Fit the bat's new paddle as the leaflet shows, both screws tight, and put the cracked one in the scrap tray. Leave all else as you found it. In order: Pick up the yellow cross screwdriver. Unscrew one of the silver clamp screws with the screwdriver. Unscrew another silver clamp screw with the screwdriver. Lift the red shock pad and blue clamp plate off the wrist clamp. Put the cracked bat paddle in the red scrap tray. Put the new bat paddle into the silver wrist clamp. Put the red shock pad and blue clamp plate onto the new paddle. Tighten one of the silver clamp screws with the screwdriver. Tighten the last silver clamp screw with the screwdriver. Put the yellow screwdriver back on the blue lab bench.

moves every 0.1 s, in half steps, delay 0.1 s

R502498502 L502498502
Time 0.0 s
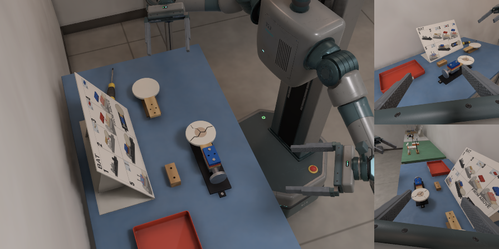C552 R479772541504546411401514503128e463803656 L569776422410536523523496597128e661826434

R502496502 L502494502
R502488502e500490498 L502486502e500488500
R500476502e500478500 L502474502e500476500
R500460504e502464500 L500460502e498462500
R500448504e500452500 L502448504e500450500
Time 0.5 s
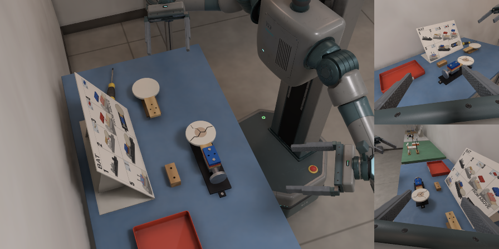C552 R479770541504546411401514503128e463802656 L569775422410536523523496597128e661824434

R502436504e498440496 L500436504e500438496
R502428502e494434494 L502428504e502432494
R502432502e496438494 L502432502e500434494
R502438502e498442496 L502436502e500440496
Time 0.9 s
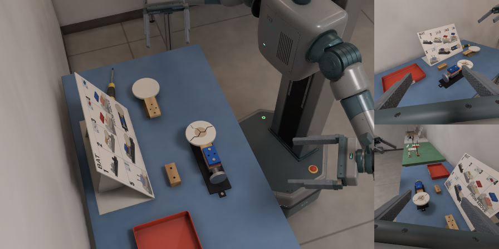C552 R479763541504546411401514503128e462793656 L569767423410536523523496597128e661815434

R502446502e500448500 L500444502e498446500
R502444502e500448500 L500444502e500446500
R502444502e500446500 L500444502e500444500
R500444502e500448500 L502444502e500446500
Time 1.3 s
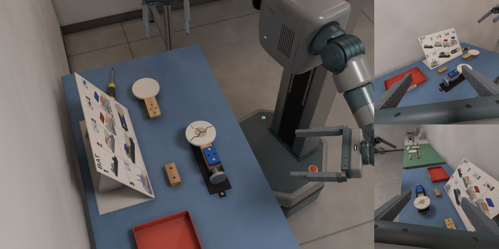C552 R479752541504546411401514503128e462783656 L569756422410536523523496597128e661805433

R500444502e500448498 L502444502e500446500
R500442502e500448498 L502442504e500446500
R502442504e500446498 L502442504e500444500
R502442504e500446500 L502442504e500444500
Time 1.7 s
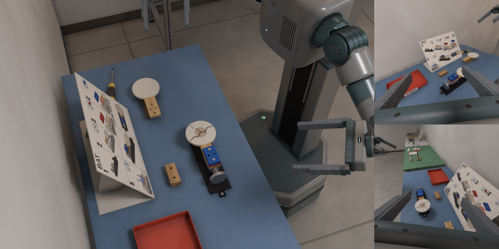C552 R479743541504546411401514503128e462775656 L569747422410536523523496597128e661796433

R502446504e502448500 L502446502e498446500
R502446502e502448500 L502444502e498446500
R502444502e500446500 L500444502e498446500
R502442502e500446498 L500442502e500444500
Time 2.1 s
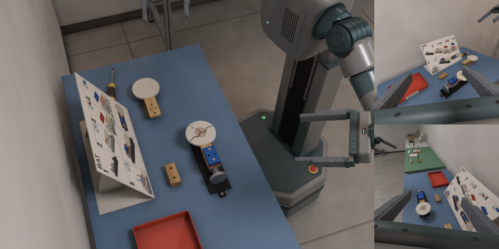C552 R479734541504546411401514503128e462766656 L569738422410536523523496597128e661788433

R502444502e500446500 L502444502e500444500
R502450502e504452502 L502450502e500450504
R502462502e506462504 L502460504e498462506
R500476504
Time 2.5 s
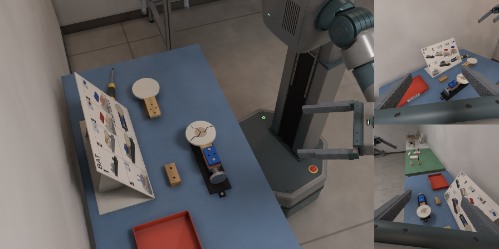C552 R479725541504546411401514503128e462757656 L569729422410536523523496597128e661779434

hold
L502494502
hold
hold
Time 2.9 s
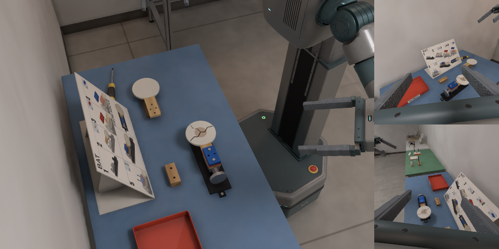C552 R479722541504546411401514503128e463754656 L569727423410536523523496597128e661776434

hold
hold
B501503500
R502498502 B502512500
B505524500
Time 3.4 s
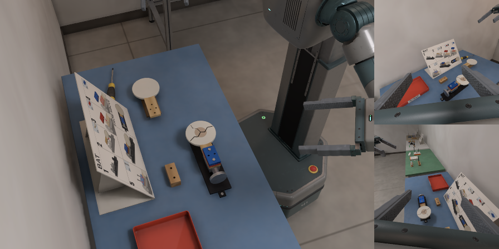C552 R479722541504546411401514503128e463754656 L569726422410536523523496597128e661776434

L504502494 B507536500
B509546501
B510555501
B512562501
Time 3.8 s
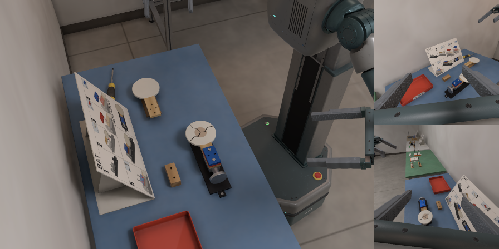C552 R483722528504545411401514503128e468754643 L574726410410536523523497597128e666776422

B513566501
B514568501
B513568501
B513565501
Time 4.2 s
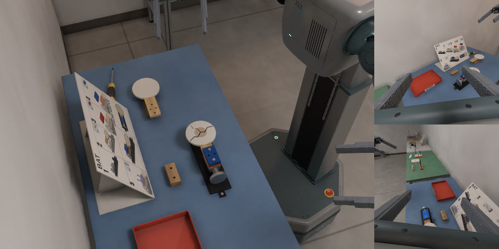C552 R494722502504546411401514503128e477754618 L584726385410536523523496597128e676776397

B512560501
B511553501
B508545500
B506534500
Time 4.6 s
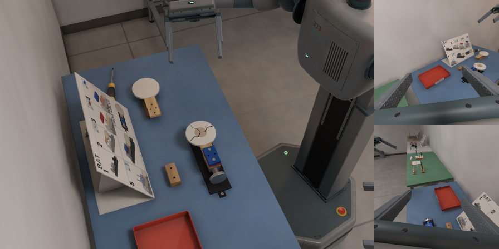C552 R503722477504546411401514502128e486753594 L594727360409536523523496597128e686776373

B504523500
hold
hold
hold
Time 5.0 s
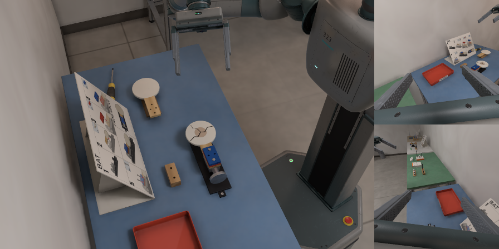C552 R507722468504546411401514502128e491754585 L598727350409536523523496597128e690776363

hold
hold
hold
hold
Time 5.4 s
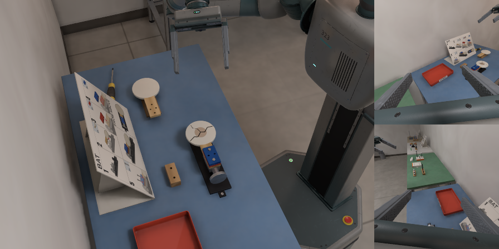C552 R507722469505546411401514502128e490753584 L598726352409536523523496597128e690776364

hold
hold
R483516523504500500460 L483502527490508502460
R464536543508498502460 L464510553482516503460
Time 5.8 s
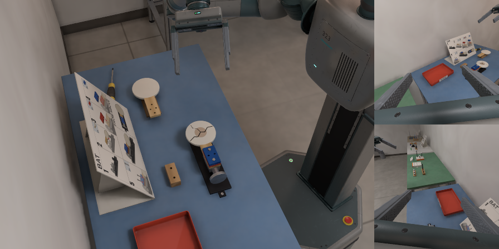C552 R507722468504546411401514502128e490753584 L598726351409536523523496597128e690776363

R439562569512496503460 L438518583470528505460
R422580591516496505460 L421522609462534506461
R412590602518496505500 L413524622456540506500
R409594608518496505500 L409526628454542508500
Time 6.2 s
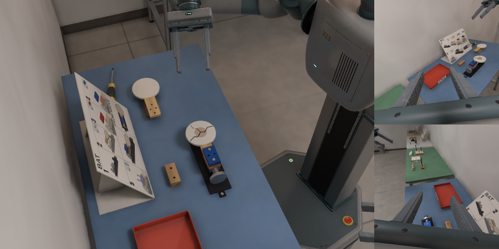C552 R499730477505551414401513502055e496756595 L590729361412538529534510593051e687777362

R409594606520496505500 L409528628454544508500
R409594606520496505500 L409530628454544510500e419488471
R408594604520496505500e542500554 L409528628455544512500
R407594606520496505500 L409528628457546516500
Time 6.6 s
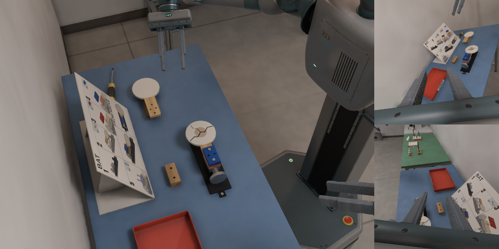C552 R485744492506558419401510500048e506757611 L576733379418543537552531580050e678774358

R407596606520496505500 L409526628459546516500
R407594606522496505500 L409528628459548518500
R407594606522496505500 L411526626461548518500e340514507
R409594606522496507500 L411528626461548520500
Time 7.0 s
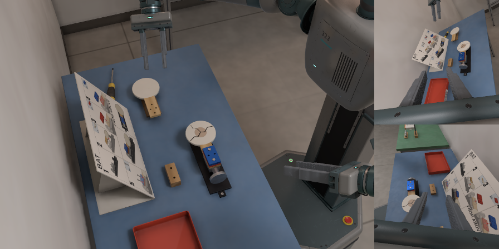C552 R468761511507567426400508498048e512756618 L559739402426547547567554550050e658774354

R407594606522496507500 L409526626463548520500
R409594606522496507500 L409528626465548523500
R409594606522496505500 L409526626465550523500
R410592604520496505500 L409526626467550525500
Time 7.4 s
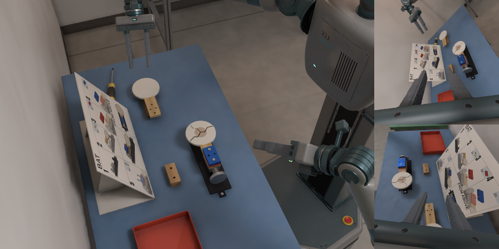C552 R452777528507575434400505496048e513755619 L543743422435551556570569518050e631776358

R408592604520496505500 L411526626469550525500
R408592604522496507500 L411528624471550527500e367506572
R408592604522496507500 L411528624471550527500e373506579
R410592602522496507500 L411528624473550529500
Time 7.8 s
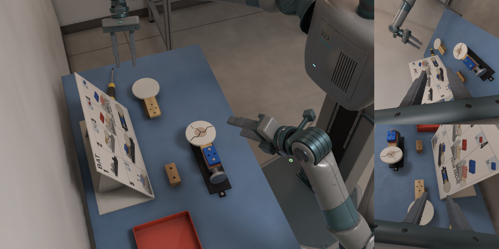C552 R437792546507582443400504493048e509756615 L528748443445554564560579486050e608777367

R410590600522496507500 L411526624475550531500
R414586596522498507500 L411526622477550531500
R427570581518498507500 L413526620479550531500
R445552560516498505500 L417524615481548529500e408484586
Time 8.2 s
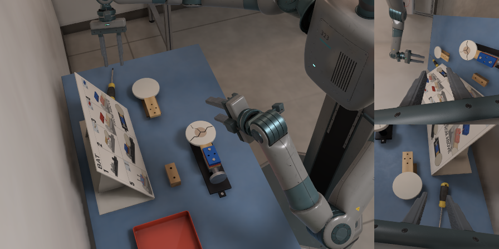C552 R423806560506587450400502491048e502756606 L515752461454556569542582462050e589777380

R469528535 L430520595485540525500
R485512515 L447514572487530519500
L470508543
L487504519496508508500
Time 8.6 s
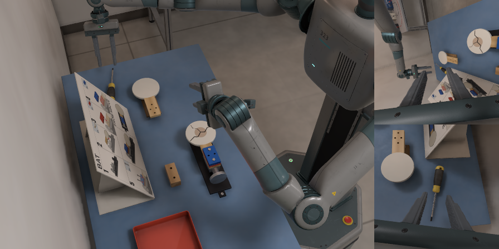C552 R414815571505590457401501490048e497754598 L500757480466557574515582444050e576774392

L498500506500502504500
hold
hold
hold
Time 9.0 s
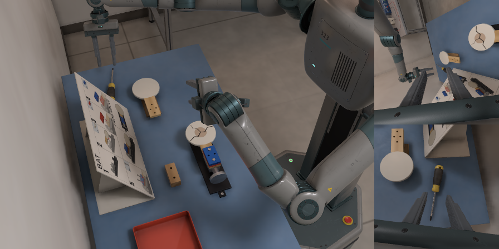C552 R414815570505591458400500490048e497754598 L498757482466557575511581442050e574773394

hold
hold
R508494498 L506496498
R508492498 L506494496
hold
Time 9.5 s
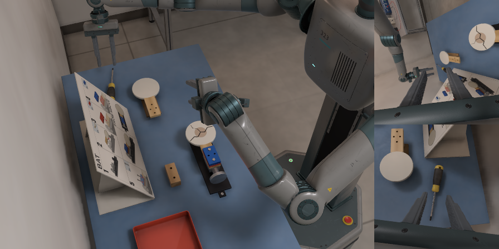C552 R414815570504591458400500490048e497754598 L498757482466557575511581443050e574773394

R506494498 L504496498
hold
hold
R507520488500502502500
R507546478
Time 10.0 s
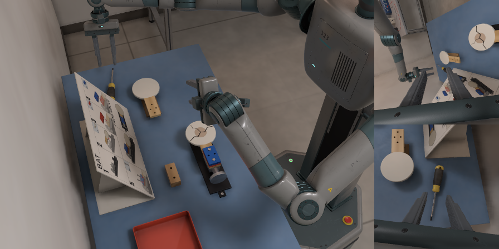C552 R414814570504591458400500490048e497754599 L498757482466557575511581443050e574773394

R509574466500504502500
R510586460
R510586462
R510576464500502500500
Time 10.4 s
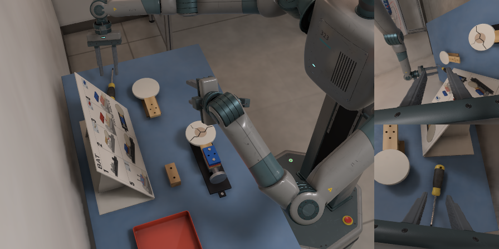C552 R415826565503591458400500492048e498759598 L498757482466557575511581443050e574773394

R507562470
R507548476
R505530484
hold
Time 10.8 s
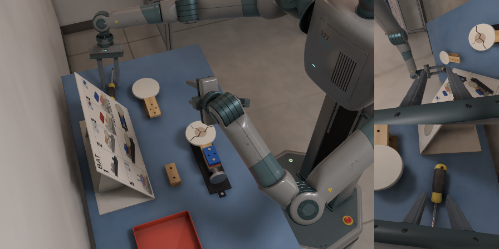C552 R416837561503590458400500493048e499765594 L498757482466557575511581443050e574773394

hold
hold
R504498498500500502460
R504498498500500502460
R502498498500500502460
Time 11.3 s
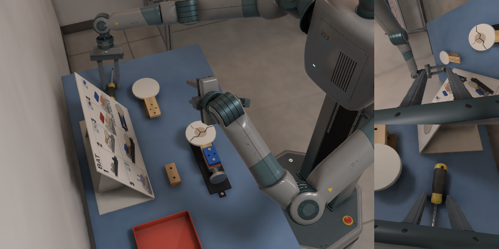C552 R416838560503591458400500493041e499765593 L499757482466557575511581443050e574773394

hold
hold
hold
R504470498e498498498
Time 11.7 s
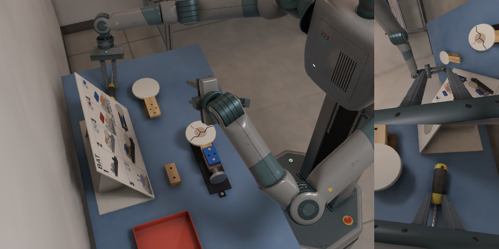C552 R416838560503591458400499493026e499765593 L498757482466557575511581443050e574773394

R506438496
R519396487498500500500
R537372476494496500500
R564372455486494499500
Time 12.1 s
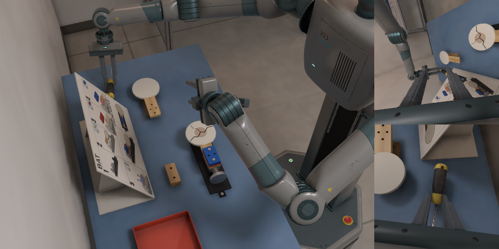C552 R416828559502591458400499493026e500764596 L498757482466557575511581443050e574773394

R587386436480490499500
R606404418476488499500
R616416409472486497500e548510556
R622424405472484497500e546514548
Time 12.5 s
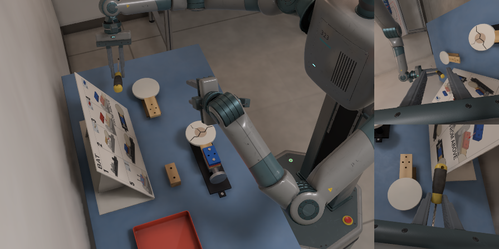C552 R430811549504586450401498488026e507762608 L498757482466557575511581443050e574773394

R624428403470484497500
R624428403472484499500
R624426403470484499500
R624426405470484499500
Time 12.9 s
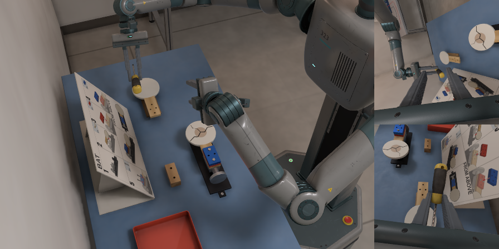C552 R449799533509578438402496480026e514763617 L498757482466557575511581443050e574773394

R624426405470484497500e527524513
R622428405472486497500e524532503
R622428405472486497500e520536497
R620428407472486499500
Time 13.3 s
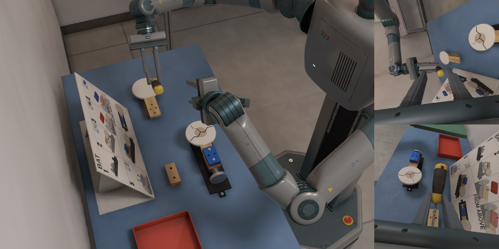C552 R468788518515568428404493474026e519765621 L498757482466557575511581443050e574773394

R616430413472486499500
R597442426478488499500
R576454443482490499500
R547470466
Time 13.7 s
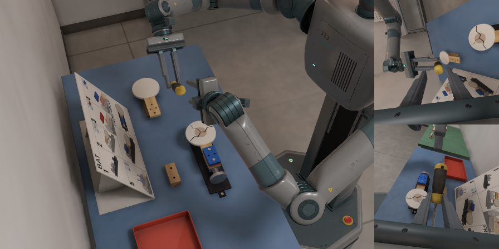C552 R486778505520558421406489468026e522770620 L498757482466557575511581443050e574773394

R525484483
L504498500
hold
R502498498498500500500
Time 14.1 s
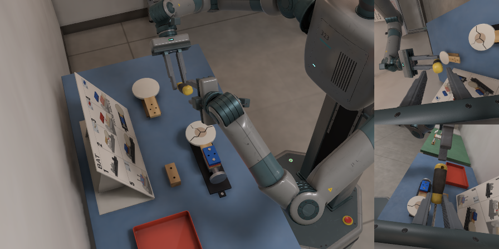C552 R490776502522555419406489466026e522772619 L498757482466557575511581443050e574773394

hold
hold
R504496500
L500506508
L493520524498500500500
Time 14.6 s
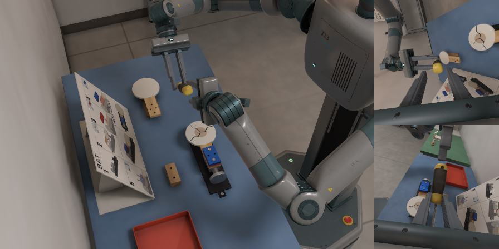C552 R490776502522554419406488467026e522772619 L499757482466557575511581443050e574773394

L486532541
L482538549496500498500
L480538551
L482538549
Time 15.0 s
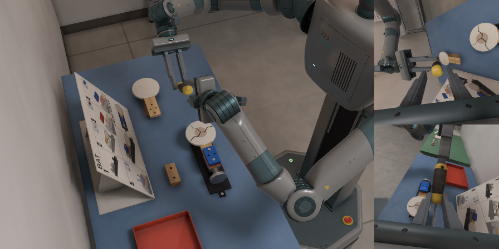C552 R490776502522554419406488467026e522772619 L496761487467558574511580442050e573774397

L484536545
L484532541e492520540
L489524532
L493514520
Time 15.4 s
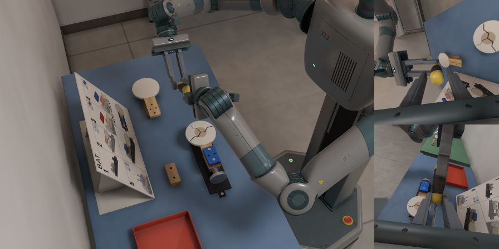C552 R490776502522554419406488467026e522772619 L493768495467559574512580441050e571777403

hold
hold
hold
L504498500500500502460
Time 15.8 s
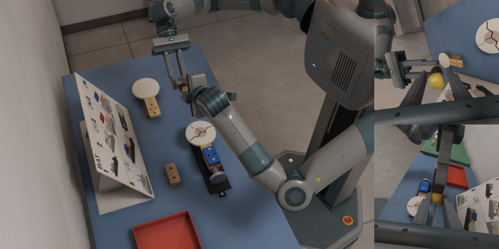C552 R490776502522554419406488467026e522772619 L491770498467559574512580441050e570778406

L504498500500500502460
L504498500500500500470
hold
hold
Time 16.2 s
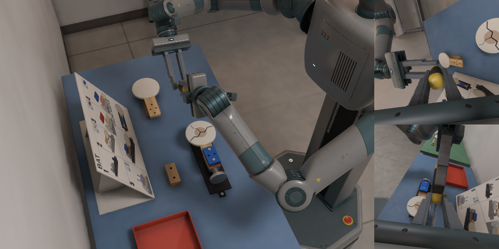C552 R490776502522554419406488467026e522772619 L492770498467559574512580441028e570778406

hold
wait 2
R502498500500500500532
hold
hold
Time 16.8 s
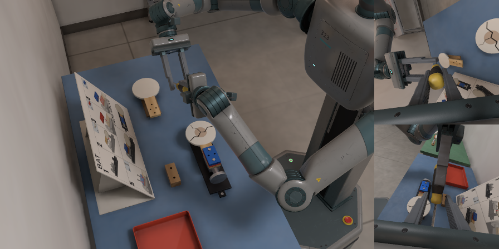C552 R490776502522554419406488467057e522772619 L492770498467559573512580441028e570778406

hold
R501488512
R494472536
R477462561508502506500
R453464578519508515500
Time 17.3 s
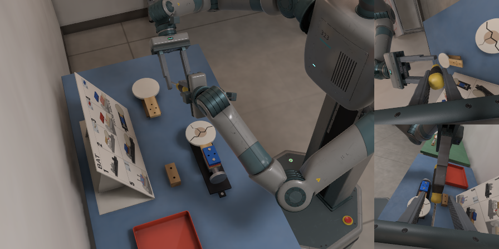C552 R489774504522554419406489467058e523771620 L491770498467559573512580441028e570778406

R431482567533514527500 L508498494492506504500
R416514539546520538500e460412510 L517500487476514507500
R409538512556522544500e441450471 L527500475458526510500
R404552498562524549500e427502429 L540502464437540513500
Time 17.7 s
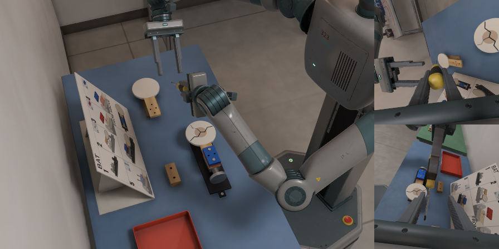C552 R480771514511567427406482470058e521758625 L492770497468562572509577437028e569776405

R398554496566526551500e418528398 L550502454421554513500
R396554496570526553500e413534378 L560502446411568510500
R396548496572526551500 L565498441406576504500
R412538496564524545500 L567496439408584496500e443316524
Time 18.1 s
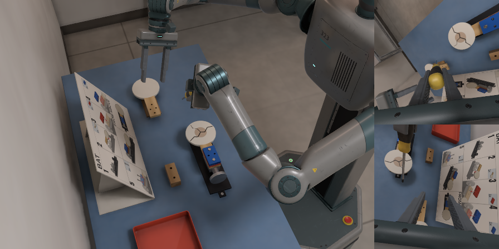C552 R463781514482588455410467473058e509759613 L499771491479584550484547413028e561758402

R432526495551520536500e444508406 L565498439414582488500e453298528
R460514496533512525500e466500443 L550514450435566485500e471330523
L535532465456542488500e487388515
R496500500 L519534481e496452508
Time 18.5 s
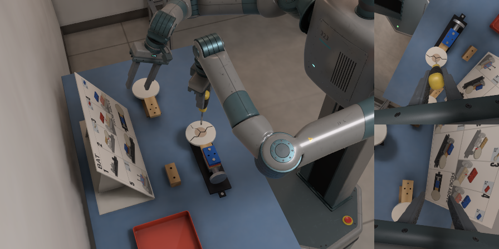C552 R450787514459590487415457471058e499761597 L509772482497600509445506417028e553728405

L508522490492508498500e498484504
R502498498 L504506496e500498502
Le498500504
L504498500
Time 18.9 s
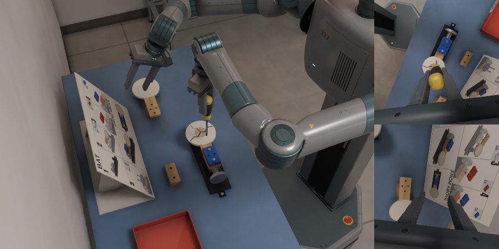C552 R449787514456589490416455470058e498761596 L511776479500600500438500422028e553721406

hold
hold
hold
L509498470
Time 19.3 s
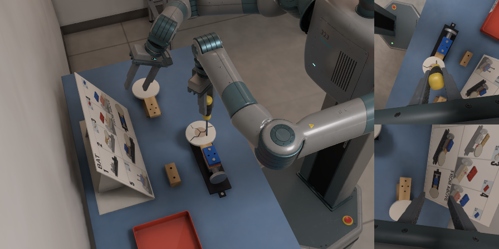C552 R449787514456589489416455470058e498761596 L511776479500600500438500422028e553721406

L514498443
L517504427500500502500
L515510433
L512514456
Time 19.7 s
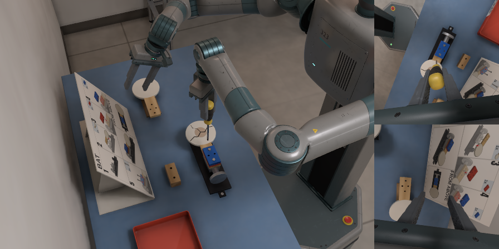C552 R449787514456589489416455470058e498761596 L512776474500600500438500422028e556722400

L507514480
L504512496
L502510500
L502510500
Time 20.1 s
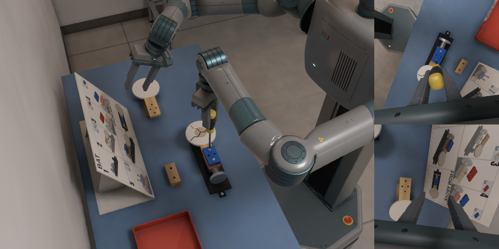C552 R449787514456589489416455470058e498761596 L513779467500600500438500422028e558723396

L502508498
hold
L502510498
hold
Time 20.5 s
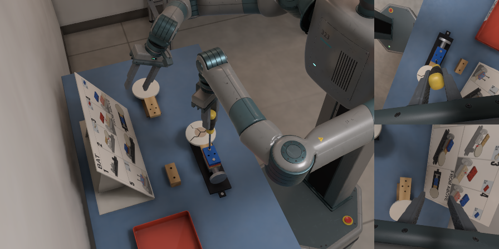C552 R449787514456589489416455470058e498761596 L513780467499600500438500422028e558724396

hold
L502494504
L499480512
L497476532
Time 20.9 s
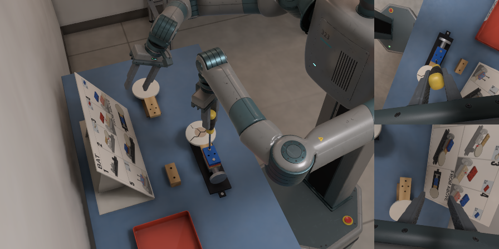C552 R449787514456589489416455470058e498761596 L513780468500600500438500422028e558724396

L494478554
L493486564
L493492560
L494494540
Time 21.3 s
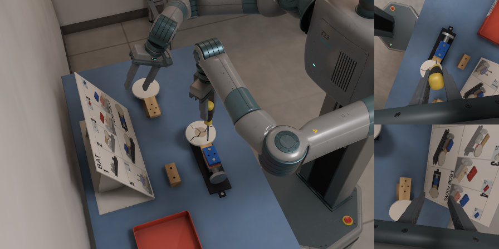C552 R449787514456589489416455470058e498761596 L511777476500600500438500422028e555722402

L499498520
hold
L504498500
hold
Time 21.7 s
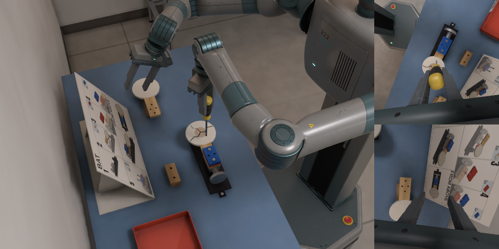C552 R449787514456589489416455470058e498761596 L510777479500600500438500422028e553721406

hold
L507496472
L514498445
L517502427
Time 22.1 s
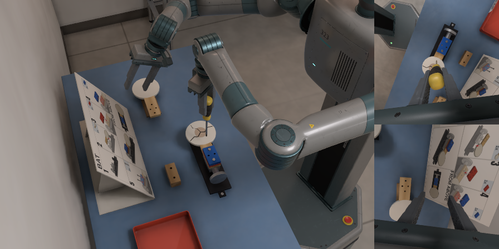C552 R449787514456589489416455470058e498761596 L511777478499600500438499422028e553721406

L517508431
L512512454500500498500
L507512478
L504512496
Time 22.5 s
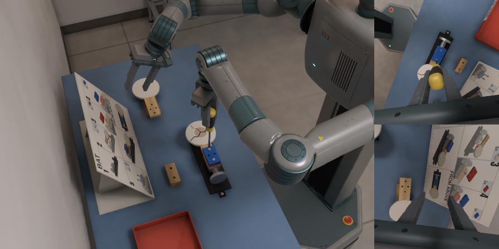C552 R449787513456589489416455470058e498761596 L513778467500600500438500422028e558722397

L504510500
L504510500
L504508498
L504508498
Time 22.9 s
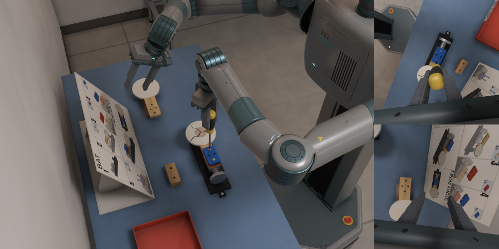C552 R449787514456589489416455470058e498761596 L513780468500600499438500422028e558723396

hold
L502508500
hold
hold
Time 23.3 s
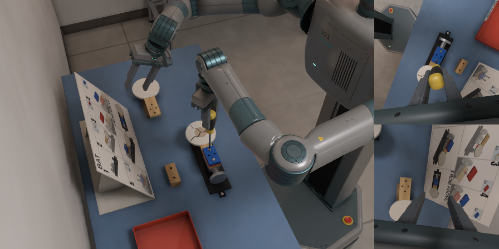C552 R449787514456589489416455470058e498761596 L513780467500600500438500422028e558724396

L504506500500454500500
L504502498500408500500
L504502498500368500500
L504502498500356500500
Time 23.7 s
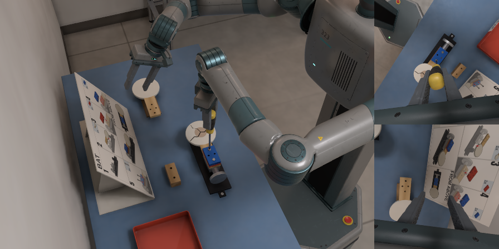C552 R449787514456589489416455470058e498761596 L513780467500600499462499407028e558723396

L504502498500352500500
L504502498500352500500
L504500498500352500500
L504500498500352500500
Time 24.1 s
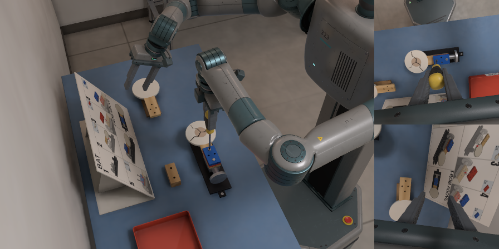C552 R449787514456589489416455470058e498761596 L513780467500600499533499406028e558724396

L504500498500352500500
L506500498500352502500
L506500498500352502500
L506500500500352502500e500512500
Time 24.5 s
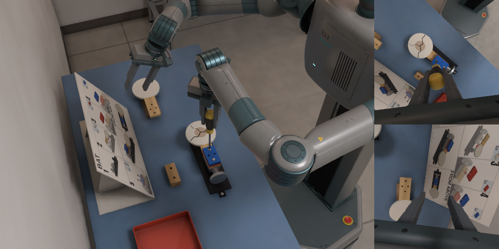C552 R449787514456589489416455470058e498761596 L513780467500600499595500470028e558724396

L504500500502350500500
L504500500502352500500
L504500500502352500500
L504500502500352500500
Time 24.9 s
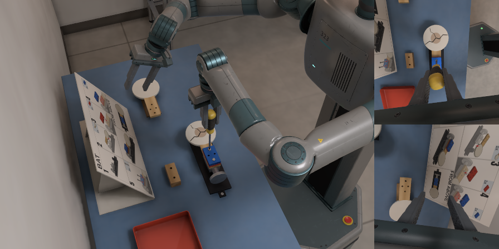C552 R449787514456589489416455470058e498761596 L513780467500600500586500551028e558725396

L504500502500352500500
L504500502500352500500
L502500500500352500500
L502500500500352500500
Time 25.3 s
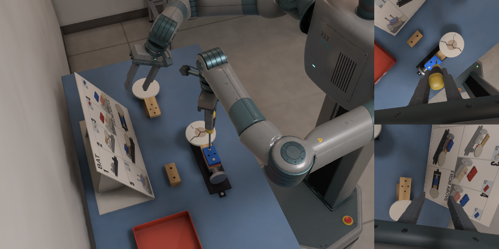C552 R449787514456589489416455470058e498761596 L514780467500600500520500598028e558725396

L502500500500352500500e500514502
L502500502500354502500
L502500502500354502500
L502500500500352500500
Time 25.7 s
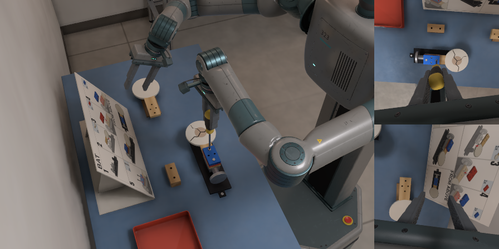C552 R449787514456589489416455470058e498761596 L513780468500600500450500587028e558726396

L502500500500354500500
L502500500500390500500
L502500500500436500500
hold
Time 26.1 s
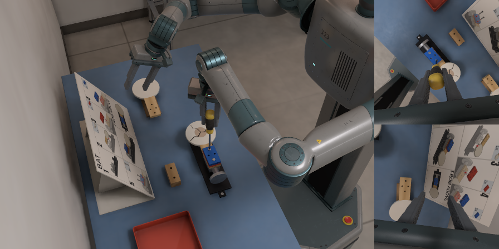C552 R449787514456589489416455470058e498760596 L513780468500600500402500521028e558726397

hold
hold
hold
L504494500e498490502
L504490500500508500500e500474498
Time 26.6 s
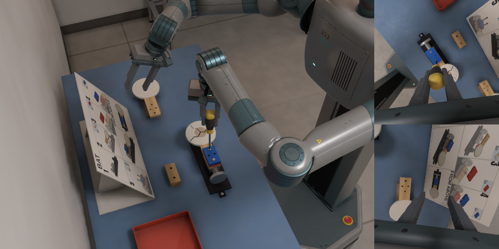C552 R449787514456589489416455470058e498760596 L513780468500600500401500514028e558726397

L504490500500548500500e502462496
L504492500500592500500
L506498498500628500500
L506500498502644502500
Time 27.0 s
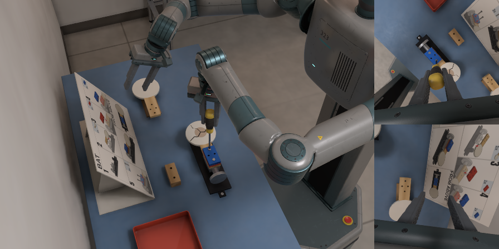C552 R449787514456589489416455470058e498761596 L513779468500600500406501534028e558722396

L504498496502648502500
L504498498502650502500
L504496498500650500500
L504498498500650500500
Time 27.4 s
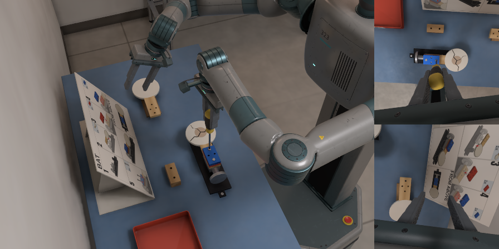C552 R449787514456589489416455470058e498761596 L513779468500600500461500592028e558722396

L502498498500650500500
L502498498500650500500
L502498498500650502500
L502498498500650502500
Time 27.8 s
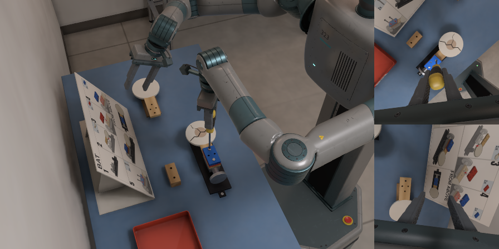C552 R449787514456589489416455470058e498761596 L513779467500600500543500590028e558722396

L502498498500650502500
L502498498500650500500
L502498498500650500500
L502496500500650500500
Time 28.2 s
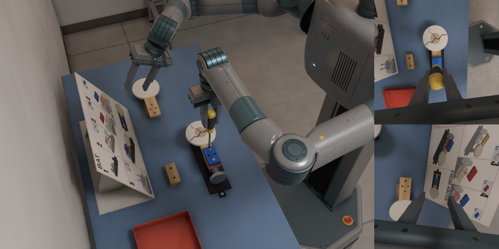C552 R449787514456589489416455470058e498761596 L513779467500600500596500528028e558722396

L502496500500650500500
L502496500500650500500
L502498500500650500500
L502498500500650500500
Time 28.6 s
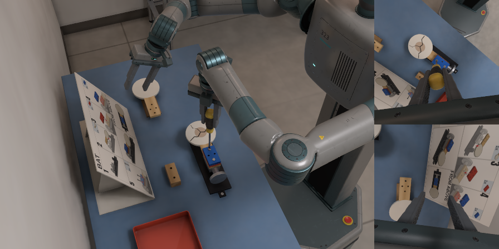C552 R449787514456589489416455470058e498761596 L513779467500600500585500447028e558721396

L502498500500650500500
L502498500500650500500
L504498500500646500500
L504502500500608500500
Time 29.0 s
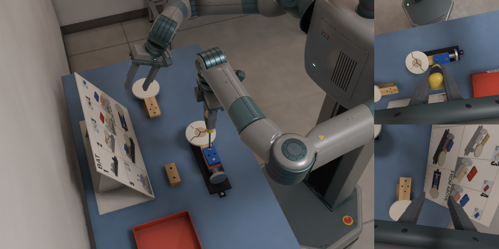C552 R449787514456589489416455470058e498761596 L513779467500600500527500404028e558722396

L504506500500556502500
L504506500500482502500
L504504500500418500500e500512500
L504502498500376500500
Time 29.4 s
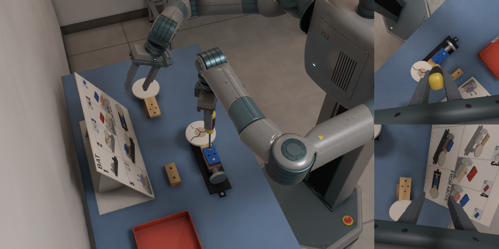C552 R449787514456589489416455470058e498761596 L513780467500600500474500403028e558722396

L502502498500356500500
L504502498500350500500
L504502498502348500500
L504502498500346500500
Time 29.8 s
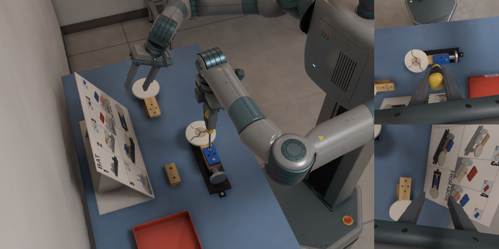C552 R449787514456589489416455470058e498761596 L513780467500600499535499406028e558722396

L504502498502346500500
L504502500500348500500
L506502500500348502500
L506502500500348502500e500510500
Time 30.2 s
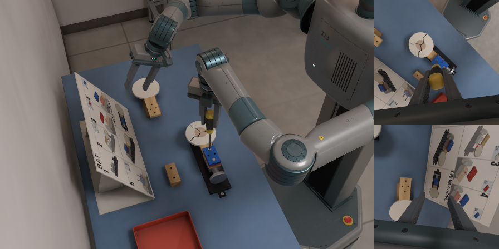C552 R449787514456589489416455470058e498761596 L513780467500600500597500475028e558722396

L504502500500348502500
L504502500502348500500
L504502500502348500500
L504502500500346502500
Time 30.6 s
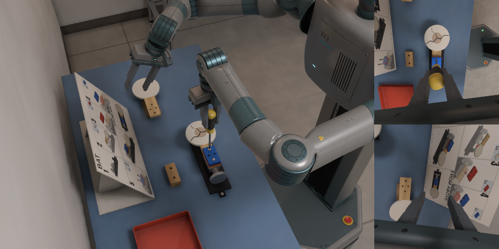C552 R449787514456589489416455470058e498761596 L513780467500600499583500555028e558723396

L504502502500346502500
L502502502500346500500
L502502502500348500500
L502502500500348500500
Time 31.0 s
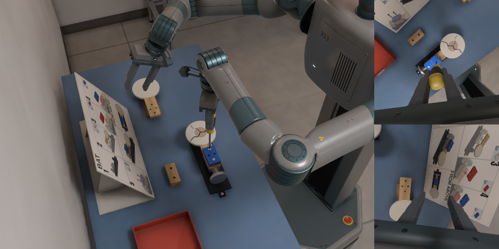C552 R449787514456589489416455470058e498761596 L514780467500600499513501599028e558723396

L502502500500348502500
L502502500500348502500e500510502
L502502500500348500500
L502502500500350500500
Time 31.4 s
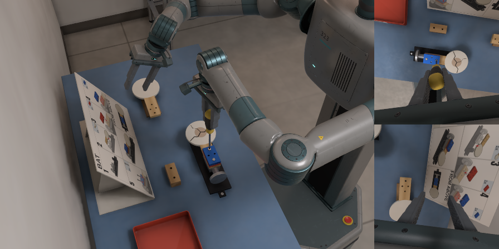C552 R449787514456589489416455470058e498761596 L513780468500600500435500576028e558722396

L502502500500384500500
L502502500500430500500
hold
hold
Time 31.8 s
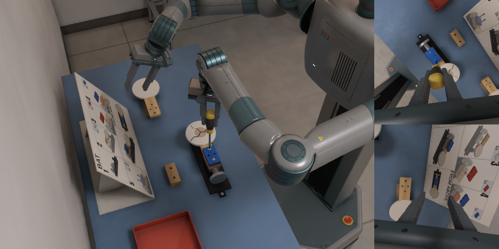C552 R449787514456589489416455470058e498761596 L513780468500600500402500518028e558723396

hold
hold
L504496500
L504490500500508500500
L504490500500546500500
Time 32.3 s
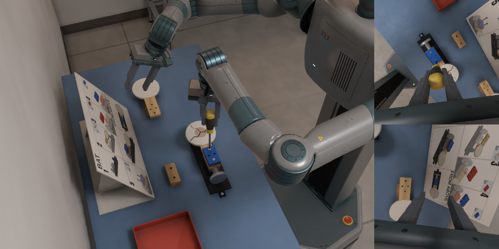C552 R449787514456589489416455470058e498761596 L513780468500600500401500514028e558723396

L504492498500592500500
L504498498500628500500
L504498498502644500500
L504498498502648500500
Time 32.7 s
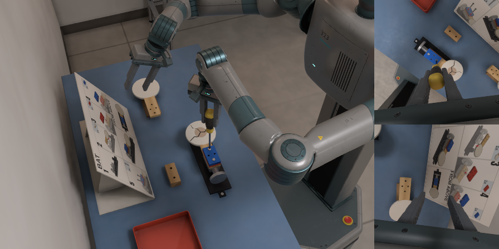C552 R449787514456589489416455470058e498761596 L513779468500600499414501551028e558723396

L504498498502650502500
L504498498500650502500
L504498498500650502500
L504498498500650500500
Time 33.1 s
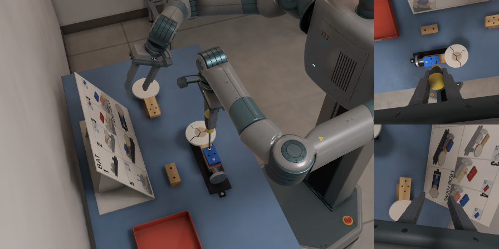C552 R449787514456589489416455470058e498761596 L513779467500600500481500598028e558723396

L502498498500650500500
L502498498500650500500
L502498498500650500500
L502498498500650500500
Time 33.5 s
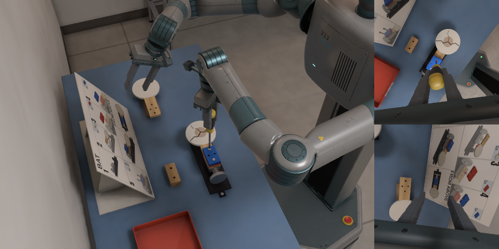C552 R449787514456589489416455470058e498761596 L513779467500600500561500580028e558722396

L502498498500650500500
L502496500500650500500
L502496500500650500500
L502496500500650500500
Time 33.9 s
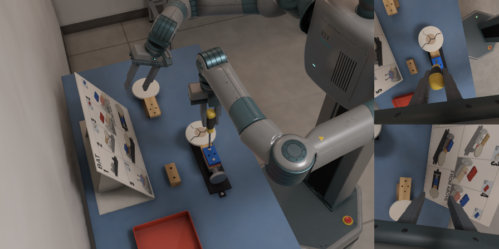C552 R449787514456589489416455470058e498761596 L513779467500600500600500508028e558722396

L502498500500650500500
L502498500500650500500
L502498500500650500500
L502498500500650500500
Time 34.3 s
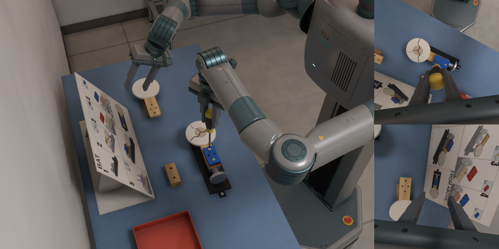C552 R449787514456589489416455470058e498761596 L513779467500600500579500438028e558722396

L504498500500650500500
L504498502500646500500
L504502500500608500500
L504506500500558500500
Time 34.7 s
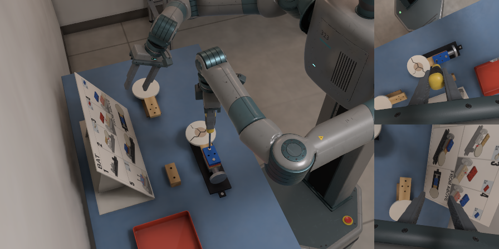C552 R449787514456589489416455470058e498761596 L513779467500600500496500400028e558722396

L502506500500482500500
L504504500500418500500e498514504
L504504498500374500500
L504502498500356500500
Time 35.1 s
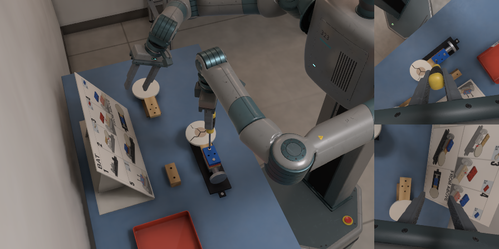C552 R449787514456589489416455470058e498761596 L513779467500600499487499401028e558722396

L504502498502350500500
L504502498502348500500
L504502498500348500500
L504502500500348500500
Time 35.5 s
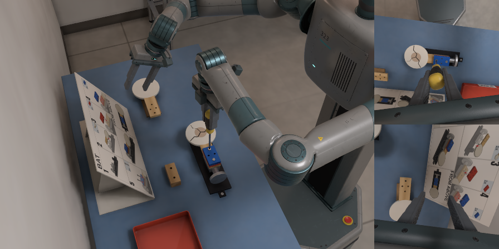C552 R449787514456589489416455470058e498761596 L513779467500600500563500422028e558723396

L504502500500348500500
L504502500500348502500
L506502500500348502500
L506502500500348502500e500510500
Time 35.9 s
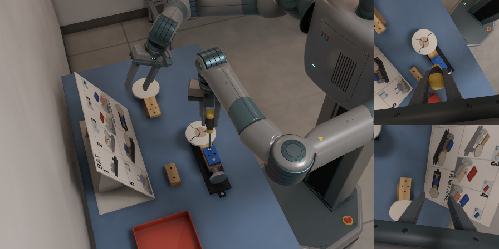C552 R449787514456589489416455470058e498761596 L513779467500600499600500495028e558723396

L504502500502348502500
L504502500502348500500
L504502500502348500500
L504502500500348500500
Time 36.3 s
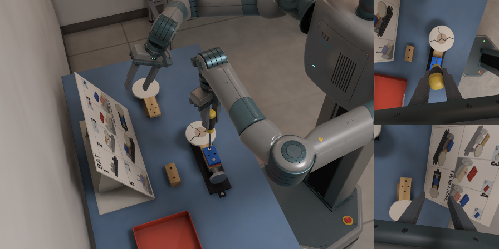C552 R449787514456589489416455470058e498762596 L513779467500600499570500572028e558724396

L504502502500348500500
Re502502498 L504502502500348500500e498510502
L502502502500348500500
L502502500500348500500
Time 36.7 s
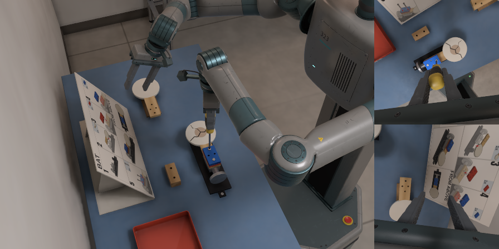C552 R449787514456589489416455470058e498762596 L514779467500600500493500600028e558724396

L502502500500346500500
L502502500500346500500
L502502500500350500500
L502502500500386500500
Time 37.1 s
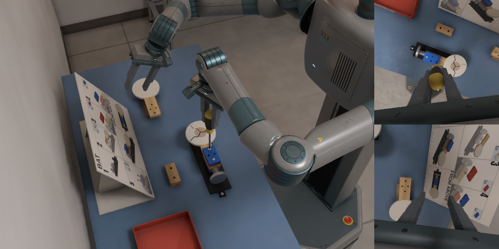C552 R449787514456589489416455470058e498762595 L513779468500600500420500560028e558724396

L504502500500432500500
hold
hold
hold
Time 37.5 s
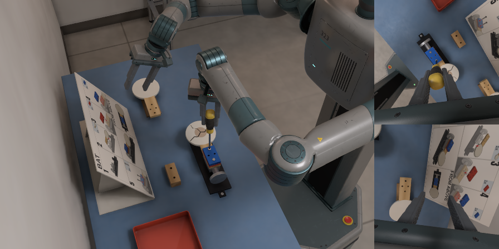C552 R449787514456589489416455470058e498762595 L513779468500600500401500515028e558724396

hold
L504496500
L504490500500508500500e500480498
Re500496500 L504490500500546500500e502470498
L504492498500592500500e502476496
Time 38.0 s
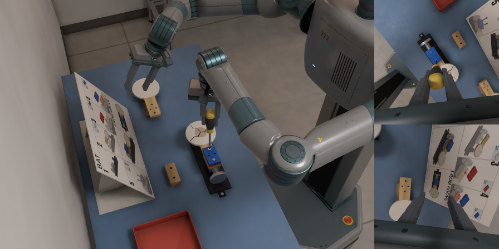C552 R449787514456589489416455470058e498761595 L513779468500600500401500515028e558724396

L504498498502628500500e500492500
L504500498502644500500
L504500498502648500500
L504498498500650502500
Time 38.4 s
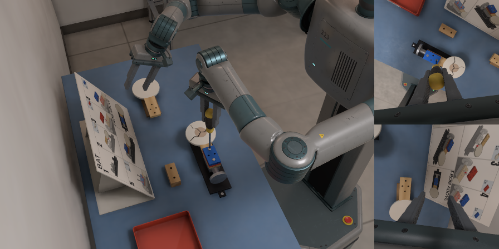C552 R449787514456589489416455470058e498761596 L513779468500600500426500568028e558720396

L504496498500650502500
L502496498500650502500
L502498498500650500500
L502498498500650500500
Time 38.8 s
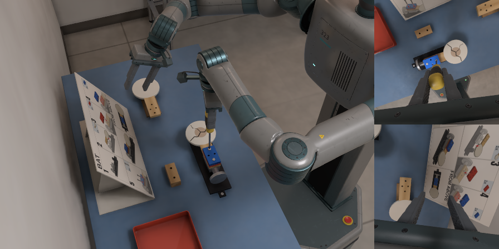C552 R449787514456589489416455470058e498761596 L514779468500600500502500600028e558721396

L502498498500650500500
L502498498500650500500
L502498498500650500500
L502498498500650500500
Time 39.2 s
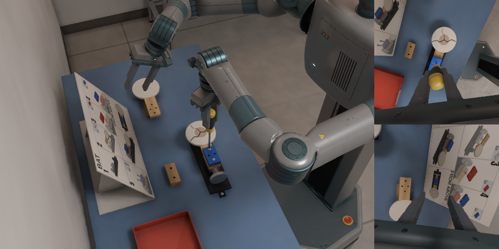C552 R449787514456589489416455470058e498761596 L513779467500600500576500565028e558721396

L502498498500650500500
L502498500500650500500
L502498500500650500500
L502498500500650500500
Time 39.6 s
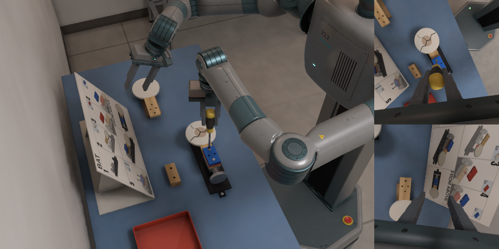C552 R449787514456589489416455470058e498761596 L513779467500600500599500486028e558721396

L502498500500650500500
L504496500500650500500
L504496502500650500500
L504496502500650500500
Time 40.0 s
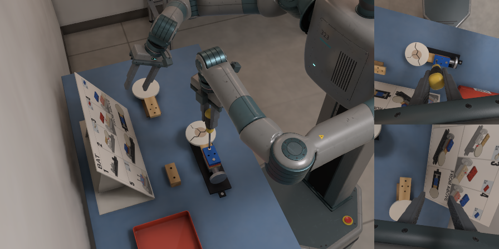C552 R449787514456589489416455470058e498761596 L513779467500600500556500417028e558721396

L504498502500646500500
L504502500500608500500
L504508500500558500500
L502508498500482500500
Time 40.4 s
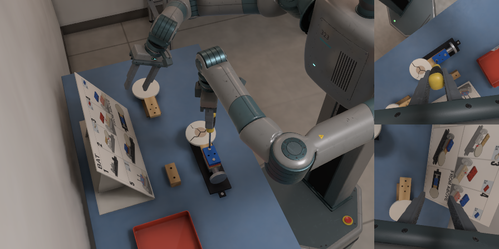C552 R449787514456589489416455470058e498761596 L513779468500600500479500402028e558721396

L502504498500418500500
L502502498502374500500e500514500
L504502498502356500500
L504502498502350500500
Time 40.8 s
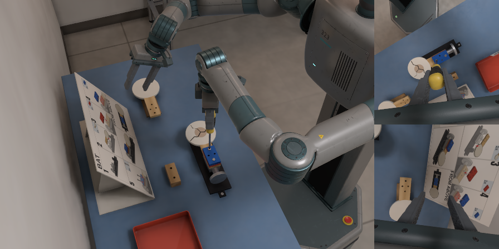C552 R449787514456589489416455470058e498761596 L513779467500600499505499400028e558721396

L504502498500348500500
L504502500500348500500
L504502500500348500500
L504502500500348502500
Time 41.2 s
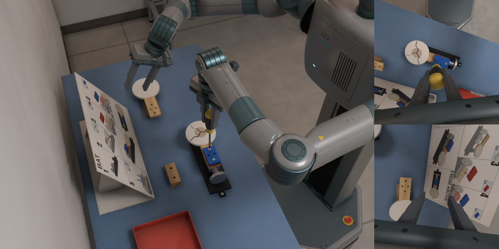C552 R449787514456589489416455470058e498761596 L513779467500600499578499437028e558722396

L504502500502346502500
L504502500502346502500
L504502500502346502500
L504502500500348502500
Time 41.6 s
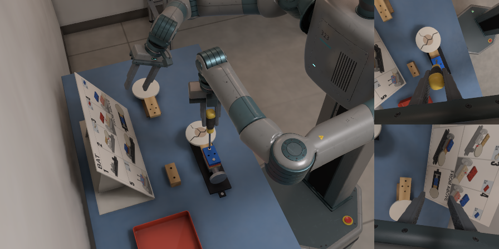C552 R449787514456589489416455470058e498761596 L513779467500600499599500517028e558722396

L504502500500348502500
L504502500500348502500
L504502500500348502500
L502502500502348502500
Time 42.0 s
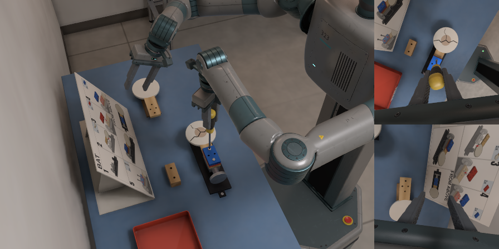C552 R449787514456589489416455470058e498761596 L513779467500600499553501585028e558722396

L502502500502348500500
L502502500500346500500
L502502502500346500500
L502502502500348500500e498510502
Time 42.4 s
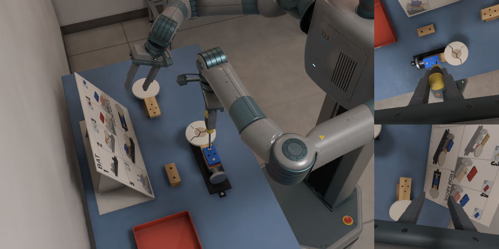C552 R449787514456589489416455470058e498761596 L513779467500600500472500596028e558721396

L502502500500348500500
L502502500500350500500
L502502500500384500500
hold
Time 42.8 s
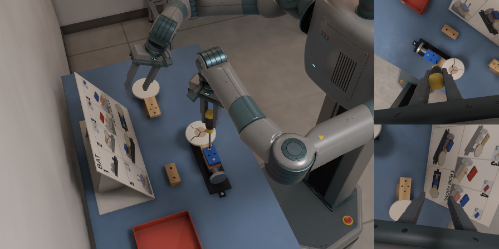C552 R449787514456589489416455470058e498761596 L513779468500600500410500543028e558722396

L504502500500472500500
hold
hold
hold
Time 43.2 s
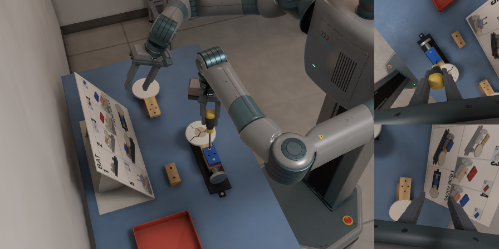C552 R449787514456589489416455470058e498761596 L513779468500600499401500515028e558722396

L504496498
L504490500500506500500
L504490498500546500500
L504494498500592500500
L504498498500628500500
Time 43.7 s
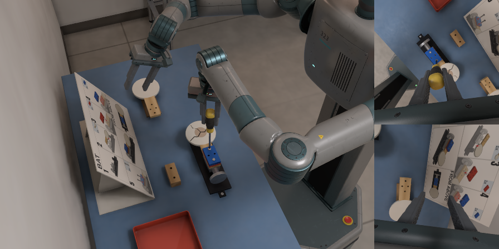C552 R449787514456589489416455470058e498761596 L513778468500600500404500526028e558721396

L504500498502644500500
L504498498502648500500
L504498498502650500500
L504498498500650502500
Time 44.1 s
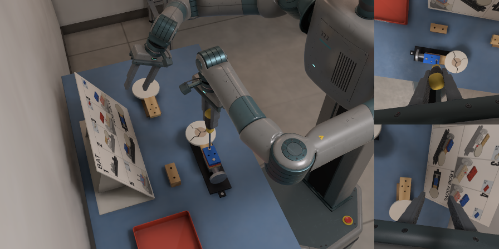C552 R449787514456589489416455470058e498761596 L513779468500600500451500587028e558722396

L502498498500650502500
L502498498500650502500
L502496498500650500500
L502496498500650500500
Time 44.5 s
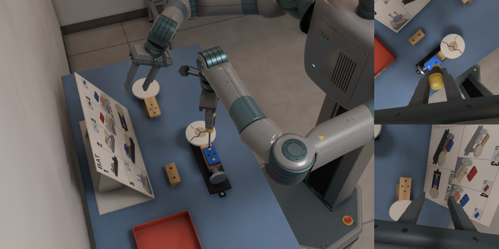C552 R449787514456589489416455470058e498761596 L513779467500600500533500594028e558722396

L502496498500650500500
L502498498500650500500
L502498500500650500500
L502498500500650500500
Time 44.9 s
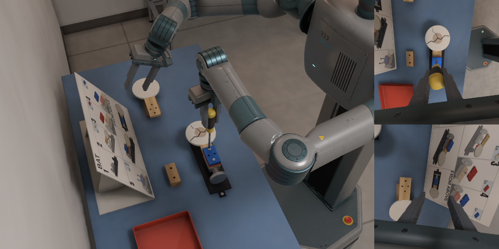C552 R449787514456589489416455470058e498761596 L513778467500600500592500538028e558722396

L502498500500650500500
L502498500500650500500
L502498500500650500500
L502498500500650500500
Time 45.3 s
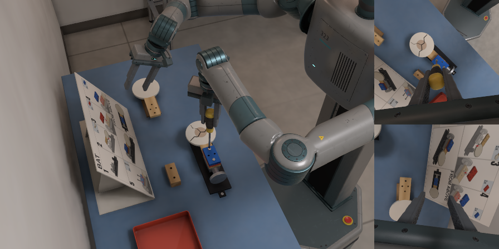C552 R449787514456589489416455470058e498761596 L513779467500600500590500456028e558722396

L502498502500650500500
L504498502500650500500
L504498502500650500500
L504498500500646500500
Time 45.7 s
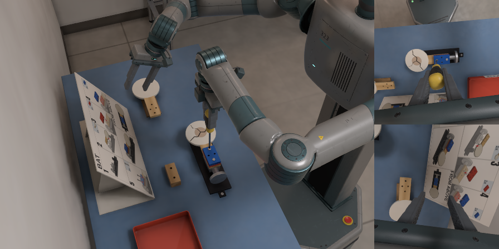C552 R449787514456589489416455470058e498761596 L513779468500600500527500404028e558722396

L504502500500608500500
L504506500500556500500
L504506500500482500500
L502504500502418500500
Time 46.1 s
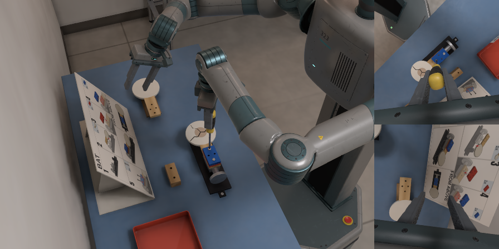C552 R449787514456589489416455470058e498761596 L513779467500600499472499404028e558722396

L502504498502374500500
L502502498502356500500
L504502498502350500500e500510500
L504502498500348500500
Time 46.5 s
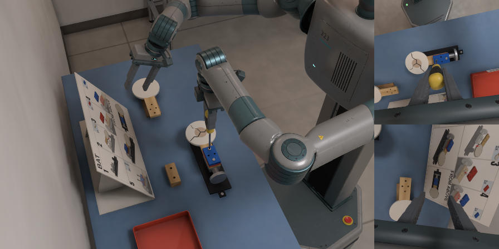C552 R449787514456589489416455470058e498761596 L513779467500600499536499407028e558722396

L504502500500348500500
L504502500500348500500
L504502500500348502500
L504502500502348502500
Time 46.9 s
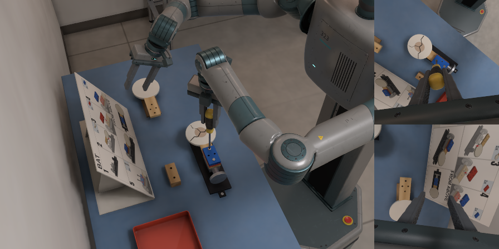C552 R449787514456589489416455470058e498761596 L513779467500600499593499464028e558722396

L504502498502348502500
L504502498502348502500e500512500
L504502500502348502500
L504502500500346502500
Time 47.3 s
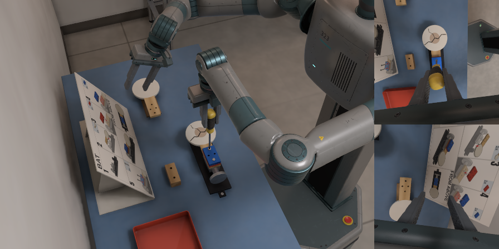C552 R449787514456589489416455470058e498761596 L513779467500600500589500546028e558722396

L504502502500346500500
L504502502500348500500
L504502502500348500500
L504502500500348502500
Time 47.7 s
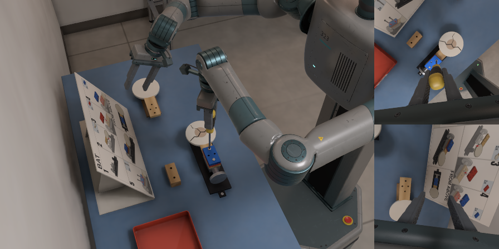C552 R449787514456589489416455470058e498761596 L513779467500600500524500597028e558723396

L504502500500348502500
L502502500500348500500
L502502500500348500500
Re502502498 L502502500500346500500e498512504
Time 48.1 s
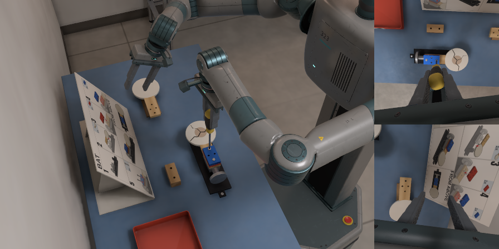C552 R449787514456589489416455470058e498761596 L513779468500600500443500582028e558723396

L502502500500350500500
L502502500500386500500
L502502500500432500500
hold
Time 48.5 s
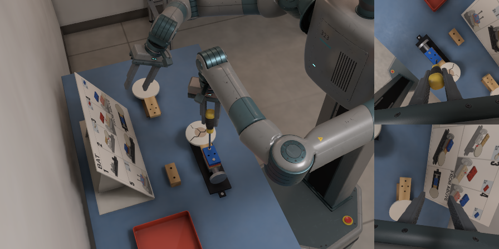C552 R449787514456589489416455470058e498761595 L513779468500600500402500521028e558724396

hold
hold
hold
L504496500
L504490500500506500500
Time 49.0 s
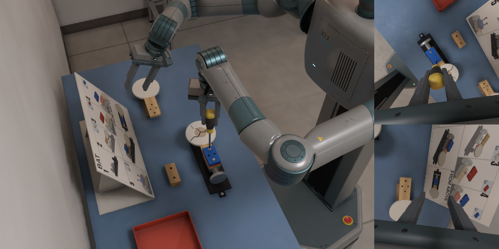C552 R449787514456589489416455470058e498761595 L513779468500600500401500514028e558724397

L504490498500546500500
L504494498500592500500
L506498498500628500500
L506500498502644500500
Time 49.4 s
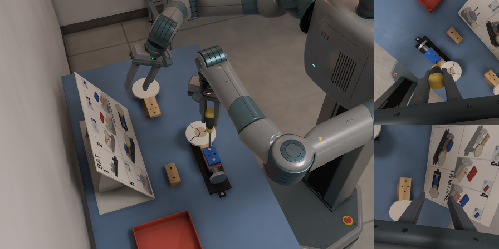C552 R449787514456589489416455470058e498761595 L513778468500600500409500542028e558723397

L504498498502648502500
L502498498502650502500
L502498498500650502500
L502498498500650500500
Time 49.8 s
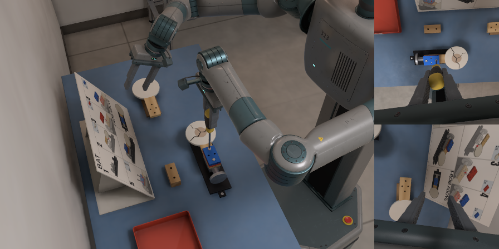C552 R449787514456589489416455470058e498761595 L513778468500600500470500596028e558723396

L502498498500650500500
L502496498500650500500
L502496498500650500500
L502498498500650500500
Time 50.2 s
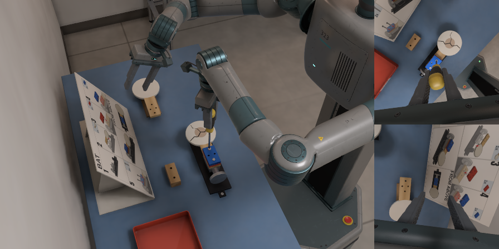C552 R449787514456589489416455470058e498761595 L513778467500600500552500586028e558723396

L502498498500650500500
L502498500502650500500
L502498500502650500500
L502498500502650500500
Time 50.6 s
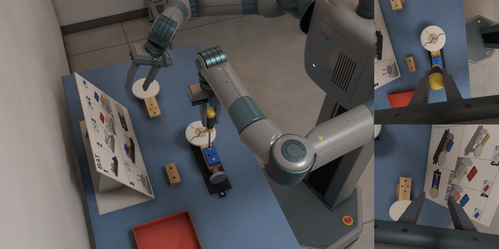C552 R449787514456589489416455470058e498761595 L513778467500600500598500518028e558723396

L502498500500650502500
L502498500500650502500
L502498502500650502500
L502498502500650500500
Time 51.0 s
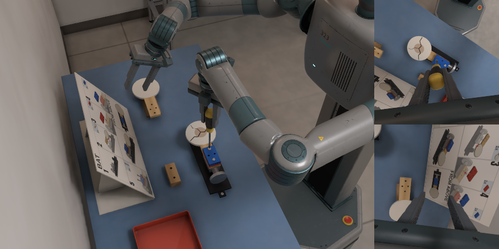C552 R449787514456589489416455470058e498761595 L513778467500600500579500438028e558722396

L504498502500650500500
L504496502500650500500
L504498500500646500500
L504502500500608500500
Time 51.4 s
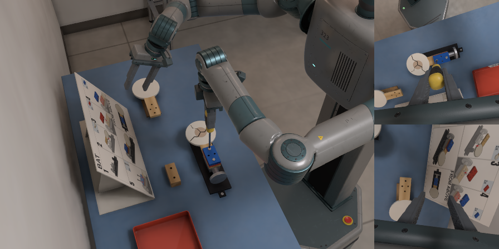C552 R449787514456589489416455470058e498761595 L513778468500600500506500400028e558722396

L504506500500558500500
L504506500500482500500
L504504500502418500500e500512500
L502504498502374500500
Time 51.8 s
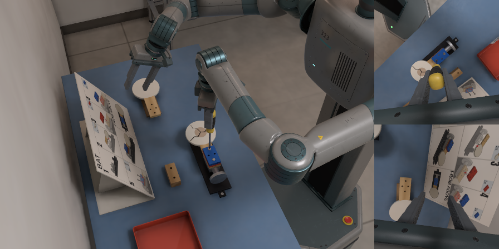C552 R449787514456589489416455470058e498761595 L513779468500600499479499402028e558722396

L502502498502356500500
L502502498502350500500
L504502498500348500500
L504502500500348500500
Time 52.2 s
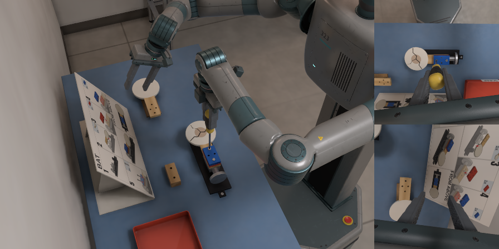C552 R449787514456589489416455470058e498762595 L513779467500600499554499416028e558723396

L504502500500348502500e500510500
Re498494500 L504502500502348502500
L504502498502348502500
L504502498502346502500
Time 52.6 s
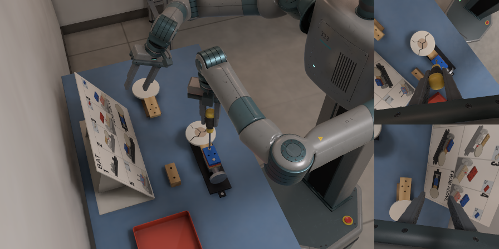C552 R449787514456589489416455470058e498762595 L513779467500600499599500485028e558723397

L504502500502346502500
L504502500500346502500
L504502500500348500500
L504502500500348500500e500512500
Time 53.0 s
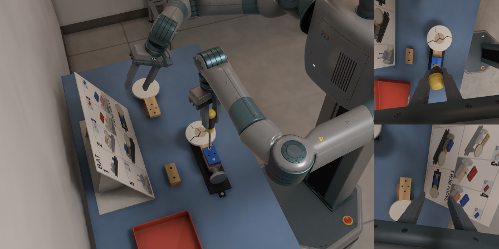C552 R449787514456589489416455470058e498761596 L513779467500600499577500564028e558723396

L504502500500348500500
L504502500500348502500
L504502500500348502500
L504502500500348502500
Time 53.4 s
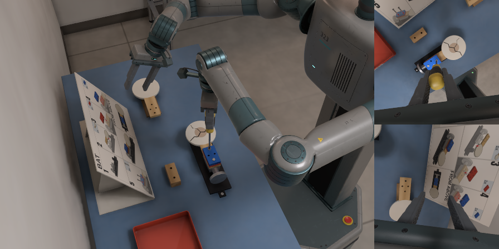C552 R449787514456589489416455470058e498761596 L513779467500600500503500600028e558724396

L504502500500348500500
L502502500500348500500e500512504
Re502496498 L502502500500348500500
L502502500500350500500
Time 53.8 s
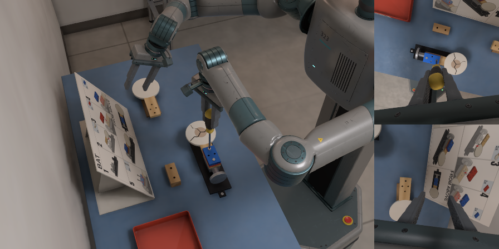C552 R449787514456589489416455470058e498761596 L513779468500600500427500569028e558724396

L502502500500386500500
L502502500500432500500
hold
hold
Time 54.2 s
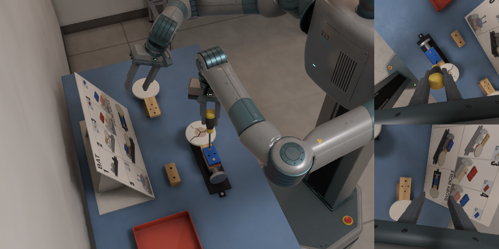C552 R449787514456589489416455470058e498761596 L513779468500600500401500516028e558726397

hold
hold
L504492500e500484498
L504484500500508500500e500468498
L504480500500546500500e502456496
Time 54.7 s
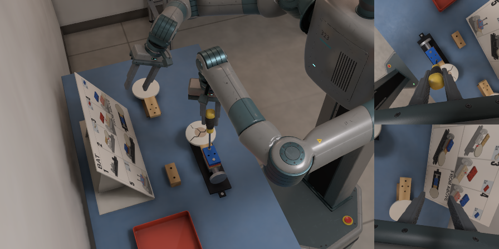C552 R449787514456589489416455470058e498761596 L513779468500600500401500514028e558725397

L504482498500590500500e500466500
L506490498500626500500
L504496498502644500500
L504498494502648500500
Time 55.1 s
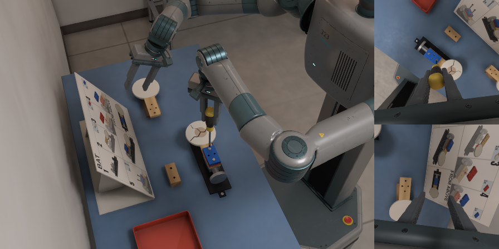C552 R449787514456589489416455470058e498760596 L513777468500600500414500550028e558720396

L504498492502648500500
L506496490500646502500
L507496488500646502500
L507498484500646502500
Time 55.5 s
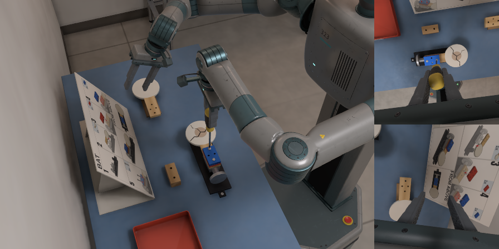C552 R449787514456589489416455470058e498760596 L514777467500600500479500598028e558720395

L507498480500646500500
L509498478500646500500
L509498478500646500500
L509498478500646500500
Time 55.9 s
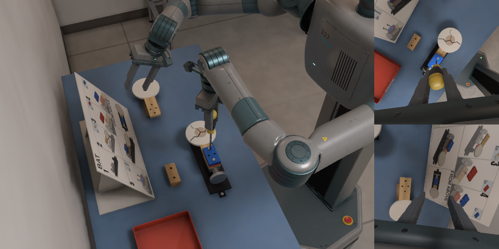C552 R449787514456589489416455470058e498760596 L514777464500600500557500582028e560720393

L509498478500646500500
L509496478500646500500
L509496480500646500500
L507498480500644500500
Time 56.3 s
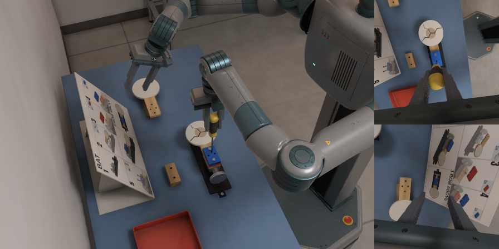C552 R449787514456589489416455470058e498760596 L515777461500600500599500514028e561721390

L507498482500644500500
L507498486500646500500e504512492
L506498490500646500500
L506498494500646500500
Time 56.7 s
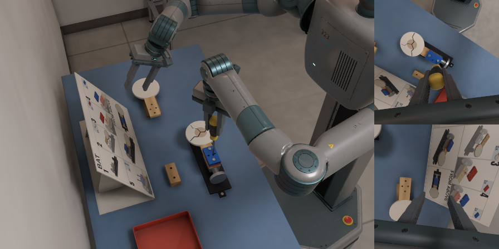C552 R449787514456589489416455470058e498760596 L516776458500600500584500446028e563721388

L504498496500648500500
L504498498500650500500
L504498500500652500500
L504498500500642502500
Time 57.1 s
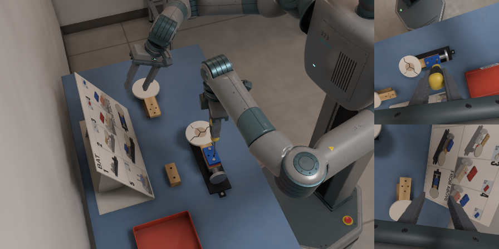C552 R449787514456589489416455470058e498761596 L516777457500600500506500400028e563722388

L504502500500602502500
L504504500
hold
hold
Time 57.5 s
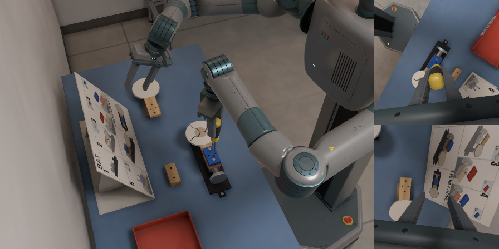C552 R449787514456589489416455470058e498761596 L516777457500600500445500416028e563723387

hold
L504500498
L504504498500500500500
L504508498
L504510498
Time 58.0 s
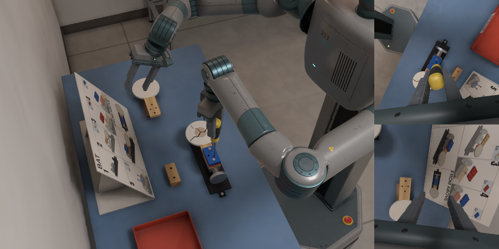C552 R449787514456589489416455470058e498761596 L516778457500600500444500417028e563723387

L504510498
L504510498
L504510498
hold
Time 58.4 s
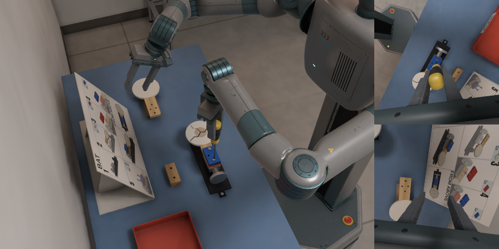C552 R449787514456589489416455470058e498761596 L516780457500600500444500417028e563725387

L504506500
hold
hold
L502506498502454498500
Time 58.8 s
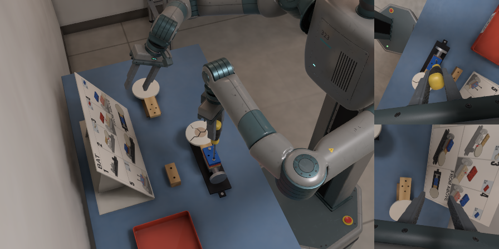C552 R449787514456589489416455470058e498761596 L517780457499600500443499418028e563725387

L502506498502408498500
L502506496502370498500
L504506498500358500500
L504506498500354500500
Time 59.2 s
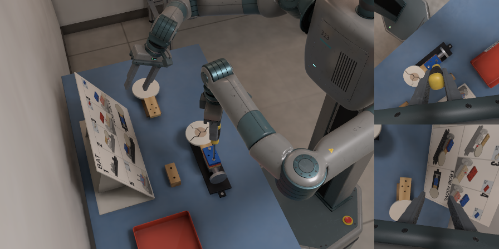C552 R449787514456589489416455470058e498761596 L516780457500600500488500401028e563725387

L506506498500352500500
L504504498500350500500
L506504498502350500500
L506504498502352500500
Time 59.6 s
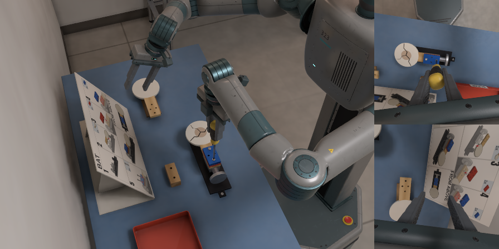C552 R449787514456589489416455470058e498761596 L517780457500600499565500424028e564725387

L506504498502352500500
L504504498502352498500
L504504500500350498500
L504504500500350498500
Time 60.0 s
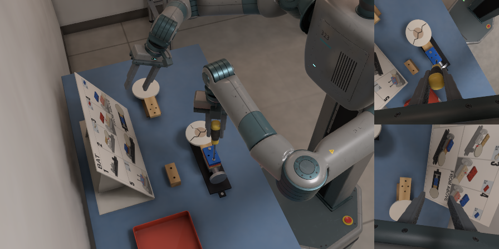C552 R449787514456589489416455470058e498761596 L517780456500600500600500496028e564725387

L506504502500352500500
L506504500500352500500
L506504500500352500500
L504504500502350500500e498516504
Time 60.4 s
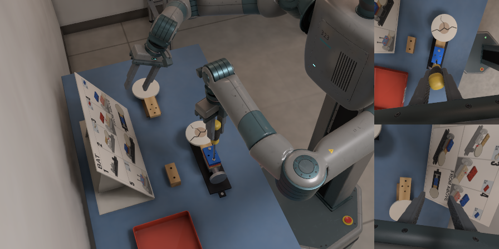C552 R449787514456589489416455470058e498761596 L517780457500600499570501571028e564725387

L504504500502350500500
L504504502500352500500
L502504502500352500500
L502504502500352500500
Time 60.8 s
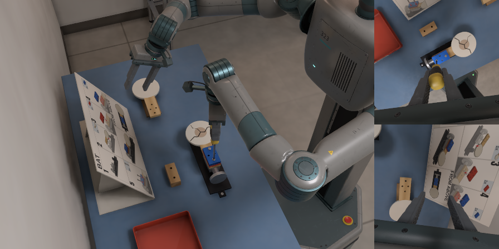C552 R449787514456589489416455470058e498761596 L517780457500600500494500600028e564726387

L502504500500350500500
L502504500502350500500
L502504500502352500500e502482496
L502504500500354500500
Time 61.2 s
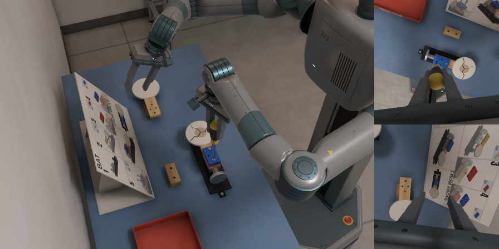C552 R449787514456589489416455470058e498761596 L517780457500600500422500563028e563727387

L502504500500390498500e498476502
L502504500500434498500
hold
hold
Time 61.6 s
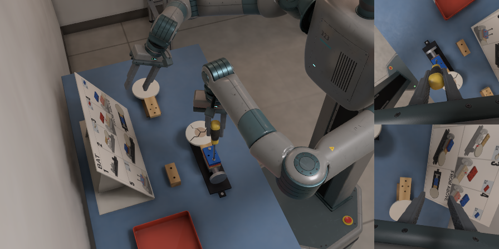C552 R449787514456589489416455470058e498761596 L517780457500600500401500510028e564723387

hold
hold
L504498498
L504492498500506500500
L504494498500546500500
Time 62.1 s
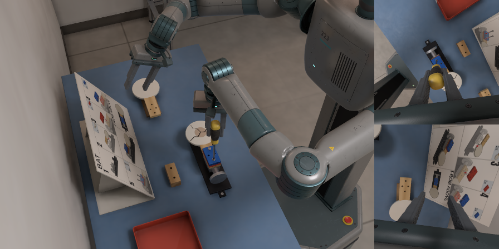C552 R449787514456589489416455470058e498761596 L517780457500600500400500508028e564723387

L504494498500592500500
L506496498500628500500
L506498498500644500500
L504498498500648500500
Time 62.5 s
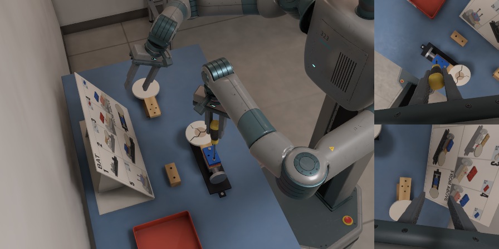C552 R449787514456589489416455470058e498761596 L517779457500600500416500555028e564722387

L502498498500650500500
L502498498500650500500
L504498498500650500500
L504498498502650500500
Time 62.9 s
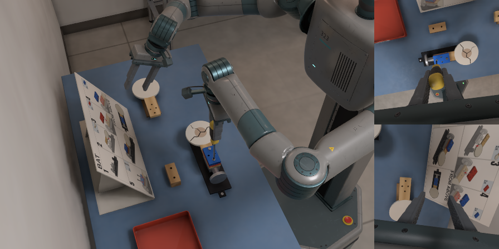C552 R449787514456589489416455470058e498761596 L517779457500600500485500599028e564723387

L502498498502650500500
L502498498502650500500
L502498498500650502500
L502498500500650502500
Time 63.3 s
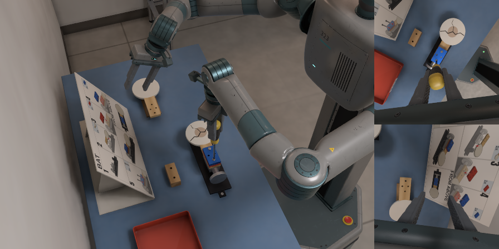C552 R449787514456589489416455470058e498761596 L517779457500600500556500583028e564723387

L502498500500650500500
L502498500500650500500
L502498500500650500500
L502498500502650500500
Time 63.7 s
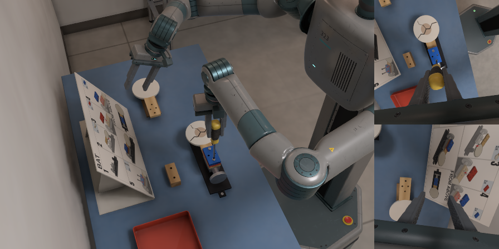C552 R449787514456589489416455470058e498761596 L517779457500600500600500503028e564723387

L502498500500650500500
L502498500500650500500
L502498500500650500500
L504498500500650500500
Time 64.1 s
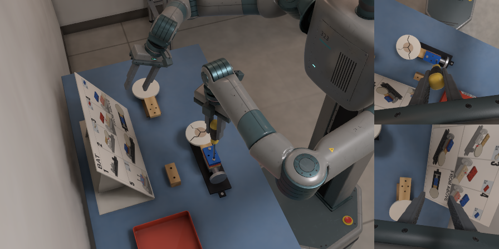C552 R449787514456589489416455470058e498761596 L516779457500600500569500427028e564723387

L504498502500650500500
L504498502500646500500
L504502502500608500500
L504506500500556500500
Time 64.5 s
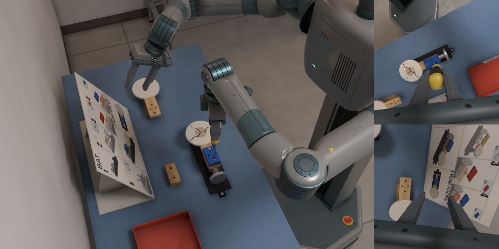C552 R449787514456589489416455470058e498761596 L516779457500600500492500400028e564724387

L504508498500482500500
L504506498500418500500
L504506498502374498500
L504504498502356498500
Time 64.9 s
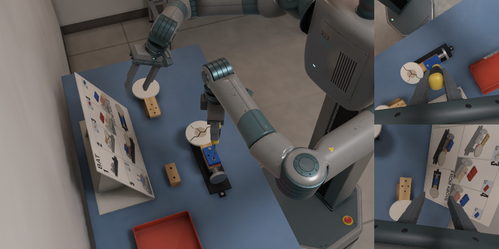C552 R449787514456589489416455470058e498761596 L516780457499600499502499400028e563724387

L504504498502350498500
L504504498500348500500
L504504498500348500500
L504504498500348500500
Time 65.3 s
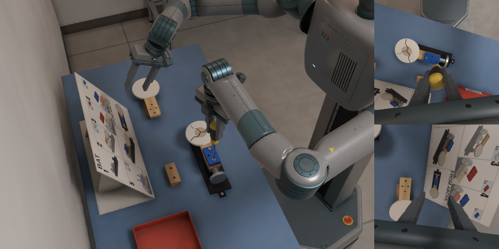C552 R449787514456589489416455470058e498761596 L516780457500600500567500426028e564724387

L504504498500348500500
L506504498500346500500
L506504500500346500500
L506504500500346500500
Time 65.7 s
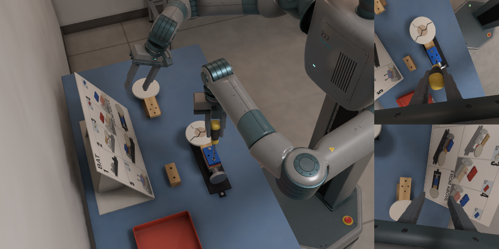C552 R449787514456589489416455470058e498761596 L517780457500600499600500501028e564724387

L504504500500348500500
L504504500500348500500
L504504500500348500500
L504504500500346500500
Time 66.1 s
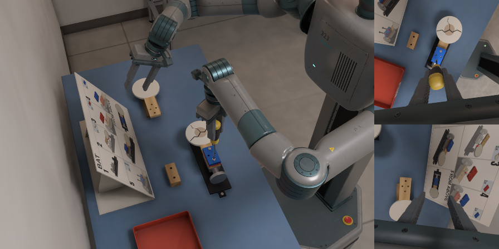C552 R449787514456589489416455470058e498761596 L517780457500600500557500582028e564723387

L504504500500346500500
L504504500500348500500
L504504500500348500500e498512504
L504504500500348500500
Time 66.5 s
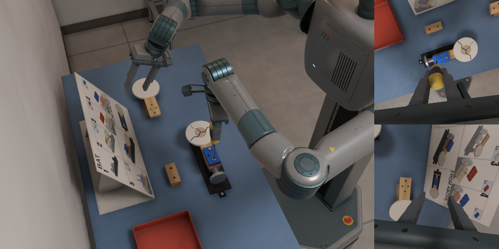C552 R449787514456589489416455470058e498761596 L517780457500600500476500597028e564723387

L504504500500346500500
L502504500500346500500
L502504500500350500500
L502504500500386498500
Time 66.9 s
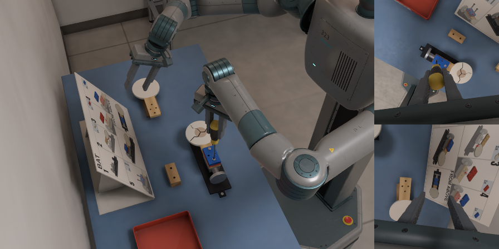C552 R449787514456589489416455470058e498761596 L517780457500600500411500546028e564724387

L502504500500432498500
hold
L504504500500490500500
hold
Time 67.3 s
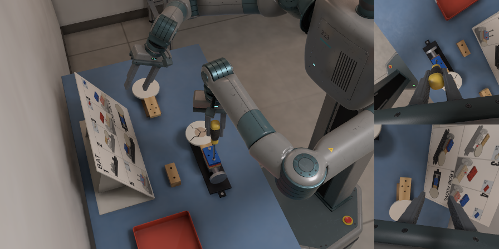C552 R449787514456589489416455470058e498761596 L517780457500600500400500509028e563724387

hold
hold
L504498498
L504492498500506498500
L504492498500546500500
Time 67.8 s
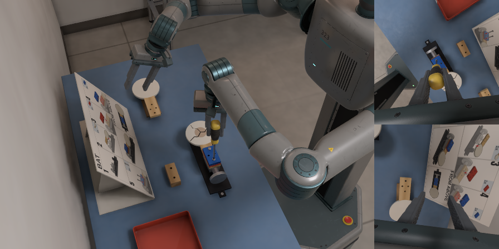C552 R449787514456589489416455470058e498761596 L517780457500600500400500508028e563724387

L504494498500592500500
L506498498500628500500
L504500498500644500500
L504500498500648500500
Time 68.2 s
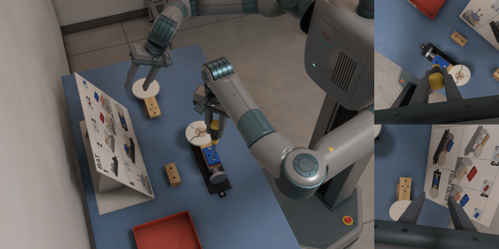C552 R449787514456589489416455470058e498761596 L517779457500600500416500555028e563724387

L502498496502650500500
L504498496502650500500
L504498496500650500500
L504498498500650502500
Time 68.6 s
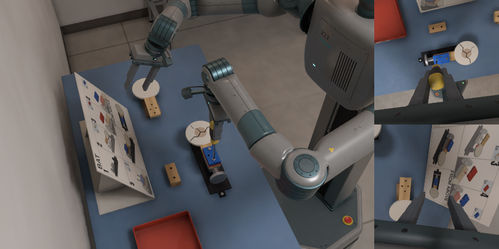C552 R449787514456589489416455470058e498761596 L517779457500600500485500599028e564724387

L502498498500650502500
L502498498500650500500
L500498498500650500500
L500498500500650500500
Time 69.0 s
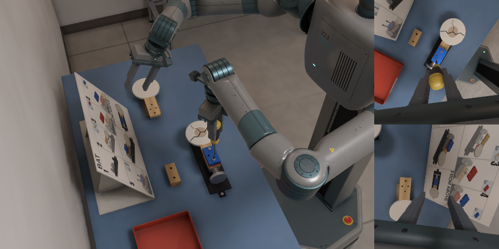C552 R449787514456589489416455470058e498761596 L517779456500600500564500577028e564724387

L502498500500650500500
L502498500500650500500
L502498500502650500500
L502496500502650500500
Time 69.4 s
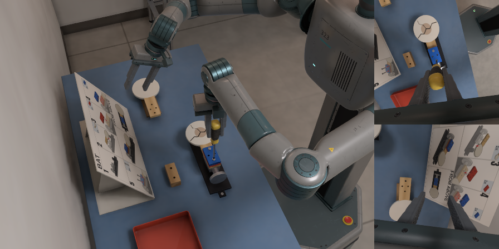C552 R449787514456589489416455470058e498761596 L517779457500600500600500503028e564723387

L502496500502650500500
L502498502500650500500
L502498502500650500500
L504498502500650502500
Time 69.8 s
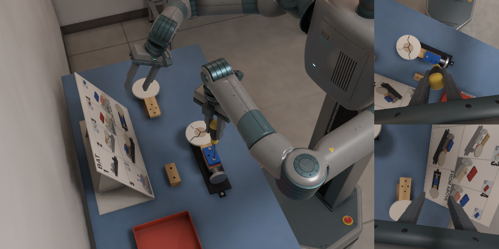C552 R449787514456589489416455470058e498761596 L516779457500600500569500427028e564724387

L504498502500650500500
L504498500502646500500
L504502500500608500500
L504506500500558500500
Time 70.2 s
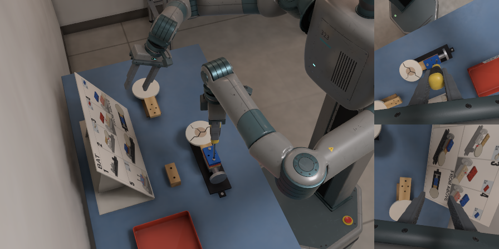C552 R449787514456589489416455470058e498761596 L516779457500600500493500400028e563723387

L504508500500482500500
L504506500500418500500
L502506498502374498500
L502504498502356498500
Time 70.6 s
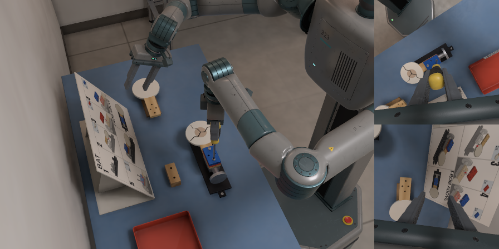C552 R449787514456589489416455470058e498761596 L516780457500600499502499400028e563724387

L504504498502350500500
L504504498500348500500
L506504498500346500500
L504504498500346500500e500512500
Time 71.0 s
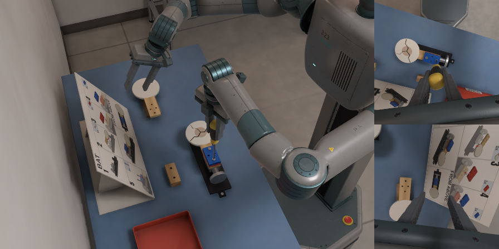C552 R449787514456589489416455470058e498761596 L516779457500600499575500433028e563724387

L504504498500348500500
L504504498500348500500
L504504498500348500500
L506504500500346500500
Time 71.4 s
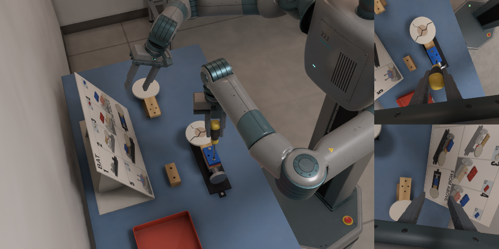C552 R449787514456589489416455470058e498761596 L516779457501600500599500512028e563724387

L506504500500346500500
L506504500500348502500
L506504500500348500500
L504504500500348500500
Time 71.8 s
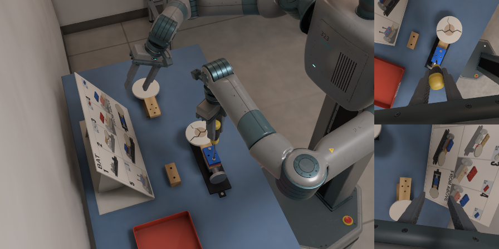C552 R449787514456589489416455470058e498761596 L517779457500600500557500582028e564724387

L504504500500346500500e498514504
L504504500500346500500
L504504500500348500500
L504504500500348500500
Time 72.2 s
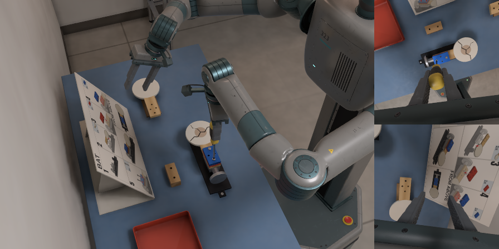C552 R449787514456589489416455470058e498761596 L517779457500600500476500597028e564725387

L502504500500348500500
L502504500500346500500
L502504500500350498500
L502504500500384498500
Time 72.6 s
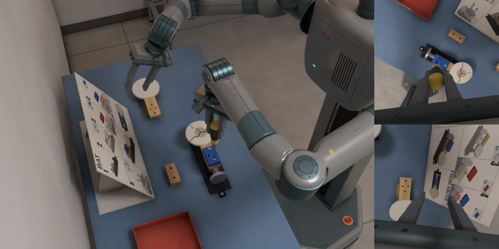C552 R449787514456589489416455470058e498761596 L517779457500600500411500546028e564725387

hold
hold
L504504500500490500500
hold
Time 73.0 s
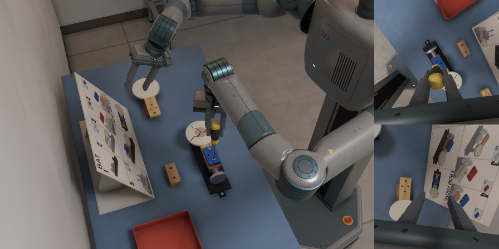C552 R449787514456589489416455470058e498761596 L517779457500600500400500509028e563726387

hold
hold
L504498498
L504492498500506498500e500476498
L504492498500546498500e502470496
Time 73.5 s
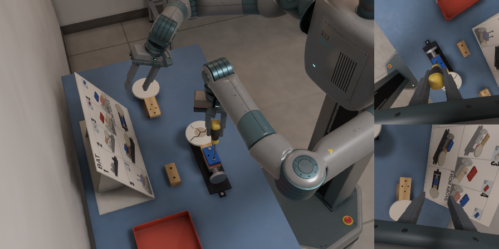C552 R449787514456589489416455470058e498761596 L517779457500600500400500508028e563725387

L504494498500592500500e500472500
L504498498500628500500
L504498498500644502500
L504498496500648500500
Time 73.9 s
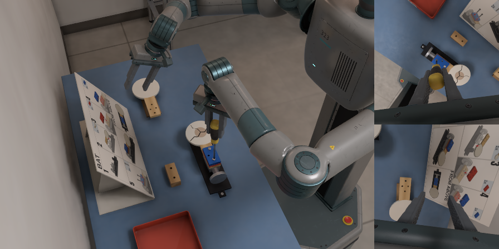C552 R449787514456589489416455470058e498761596 L517779457500600500416500554028e564721387

L502498496500650502500
L502498498500650500500
L502498498500650500500
L502498498500650500500
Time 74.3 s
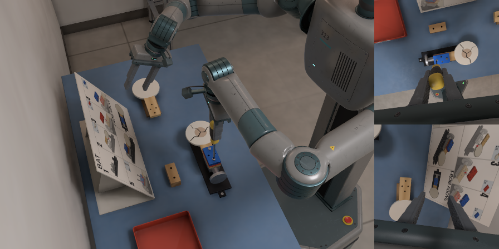C552 R449787514456589489416455470058e498761596 L517779457500600500485500599028e564722387

L502498498502650502500
L502498498502650502500
L502498498502650502500
L502498500500650500500
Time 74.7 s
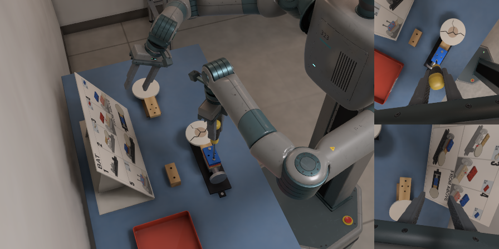C552 R449787514456589489416455470058e498761596 L517779457500600500555500583028e564722386

L500498500500650500500
L500498502500650500500
L500498500500650500500
L502498502502650502500
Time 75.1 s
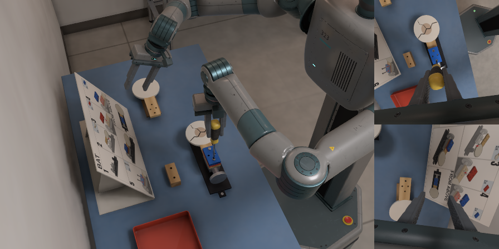C552 R449787514456589489416455470058e498761596 L516779457500600500600500503028e564722387

L502498500502650502500
L504498502502650500500
L502498502500650500500
L504498502500650500500
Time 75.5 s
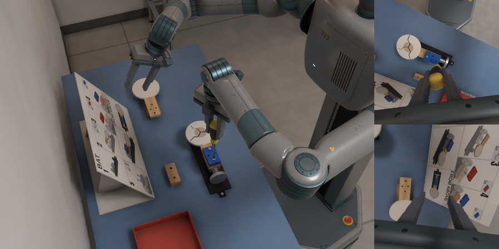C552 R449787514456589489416455470058e498761596 L516779457500600500569500428028e564723387

L504498502500652500500
L504498500502646500500
L504502500502608500500
L504506500500556500500
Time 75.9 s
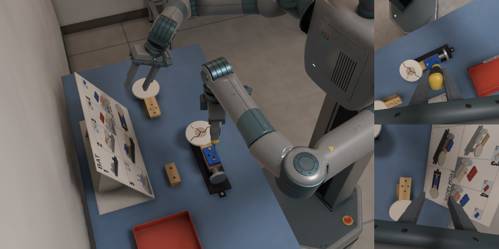C552 R449787514456589489416455470058e498761596 L516779457500600500492500400028e563723387

L504508500500482500500
L504506500500418500500
L504506498500374500500
L502504498502356500500
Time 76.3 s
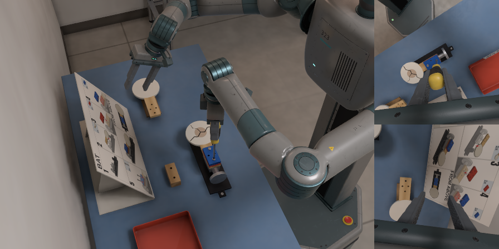C552 R449787514456589489416455470058e498761596 L516779457500600500493499400028e563723387

L502504498502350500500
L504504498502348500500
L504504498500348500500
L504504498500348500500
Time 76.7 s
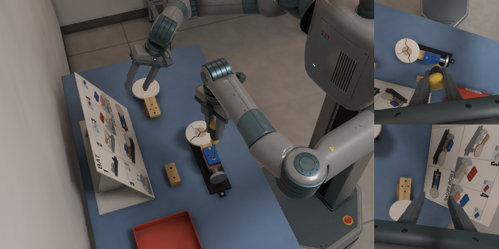C552 R449787514456589489416455470058e498761596 L516779457500600500575500434028e563723387

L504504498500348500500
L504504498502346500500
L504504498500346500500
L504504500500346500500
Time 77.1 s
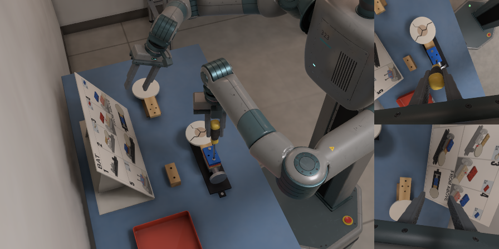C552 R449787514456589489416455470058e498761596 L516779457500600500600500501028e564723387

L504504500500348500500
L506504500500348502500
L506504500500348502500
L504504500500348502500
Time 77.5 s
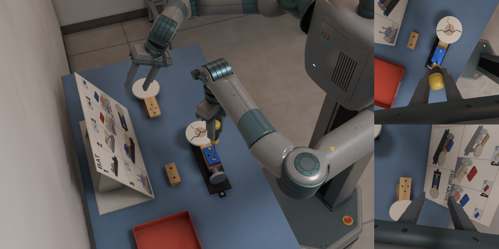C552 R449787514456589489416455470058e498761596 L517779457500600500557500582028e564723387

L504504500500348500500
L502504500500346500500
L502504500500346500500
L502504500500346500500
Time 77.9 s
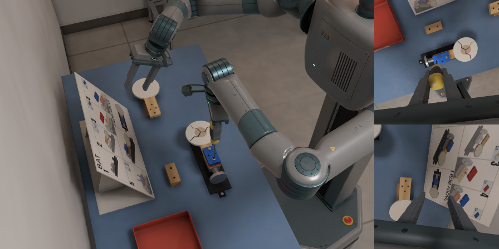C552 R449787514456589489416455470058e498761596 L517779457500600500476500597028e564722387

L502504500500348500500
L502504500500348500500
L502504500500350500500
L502504500500386500500
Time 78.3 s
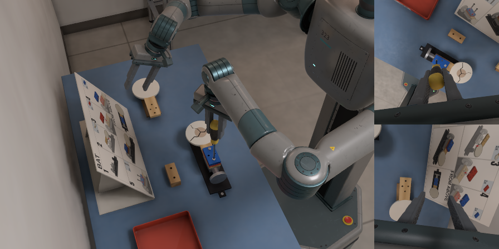C552 R449787514456589489416455470058e498761596 L517779457500600500411500546028e564722387

L504504500500432500500
hold
L504504500500490500500
hold
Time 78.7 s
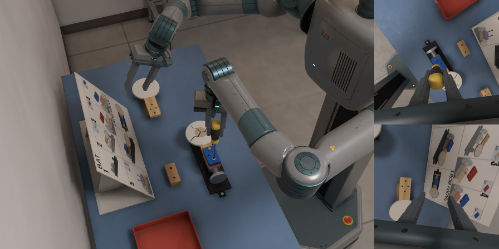C552 R449787514456589489416455470058e498761596 L517779457500600500400500509028e564722387

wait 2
L504498498
L504492498500506500500
L504492498500546500500
L504494498500592500500
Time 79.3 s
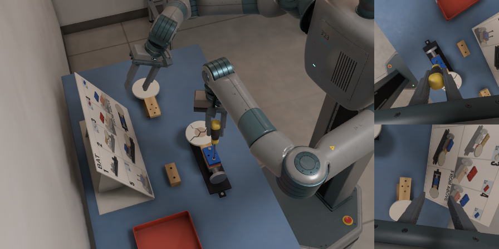C552 R449787514456589489416455470058e498761596 L517779457500600500400500509028e564722387

L504498498500628500500
L504498498500644500500
L502498498500648500500
L502498496500650500500
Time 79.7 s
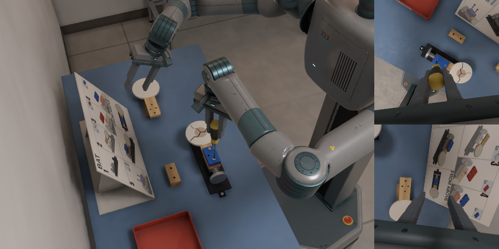C552 R449787514456589489416455470058e498761596 L517779457500600500422500563028e564722387

L502498498500650502500
L502498498502650502500
L502498498502650502500
L502498498500650500500
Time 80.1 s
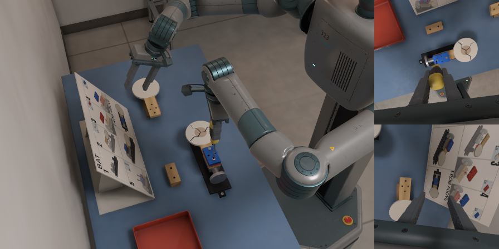C552 R449787514456589489416455470058e498761596 L517779457500600500495500600028e564722387

L502498498500650500500
L502498498500650500500
L502498500500650500500
L502498500500650500500
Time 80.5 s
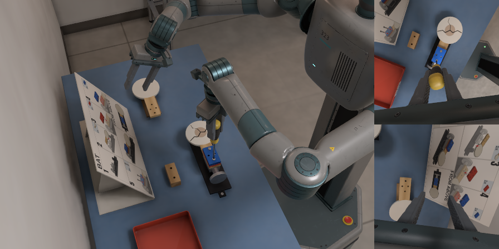C552 R449787514456589489416455470058e498761596 L517779457500600500572500570028e564722387

L502498500500650500500
L502498500502650500500
L502498500502650500500
L502498500502650500500
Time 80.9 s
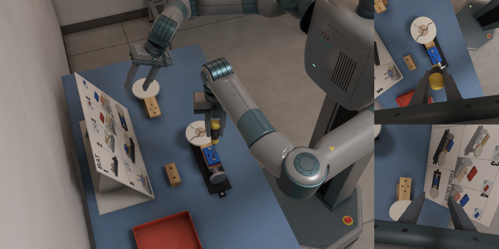C552 R449787514456589489416455470058e498761596 L516779457500600500600500493028e564723387

L502498502500650500500
L502498502500650500500
L504498502500650500500
L504498502500650500500
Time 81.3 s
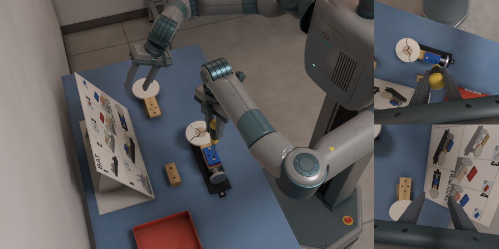C552 R449787514456589489416455470058e498761596 L516779457500600500561500421028e563723387

L506498502502646500500
L504502500502608500500
L504506500500558500500
L504508500500482500500
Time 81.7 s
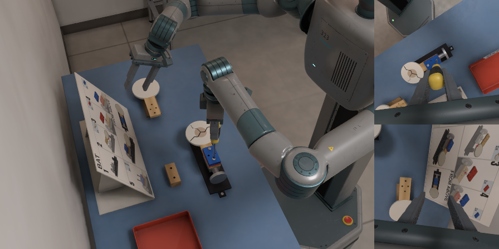C552 R449787514456589489416455470058e498761596 L516779457500600500485500401028e563723387

L504506500500418500500
L502506498500374500500
L502504498502356500500
L502504498502350500500
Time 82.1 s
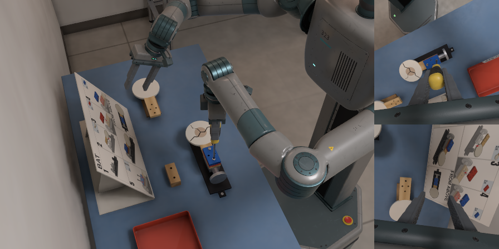C552 R449787514456589489416455470058e498761596 L516779457500600499511499401028e563723387

L504504498502348500500
L504504498502346500500
L504504498500346500500
L504504498500348500500
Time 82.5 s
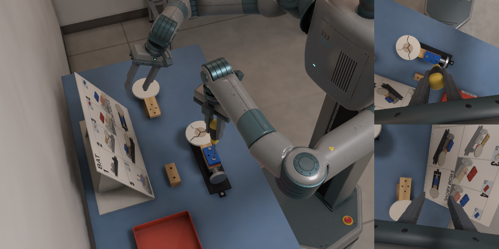C552 R449787514456589489416455470058e498761596 L516779457500600500581500442028e563723387

L504504498500348500500e500514500
L504504498500348500500
L504504498500346500500
L506504500500346502500
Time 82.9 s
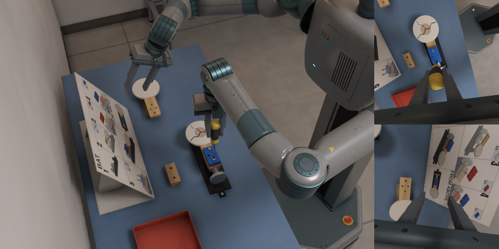C552 R449787514456589489416455470058e498761596 L516779457501600499599499512028e563724387

L506504500500346502500
L506504500500348502500
L504504500500348500500
L504504500500348500500
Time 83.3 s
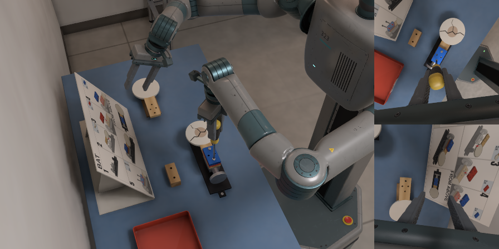C552 R449787514456589489416455470058e498761596 L517779457500600500557500583028e564724387

L504504500500348500500
L504504500500348500500
L504504500500346500500
L502504500500346500500
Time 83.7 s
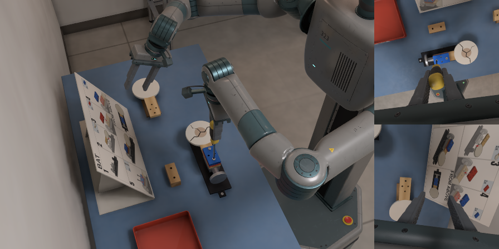C552 R449787514456589489416455470058e498761596 L517779457500600500466500594028e564724387

L502504500500346500500
L502504500500350498500
L502504500500386500500
L502504500500432500500
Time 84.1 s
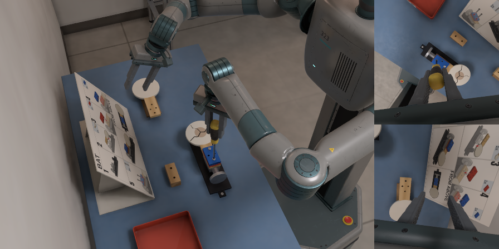C552 R449787514456589489416455470058e498761596 L517779457500600500411500546028e564724387

hold
hold
hold
hold
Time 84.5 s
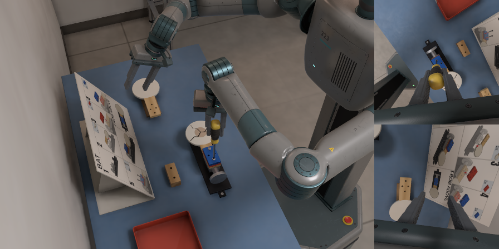C552 R449787514456589489416455470058e498761596 L517779457500600500400500509028e563724387

L504498498
L504492498500506500500
L504492498500546500500
L504494498500590500500
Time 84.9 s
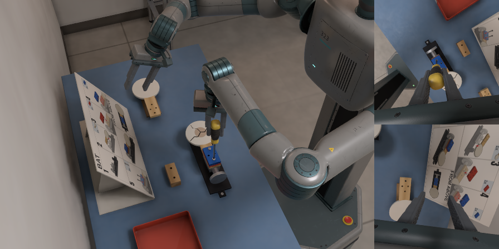C552 R449787514456589489416455470058e498761596 L517779457500600500401500510028e564724387

L504498498500628500500
L504500498500644500500
L504498496500648500500
L502498496500650502500
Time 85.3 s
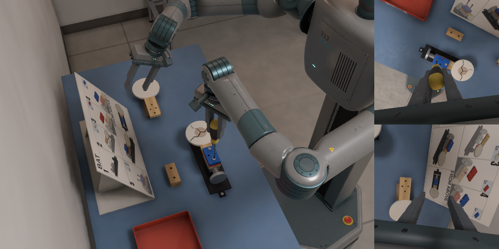C552 R449787514456589489416455470058e498761596 L517779457500600500429500571028e564723387

L502498496500650502500
L502498498500650502500
L502498498500650502500
L502498498500650500500
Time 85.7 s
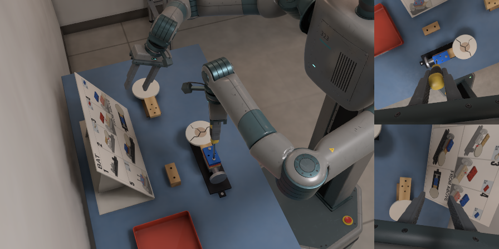C552 R449787514456589489416455470058e498761596 L517778457500600500506500600028e564724387

L500498498500650500500
L500498498500650500500
L500498500500650502500
L502498500500650502500
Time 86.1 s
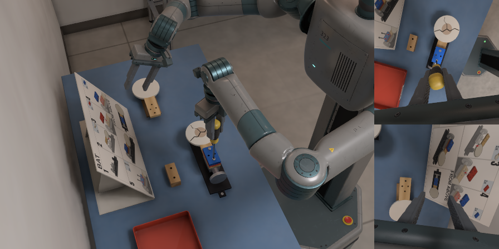C552 R449787514456589489416455470058e498761596 L516779456500600500579500562028e564724387

L502498500500650502500
L502498500500650500500
L502498502500650500500
L502498502500650500500
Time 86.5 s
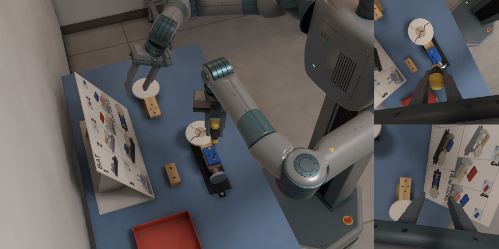C552 R449787514456589489416455470058e498761596 L516778456500600500598500482028e564723387

L502498502502650500500
L502498502502650500500
L504498502502650500500
L504498502500650500500
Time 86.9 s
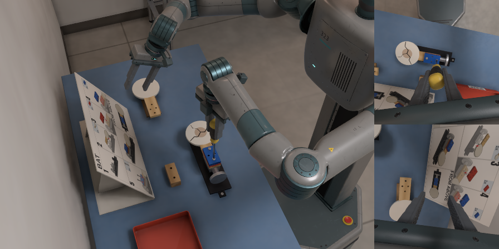C552 R449787514456589489416455470058e498761596 L516778457500600500552500415028e563724387

L504500502500646502500
L504502500500608500500
L504508500500558500500
L504508498500482500500
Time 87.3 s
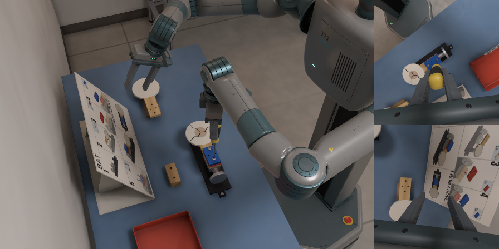C552 R449787514456589489416455470058e498761596 L516779457500600500481500402028e563724387

L504506500502418500500
L502506498502374500500
L502504498502356500500
L502504498502350500500
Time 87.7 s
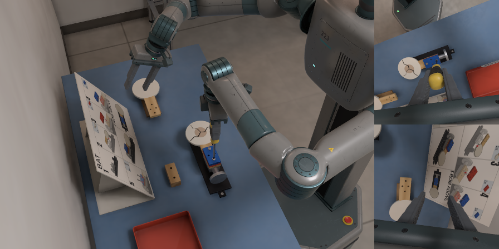C552 R449787514456589489416455470058e498761596 L516779457500600500521500402028e563724387

L504504498500348500500
L504504498500346500500
L504504498502346500500e502514498
L504504498502348500500
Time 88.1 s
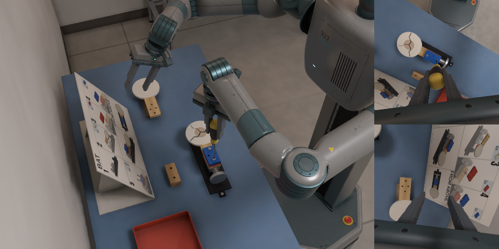C552 R449787514456589489416455470058e498761596 L516779457500600499581499442028e563724387

L504504498502348502500
L504504498500348502500
L504504500500348500500
L504504500500346500500
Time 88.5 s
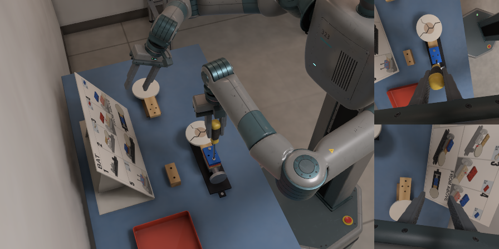C552 R449787514456589489416455470058e498760596 L517779456500600500595500532028e564725387

L504504500500346500500
L504504500500346500500e502478494
L504504500500348500500
L504504500500348500500
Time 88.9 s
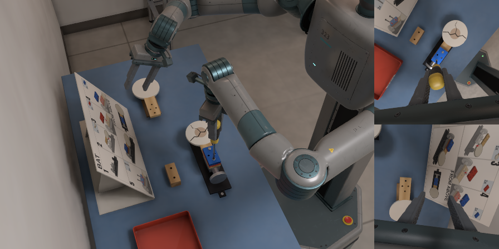C552 R449787514456589489416455470058e498760596 L517779457500600500538500592028e564724387

L504504500500348500500
L504504500500348500500
L504504500500348500500e500494500
L502504500500346500500
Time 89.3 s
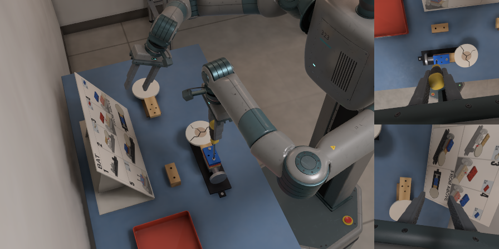C552 R449787514456589489416455470058e498761596 L517779457500600500456500590028e564721386

L502504500500346500500
L502504500500350500500
L502504500500386500500
L502504500500432500500
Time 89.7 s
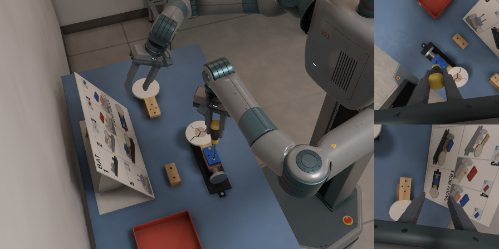C552 R449787514456589489416455470058e498760596 L517779457499600500404499528028e564720386

hold
hold
hold
hold
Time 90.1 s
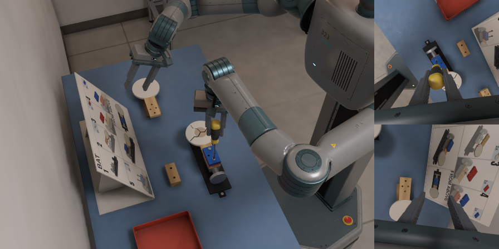C552 R449787514456589489416455470058e498760596 L517779457499600500400500509028e564719387

L504490498
L504472498500498500500
L504440492
R506498496 L509412478498498502500
R525502483500500496500e489494488 L522410443496496510500
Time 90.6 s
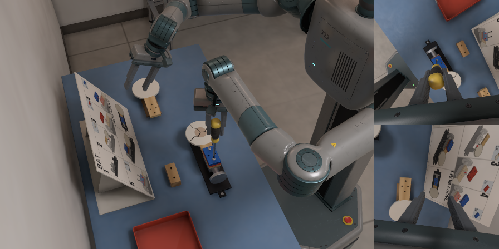C552 R449787514456589489416455470058e498760596 L517776457500600500400500508028e564718386

R548512464502500492500e479484477 L540424402493492518500
R577522439503500486500e468472461 L552442370491490522500
R599530420505500482500e460468444 L556450354491490524500
R614534411505500478500e457464430 L556454352491490524500
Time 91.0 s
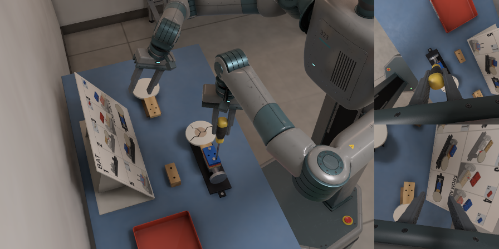C552 R455789509460591490414458470058e496758593 L521763445492600497400492505028e573709376

R620538409505500476500e455464418 L554456354489490524500
R620538411505500476500e458464410 L554456356489490524500
R622538409505500476500e458460402 L556456358489490524500
R620536409505500476500e465470392 L556454358489490526500
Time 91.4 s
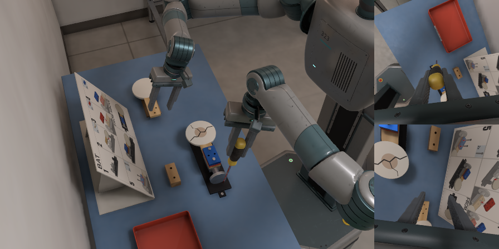C552 R471795496469595493410468469058e489753581 L529757423480598492402480501028e593707360

R622536407505500474500e471480385 L554456362489490524500
R622536407505500474500e479494381 L545464384491492520500
R620536407505500476500e487508377 L534472411493492514500
R616536411505500476500e497520378 L520482449496496508500
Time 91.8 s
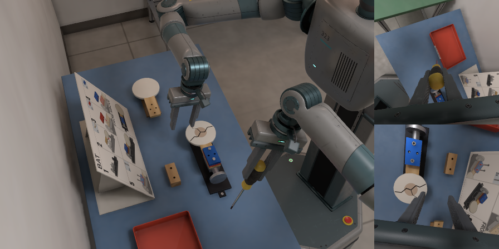C552 R493802480484599496406483469058e484749563 L538749398466593484406465497028e616706348

R610536417505498478500e499510386
R593528432503498482500e502504406 L504494496
R570520449503500486500
R543510470
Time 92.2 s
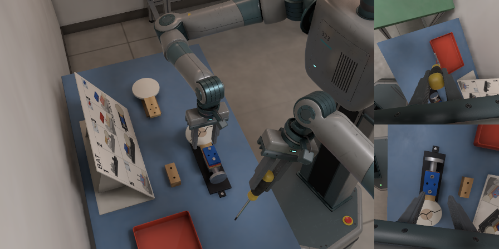C552 R510808466496600500405496468058e483750544 L541747391463591482408462496028e623707346

hold
hold
hold
hold
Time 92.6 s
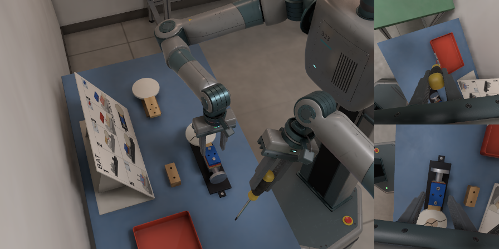C552 R516809462499600501405499468058e484751539 L541747391463591482408462496028e624707346

hold
hold
R500500504 L500498504
R498500504
hold
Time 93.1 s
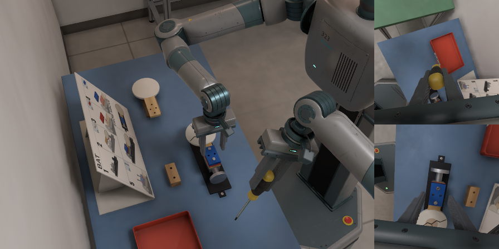C552 R516809462499600500405499468058e484751539 L541747392463591482408462496028e623707346

hold
hold
R502526504
R500552508498500498500
R500570508
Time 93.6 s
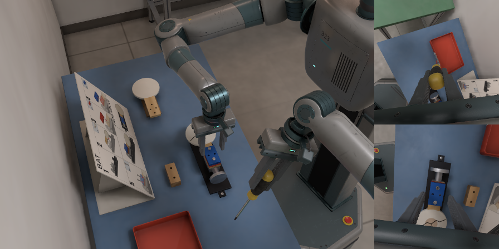C552 R515810462499600500405499468058e484751540 L541747392463591482408462496028e623707346

R500564506
R502544504
L502498502
hold
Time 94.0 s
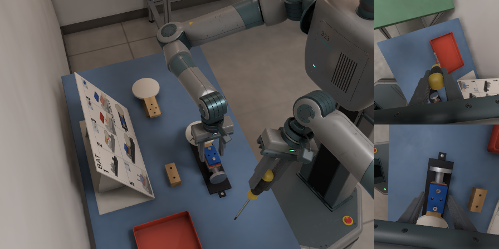C552 R515820462500600500405500468058e486757542 L541747392463591482408462496028e623707346

hold
hold
R500498502500502500460
R500498502500502500460
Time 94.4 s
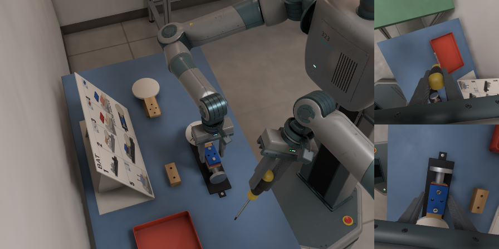C552 R515822463500600500405500468053e486758542 L541747392463591482408462496028e623707346

R502498502500500500460
R502498502500500502490
R502498502500500502490
R502498502500500500490
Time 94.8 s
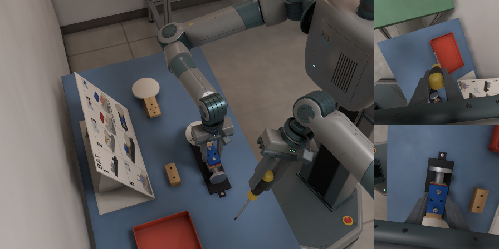C552 R515822463500600500405500469042e486758542 L541747392463591482408462496028e623707346

hold
hold
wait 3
R502494500
R502492500
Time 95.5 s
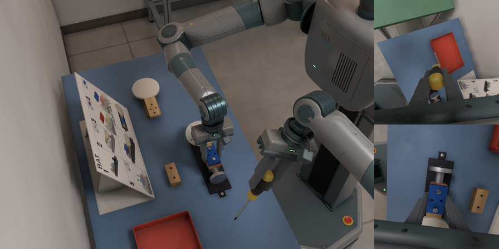C552 R515822463500600500405500469042e486758542 L541747392463591482408462496028e623707346

R502490500
R502490502
R502490502
hold
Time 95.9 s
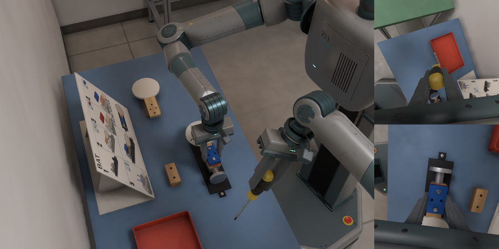C552 R515821462500600500405500469042e486757542 L541747392463591482408462496028e623707346

R502492502
hold
R502492502
hold
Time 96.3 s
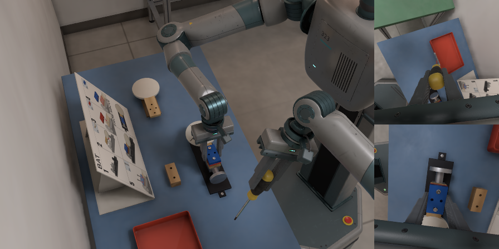C552 R515820462500600500405500469042e485757542 L541747392463591482408462496028e623707346

R502494502
R502494502
hold
R502494502
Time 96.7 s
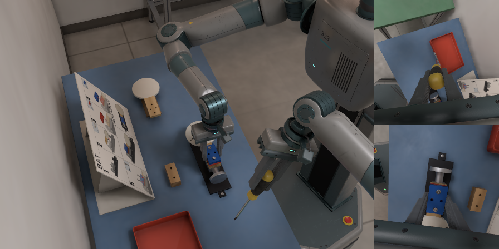C552 R515819462500600500405500469042e485757542 L541747392463591482408462496028e623707346

hold
hold
hold
R502474502
R506452504
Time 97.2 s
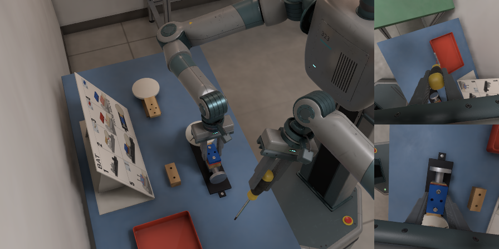C552 R515819463500600500405500469042e485756542 L541747392463591482408462496028e623707346

R532436511
R561440521
R599460532
R620484539e501494466
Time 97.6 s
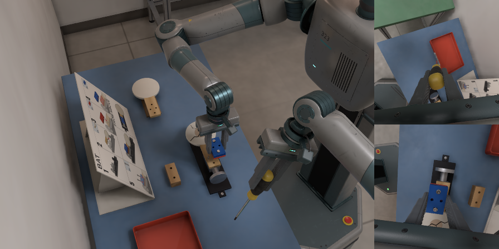C552 R521810464500600499405500469042e484753541 L541747392463591482408462496028e623707346

R618520539e503502466
R599552534e509520474
R563580523
R533598513
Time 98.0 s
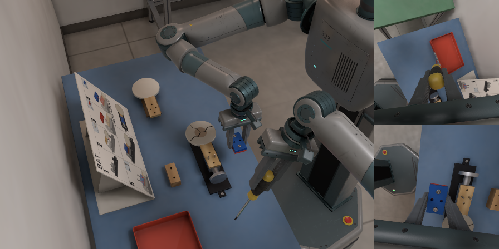C552 R537812470499600500405499469042e485753536 L541747392463591482408462496028e623707346

R512604507
R504602504
R502586502
R502566502
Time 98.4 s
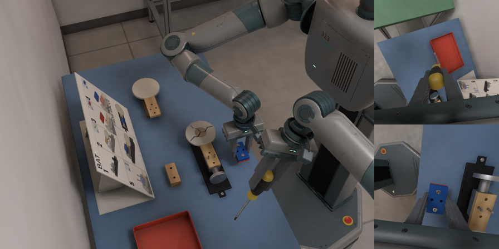C552 R541828471501600500405501469042e488764537 L540747392463591482408462496028e623707346

R502544500
R502532502
hold
R500508502500500500516
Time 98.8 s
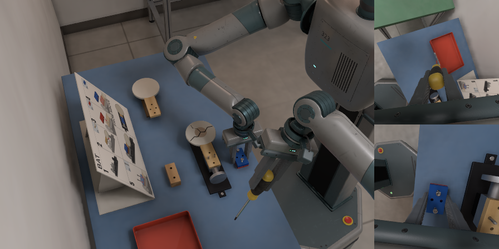C552 R541839471500600500405500469042e491769539 L541747392463591482408462496028e623707346

R500502502
hold
hold
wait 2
R502474502
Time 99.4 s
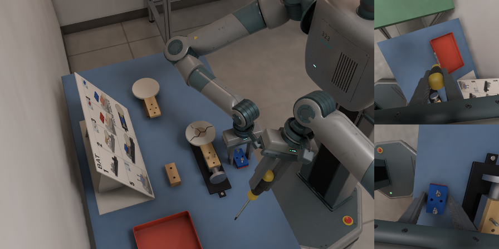C552 R541839471500600500405500469057e491770539 L541747392463591482408462496028e623707346

R502442502
R502402502e477444483
R498376502498500500500
R480368509492500498500
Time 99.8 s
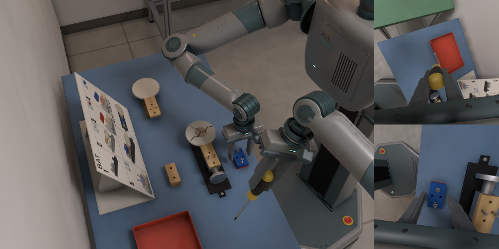C552 R541832471500600500405500469058e489766538 L540747392463591482408462496028e623707346

R457376516484500495503
R423412527470500491500
R394446536461500486500
R376474541453500484500
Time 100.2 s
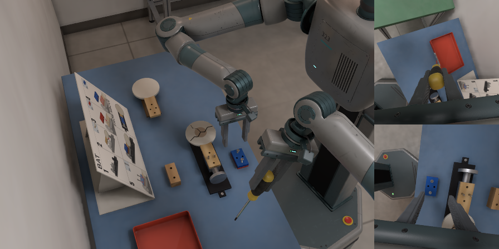C552 R533811473503599489405500469061e484754546 L541747391463591482408462496028e623707346

R374484543453500484500
R392488535458500488500
R417490527468500493500
R451492514480500497500
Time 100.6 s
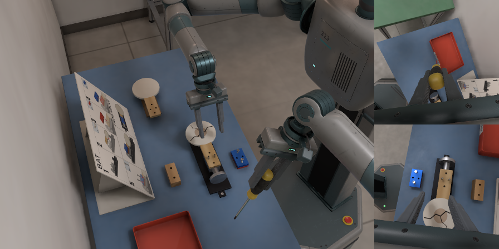C552 R514809479512593465405501468061e489750582 L540747392463591482408462496028e623707346

R478496505
hold
hold
hold
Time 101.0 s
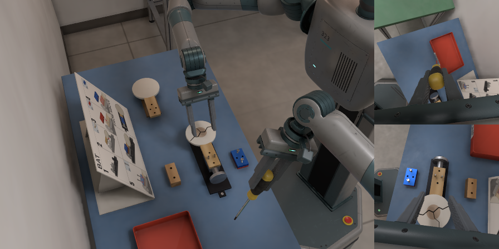C552 R509808480513591460405500468061e492749592 L540747392463591482408462496028e623707346

hold
hold
hold
R504498500
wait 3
R506520490e497508488
R511542478500502500500e495520476
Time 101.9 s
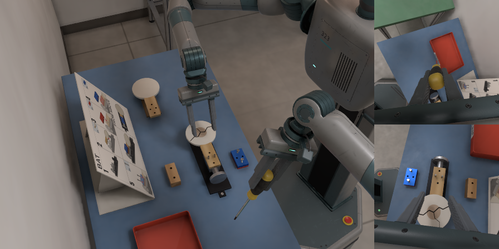C552 R510808480513591460405500469061e492749592 L540747392463591482408462496028e623707346

R513562471
R513564469
R509558472
R509548476
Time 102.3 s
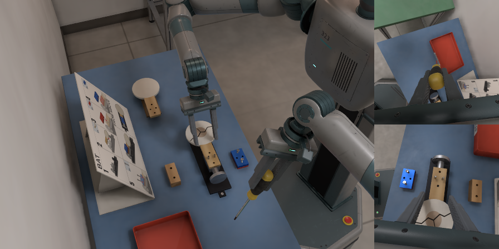C552 R511818476513591460405500469061e491753587 L540747392463591482408462496028e623707346

R507532486
hold
hold
R502498500
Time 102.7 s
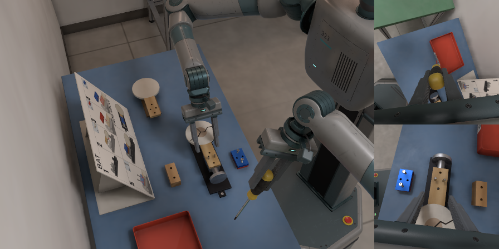C552 R512823473513591460405500469061e492757584 L540747392463591482408462496028e623707346

hold
R502498500500500500460
R502498500500500500460
R502498500500500500460
R502498500500500500490
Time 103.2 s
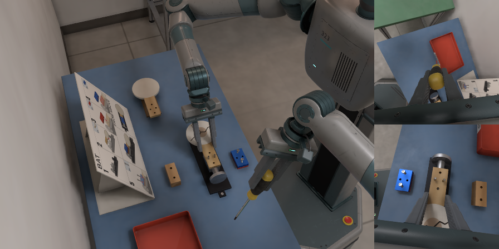C552 R512823473513591460405500469041e492757584 L540747392463591482408462496028e623707346

R502498500500500500490
R502498500500500500490
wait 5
R502482502
R502466502
R502450502
R502442496
R497438476
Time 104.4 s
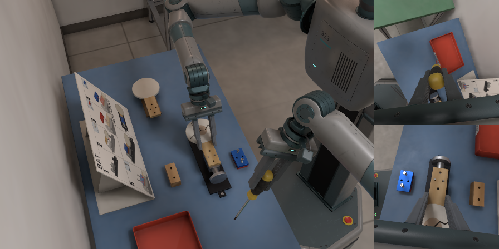C552 R512819473513591460405500469041e491756584 L540747392463591482408462496028e623707346

R488438445500502500500
R476458407500506500500
R467482375500510500500e471508373
R462502354500512500500e476516355
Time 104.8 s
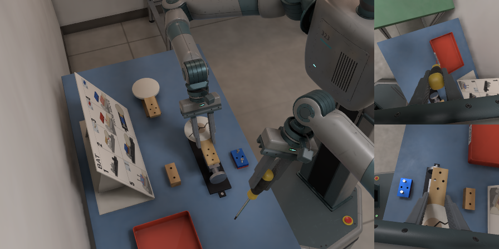C552 R511811468513591460405500470041e488753577 L541747392463591481408462496028e623707346

R460512346500512502500e484516349
R461514344498512502500e494518350
R461514344498512502500e502514350
R459512344498512502500
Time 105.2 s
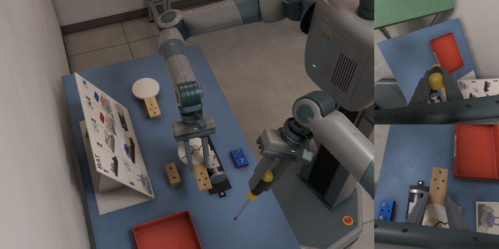C552 R504811442511591460403501476041e485755553 L540747392464591482408462496028e623707346

R458512346498514502500
R458512346498514502500
R458514346498514502500
R458514346498512502500
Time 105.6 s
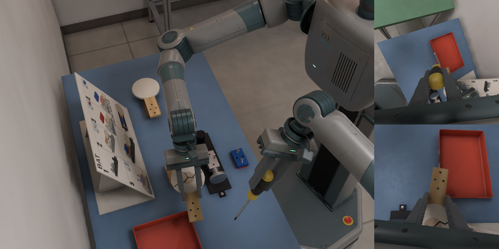C552 R497814416508591459401501483041e487757529 L541747392463591482408462496028e623707346

R456514346498512504500
R458512348498512504500
R460512356500512504500 L502498504
R467510381500512504500
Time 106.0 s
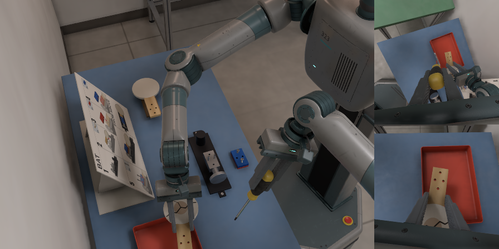C552 R490817391506591458401501489041e495755504 L541747392463591482408462496028e623707346

R474506409
R484504449498506504500 L502496504500500502500
R491500478
R494498498498502502500 L500496506
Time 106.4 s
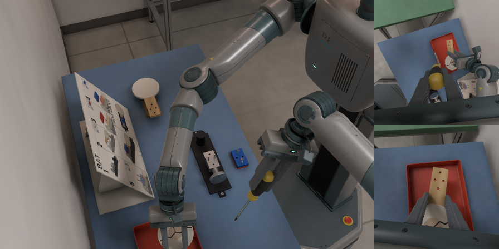C552 R486819373503591458400501494041e506752484 L541747391463591482408462496028e623707346

hold
hold
hold
hold
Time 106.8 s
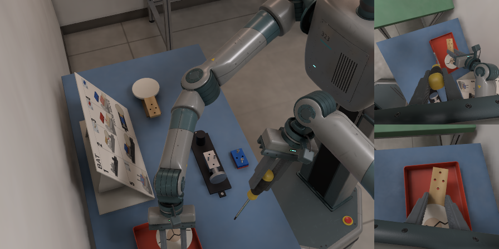C552 R485819372502591458400500495041e507752483 L541747392463591482408461496028e623707346

hold
R502494506
hold
hold
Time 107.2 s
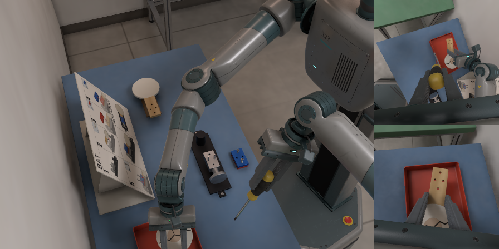C552 R485819372502591458400500495041e507752483 L541747392463591482408461496028e623707346

hold
hold
R496524502
R490550498
R488578497
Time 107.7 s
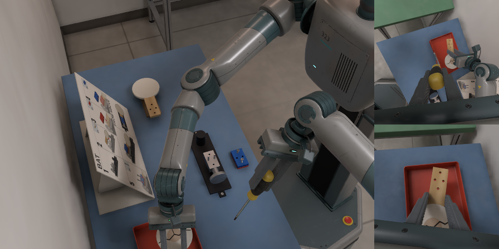C552 R485819372502591458400500495041e507752483 L541747392463591482408461496028e623707346

R490586498500500500500
R496578502
R498556504
R500532506
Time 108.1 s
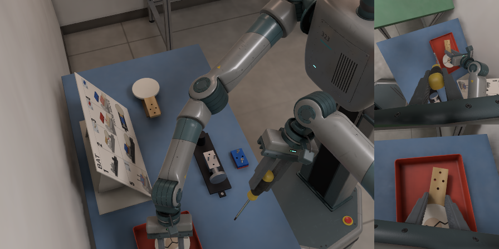C552 R483831371503591458400501494041e514756478 L541747392463591482408461496028e623707346

R502512506500500502517
hold
hold
R502496506500500500500
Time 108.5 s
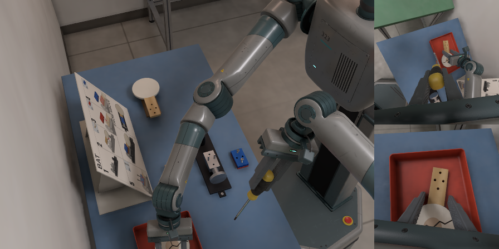C552 R483837371502591458400500494058e516758476 L541747392463591482408461496028e623707346

hold
hold
R504496504
hold
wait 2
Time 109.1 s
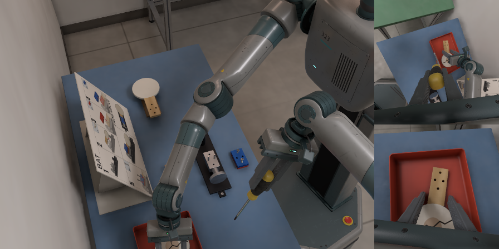C552 R483837371502591458400500494058e517758476 L541747392463591482408461496028e623707346

hold
hold
R504496506
R504496508
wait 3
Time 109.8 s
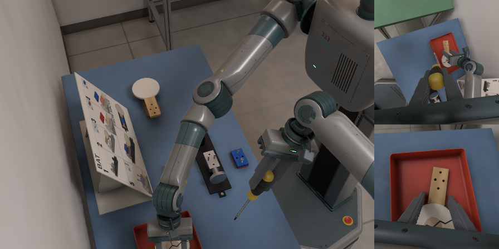C552 R483837372502591458400500494058e516758476 L541747392463591482408461496028e623707346

hold
R501468516
R501440530
R498402548
R499382566
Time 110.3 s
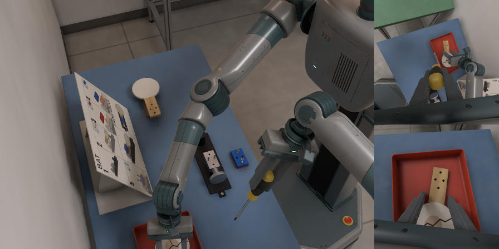C552 R483834373502591458400500494058e512757480 L541747391463591482408461496028e623707346

R496378586500498498500
R491390608500496498503
R487424630500494498500
R482456645500492498500
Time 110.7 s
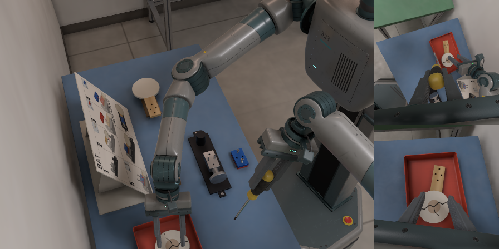C552 R482816385502591458400499494061e498752497 L541747392463591482408461496028e623707346

R479482655500492498500
R477494661500492498500
R477498661500492498500
R477500661502492498500
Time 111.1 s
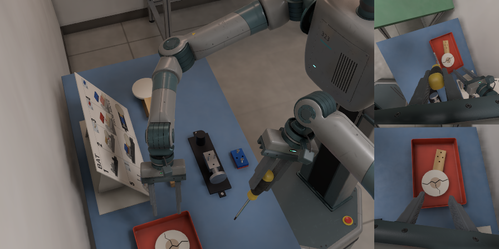C552 R478810408503590457400499490061e487752522 L541747392463591482408461496028e623707346

R479500661502492498500
R477498659502490498500
R477498661500490498500
R477500659500492498500
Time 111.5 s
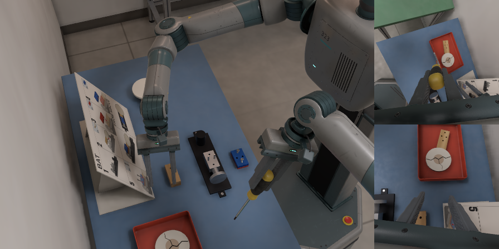C552 R474810434505591458401499486061e484752547 L541747392463591482408461496028e623707346

R477500661500492498500
R477500659500492498500
R477498659500492500500
R477500657502492500500
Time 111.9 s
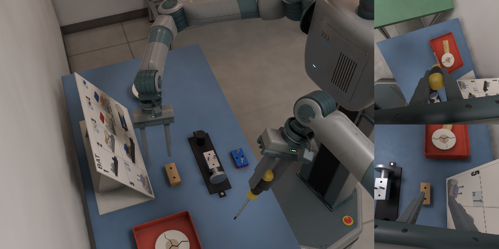C552 R470810460508590458402500482061e486751571 L540747392463591482408461496028e623707346

R477498657502492500500
R479498657502492498500
R479500657500492498500
R479498657500492500500
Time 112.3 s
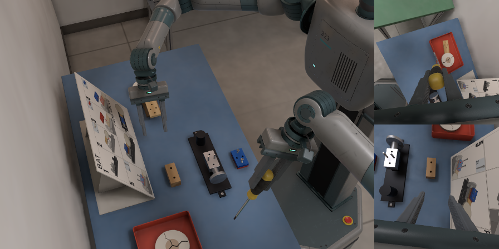C552 R466810485509591459403500477061e492747592 L540747392463591482408461496028e623707346

R477500657500492500500
R477498657502492500500
R478498653502492500500
R480498645502492500500
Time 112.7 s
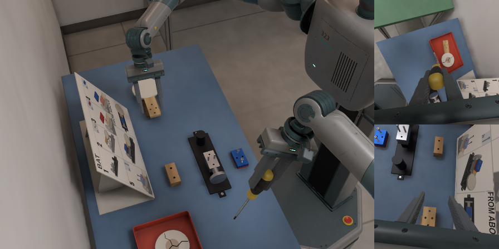C552 R462811511511590459404500473061e501742610 L540747392463591482408461496028e623707346

R485498621500494500500
R488498594500496500500
R494498554
R499498526
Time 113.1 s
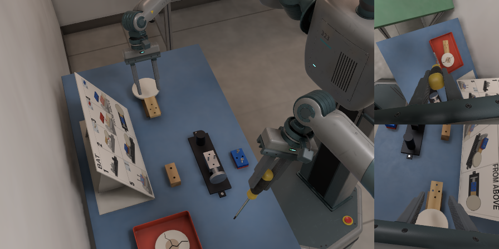C552 R459811532513590459405500469061e508737621 L540747392463591482408461496028e623707346

hold
hold
hold
hold
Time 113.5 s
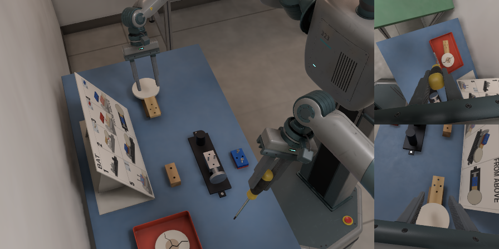C552 R458811535513590459405500469061e509736622 L540747392463591482408461496028e623707346

hold
hold
R502498496
R502498494
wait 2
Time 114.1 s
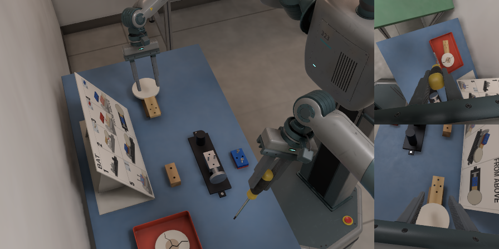C552 R458811535513591460405500469061e509736622 L540747392463591482408461496028e623707346

R502498498
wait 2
R506518490
R509538480
R513562471
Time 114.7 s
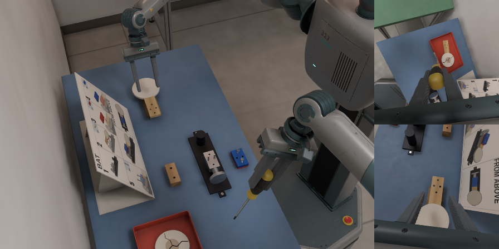C552 R458812534513591459405500469061e509736621 L540747392463591482408461496028e623707346

R511570466e479526471
R511570466502500500500e481528471
R511562470
R511552474
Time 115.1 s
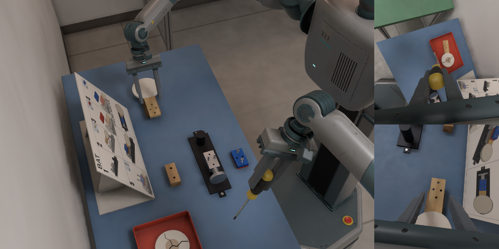C552 R460824529514591460405500469061e506741618 L540747392463591482408462496028e623707346

R509542480
R509528486
hold
hold
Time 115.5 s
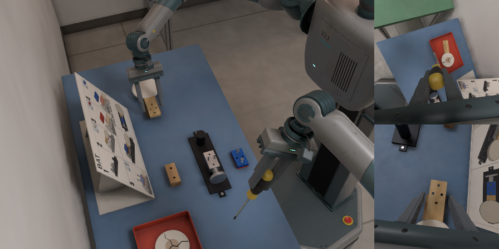C552 R461830526514591460405501469061e505744615 L540747392463591482408461496028e623707346

hold
R502496500500500500460
R502496500500500500460
R502496500500500500460
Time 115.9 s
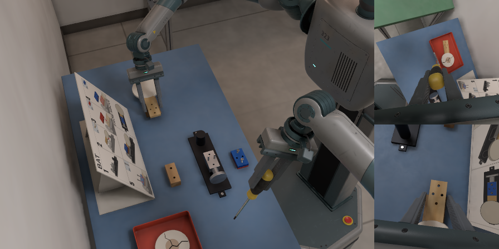C552 R461831526513591460405501469041e505745615 L540747392463591482408461496028e623707346

R502498500500500502490
R502498500500500502490
R502498500500500502490
hold
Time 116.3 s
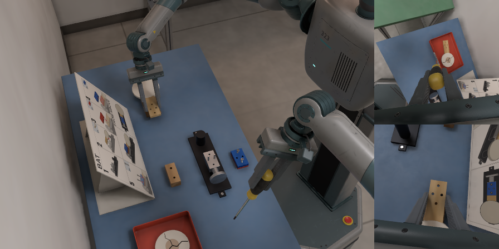C552 R461831526513591460405500469042e505745615 L540747392463591482408461496028e623707346

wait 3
R504468500
R504436498
R508402492
R521392479
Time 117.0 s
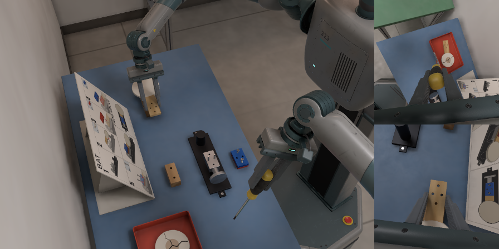C552 R461827526513591460405500469042e505743616 L540747392463591482408462496028e623707346

R548408450
R573436419
R595466394
R605484382
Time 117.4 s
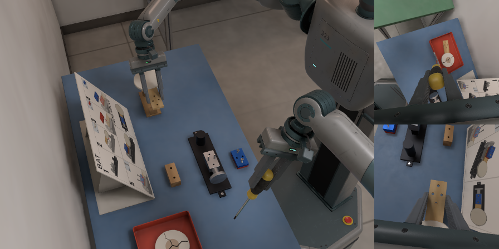C552 R466813519512591460405499469042e505739616 L540747392463591482408461496028e623707346

R609494376e461528438
R609496376
R611496377
R611496379
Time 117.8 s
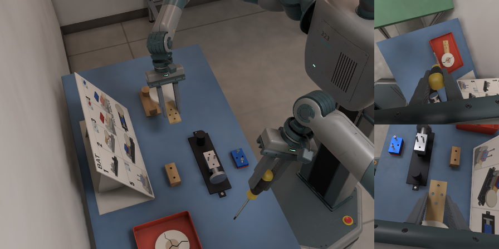C552 R483811500512591460405500469042e500743608 L540747392463591482408462496028e623707346

R611498379
R609498378
R607502380e461548374
R599508390e469546377
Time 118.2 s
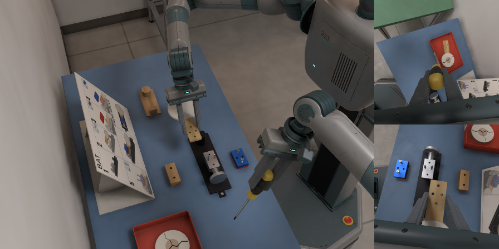C552 R501811480513591460405500469042e493751592 L540747392463591482408461496028e623707346

R575524419e482540405
R548538452
R523534479
R508520494
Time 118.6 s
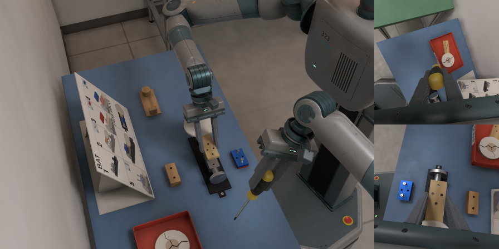C552 R514814465513591460405500469042e489758575 L540747392463591482408461496028e623707346

hold
R502500502500500500500
hold
hold
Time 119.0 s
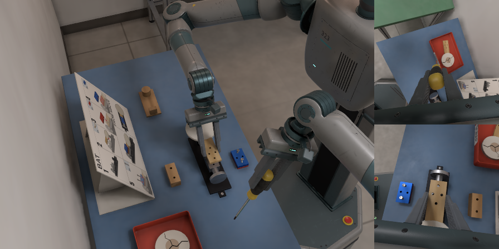C552 R515817464513591460405500469042e489760574 L540747392463591482408461496028e623707346

hold
R500498502
R500498504
hold
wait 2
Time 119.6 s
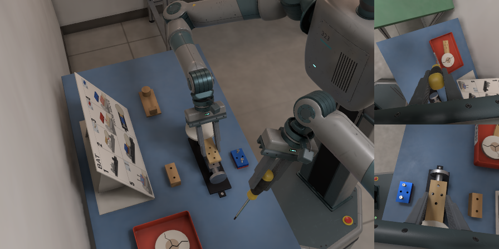C552 R515817464513591460405500469042e489760575 L540747392463591482408461496028e623707346

hold
R500500500
hold
R500502500
R500502500
R500502500
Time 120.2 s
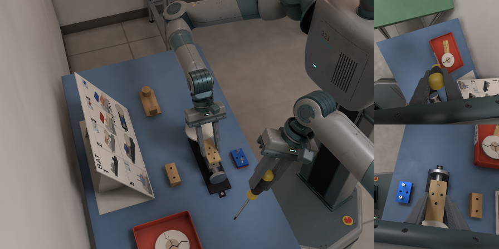C552 R515818464513591460405500469042e489760575 L540747392463591482408461496028e623707346

R500502500
R502504502
R502504502
R502504502
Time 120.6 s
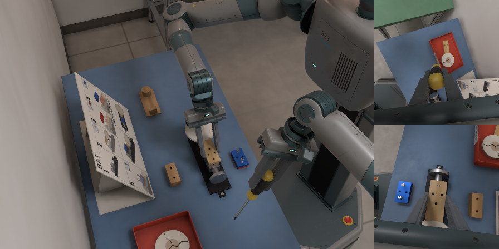C552 R514818464513591460405500469042e490760574 L540747392463591482408461496028e623707346

R502504502
R502508502
R502510502
R502512502
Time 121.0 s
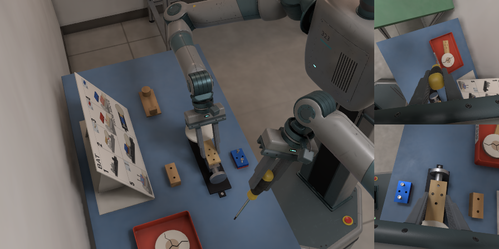C552 R515820464513591460405500469042e490761575 L540747392463591482408461496028e623707346

R502512502
R502514502
R502514502
R502512502
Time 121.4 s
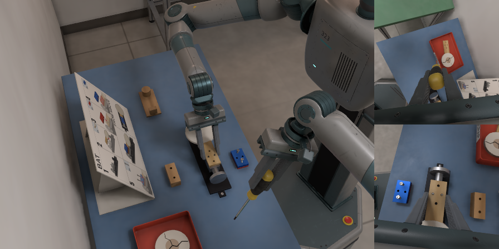C552 R515822464513591460405500469042e490762575 L540747392463591482408461496028e623707346

R502510502
R502510502
R502510502
hold
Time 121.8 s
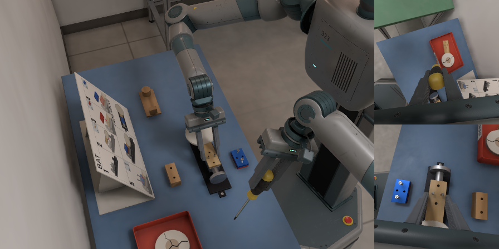C552 R515824464513591460405500469042e491763575 L540747392463591482408461496028e623707346

hold
R502498502
hold
hold
hold
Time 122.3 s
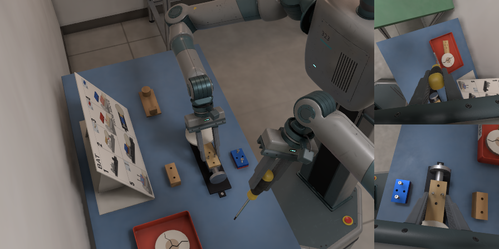C552 R515825464513591460405500469042e491763575 L540747392463591482408461496028e623707346

R502498500500500500517
hold
hold
hold
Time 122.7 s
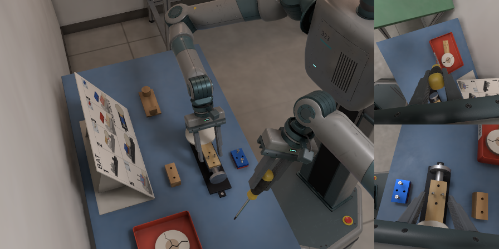C552 R515825464513591460405500469059e491763575 L540747392463591482408461496028e623707346

R500496502
R498482510
R495460520
R503432534504502502500
R516412543512500505500
R553428534526500507500
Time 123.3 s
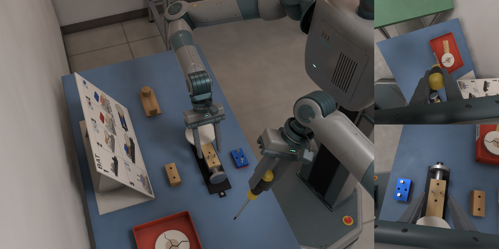C552 R514821466513591460405500469059e490760577 L540747392463591482408461496028e623707346

R589462520542500512500
R616498505551500516500
R620514497553500518500e485510281
R606516494547500516500e498508300
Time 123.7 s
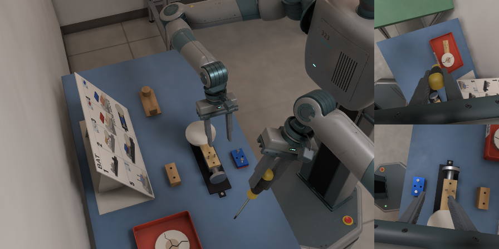C552 R525812471508597477405500470059e486757563 L540747392463591481408461496028e623707346

R586514498537500514500e505494334
R554508500524500509500e507488392
hold
R510500504
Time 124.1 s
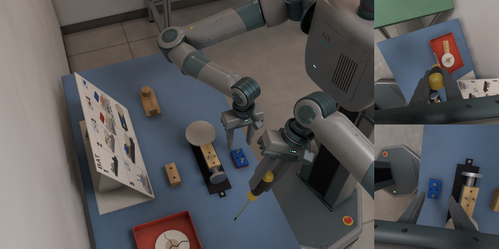C552 R540814470499600499405499470059e486757535 L541747391463591482408461496028e623707346

hold
hold
hold
R502526502
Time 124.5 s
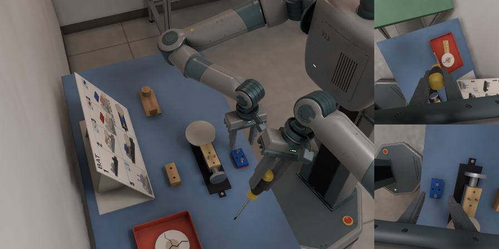C552 R541814470499600501405499470059e486756532 L541747392463591482408461496028e623707346

R504554504502500498500
R504582506
R502590506
R502586504
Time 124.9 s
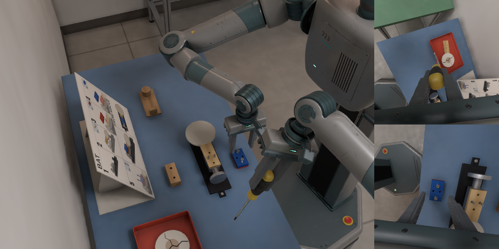C552 R541821470499600502405500470059e488760534 L541747392463591482408461496028e623707346

R502576504
R502562502
R502550502
R502534502
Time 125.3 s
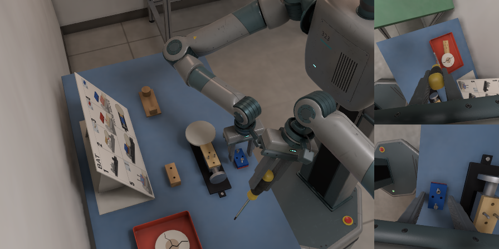C552 R541835471500600503405501470059e490768536 L541747392463591482408461496028e623707346

R500518502
hold
hold
R502498502500500500460
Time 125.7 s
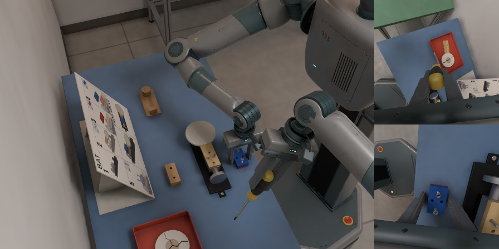C552 R541839471500600502405500470059e491770537 L541747392463591482408461496028e623707346

R502498502500500500460
R502498502500500500460
R502498502500498500490
R502498502500500500490
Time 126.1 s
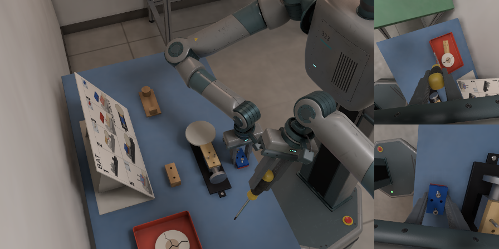C552 R541839471500600502405500470041e491770537 L541747392463591482408461496028e623707346

R502498502500500500490
hold
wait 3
R500484502
R500468502
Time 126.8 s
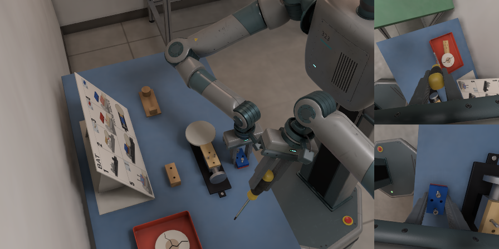C552 R541839471500600503405500470042e492770537 L541747392463591482408461496028e623707346

R500442502
R502422502
R500394500
R496376500e473424477
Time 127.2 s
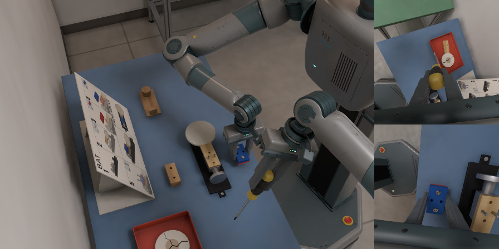C552 R541830471500600502405500470042e490767536 L541747392463591482408461496028e623707346

R472376491
R443394484
R407430472
R385464465500500498500
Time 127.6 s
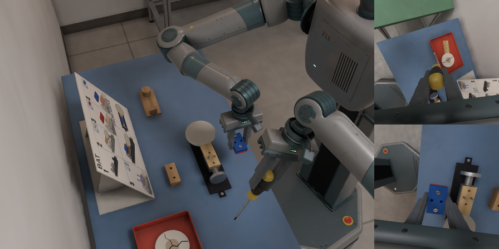C552 R536811469500600502405500469042e486754534 L541747392463591482408461496028e623707346

R383500465
R399522470
R433538481
R466544491
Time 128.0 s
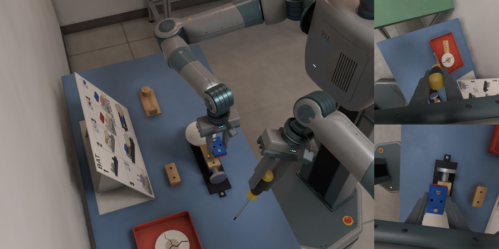C552 R518811463501600503405502470042e484749538 L540747392463591482408461496028e623707346

R490534498498500502500
R500520500
hold
hold
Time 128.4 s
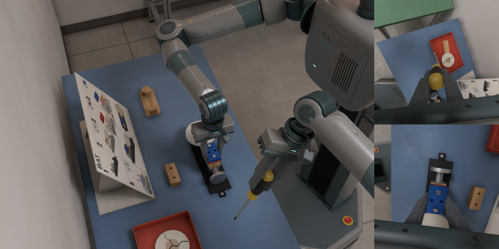C552 R515816462501600502405501470042e484752540 L541747392463591482408461496028e623707346

L502498502
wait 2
R502498504498502502500
R500500504
R500502504
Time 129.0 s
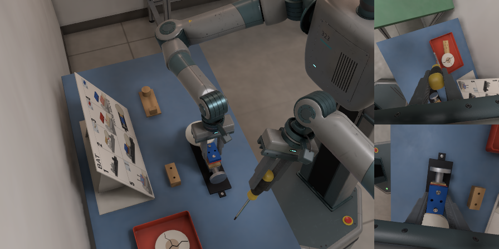C552 R515817462500600502405501470042e484752540 L541747392463591482408461496028e623707346

R502504502500500500500
R502504502
R502504502
R502504502
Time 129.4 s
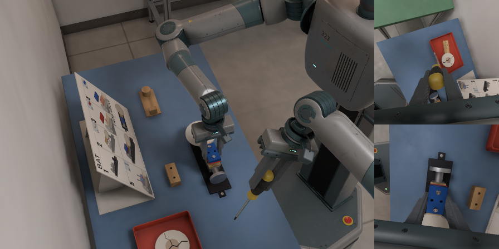C552 R515818462500600502405500470042e484753540 L541747392463591482408461496028e623707346

R502506502
R502506502
R502508502
R502510502
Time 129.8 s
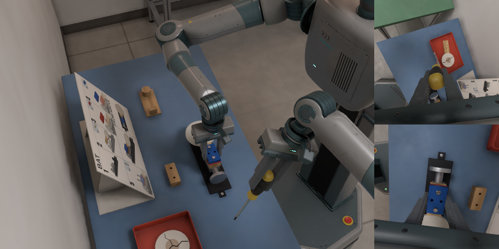C552 R515819462500600501405500470042e485754540 L541747392463591482408461496028e623707346

R502510502
R502510502
R502508502
R502506502
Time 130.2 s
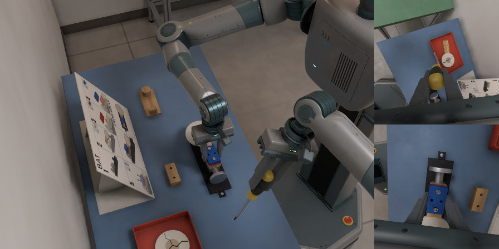C552 R515821462500600501405500470042e485755541 L541747392463591482408461496028e623707346

hold
hold
hold
R502500502500500500517
hold
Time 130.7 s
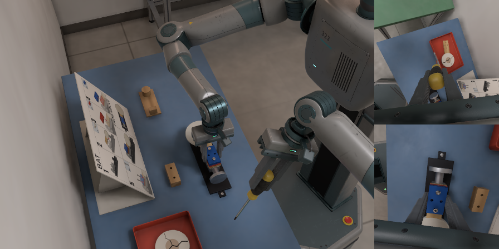C552 R515822462500600502405500470042e485755541 L541747392463591482408461496028e623707346

hold
hold
R500484502
R500458502
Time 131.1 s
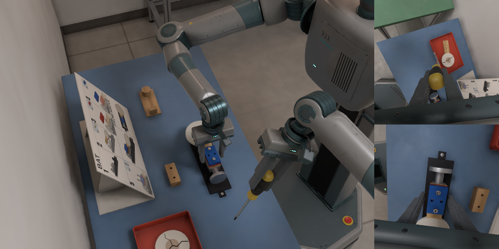C552 R515822462500600502405500470059e485755541 L541747392463591482408461496028e623707346

R490430512498500502500 L497502516500500498500
R471412525498500506500 L488510542502500494500
R444414548497500512500 L477520575505500488500
R415428570495500516500 L463528609507502484500
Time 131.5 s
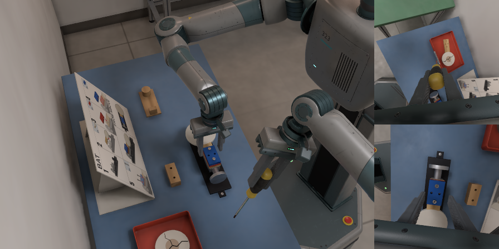C552 R513811464498600501405498470059e484750542 L540748395464592483407463495028e621707347

R396446586495500520500 L454534630509502482500
R386456595495500522500e499454620 L450538642509502480500
R384460597495500524500e507458622 L452540646509502480500
R384460597495498524500e513456625 L454540644509502480500
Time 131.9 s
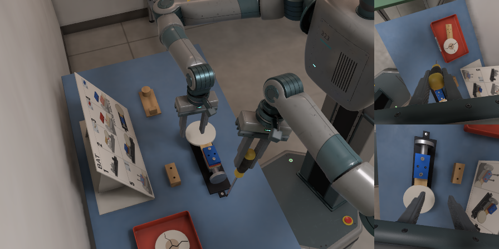C552 R496802477487599498405487470059e482742558 L532754415474596487404473494028e601707355

R386460595495498524500 L454540644511502480500e376510595
R384460595495500524500 L454540644511500480500
R384458593495500524500 L454538644511500480500
R384458595495500524500 L454540644511500480500
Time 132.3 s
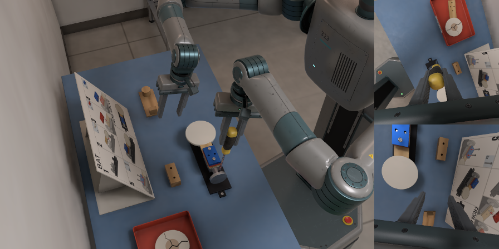C552 R477796493475597494408474470059e484735578 L524761438486599492401485494028e580708370

R386460593495500524500 L454540640511502482500
R390460589495500524500 L456544632511502484500
R405464578495500520500 L467550609509502486500
R423470563495500518500 L479556571
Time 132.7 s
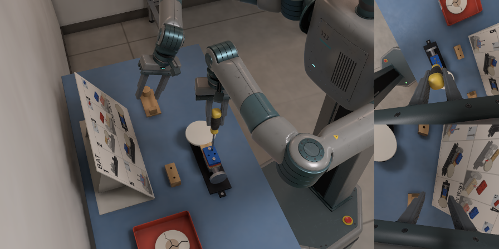C552 R457790508463592491412462471059e491732596 L516768461497600498400497494028e563712388

R448478544 L490548536
L497530512502500500500
R492492508500500504500
hold
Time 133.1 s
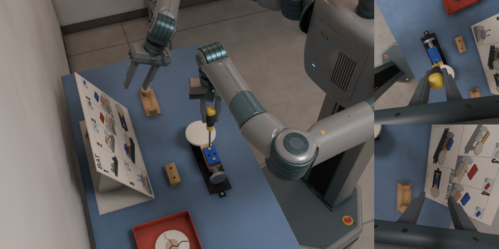C552 R449787515457590490415456472059e495730604 L513776468500600500400500494028e558717396

hold
hold
L504500500
R504496498 L506504498
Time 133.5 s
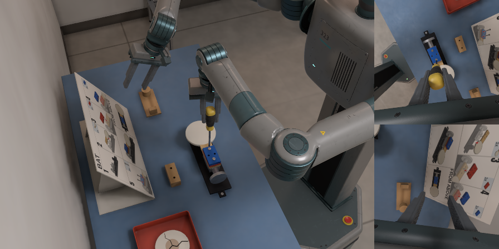C552 R448787515457590490415456472059e495730605 L513776468500600500400500494028e558717396

L506508498
L506510498
L504510498
L504508498
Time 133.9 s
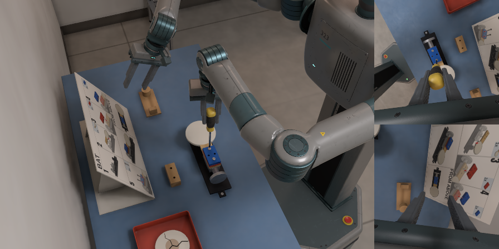C552 R449787515457590490415456472059e495730605 L513777468500600500400500494028e558718396

L502508498
L502508500
L504506500
hold
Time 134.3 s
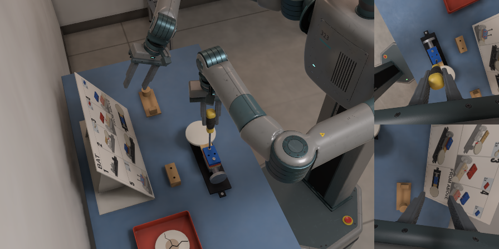C552 R449787515457590490415456472059e495730605 L513779468500600500400500494028e558719396

hold
hold
L504506498502548498500
L504504498502594498500
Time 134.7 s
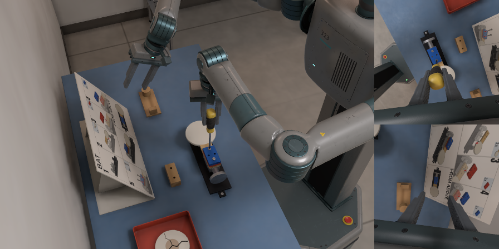C552 R449787515457590490415456472059e495730605 L513779468499600499400499495028e558719396

L504504498502634500500
L504502498500646500500
L504502498500650500500
L504504498500652500500
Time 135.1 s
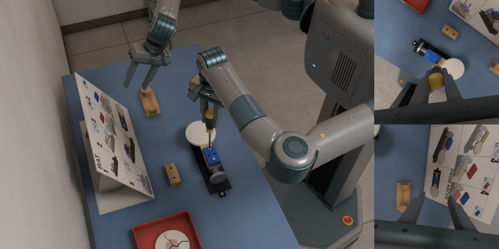C552 R449787515457590490415456472059e495730605 L513779468500600500420500560028e558720396

L504504498500652500500
L502504498502652500500
L502504498502652500500
L502502498502652500500
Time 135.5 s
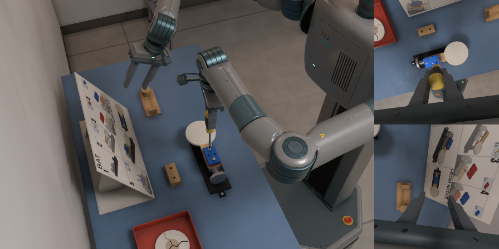C552 R449787515457590490415456472059e495730605 L514779467500600500492500600028e558720396

L502504498502652502500
L502504498502652502500
L502504500502652502500
L500504500502652500500
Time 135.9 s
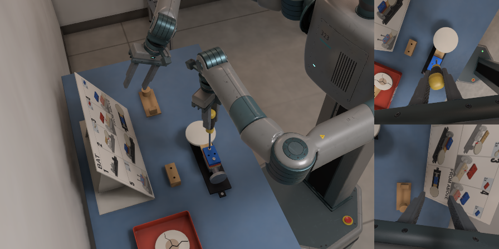C552 R449787515457590490415456472059e495730605 L513779467500600500570500572028e558721395

L500504500500652500500
L500502502502652500500
L502502502502652502500
L502504502502652500500
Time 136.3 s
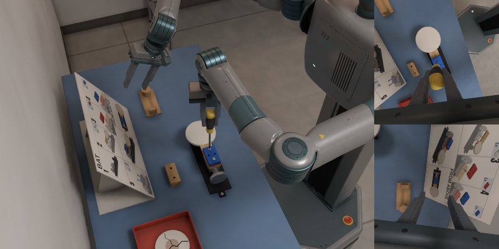C552 R449787515457590490415456472059e495730605 L513779467500600499600500495028e558721396

L502504502502652500500
L502504502502652500500
L504504502502652500500
L504502502502652500500
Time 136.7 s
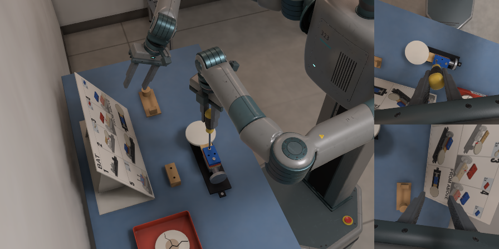C552 R449787515457590490415456472059e495730605 L513779467500600499570499429028e558721396

L504502502502652500500
L504504502502652500500
L506504502502652500500
L506504502500644500500
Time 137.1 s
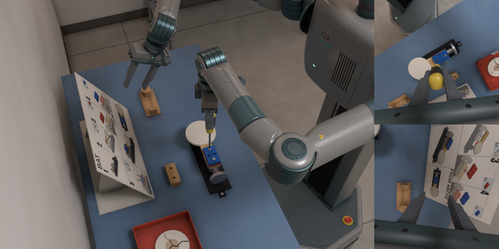C552 R449787515457590490415456472059e495730605 L513779467500600500482500402028e558721396

L506504502500606500500
hold
hold
hold
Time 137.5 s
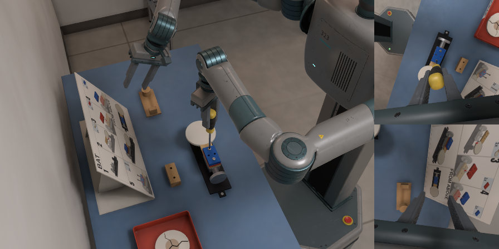C552 R449787515457590490415456472059e495730605 L513779468500600499433499426028e558721396

hold
L504502500502502500500
hold
hold
hold
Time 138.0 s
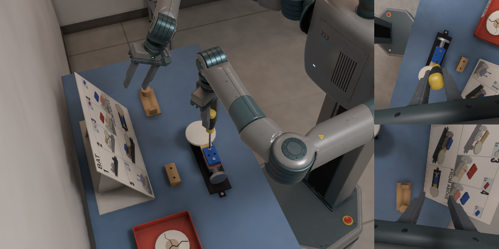C552 R449787515457590490415456472059e495730605 L513779468500600500432499427028e558721396

L504496500
L504492500500492500500
L502492500500452500500
L502494500502408500500
L502498498500372500500
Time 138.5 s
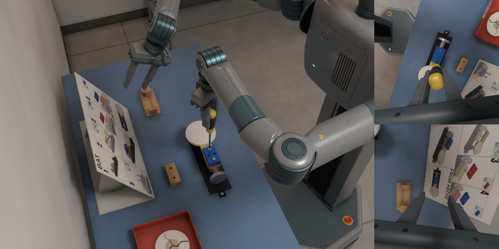C552 R448787515457590490415456472059e495730605 L513779468500600500436500423028e558721396

L504500496500356500500
L502498496500352498500
L502498498500350500500
L502498498500350500500
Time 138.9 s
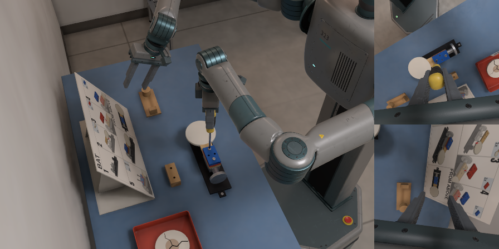C552 R449787515457590490415456472059e495730605 L513779467500600500506500400028e558721396

L504498498500350500500
L506498498500350500500
L506496498502350500500
L506498498500350500500
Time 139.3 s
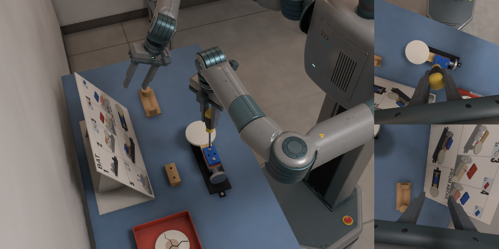C552 R449787515457590490415456472059e495730605 L513779467500600500579499438028e558720396

L504498500500350500500
L504498500500350500500e500506500
L504498500500350500500
L506498500500350502500
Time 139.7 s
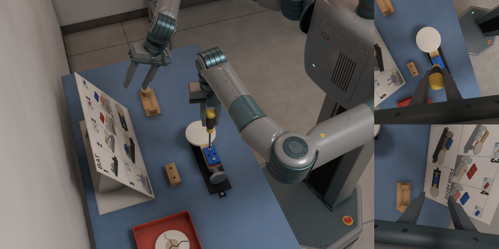C552 R449787515457590490415456472059e495730605 L513779467501600500598499518028e558719396

L506498500500350502500
L504498500500350502500
L504496502500350500500
L504496502500350500500
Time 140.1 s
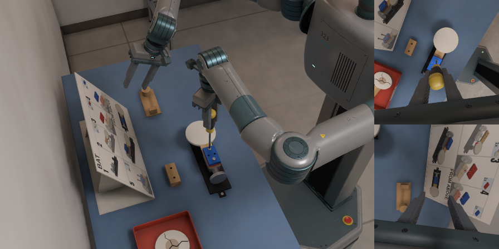C552 R449787515457590490415456472059e495730605 L514779467500600500561500580028e558719395

L504498502500350500500
L504498500500350500500
L502498500500350500500
L502498500500354500500
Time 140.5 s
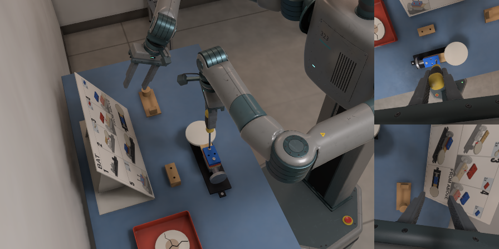C552 R449787515457590490415456472059e495730605 L514779468500600500470500596028e558718395

L502502500500392500500
L504506500500444500500
L504506500500518500500
L504506500500582500500
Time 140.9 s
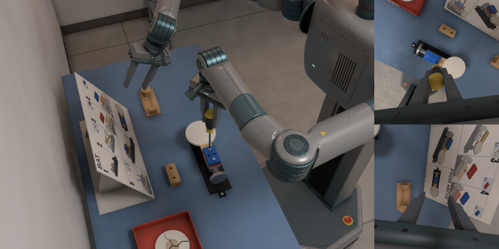C552 R449787515457590490415456472059e495730605 L513779468500600500420500559028e558718396

L504506498500626500500
L504504498500644500500
L502504496502650500500
L502504496502652500500
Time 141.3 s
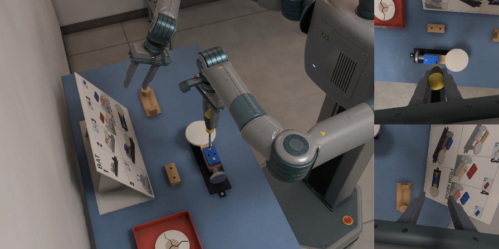C552 R449787515457590490415456472059e495730605 L514779468500600499459501591028e558718396

L502504498502652500500
L502504498502652500500
L502504498500652500500
L502504498502654500500
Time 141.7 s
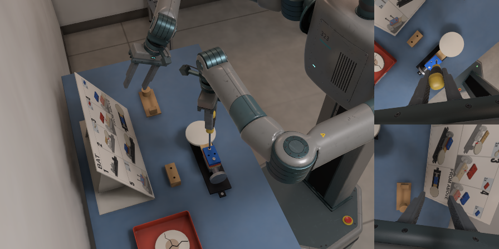C552 R449787515457590490415456472059e495730605 L514779467500600500541500591028e558719396

L502504500502654500500
L502504500502654500500
L502504500502652500500
L502504500502652500500
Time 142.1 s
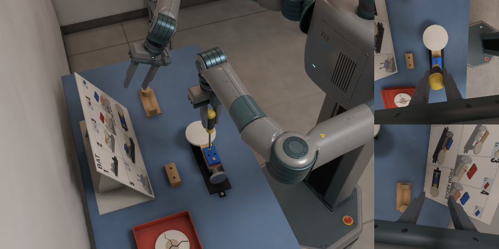C552 R449787515457590490415456472059e495730605 L513779467500600500592500540028e558720396

L502504502502652500500
L502504502502654500500
L502504502502654500500
L502504502502654500500
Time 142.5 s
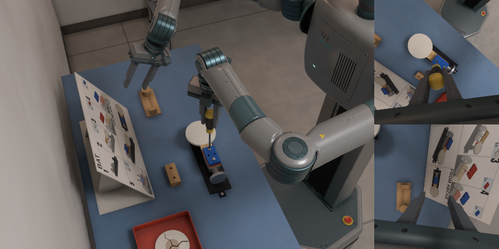C552 R449787515457590490415456472059e495730605 L513779467500600499586500448028e558720396

L504504502502652500500
L504504502502652500500
L504504502502652500500
L504504502502652500500
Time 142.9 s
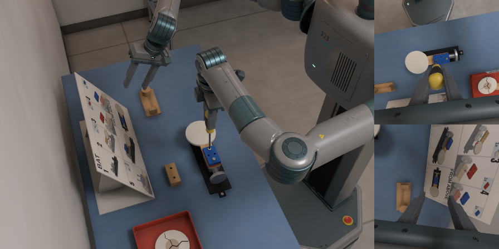C552 R449787515457590490415456472059e495730605 L513779467500600500518500402028e558721396

L506504502500650500500
L506504502500616500500
L506504502500570500500
L504504500
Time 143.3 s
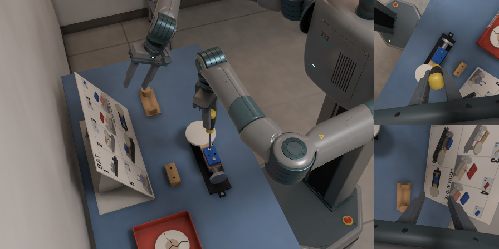C552 R449787515457590490415456472059e495730605 L513779468500600500441500419028e558721396

hold
hold
hold
L504498500
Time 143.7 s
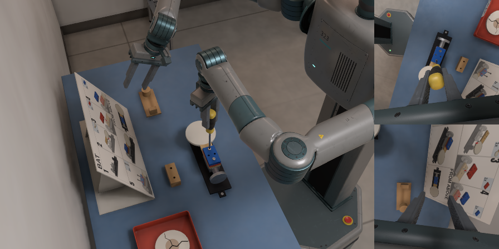C552 R449787515457590490415456472059e495730605 L513779468500600499432500427028e558721396

L504492500502494500500
L504492498502454500500
L504494498500408500500
L504498498500372500500
L504498498500356500500
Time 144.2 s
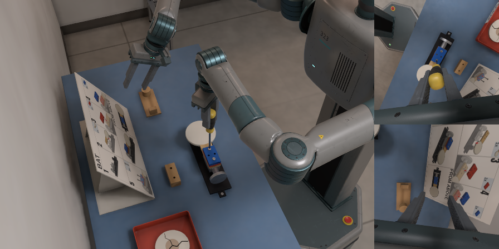C552 R448787515457590490415456472059e495730605 L513779468500600500448500415028e558721396

L502498498500352500500
L502498498500350500500
L502498498500350500500
L504498498500350500500
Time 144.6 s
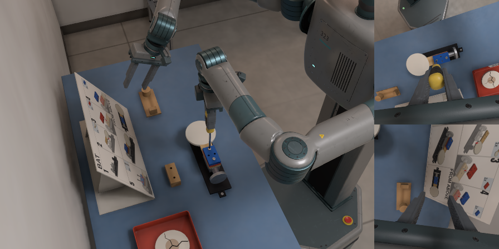C552 R449787515457590490415456472059e495730605 L513779467500600500527500404028e558720396

L506496498500350500500
L506498498502350500500
L506498498502350500500
L504498498500350500500
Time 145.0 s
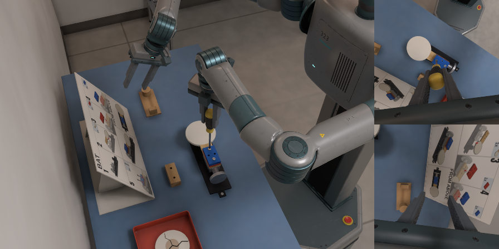C552 R449787515457590490415456472059e495730605 L513779467500600500590500456028e558720396

L504498500500350500500
L504498500500350500500
L506498500500350500500
L506498500500350500500
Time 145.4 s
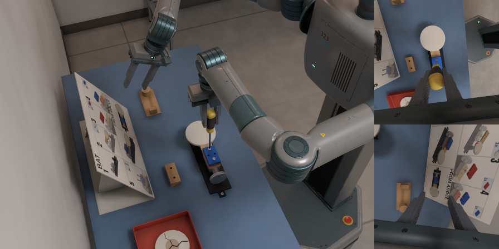C552 R449787515457590490415456472059e495730605 L513779467500600500592500538028e558719395

L504498500500350500500
L504498502500350500500e498500504
Re498492498 L504498502500350500500
L504498502500350500500
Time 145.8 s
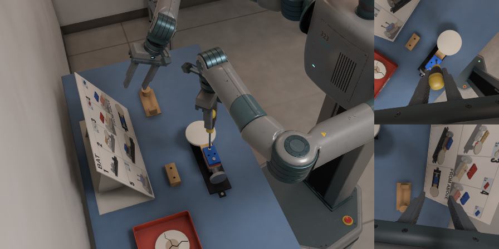C552 R449787515457590490415456472059e495730605 L514779467500600500533500594028e559718395

L502498502500350500500
L502498502500350500500
L502498502500354500500
L502502500500392500500
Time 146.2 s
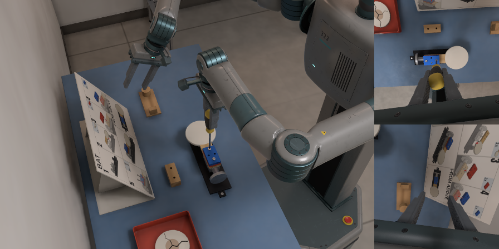C552 R449787515457590490415456472059e495729605 L514779468500600500451500587028e558717395

L502506500500442500500
L504506500500518500500
L504506500502582500500
L504506498502626500500
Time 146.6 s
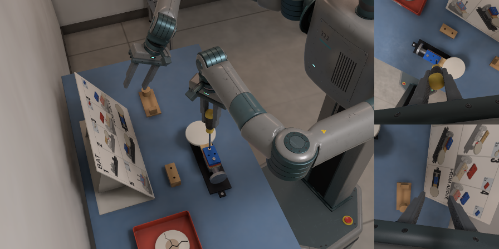C552 R449787515457590490415456472059e495729605 L513779468500600500419500559028e558716396

L504504498502644500500
L504504498502650500500
L504504498502652502500
L504504498502652500500
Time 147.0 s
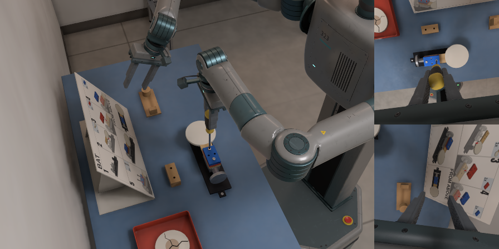C552 R449787515457590490415456472059e495729605 L514779467500600500479501598028e558717396

L502504498502652500500
L502504498502652500500
L502504498502654500500
L502504498502654500500
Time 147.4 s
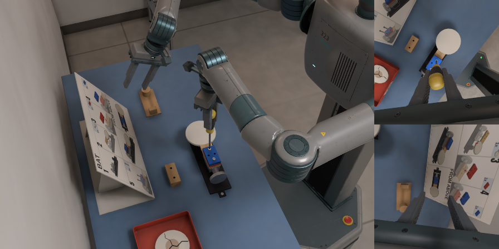C552 R449787515457590490415456472059e495729605 L514779467500600500559500581028e558718395

L502504500502654500500
L502504500502652500500
L502504500502652500500
L502504500502652500500
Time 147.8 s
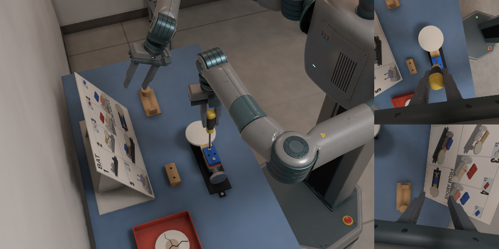C552 R449787515457590490415456472059e495729605 L513779467500600500600500509028e558719395

L502504502502652500500
L502504502502652500500
L502504502502652500500
L502504502502654500500
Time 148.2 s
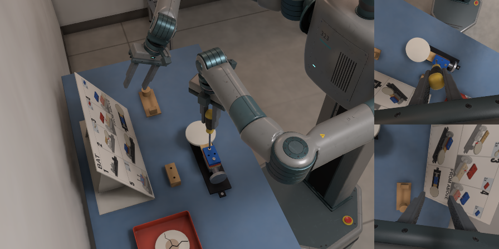C552 R449787515457590490415456472059e495729605 L513779467500600500573500432028e558720396

L504504502502654500500
L504504502502654500500
L504504502502652500500
L504504502500650500500
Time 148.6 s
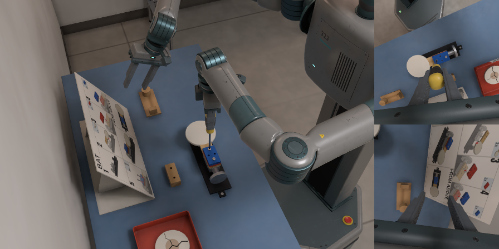C552 R449787515457590490415456472059e495729605 L513779467500600500497500400028e558720396

L504504502500614500500
L504504502500568500500
L504504500
L504504500502510500500
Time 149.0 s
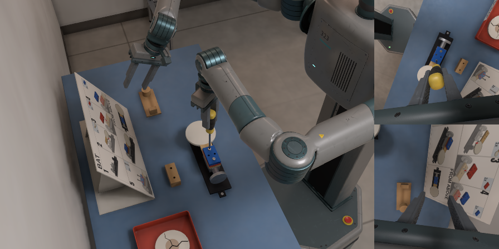C552 R449787515457590490415456472059e495729605 L513779468500600500437500422028e558721396

hold
hold
hold
L504498500
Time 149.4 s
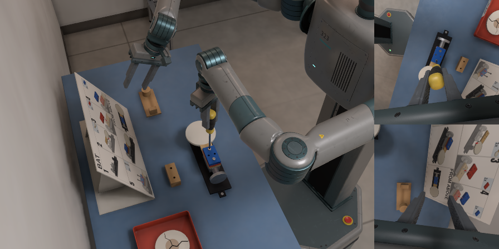C552 R449787515457590490415456472059e495729605 L513779468500600500432500427028e558721396

L504492500500494500500
L504492500500454500500
L504494498500408500500
L504496498500372500500
L502498498500356500500
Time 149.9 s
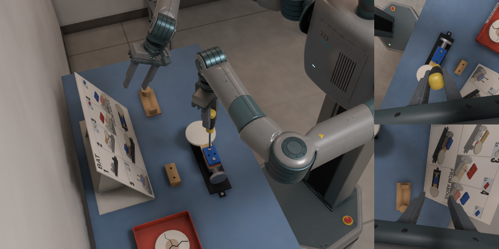C552 R448787515457590490415456472059e495729605 L513779468500600500448500415028e558720396

L502498498500352500500
L502498498500350500500
L504498498500350500500
L504498496500350500500
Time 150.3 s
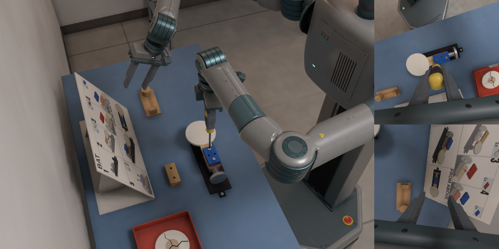C552 R449787515457590490415456472059e495729605 L513779467500600500527500404028e558720396

L506498498500350500500
L506498498500350500500
L506498498500350500500
L506498498500350500500
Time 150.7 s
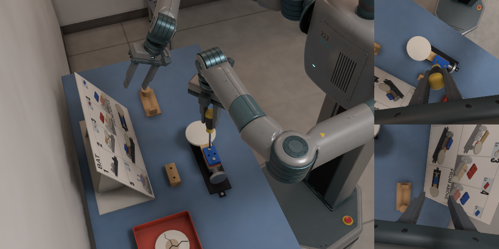C552 R449787515457590490415456472059e495729605 L513779467500600500590500456028e558719396

L504498498500350500500
L504498500500350500500
L504498500500350500500
L504498502500350500500
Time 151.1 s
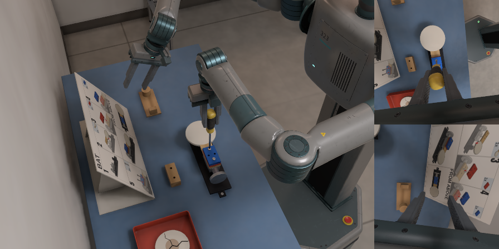C552 R449787515457590490415456472059e495729605 L513779467500600500592500538028e559718395

L506496502500350500500
L504496502500350500500
L504496502500350502500
L504498500500350500500
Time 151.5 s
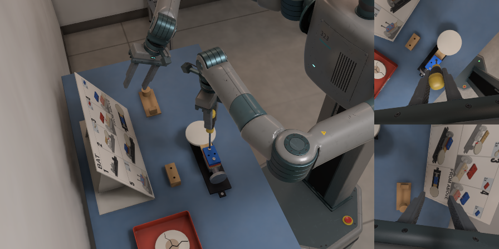C552 R449787515457590490415456472059e495729605 L514779467500600500533500594028e559717395

L504498500500350500500
L502498500500350500500
L502498502500354500500
L502502502498392500500
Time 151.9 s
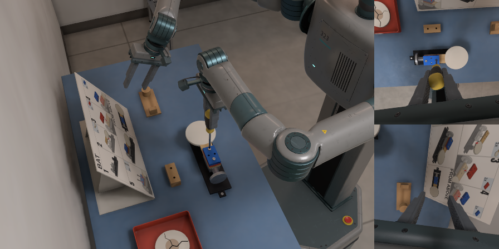C552 R449787515457590490415456472059e495729605 L514779468500600500451500587028e559715395

L504506500500442500500
L504506500500518500500
L504506498502582500500
L504506498502626500500
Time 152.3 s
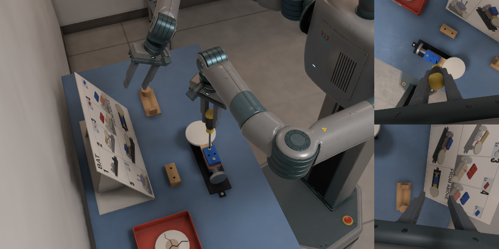C552 R449787515457590490415456472059e495729605 L514779468500600500419500559028e559714396

L504504498502644500500
L504504498500650500500
L502504498500652500500
L502504498500652500500
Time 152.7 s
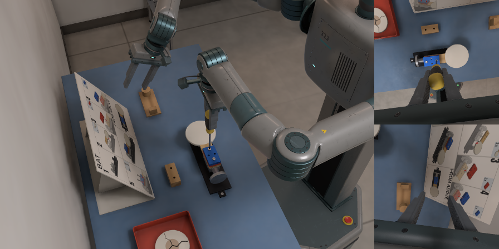C552 R449787515457590490415456472059e495729605 L514780467500600500479500598028e559716395

L502504498502652500500
L502504498502652500500
L502504498502654500500
L502504498502654500500
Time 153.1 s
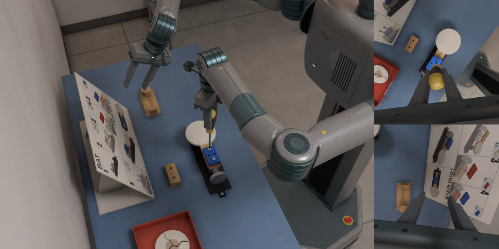C552 R449787515457590490415456472059e495729605 L514780467500600499559501581028e558717395

L502504498502652500500
L502504500502652500500
L502504500502652500500
L502504500502652500500
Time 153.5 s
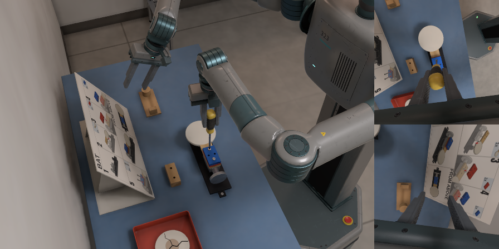C552 R449787515457590490415456472059e495729605 L513780467500600499600500509028e558718395

L502504500502652500500
L502504502502652500500
L502504502500654500500
L502504502500654500500
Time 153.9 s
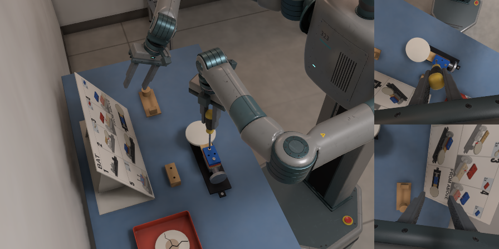C552 R449787515457590490415456472059e495729605 L513780467500600500573500432028e558719395

L502504502500654500500
L504504502502652500500
L504504502502652500500
L504504502502648500500
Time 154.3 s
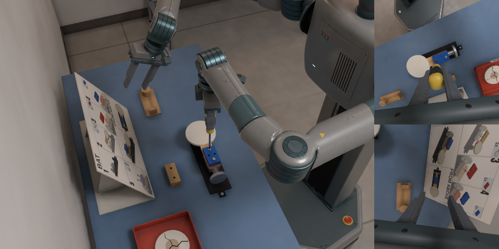C552 R449787515457590490415456472059e495729605 L513780467500600499497499400028e558720396

L504504502502614500500
L504504500500568500500
L504504500500530500500
hold
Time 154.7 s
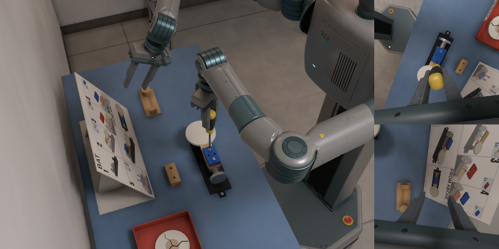C552 R449787515457590490415456472059e495729605 L513780468500600500435500424028e558720396

hold
hold
L504498500
L504492500502494500500
L504492498502454500500
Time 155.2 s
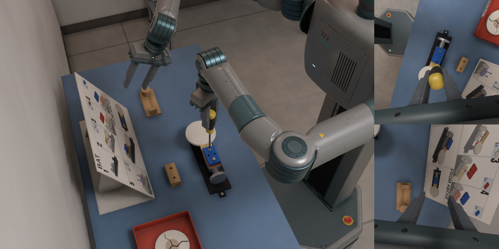C552 R449787515457590490415456472059e495729605 L513780468500600500432500427028e558720396

L504494498502408500500
L504496498500372500500
L504498498500356500500
L504498498500352500500
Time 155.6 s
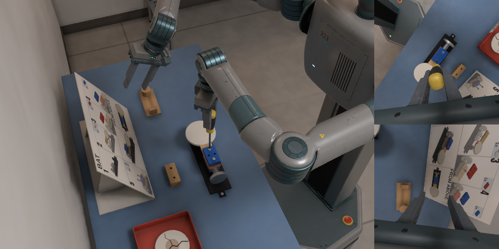C552 R449787515457590490415456472059e495729605 L513779468500600500456500410028e558720396

L502498498500350500500
L504498496500350500500
L504498498500350500500
L504498498500350500500
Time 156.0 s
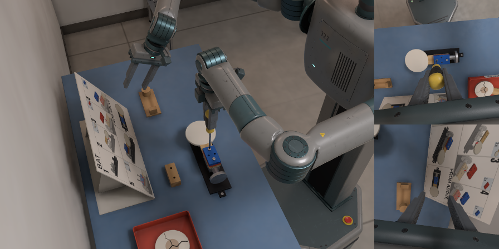C552 R449787515457590490415456472059e495729605 L513779467500600500546500411028e558719396

L504498498500350500500
L504498498500350500500
L506498498500350500500
L506498500500350500500
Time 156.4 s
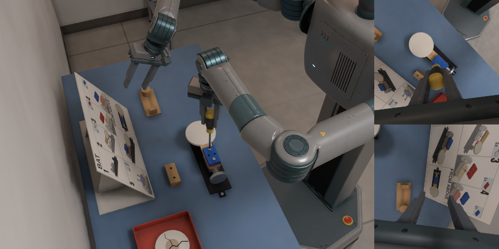C552 R449787515457590490415456472059e495729605 L513779467500600500597500476028e558718395

L506498500500350500500
L504498500500350500500
L504498500500350500500
L504496502500350500500
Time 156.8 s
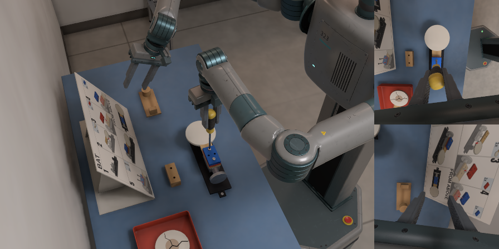C552 R449787515457590490415456472059e495729605 L513779467500600500588500547028e559717395

L504496502500348500500
L504496502500348500500
L504498502500350500500
L504498500500350500500
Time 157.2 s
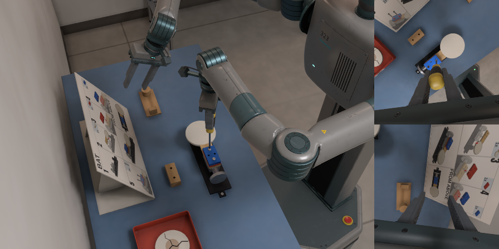C552 R449787515457590490415456472059e495729605 L514779467500600500512500599028e559716395

L502498500500350500500
L502498500500354500500
L502502500498392500500
L502506500498444500500
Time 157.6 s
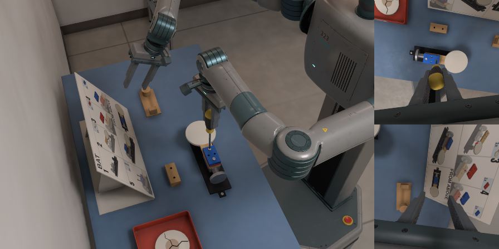C552 R449787515457590490415456472059e495729605 L514779468500600500434500575028e559714395

L504508500500520500500
L504506500500582500500
L504506498502626500500
L504504498502644500500
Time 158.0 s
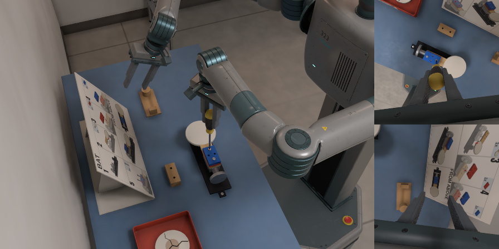C552 R449787515457590490415456472059e495729605 L514780468500600500428500569028e559714396

L504504498502650500500
L504504498502652500500
L504504498502652500500
L502504498502652500500
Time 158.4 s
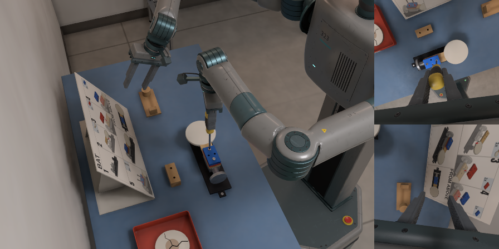C552 R449787515457590490415456472059e495729605 L514780467500600500500500600028e558715395

L502504498502652500500
L502504498502652500500
L502504498502652500500
L502504500502654500500
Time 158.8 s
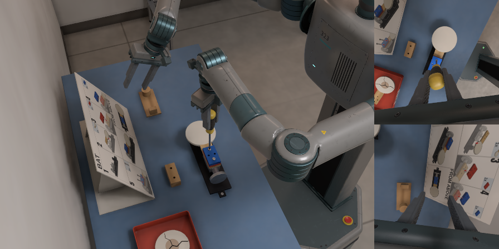C552 R449787515457590490415456472059e495729605 L513780467500600499575500566028e558717395

L502504500502654500500
L502504500502654500500
L502504500502652500500
L502504500502652500500
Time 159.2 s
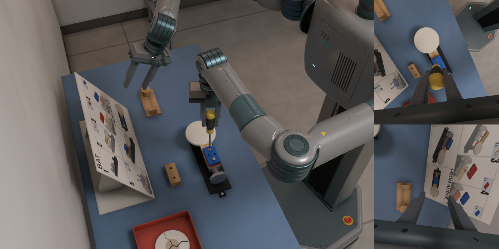C552 R449787515457590490415456472059e495729605 L513780467500600499599500488028e558718395

L502504502502652500500
L502504502502652500500
L502504502500652500500
L504504502500652500500
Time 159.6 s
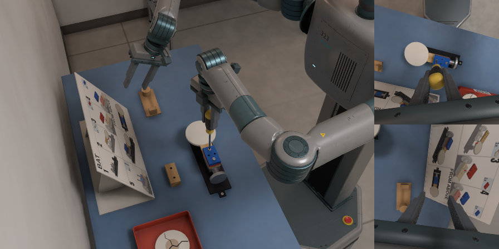C552 R449787515457590490415456472059e495729605 L513780467500600500557500418028e558719396

L504504502500654500500
L504504502502654500500
L504504502502650500500
L504504500502614500500
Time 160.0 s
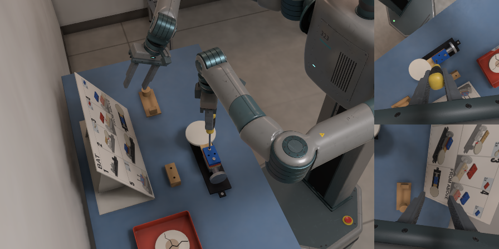C552 R449787515457590490415456472059e495729605 L513780468500600499476499403028e558720396

L504504500500568500500
hold
L504504500500510500500
hold
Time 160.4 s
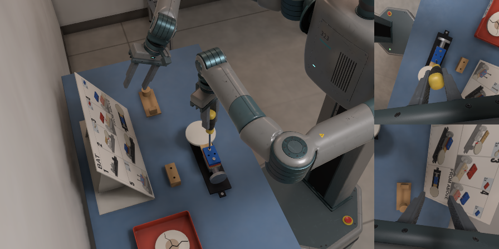C552 R449787515457590490415456472059e495729605 L513780468500600500433500426028e558720396

hold
L504498500
L504492500502494500500
L504492498502454500500
L504494498500408500500
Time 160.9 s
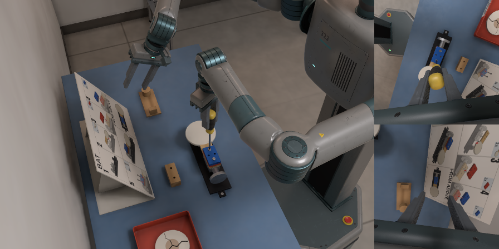C552 R449787515457590490415456472059e495729605 L513780468500600500432500427028e558720396

L504496498500372500500
L504498498500356500500
L504498498500352500500
L504498496500350500500
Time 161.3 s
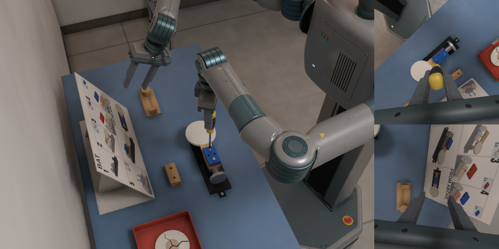C552 R449787515457590490415456472059e495729605 L513779468500600500485500401028e558719396

L504498496500350500500
L504498498500350500500
L504498498500350500500
L504498498500350500500
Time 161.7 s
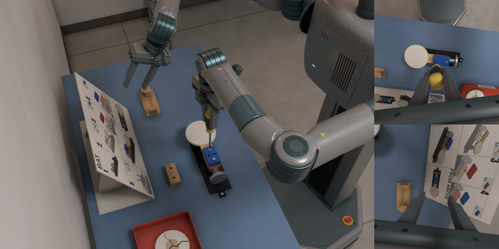C552 R449787515457590490415456472059e495729605 L513779467500600500564500423028e558718395

L504498498500350500500
L506498500500350500500
L506498500500350500500
L506498500500350500500
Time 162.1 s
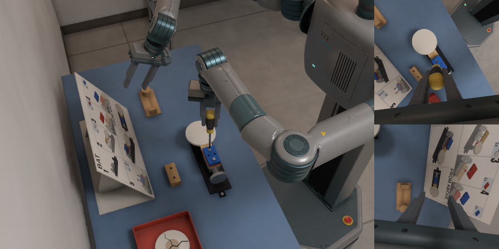C552 R449787515457590490415456472059e495729605 L513779467500600500600500497028e559718395

L506498500500350500500
L504498502500350500500
L504498502500350500500
L504498502500350500500
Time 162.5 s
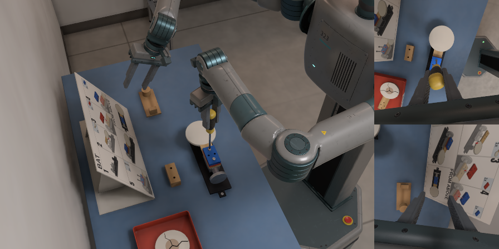C552 R449787515457590490415456472059e495729605 L514779467500600500576500565028e559716395

L504498502500350500500
L504496502500350500500
L502496502500350500500
L502498502500350500500
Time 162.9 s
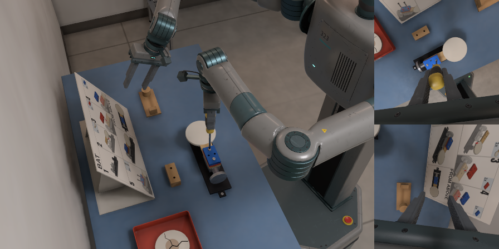C552 R449787515457590490415456472059e495729605 L514779467500600500491500600028e559715395

L502498500500354500500
L502502500500392500500
L502506500500442500500
L504508500500518500500
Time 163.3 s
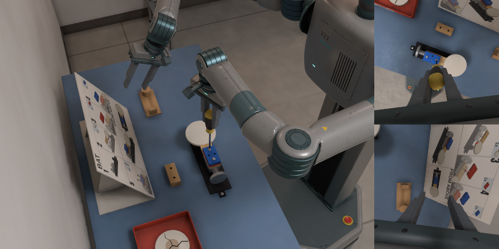C552 R449787515457590490415456472059e495729605 L514779468500600500422500563028e559713395

L504506500500582500500
L504506498502624500500
L504504498502644500500
L504504496502648500500
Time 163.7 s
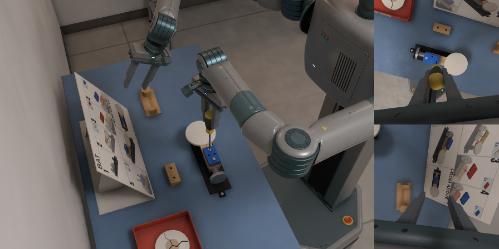C552 R449787515457590490415456472059e495729605 L514780468500600499434501575028e558714396

L504504498502650500500
L504504498502650500500
L504504498502652500500
L502504498502652500500
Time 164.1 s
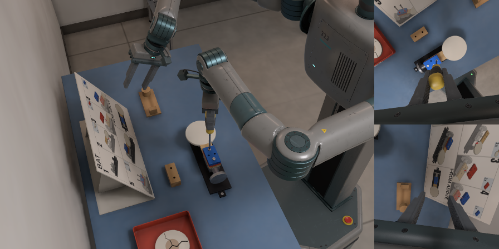C552 R449787515457590490415456472059e495729605 L514780467500600499520500598028e559716395

L502504498502652500500
L502504498502652500500
L502504498502652500500
L502504500502652500500
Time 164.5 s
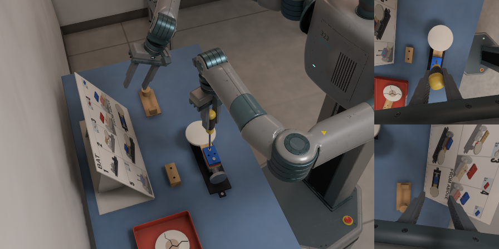C552 R449787515457590490415456472059e495729605 L513780467500600500586500551028e559717395

L502504500502652500500
L502504500502654500500
L502504502502648500500
L502504502502612500500
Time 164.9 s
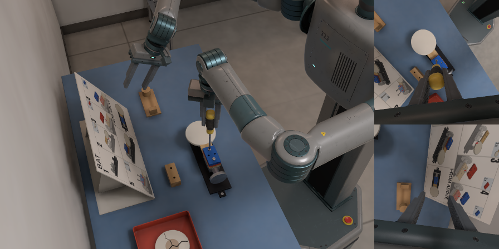C552 R449787515457590490415456472059e495729605 L513780467500600500596500471028e558718395

L502504502500568500500
hold
L504504500
hold
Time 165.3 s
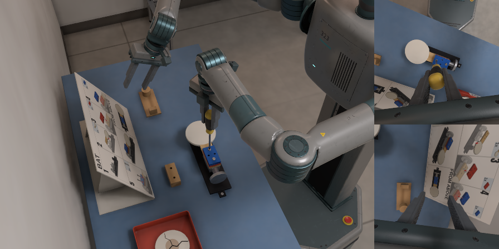C552 R449787515457590490415456472059e495729605 L513780467500600500573500431028e558719396

hold
L504504500502554500500
L504504500502596500500
L504504500502598500500
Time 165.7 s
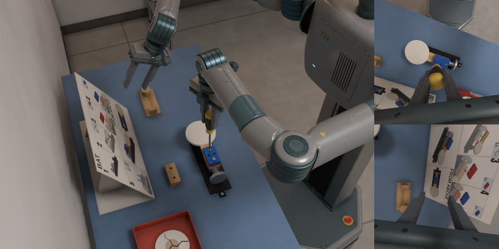C552 R449787515457590490415456472059e495729605 L513780467500600500569500428028e558719395

hold
hold
hold
hold
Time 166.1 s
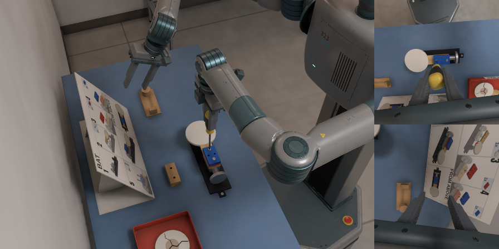C552 R449787515457590490415456472059e495729605 L513780467500600500538500407029e558719395

hold
L504494500500494500500
L504484500500474500500
L504476500500432500500
L504470500500390500500
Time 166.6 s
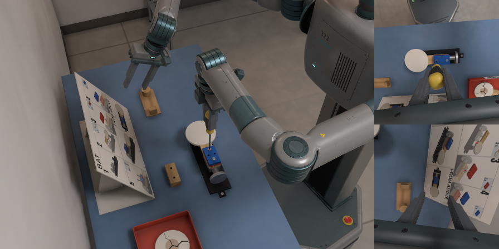C552 R449787515457590490415456472059e495729605 L513780467500600500538500408029e558719395

L506478498500364500500e500476502
L506486496500356500500
L506494492500352500500
L507496488500350500500
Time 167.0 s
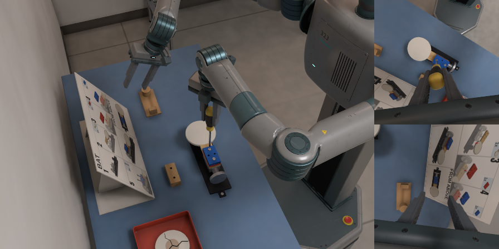C552 R449787515457590490415456472059e495729605 L513776467500600500588500453029e559715395

L509498484500348500500
L511498482500346500500
L513498479500346500500
L513498477500346500500
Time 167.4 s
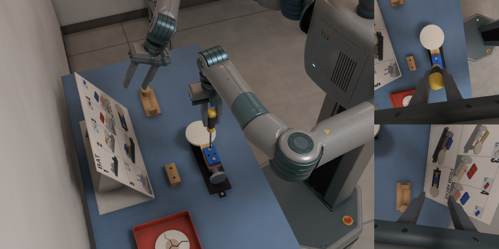C552 R449787515457590490415456472059e495729605 L514776465500600500594500535029e560713393

L513498475500346500500
L513498475500346500500
L511496476500346500500
L511496478500348498500e513482485
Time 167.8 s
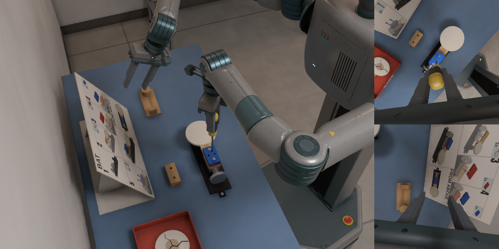C552 R449787515457590490415456472059e495729605 L515776462500600500544500590029e562712390

L509498482500348498500
L509498484500348500500
L507498488498346500500
L504498494498346500500
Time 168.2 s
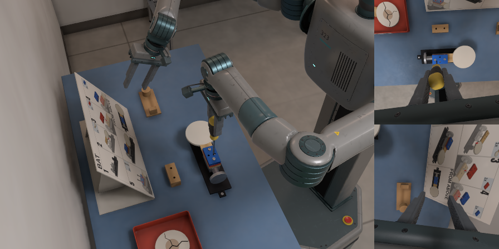C552 R449787515457590490415456472059e495729605 L517776458500600500451500587029e564709387

L502498498500346500500
L500498500500352500500
L500498498500390500500
L502502498500436500500
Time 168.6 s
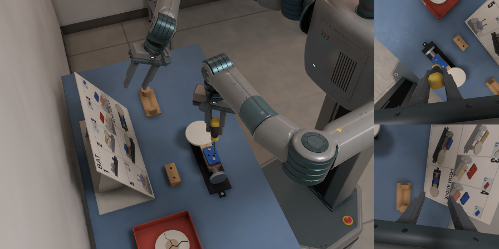C552 R449787515457590490415456472059e495729605 L517776457500600500402500519029e565705387

hold
L504502500
hold
hold
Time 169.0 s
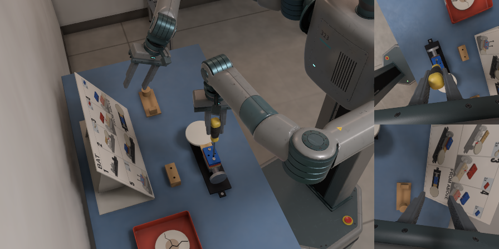C552 R449787515457590490415456472059e495729605 L516777457500600500400500491029e565705387

hold
hold
hold
L504496498
L506496496
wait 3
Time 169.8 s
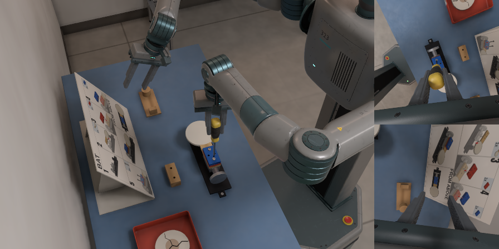C552 R449787515457590490415456472059e495729605 L517777457500600500400500491029e565705387

hold
L502502500
L500508500
L500510500
L502512500
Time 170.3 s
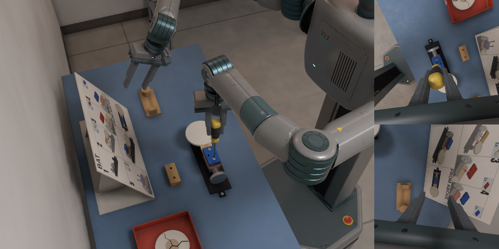C552 R449787515457590490415456472059e495729605 L517777457500600500400500491029e565705387

L502510500
L504510500
hold
hold
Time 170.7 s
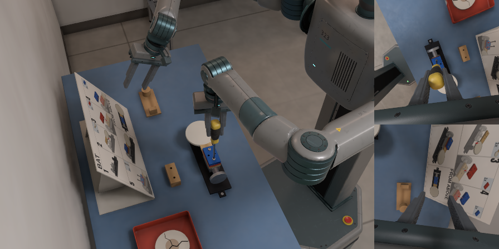C552 R449787515457590490415456472059e495729605 L517779457500600499400500491029e565706388

hold
L502506498502546500500
L502506498502594500500
L504506498502632502500
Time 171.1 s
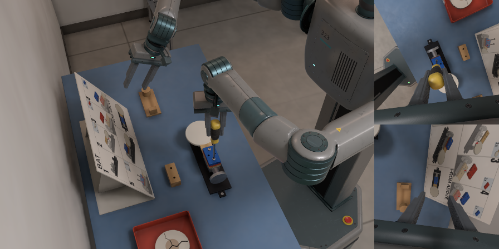C552 R449787515457590490415456472059e495729605 L517779457501600500400501502029e565706388

L504506498502646502500
L504504498502650502500
L502504498502650502500
L502504498502650502500
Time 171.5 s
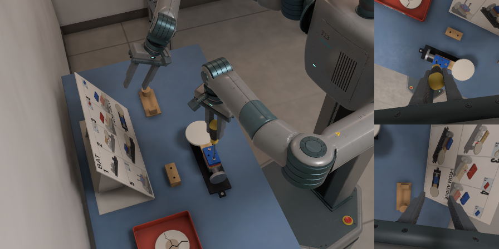C552 R449787515457590490415456472059e495729605 L517779457500600500432500573029e565709387

L502504498500650502500
L502504498500652502500
L502504498500652502500e500512498
L500504498502652502500
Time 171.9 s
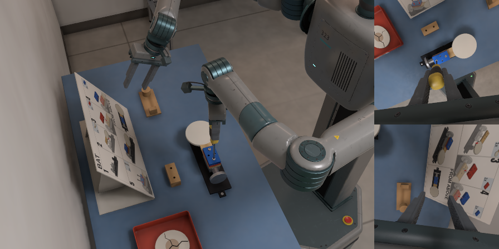C552 R449787515457590490415456472059e495729605 L517779457500600500509500600029e564712387

L500504500502652502500
L500504500502650502500
L500504502500650502500
L500504502500650502500
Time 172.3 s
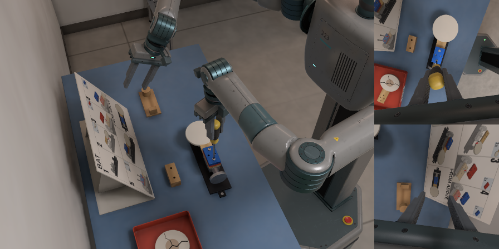C552 R449787515457590490415456472059e495729605 L517779457501600500581500559029e564713386

L502504502502652502500
L502504500502652502500
L502504500502652502500
L502504500502652502500
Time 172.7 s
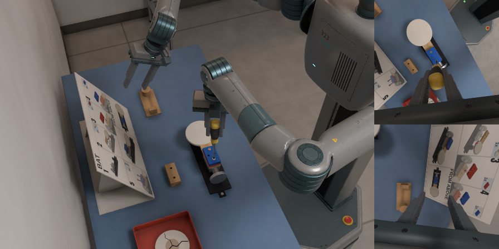C552 R449787515457590490415456472059e495729605 L516779457500600499599499489029e564715387

L502504500502652502500
L502504502502650502500
L502504502502650502500
L502504502502650502500
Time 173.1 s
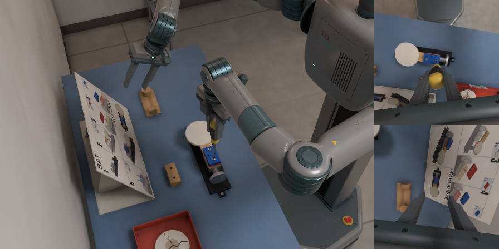C552 R449787515457590490415456472059e495729605 L516779457500600500549500413029e564717387

L504504502502652502500
L504504500502652502500
L504504500502644502500
L504504500502604500500
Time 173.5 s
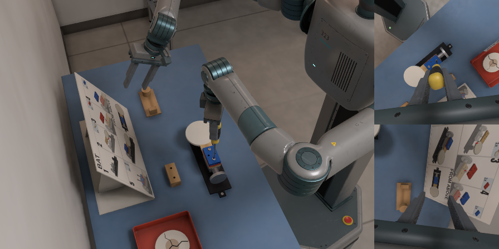C552 R449787515457590490415456472059e495729605 L516779457500600500467500406029e564718387

L502504500500558500500
hold
hold
hold
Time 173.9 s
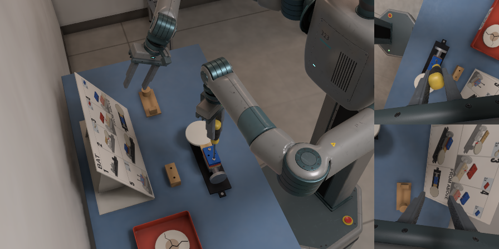C552 R449787515457590490415456472059e495729605 L516779457500600500437500422029e564719387

hold
L504488500502494502500
L502476502502480502500
L502472506502448500500e498474506
L499480512500414500500e493476512
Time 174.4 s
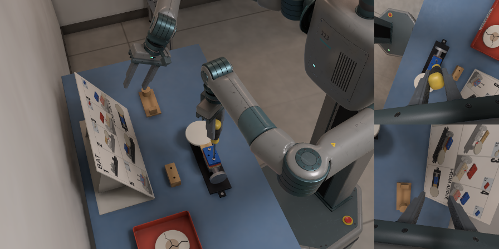C552 R448787515457590490415456472059e495729605 L516778457500600500439500421029e564718387

L499490516500384500500
L497496520500368500500
L497498520500360500500
L497498520500356500500
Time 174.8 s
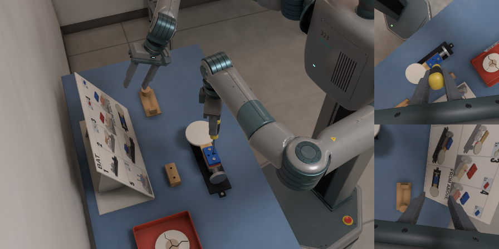C552 R449787515457590490415456472059e495729605 L516776459500600500481500402029e563715389

L497498518500356500500
L497496518502356500500
L497496518502356500500
L497496520502356500500
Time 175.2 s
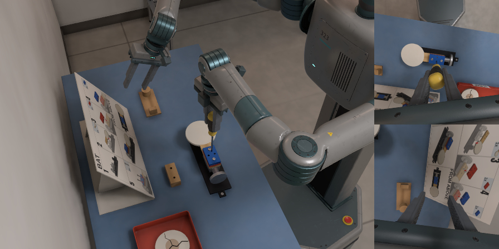C552 R449787515457590490415456472059e495729605 L515776463500600500565500424029e561713391

L497498520500356500500
L497498520500356500500
L497498518500356500500
L497498520500356500500
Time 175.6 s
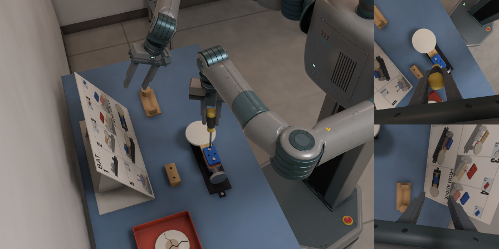C552 R449787515457590490415456472059e495729605 L514776466500600500600500495029e560711394

L497498520500356500500e491480522
L497498520500356500500
L497496518500356500500
L497496520502356500500
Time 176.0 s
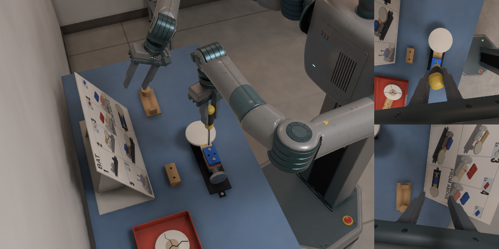C552 R449787515457590490415456472059e495729605 L513776469500600500572500569029e558708397

L497496518500356500500
L497496518500356500500
L497498518500356500500
L497498520500356500500
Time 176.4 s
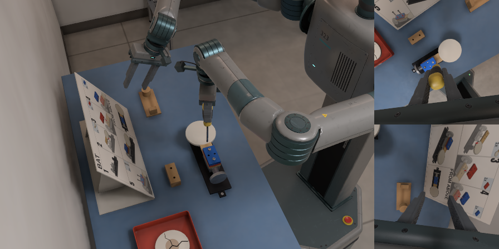C552 R449787515457590490415456472059e495729605 L511776472500600500500500600029e557705400

L497498520500354500500
L495496520500356500500
L497496518500358500500
L497498516500366500500
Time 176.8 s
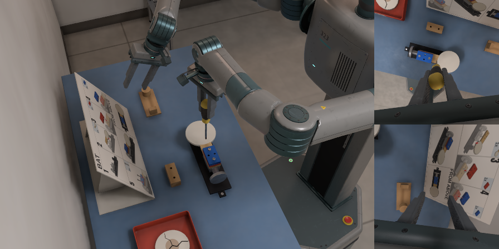C552 R449787515457590490415456472059e495729605 L510776476500600500427500568029e556702404

L499496514500386500500
L499498512500412500500
L502498506500446500500
hold
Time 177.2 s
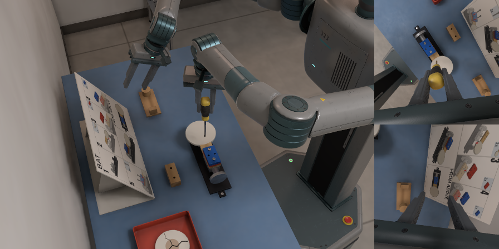C552 R449787515457590490415456472059e495729605 L510776478500600500400500507029e556698407

hold
L504496500500498500500
hold
hold
L511498472
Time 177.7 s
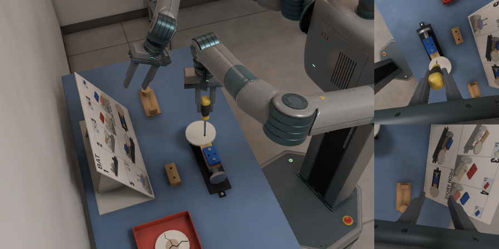C552 R449787515457590490415456472059e495729605 L510776479500600500400500496029e556697407

L522498443
L532498409
L538498396
L536502401
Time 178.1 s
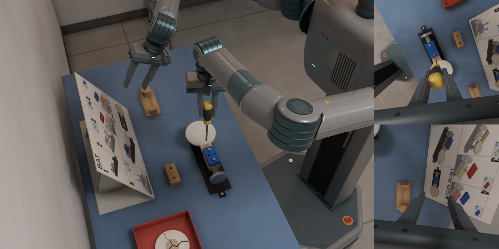C552 R448787515457590490415456472059e495729605 L511776474500600500400500496029e559697401

L531506421
L520510453
L511510478
L504510494
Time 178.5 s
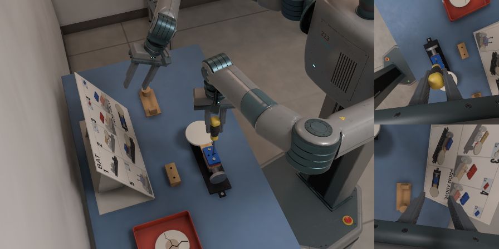C552 R449787515457590490415456472059e495729605 L517777458500600500400500495029e566698389

L502510498
L502510498
L504508498
L504506498
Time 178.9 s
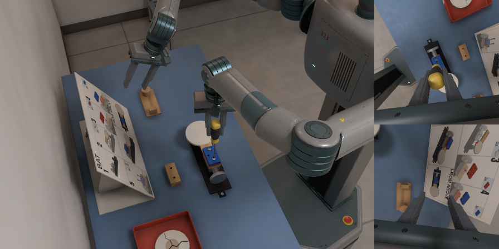C552 R449787515457590490415456472059e495729605 L517779457500600500400500496029e566699388

hold
hold
hold
L502504498500546500500
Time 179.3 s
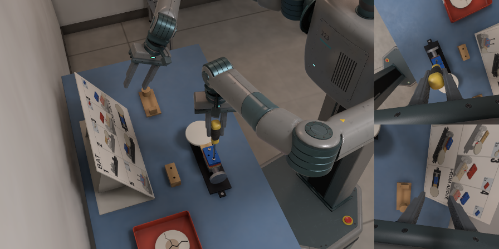C552 R449787515457590490415456472059e495729605 L517779457500600500400500496029e566699388

L502504498500592500500
L502504498500630500500
L502504498500644500500
L502504498500648502500
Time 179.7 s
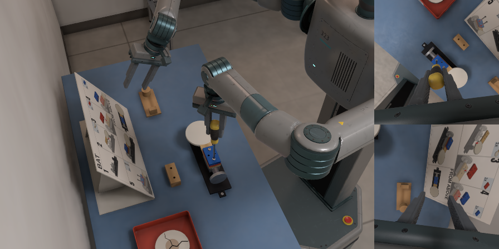C552 R449787515457590490415456472059e495729605 L517779457500600500409500542029e566701388

L502504498502650502500
L502502500502650502500e498522496
L502502500502650502500
L500502502500648502500
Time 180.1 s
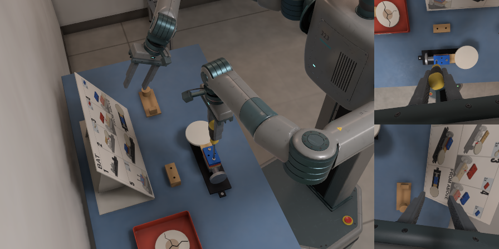C552 R449787515457590490415456472059e495729605 L517779457500600500461500592029e565705387

L500502502500648502500
L500502502502650502500
L502502502502650502500
L502502502502650502500
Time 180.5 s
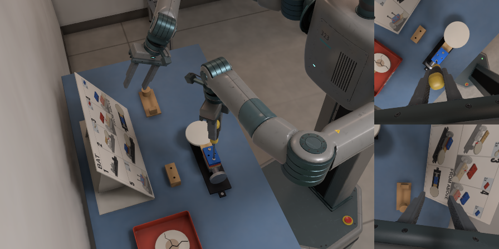C552 R449787515457590490415456472059e495729605 L516779457501600499551500586029e564708388

L502502502502648502500
L502502502504650502500
L502502502504650500500
L504502502504650500500e498516500
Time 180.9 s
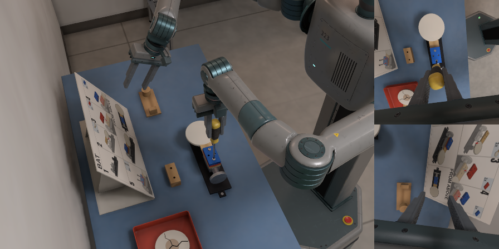C552 R449787515457590490415456472059e495729605 L516779457500600499598500519029e564711387

L504502504502648500500
L506502504502648502500
L506502502502650500500
L506502502504650500500
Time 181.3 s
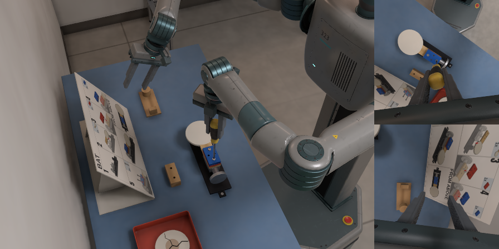C552 R449787515457590490415456472059e495729605 L517779457500600498580499441029e564712387

L504502500504650498500
L504502500502650498500
L506502500502650498500
L506502500502650500500
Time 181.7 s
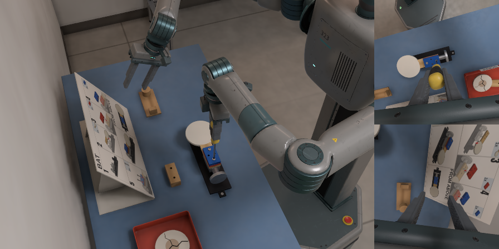C552 R449787515457590490415456472059e495729605 L517779457500600499509499400029e564715387

L506502500502642500500
L506502500502602498500
L504502500500558498500
hold
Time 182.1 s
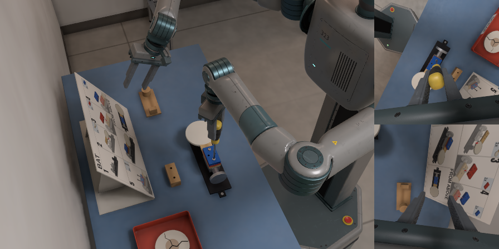C552 R449787515457590490415456472059e495729605 L517779457499600500442499419029e564717386

hold
hold
hold
L504486500502492500500
L504474502502478500500e498480506
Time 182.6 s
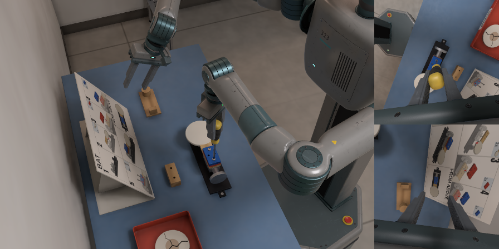C552 R449787515457590490415456472059e495729605 L517779457499600499437499422029e564717387

L502470508502446498500
L499478512500414498500
L499490516500384500500
L497496518500368500500
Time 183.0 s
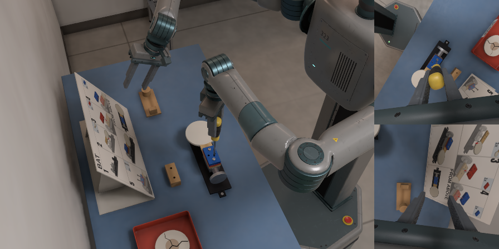C552 R449787515457590490415456472059e495729605 L517776458500600500457500410029e564714387

L497498518500360500500
L495498520500358500500
L495498520500356500500
L495498520500356500500
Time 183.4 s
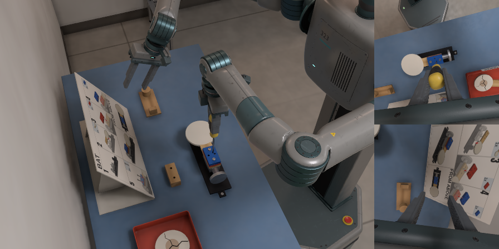C552 R449787515457590490415456472059e495729605 L516776461500600500531500405029e562712390

L497498518500356500500e491482518
L497498518500356500500
L497496518500356500500
L497496520500356500500
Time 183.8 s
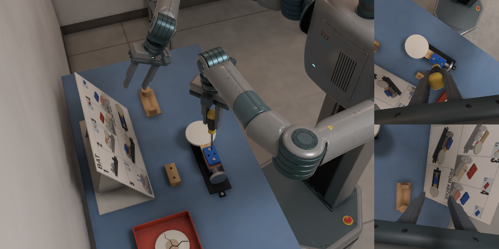C552 R449787515457590490415456472059e495729605 L514776464500600500590500457029e561709393

L497496520500356502500
L495498520500356502500
L495498518500356502500
L495498518502356500500
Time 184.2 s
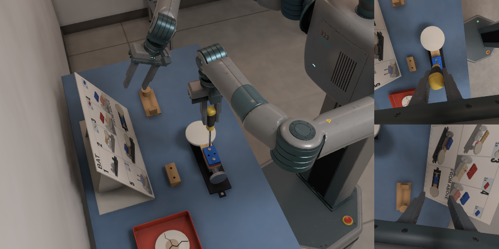C552 R449787515457590490415456472059e495729605 L513776467500600500596500527029e559706396

L497498518502356500500e493476522
L497496518500356500500
L497496520500356500500
L497496520500356500500
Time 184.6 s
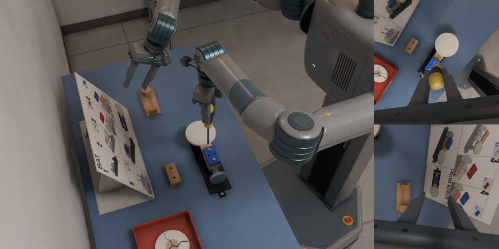C552 R449787515457590490415456472059e495729605 L512776470500600500538500593029e559702399

L497498520500356500500
L495496518500356500500
L495498518500356500500
L495496518500356500500
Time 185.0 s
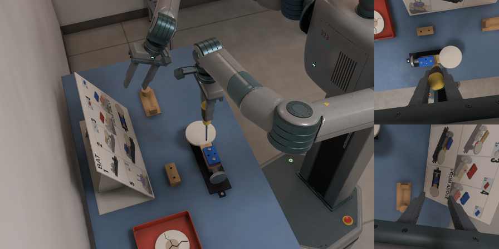C552 R449787515457590490415456472059e495729605 L511776474500600500459500591029e558698403

L497496518500360500500
L497498518500366500500
L497496514500386500500
L500498510500412500500
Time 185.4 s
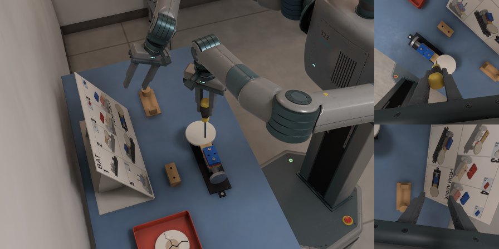C552 R449787515457590490415456472059e495729605 L510776477500600500406500535029e557693407

L502496506500446500500
L502498502
hold
hold
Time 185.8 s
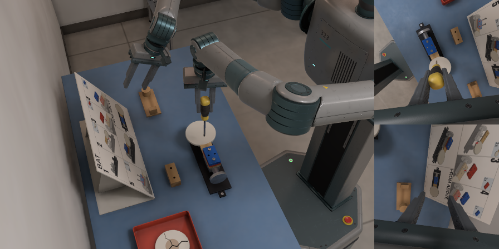C552 R449787515457590490415456472059e495729605 L509776478500600500400500496029e557690409

hold
L513498473
L524498443
L536498411
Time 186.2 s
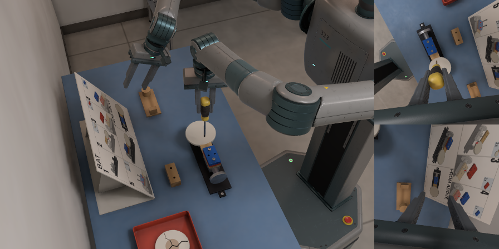C552 R448787515457590490415456472059e495729605 L510776477500600500400500495029e557691409

L540498398
L538502404
L531506423500500498500
L520510453
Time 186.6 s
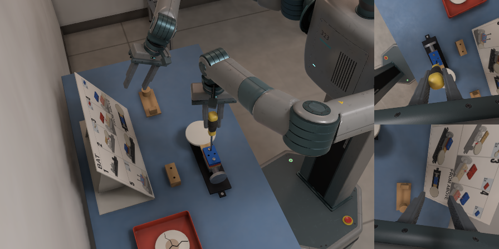C552 R449787515457590490415456472059e495729605 L515776461499600500400499495029e564690395

L511510478
L506510492
L504510498
L504510498
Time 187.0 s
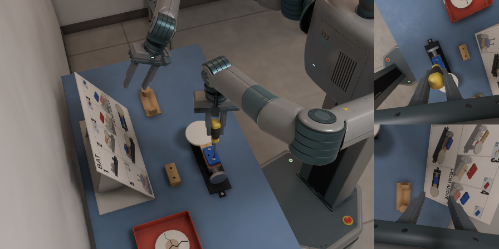C552 R448787515457590490415456472059e495729605 L517778457500600500400500495029e567691391

L502508498
L504506500
hold
hold
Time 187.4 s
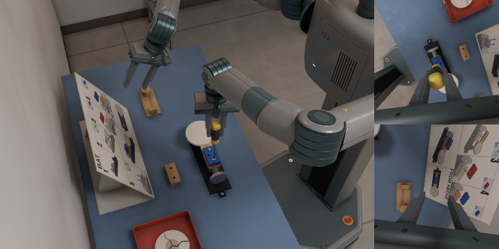C552 R449787515457590490415456472059e495729605 L517779457500600500400500495029e567692390

L504504500500546500500
L504504498500592500500e496522496
L502504498500630500500
L502504498502644500500
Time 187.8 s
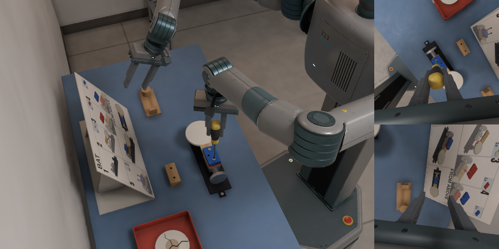C552 R449787515457590490415456472059e495729605 L517779457500600500403500523029e566693390

L502504498500648500500
L502504498500648500500
L502502500500648500500
L502502500502648500500
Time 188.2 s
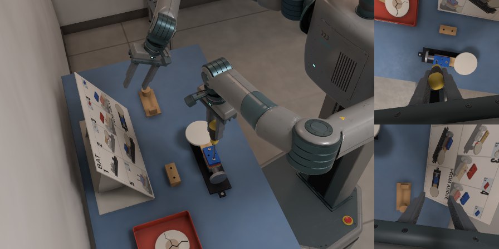C552 R449787515457590490415456472059e495729605 L517779457500600500451500587029e566698389

L500502500502650500500e496530494
L502502500502650500500
L502502500502648502500
L502502502502648502500
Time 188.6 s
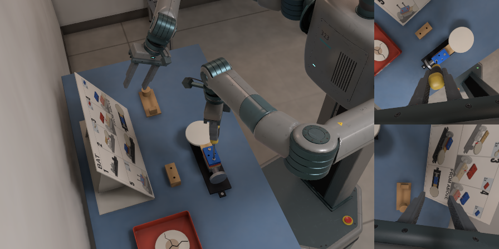C552 R449787515457590490415456472059e495729605 L517779457501600499531500595029e565702388

L502502502502648502500
L502502502502650500500
L502502502504650500500e498524496
L502502502504650500500
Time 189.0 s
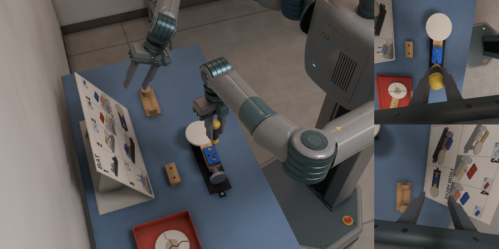C552 R449787515457590490415456472059e495729605 L517779457500600499591500541029e565705388

L504502502504648500500
L506502504504648500500
L506502504504648500500
L506502502504650500500
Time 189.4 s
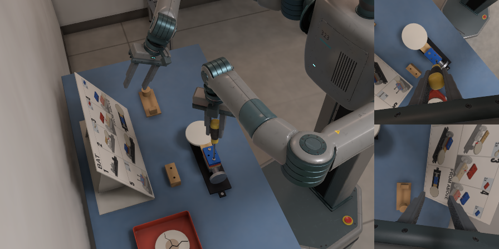C552 R449787515457590490415456472059e495729605 L517779457500600499592500460029e564708387

L506502502504650498500
L506502502504650498500e500520496
L506502502502648498500
L506502502502648498500
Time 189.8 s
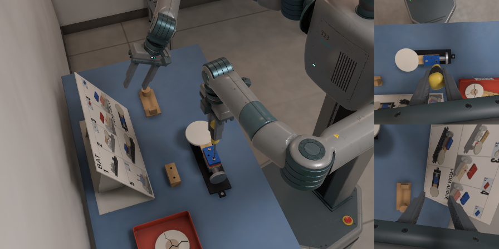C552 R449787515457590490415456472059e495729605 L517779457499600499532499405029e564711387

L506502500502648498500
L506502500502642498500
L506502500502604498500
hold
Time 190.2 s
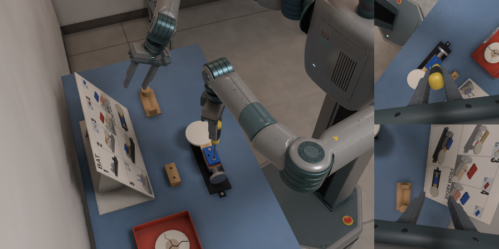C552 R449787515457590490415456472059e495729605 L517779457499600499453499412029e564713387

L506502500502522498500
hold
hold
hold
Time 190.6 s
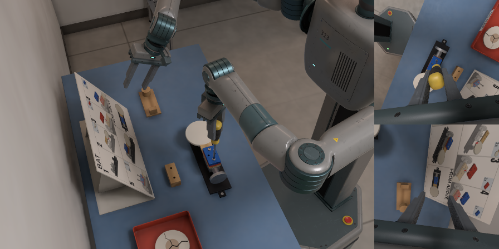C552 R449787515457590490415456472059e495729605 L517779457499600500439499420029e564714386

L504496500
L504492500500492498500
L504492500500454498500
L504494500500408498500e500488502
L504498500500372498500
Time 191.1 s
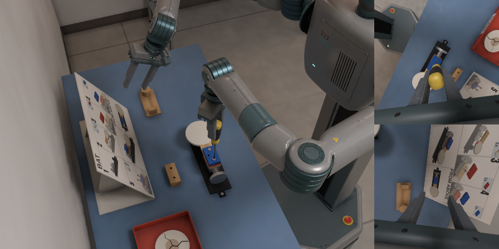C552 R448787515457590490415456472059e495729605 L517779457500600500449500414029e564714386

L504500500500356500500
L504498500502352500500
L504498500502350500500
L504498500502350498500e502486500
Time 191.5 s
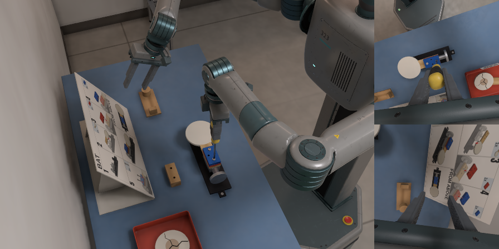C552 R449787515457590490415456472059e495729605 L517779457500600500526500403029e565711387

L504498500502350498500
L504498500500350498500
L504498500500350498500
L504498500500350498500
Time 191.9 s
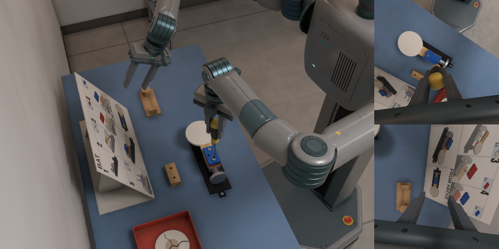C552 R449787515457590490415456472059e495729605 L517779457500600500584500446029e565708387

L504498500502350500500
L504498500502350500500
L504498500502350500500e500480506
L504498500500350498500
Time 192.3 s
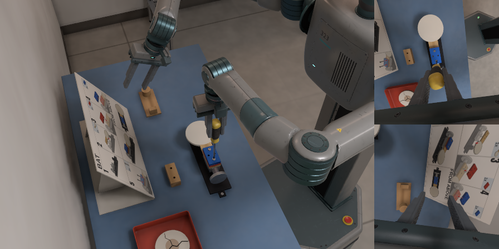C552 R449787515457590490415456472059e495729605 L517779457500600500593500537029e565706387

L504498500500350498500
L504498500500350500500
L504500500500350500500
L504500500500350500500
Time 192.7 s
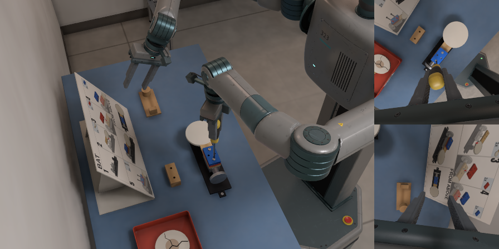C552 R449787515457590490415456472059e495729605 L517779457500600500534500594029e566702388

L502500500500350500500
L502500500500348500500e502470510
L502498500500350498500
L502498500500354498500
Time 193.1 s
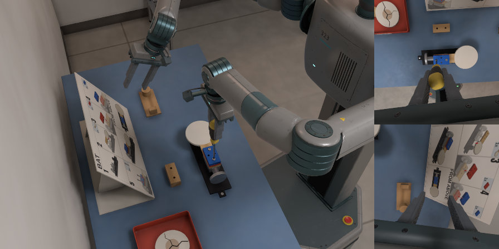C552 R449787515457590490415456472059e495729605 L517779457500600500452500587029e566698389

L504502500500392500500
L504506500500444500500
L504508500500518500500
L504506500502582500500
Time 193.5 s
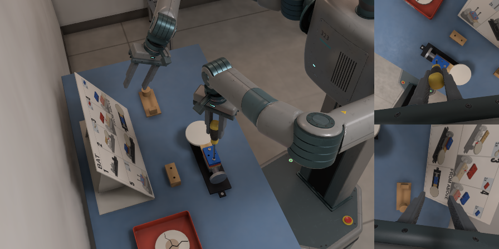C552 R449787515457590490415456472059e495729605 L517779457500600500413500549029e566693390

L504504500502624500500
L504504500502644500500
L504504500502650500500
L504504500502652500500
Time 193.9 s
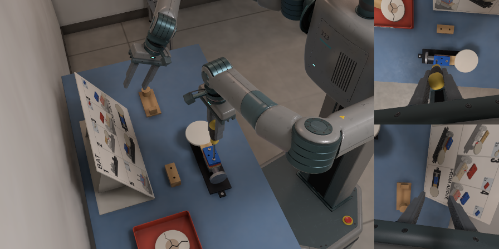C552 R449787515457590490415456472059e495729605 L517780457500600499459501591029e566697389

L502504500504654500500e498532490
L502504500504654500500
L502504500504654500500
L504504500504652500500
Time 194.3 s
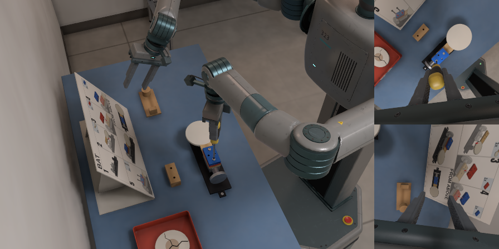C552 R449787515457590490415456472059e495729605 L517780457500600499542501591029e565701388

L504504500504652500500
L504504500504652500500
L504504500502652500500
L504504502502652500500
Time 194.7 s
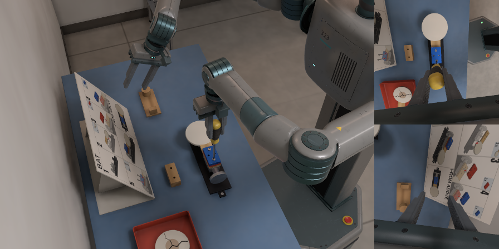C552 R449787515457590490415456472059e495729605 L517780457500600499596500529029e565705387

L504504502502652498500e498522498
L504504502502654498500
L504504500504654498500
L504504500504654498500
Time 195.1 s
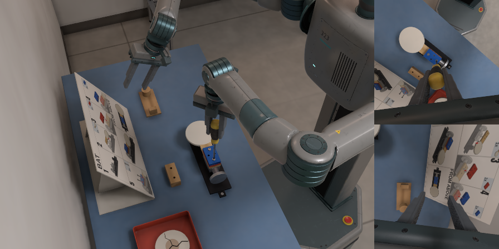C552 R449787515457590490415456472059e495729605 L517780457500600499590500457029e565708387

L504504500504652498500
L504504500502652498500
L504504502502652498500e500520496
L504504502502652498500
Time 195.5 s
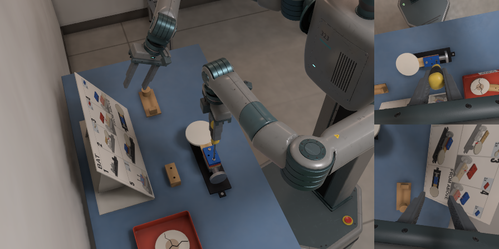C552 R449787515457590490415456472059e495729605 L517780457500600499517500401029e565711387

L504504500502650498500
L506504500502614500500
L506504500502568500500
hold
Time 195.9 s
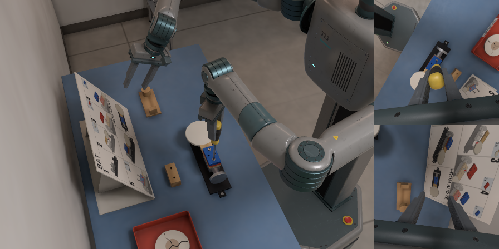C552 R449787515457590490415456472059e495729605 L517780457500600499445499416029e564713387

L504504500502510498500
hold
hold
hold
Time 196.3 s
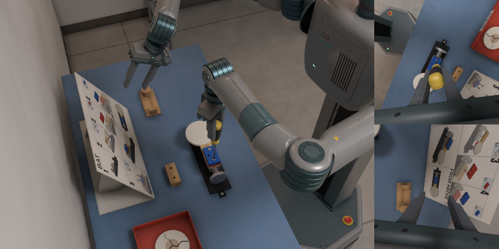C552 R449787515457590490415456472059e495729605 L517780457500600499440499420029e564713387

L504498500
L504492500502494498500
L504492498502454498500
L504494498502408498500
L506496500502372500500
L506498500500356500500e500486502
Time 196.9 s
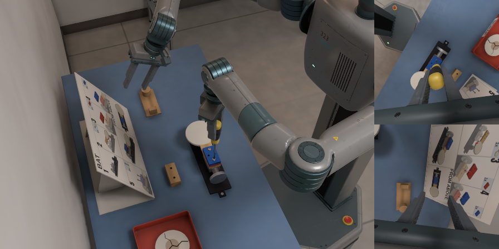C552 R448787515457590490415456472059e495729605 L517779457500600500457500410029e565713386

L506498500500352498500
L504498500502350498500
L504500500502350498500
L504500500500350498500
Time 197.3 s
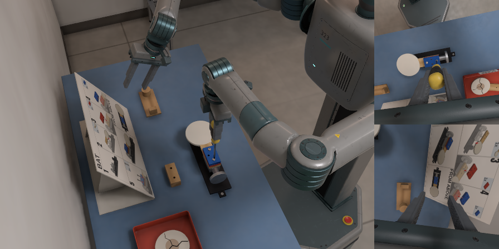C552 R449787515457590490415456472059e495729605 L517779457500600500536500407029e565710386

L504500500500350498500e500484504
L504498500500350498500
L506498500502350498500
L506498500502350498500
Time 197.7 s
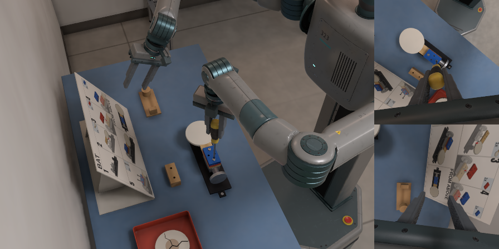C552 R449787515457590490415456472059e495729605 L517779457500600500594500465029e565707387

L506498500502350498500
L504500500500350498500
L504500502500350498500e500476508
L504500502500350498500
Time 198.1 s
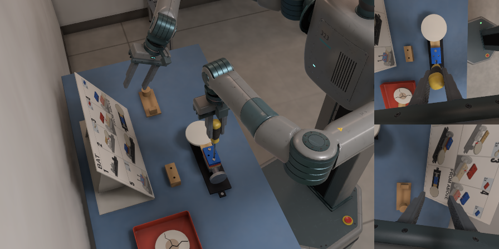C552 R449787515457590490415456472059e495729605 L517779457500600500588500547029e565704387

L504498502500350498500
L504498500500350498500
L504498500502350498500
L504498500502350498500
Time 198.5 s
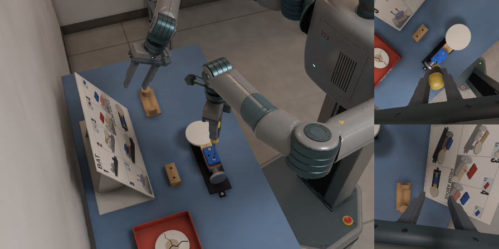C552 R449787515457590490415456472059e495729605 L517779457500600500533500594029e566700388

L504498500500350498500
L504498500500350498500
L502500500500354498500
L504504500500392498500
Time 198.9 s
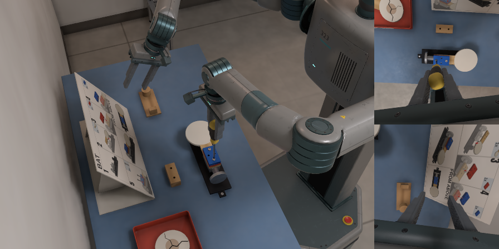C552 R449787515457590490415456472059e495729605 L517779457500600500443500582029e566696389

L504508500500444500500
L504508500500518500500e496508502
L504506502502582500500e496520496
L504504500502626498500
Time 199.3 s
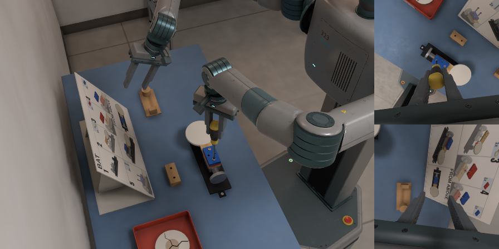C552 R449787515457590490415456472059e495729605 L517780457500600500414500551029e566693390

L504504500502646500500
L504504500504650500500
L504504500504652500500
L504504500504652500500
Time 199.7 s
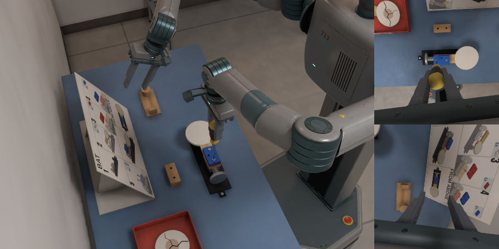C552 R449787515457590490415456472059e495729605 L517780457500600499470501595029e566697389

L504504500502654500500
L504504500502652500500e498530492
L504504500504654500500
L504504500504652498500
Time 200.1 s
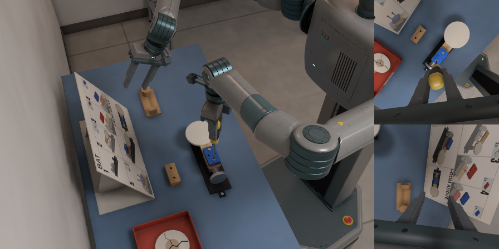C552 R449787515457590490415456472059e495729605 L517780457500600499551501586029e565702388

L504504500504652498500
L504504500504652498500
L504504500504654498500e498526496
L504504500502654500500
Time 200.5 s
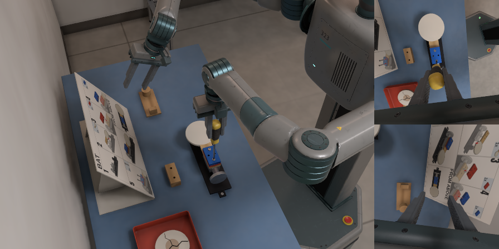C552 R449787515457590490415456472059e495729605 L517780457500600499598500519029e565705387

L504504500502654500500
L504504500502652500500
L504504500502652498500
L504504500502652498500
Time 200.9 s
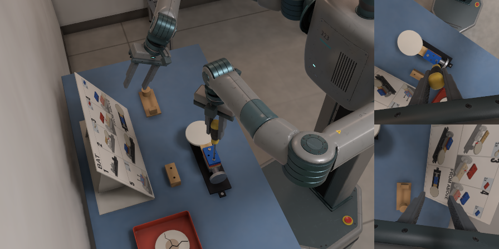C552 R449787515457590490415456472059e495729605 L517780457499600499579500439029e565708387

L504504500502652498500
L504504500502654498500e496520502
L504504500502654498500
L504504502502650498500
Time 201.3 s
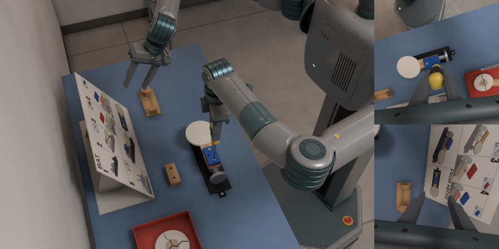C552 R449787515457590490415456472059e495729605 L517780457500600500507500400029e565711387

L504504502502614500500
L504504500502568500500
L504504500
L504504500502510498500
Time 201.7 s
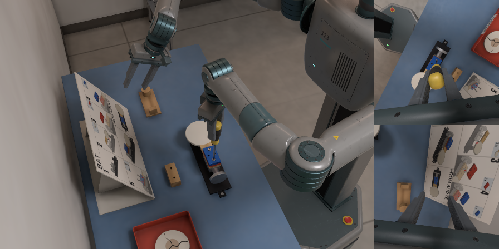C552 R449787515457590490415456472059e495729605 L517780457500600500443499418029e564712387

hold
hold
hold
L504498500
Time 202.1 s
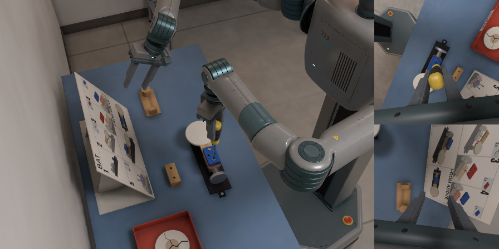C552 R449787515457590490415456472059e495729605 L517780457500600500440500420029e564713387

L506492500502494500500
L506492498502456498500
L506494498502410498500
L504496498502374498500
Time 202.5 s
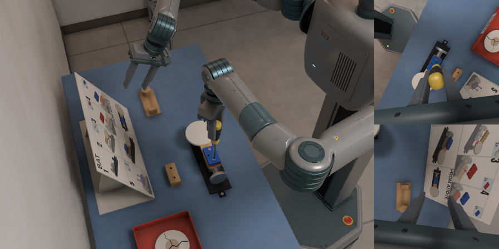C552 R448787515457590490415456472059e495729605 L517779457500600500449500414029e564712386

L504498500500360498500e500488502
L506498500500356498500
L506500500500354498500
L506500500500354498500
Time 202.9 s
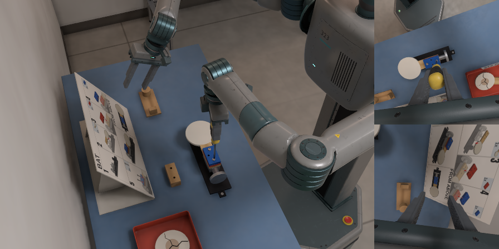C552 R449787515457590490415456472059e495729605 L517779457500600500524500403029e565710386

L506500500500352498500
L504500500502352498500e502482502
L506500502502352498500
L506498502502354498500
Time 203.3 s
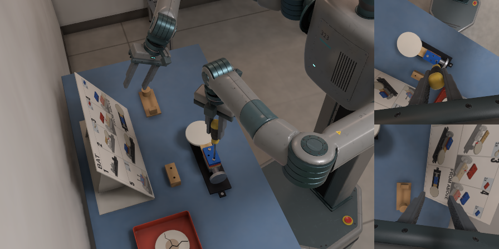C552 R449787515457590490415456472059e495729605 L517779457500600500588500452029e565708387

L506498502500354498500
L504498502500354498500
L504498502500352498500
L504498500502352498500
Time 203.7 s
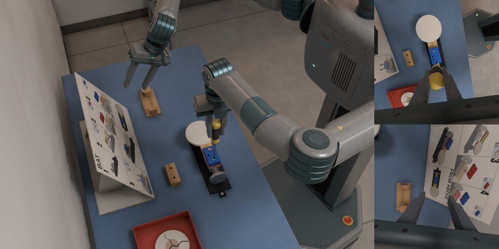C552 R449787515457590490415456472059e495729605 L517779457500600500598500522029e565704387

L504498500502360498500
L504504500502398498500
L504508500500450498500
L504508500500522498500
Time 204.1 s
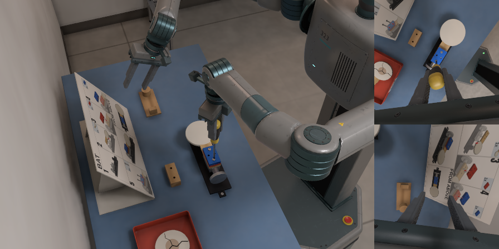C552 R449787515457590490415456472059e495729605 L517779457500600500550500586029e566701388

L506508500502580498500e496518500
L506504500502618498500
L506504498502634498500
L506504500502640498500
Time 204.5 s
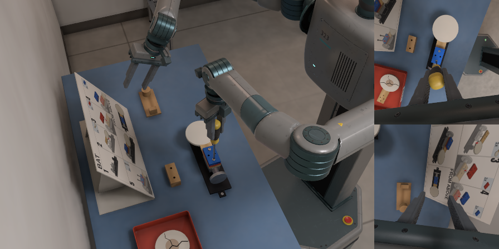C552 R449787515457590490415456472059e495729605 L517780457500600500580501560029e565702388

L504504498502640498500
L504504498502640498500
L504504498502640498500
L504504498502642498500e496522500
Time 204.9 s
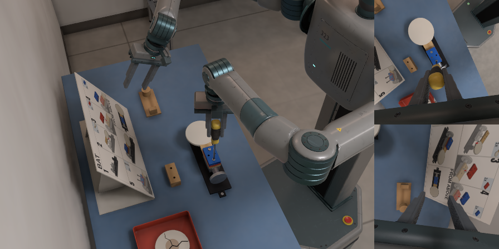C552 R449787515457590490415456472059e495729605 L517780457500600500599500487029e565706387

L504504500502634498500
L504504500502598498500
L504504500
L504504500502522498500
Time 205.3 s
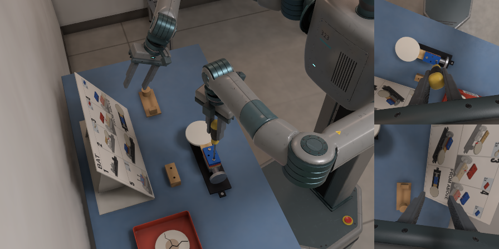C552 R449787515457590490415456472059e495729605 L517780457500600500570500428029e565708387

hold
hold
hold
L504504500502544500500
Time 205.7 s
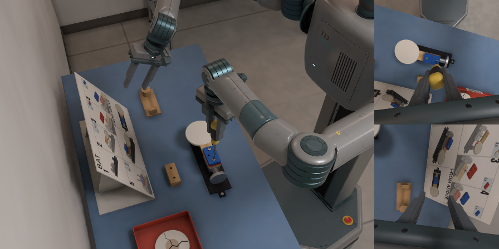C552 R449787515457590490415456472059e495729605 L517780457500600500566500425029e565708387

L504504500502586500500
L504504500502620500500
L504504500502632500500
L504504500502636500500
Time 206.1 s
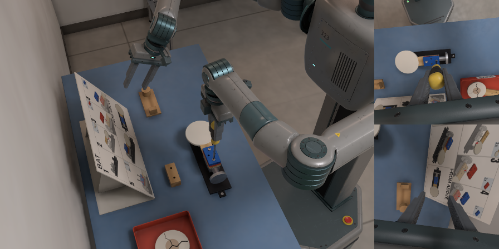C552 R449787515457590490415456472059e495729605 L517780457500600500528500404029e565710386

L504504500502640500500e498516500
L502504500502640498500
L502504502502634498500
L504504502502598498500
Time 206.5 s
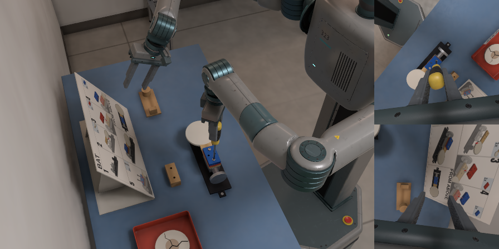C552 R449787515457590490415456472059e495729605 L517780457500600500455500411029e565712386

L504504502502558500500
hold
hold
hold
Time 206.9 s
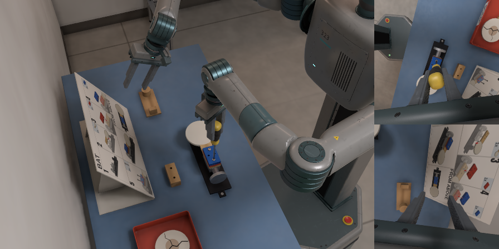C552 R449787515457590490415456472059e495729605 L517780457500600500430500429029e564713386

hold
L504498500
L504492500502498500500
L506492500502460498500
L506494500502414498500
L506496500500376498500
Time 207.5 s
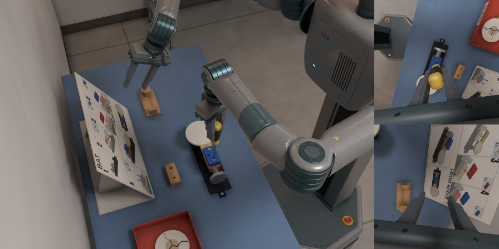C552 R448787515457590490415456472059e495729605 L517780457500600500432500427029e565712386

L506498500500358498500
L504498500500354498500e500482504
L504498500500352498500
L504498500500352498500
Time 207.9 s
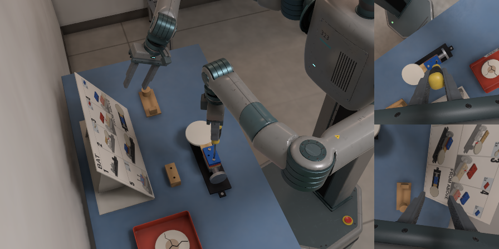C552 R449787515457590490415456472059e495729605 L517779457500600500499500400029e565711386

L506498500500352498500
L506502500500382500500
L506506500500428500500
L504508500502498500500
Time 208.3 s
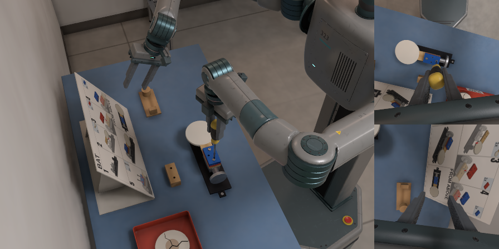C552 R449787515457590490415456472059e495729605 L517779457500600500571500430029e565707387

L504506500502566498500
L502504500502614498500
L504504500502640498500
L504504500502624498500
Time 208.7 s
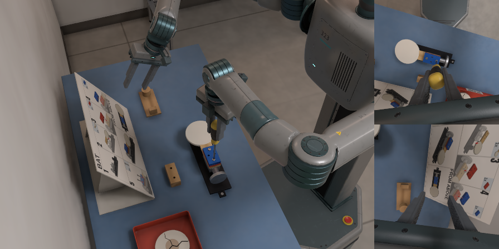C552 R449787515457590490415456472059e495729605 L517780457500600500560500420029e565709386

L504504500502584500500e496510504
hold
hold
L504504500500512500500
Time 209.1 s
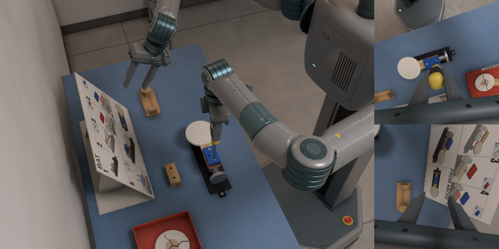C552 R449787515457590490415456472059e495729605 L517780457500600500514500401029e565710386

hold
L504502500500506500500
L504492500500494500500
R508496498496498498493 L504476502502480500500
R526488499484494489500 L500446504504474500500
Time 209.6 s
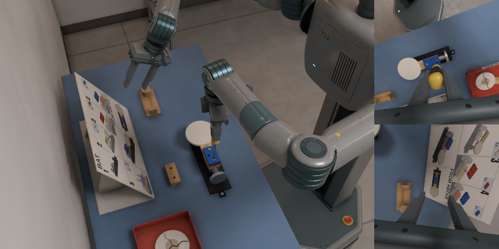C552 R449787515457590490415456472059e495729605 L517780457500600500513500401029e565710386

R550476500469488479500 L491422518512472505500
R578460503449482466500 L467434561535480514500
R600448504436476457500 L444460604561488525500
R610440505428474451500 L424486631579496533500
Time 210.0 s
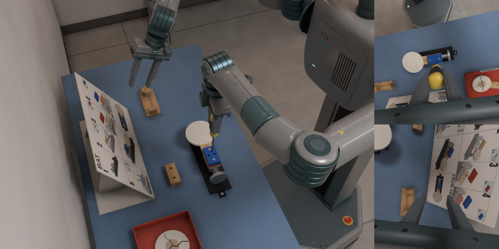C552 R454785515466591476412460473052e501727613 L515771460498600506527507404029e566706386

R612434503426474449500 L414498639586498540500
R608430503426474447500 L414500635586500540500
R604428504430474449500 L421500629584500540500
R588434506440478455500 L433496607571500533500
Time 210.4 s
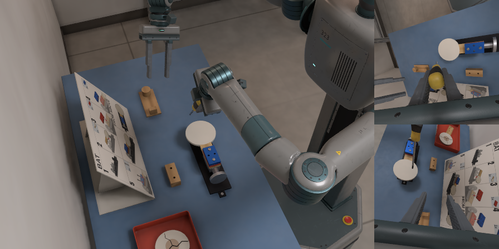C552 R472776516497579439407476472052e517724630 L502770482479585548523552418029e567725382

R570446507451482464500 L448496584557498526500e511622518
R544464504469488477500 L468494551535498518500
R524480503483492487500
hold
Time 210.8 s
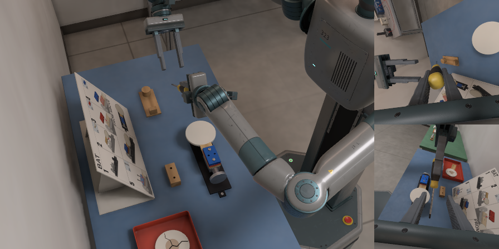C552 R484767517520557420406488468052e525722637 L492769497468560573513579441029e569746384

hold
R504498498 L504498500
L504498500500500502500
hold
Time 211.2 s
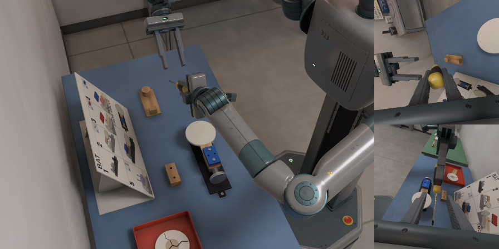C552 R485766517523554419406489466052e525722637 L491769498467557575512581443029e569748385

hold
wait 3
R506498498
hold
hold
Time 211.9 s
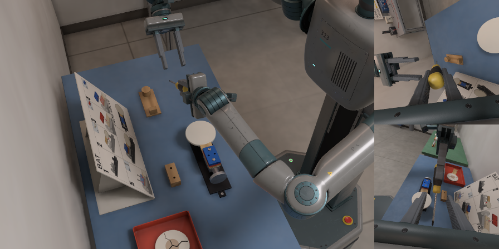C552 R485766517523554419407489466052e525722637 L491769498466557575511581443029e569748385

R504496498
hold
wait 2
R509512476
R516526453
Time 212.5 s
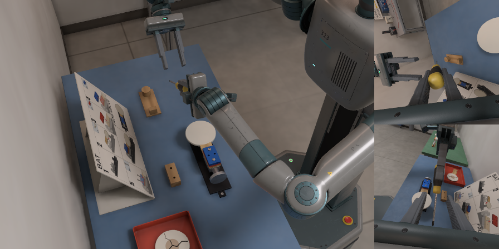C552 R485766517523554419406489466052e525722637 L491769498466557575511581443029e569748385

R521538435
R521540433502498502500
R519536441
R518530451
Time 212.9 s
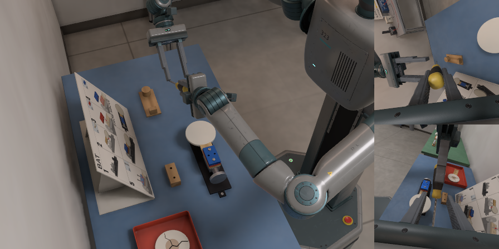C552 R488771509523554419407489466052e520724633 L491769498466557575511581443029e569748385

R513518469
hold
hold
hold
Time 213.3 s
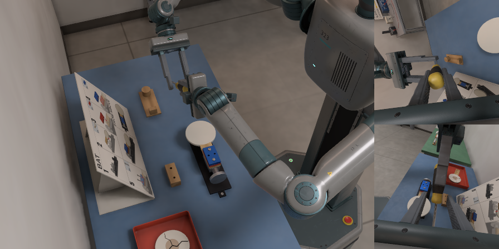C552 R490775502523555420407488465052e516727630 L491769498466557575511581443029e569748385

hold
R502498500500500500460
R502498498500500500460
R502498498500500500460
R504498498500500500473
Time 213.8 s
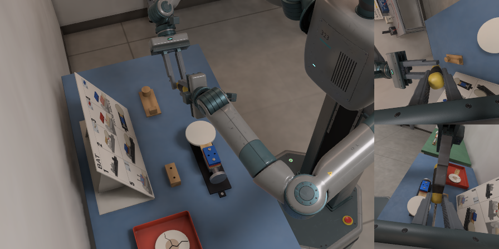C552 R489775502523555420407488465027e516727630 L491769498466557575511581443029e569748385

hold
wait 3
L502498500500500500526
hold
hold
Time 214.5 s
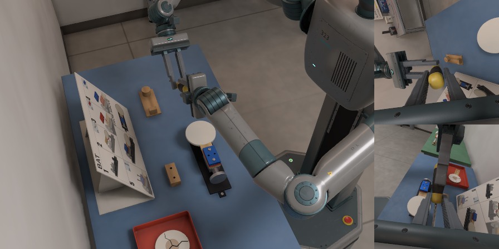C552 R490775502523555420407489465026e516727630 L491769498466557575511581443037e569748385

L504498500
L510490488
L519474469
L531452439
L540434416
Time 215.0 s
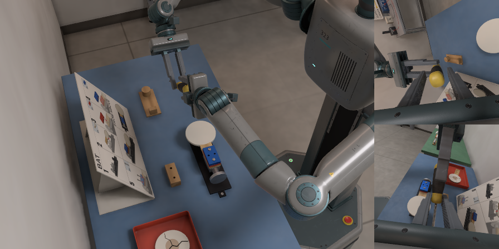C552 R489775502523555420407489465026e516727630 L492768496466558575511581443055e570747383

L544430410
L539436420
R492504510502502500500 L528456443
R469516527506504500500 L517474471
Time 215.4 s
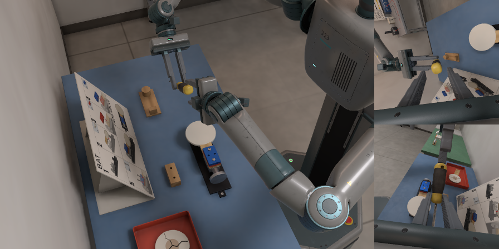C552 R490775502523555420407489465026e516727630 L499757482466557574511581443055e577742373

R442534548512508501500 L508490488
R415548566518510501500
R401558580524514501500
R390562587526514501500
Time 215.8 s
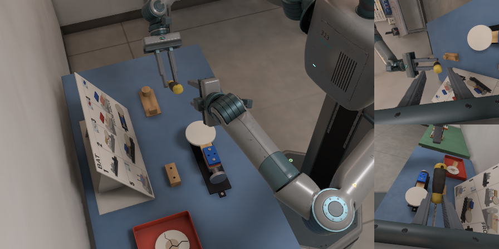C552 R480781510520560422406491468026e516727630 L500755479466558575511581443055e580741371

R388564589528514501500
R386566591528514501500
R386566591528516501500e471512473
R386566591528516501500e469510469
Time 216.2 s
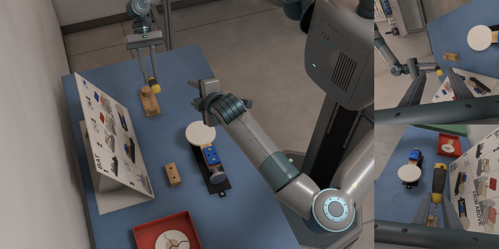C552 R463790522515569430404495474026e514729628 L500755479466558575511581443055e580741371

R386564591526516501500
R386564591528514503500
R386566593528514503500
R386566593528514503500
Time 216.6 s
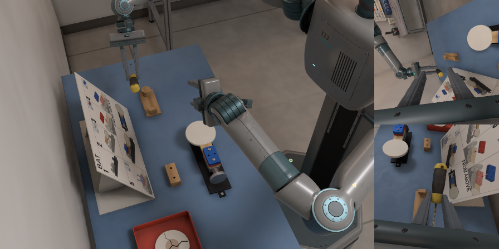C552 R442803539509580440402498482026e509731622 L500755479466558575511581443055e580741371

R388566591528516501500
R392568590528516501500
R407578576524514501500
R432592557518510503500
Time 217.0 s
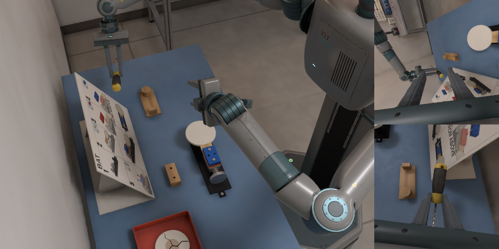C552 R423814554505588452401500490026e501735612 L500755479466558574511581443055e580741371

R459602534512506503500
R481604515
R496588506
R502566500
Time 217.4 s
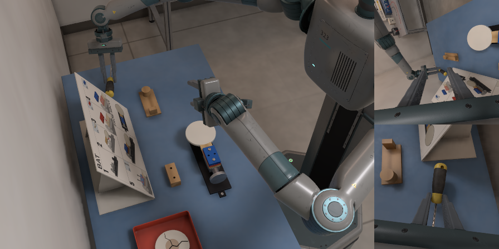C552 R416831560503590457400500493026e495743601 L500755479466558575511581443055e580741371

R504538500
R504518498
R502504498500500500530
hold
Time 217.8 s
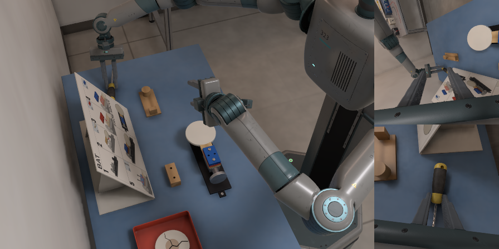C552 R416838560503591458400500493026e495748598 L500755479466558575511581443055e580741371

hold
hold
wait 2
R503470512e498480504
R503438526
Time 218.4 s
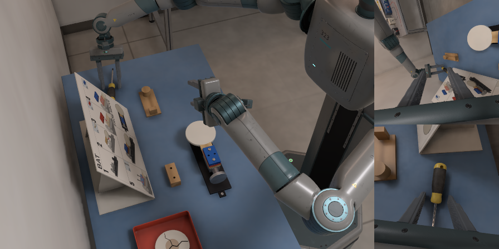C552 R416838560503590458400500493056e494748597 L500755479466558575511581443055e580741371

R500396546
R502370558
R501358564
R501358564
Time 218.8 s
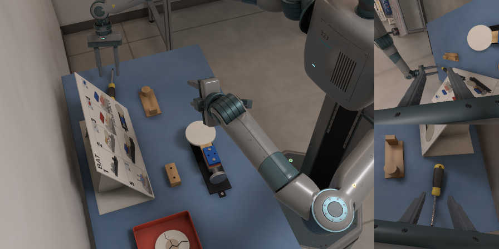C552 R415822567503591458400500493056e496741603 L500755479466558575511581443055e580741371

R502380554
R502406540
R503442524
hold
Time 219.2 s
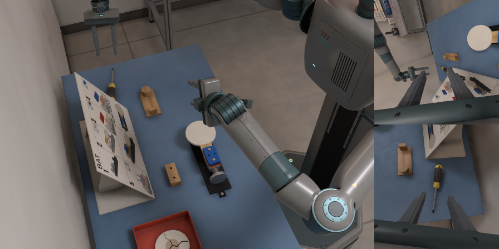C552 R415804576503590458400500493056e498732608 L500755479466558575511581443055e580741371

hold
hold
hold
hold
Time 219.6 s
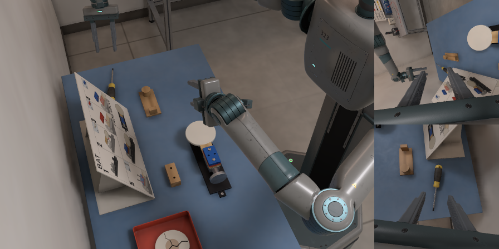C552 R415802577503590458400500493056e498731609 L500755479466558575511581443055e580741371

hold
hold
hold
hold
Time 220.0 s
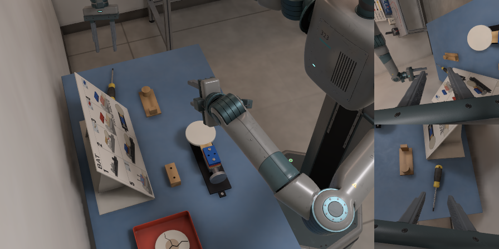C552 R415802577503590458400500493056e498731609 L500755479466558575511581443055e580741371

hold
hold
hold
hold
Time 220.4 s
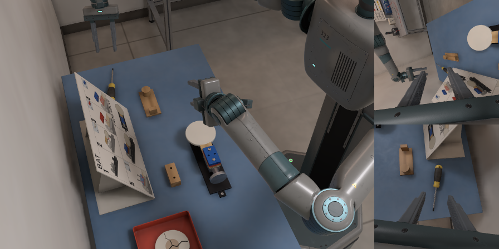C552 R415802577503590458400500493056e498731609 L500755479466558575511581443055e580741371

done
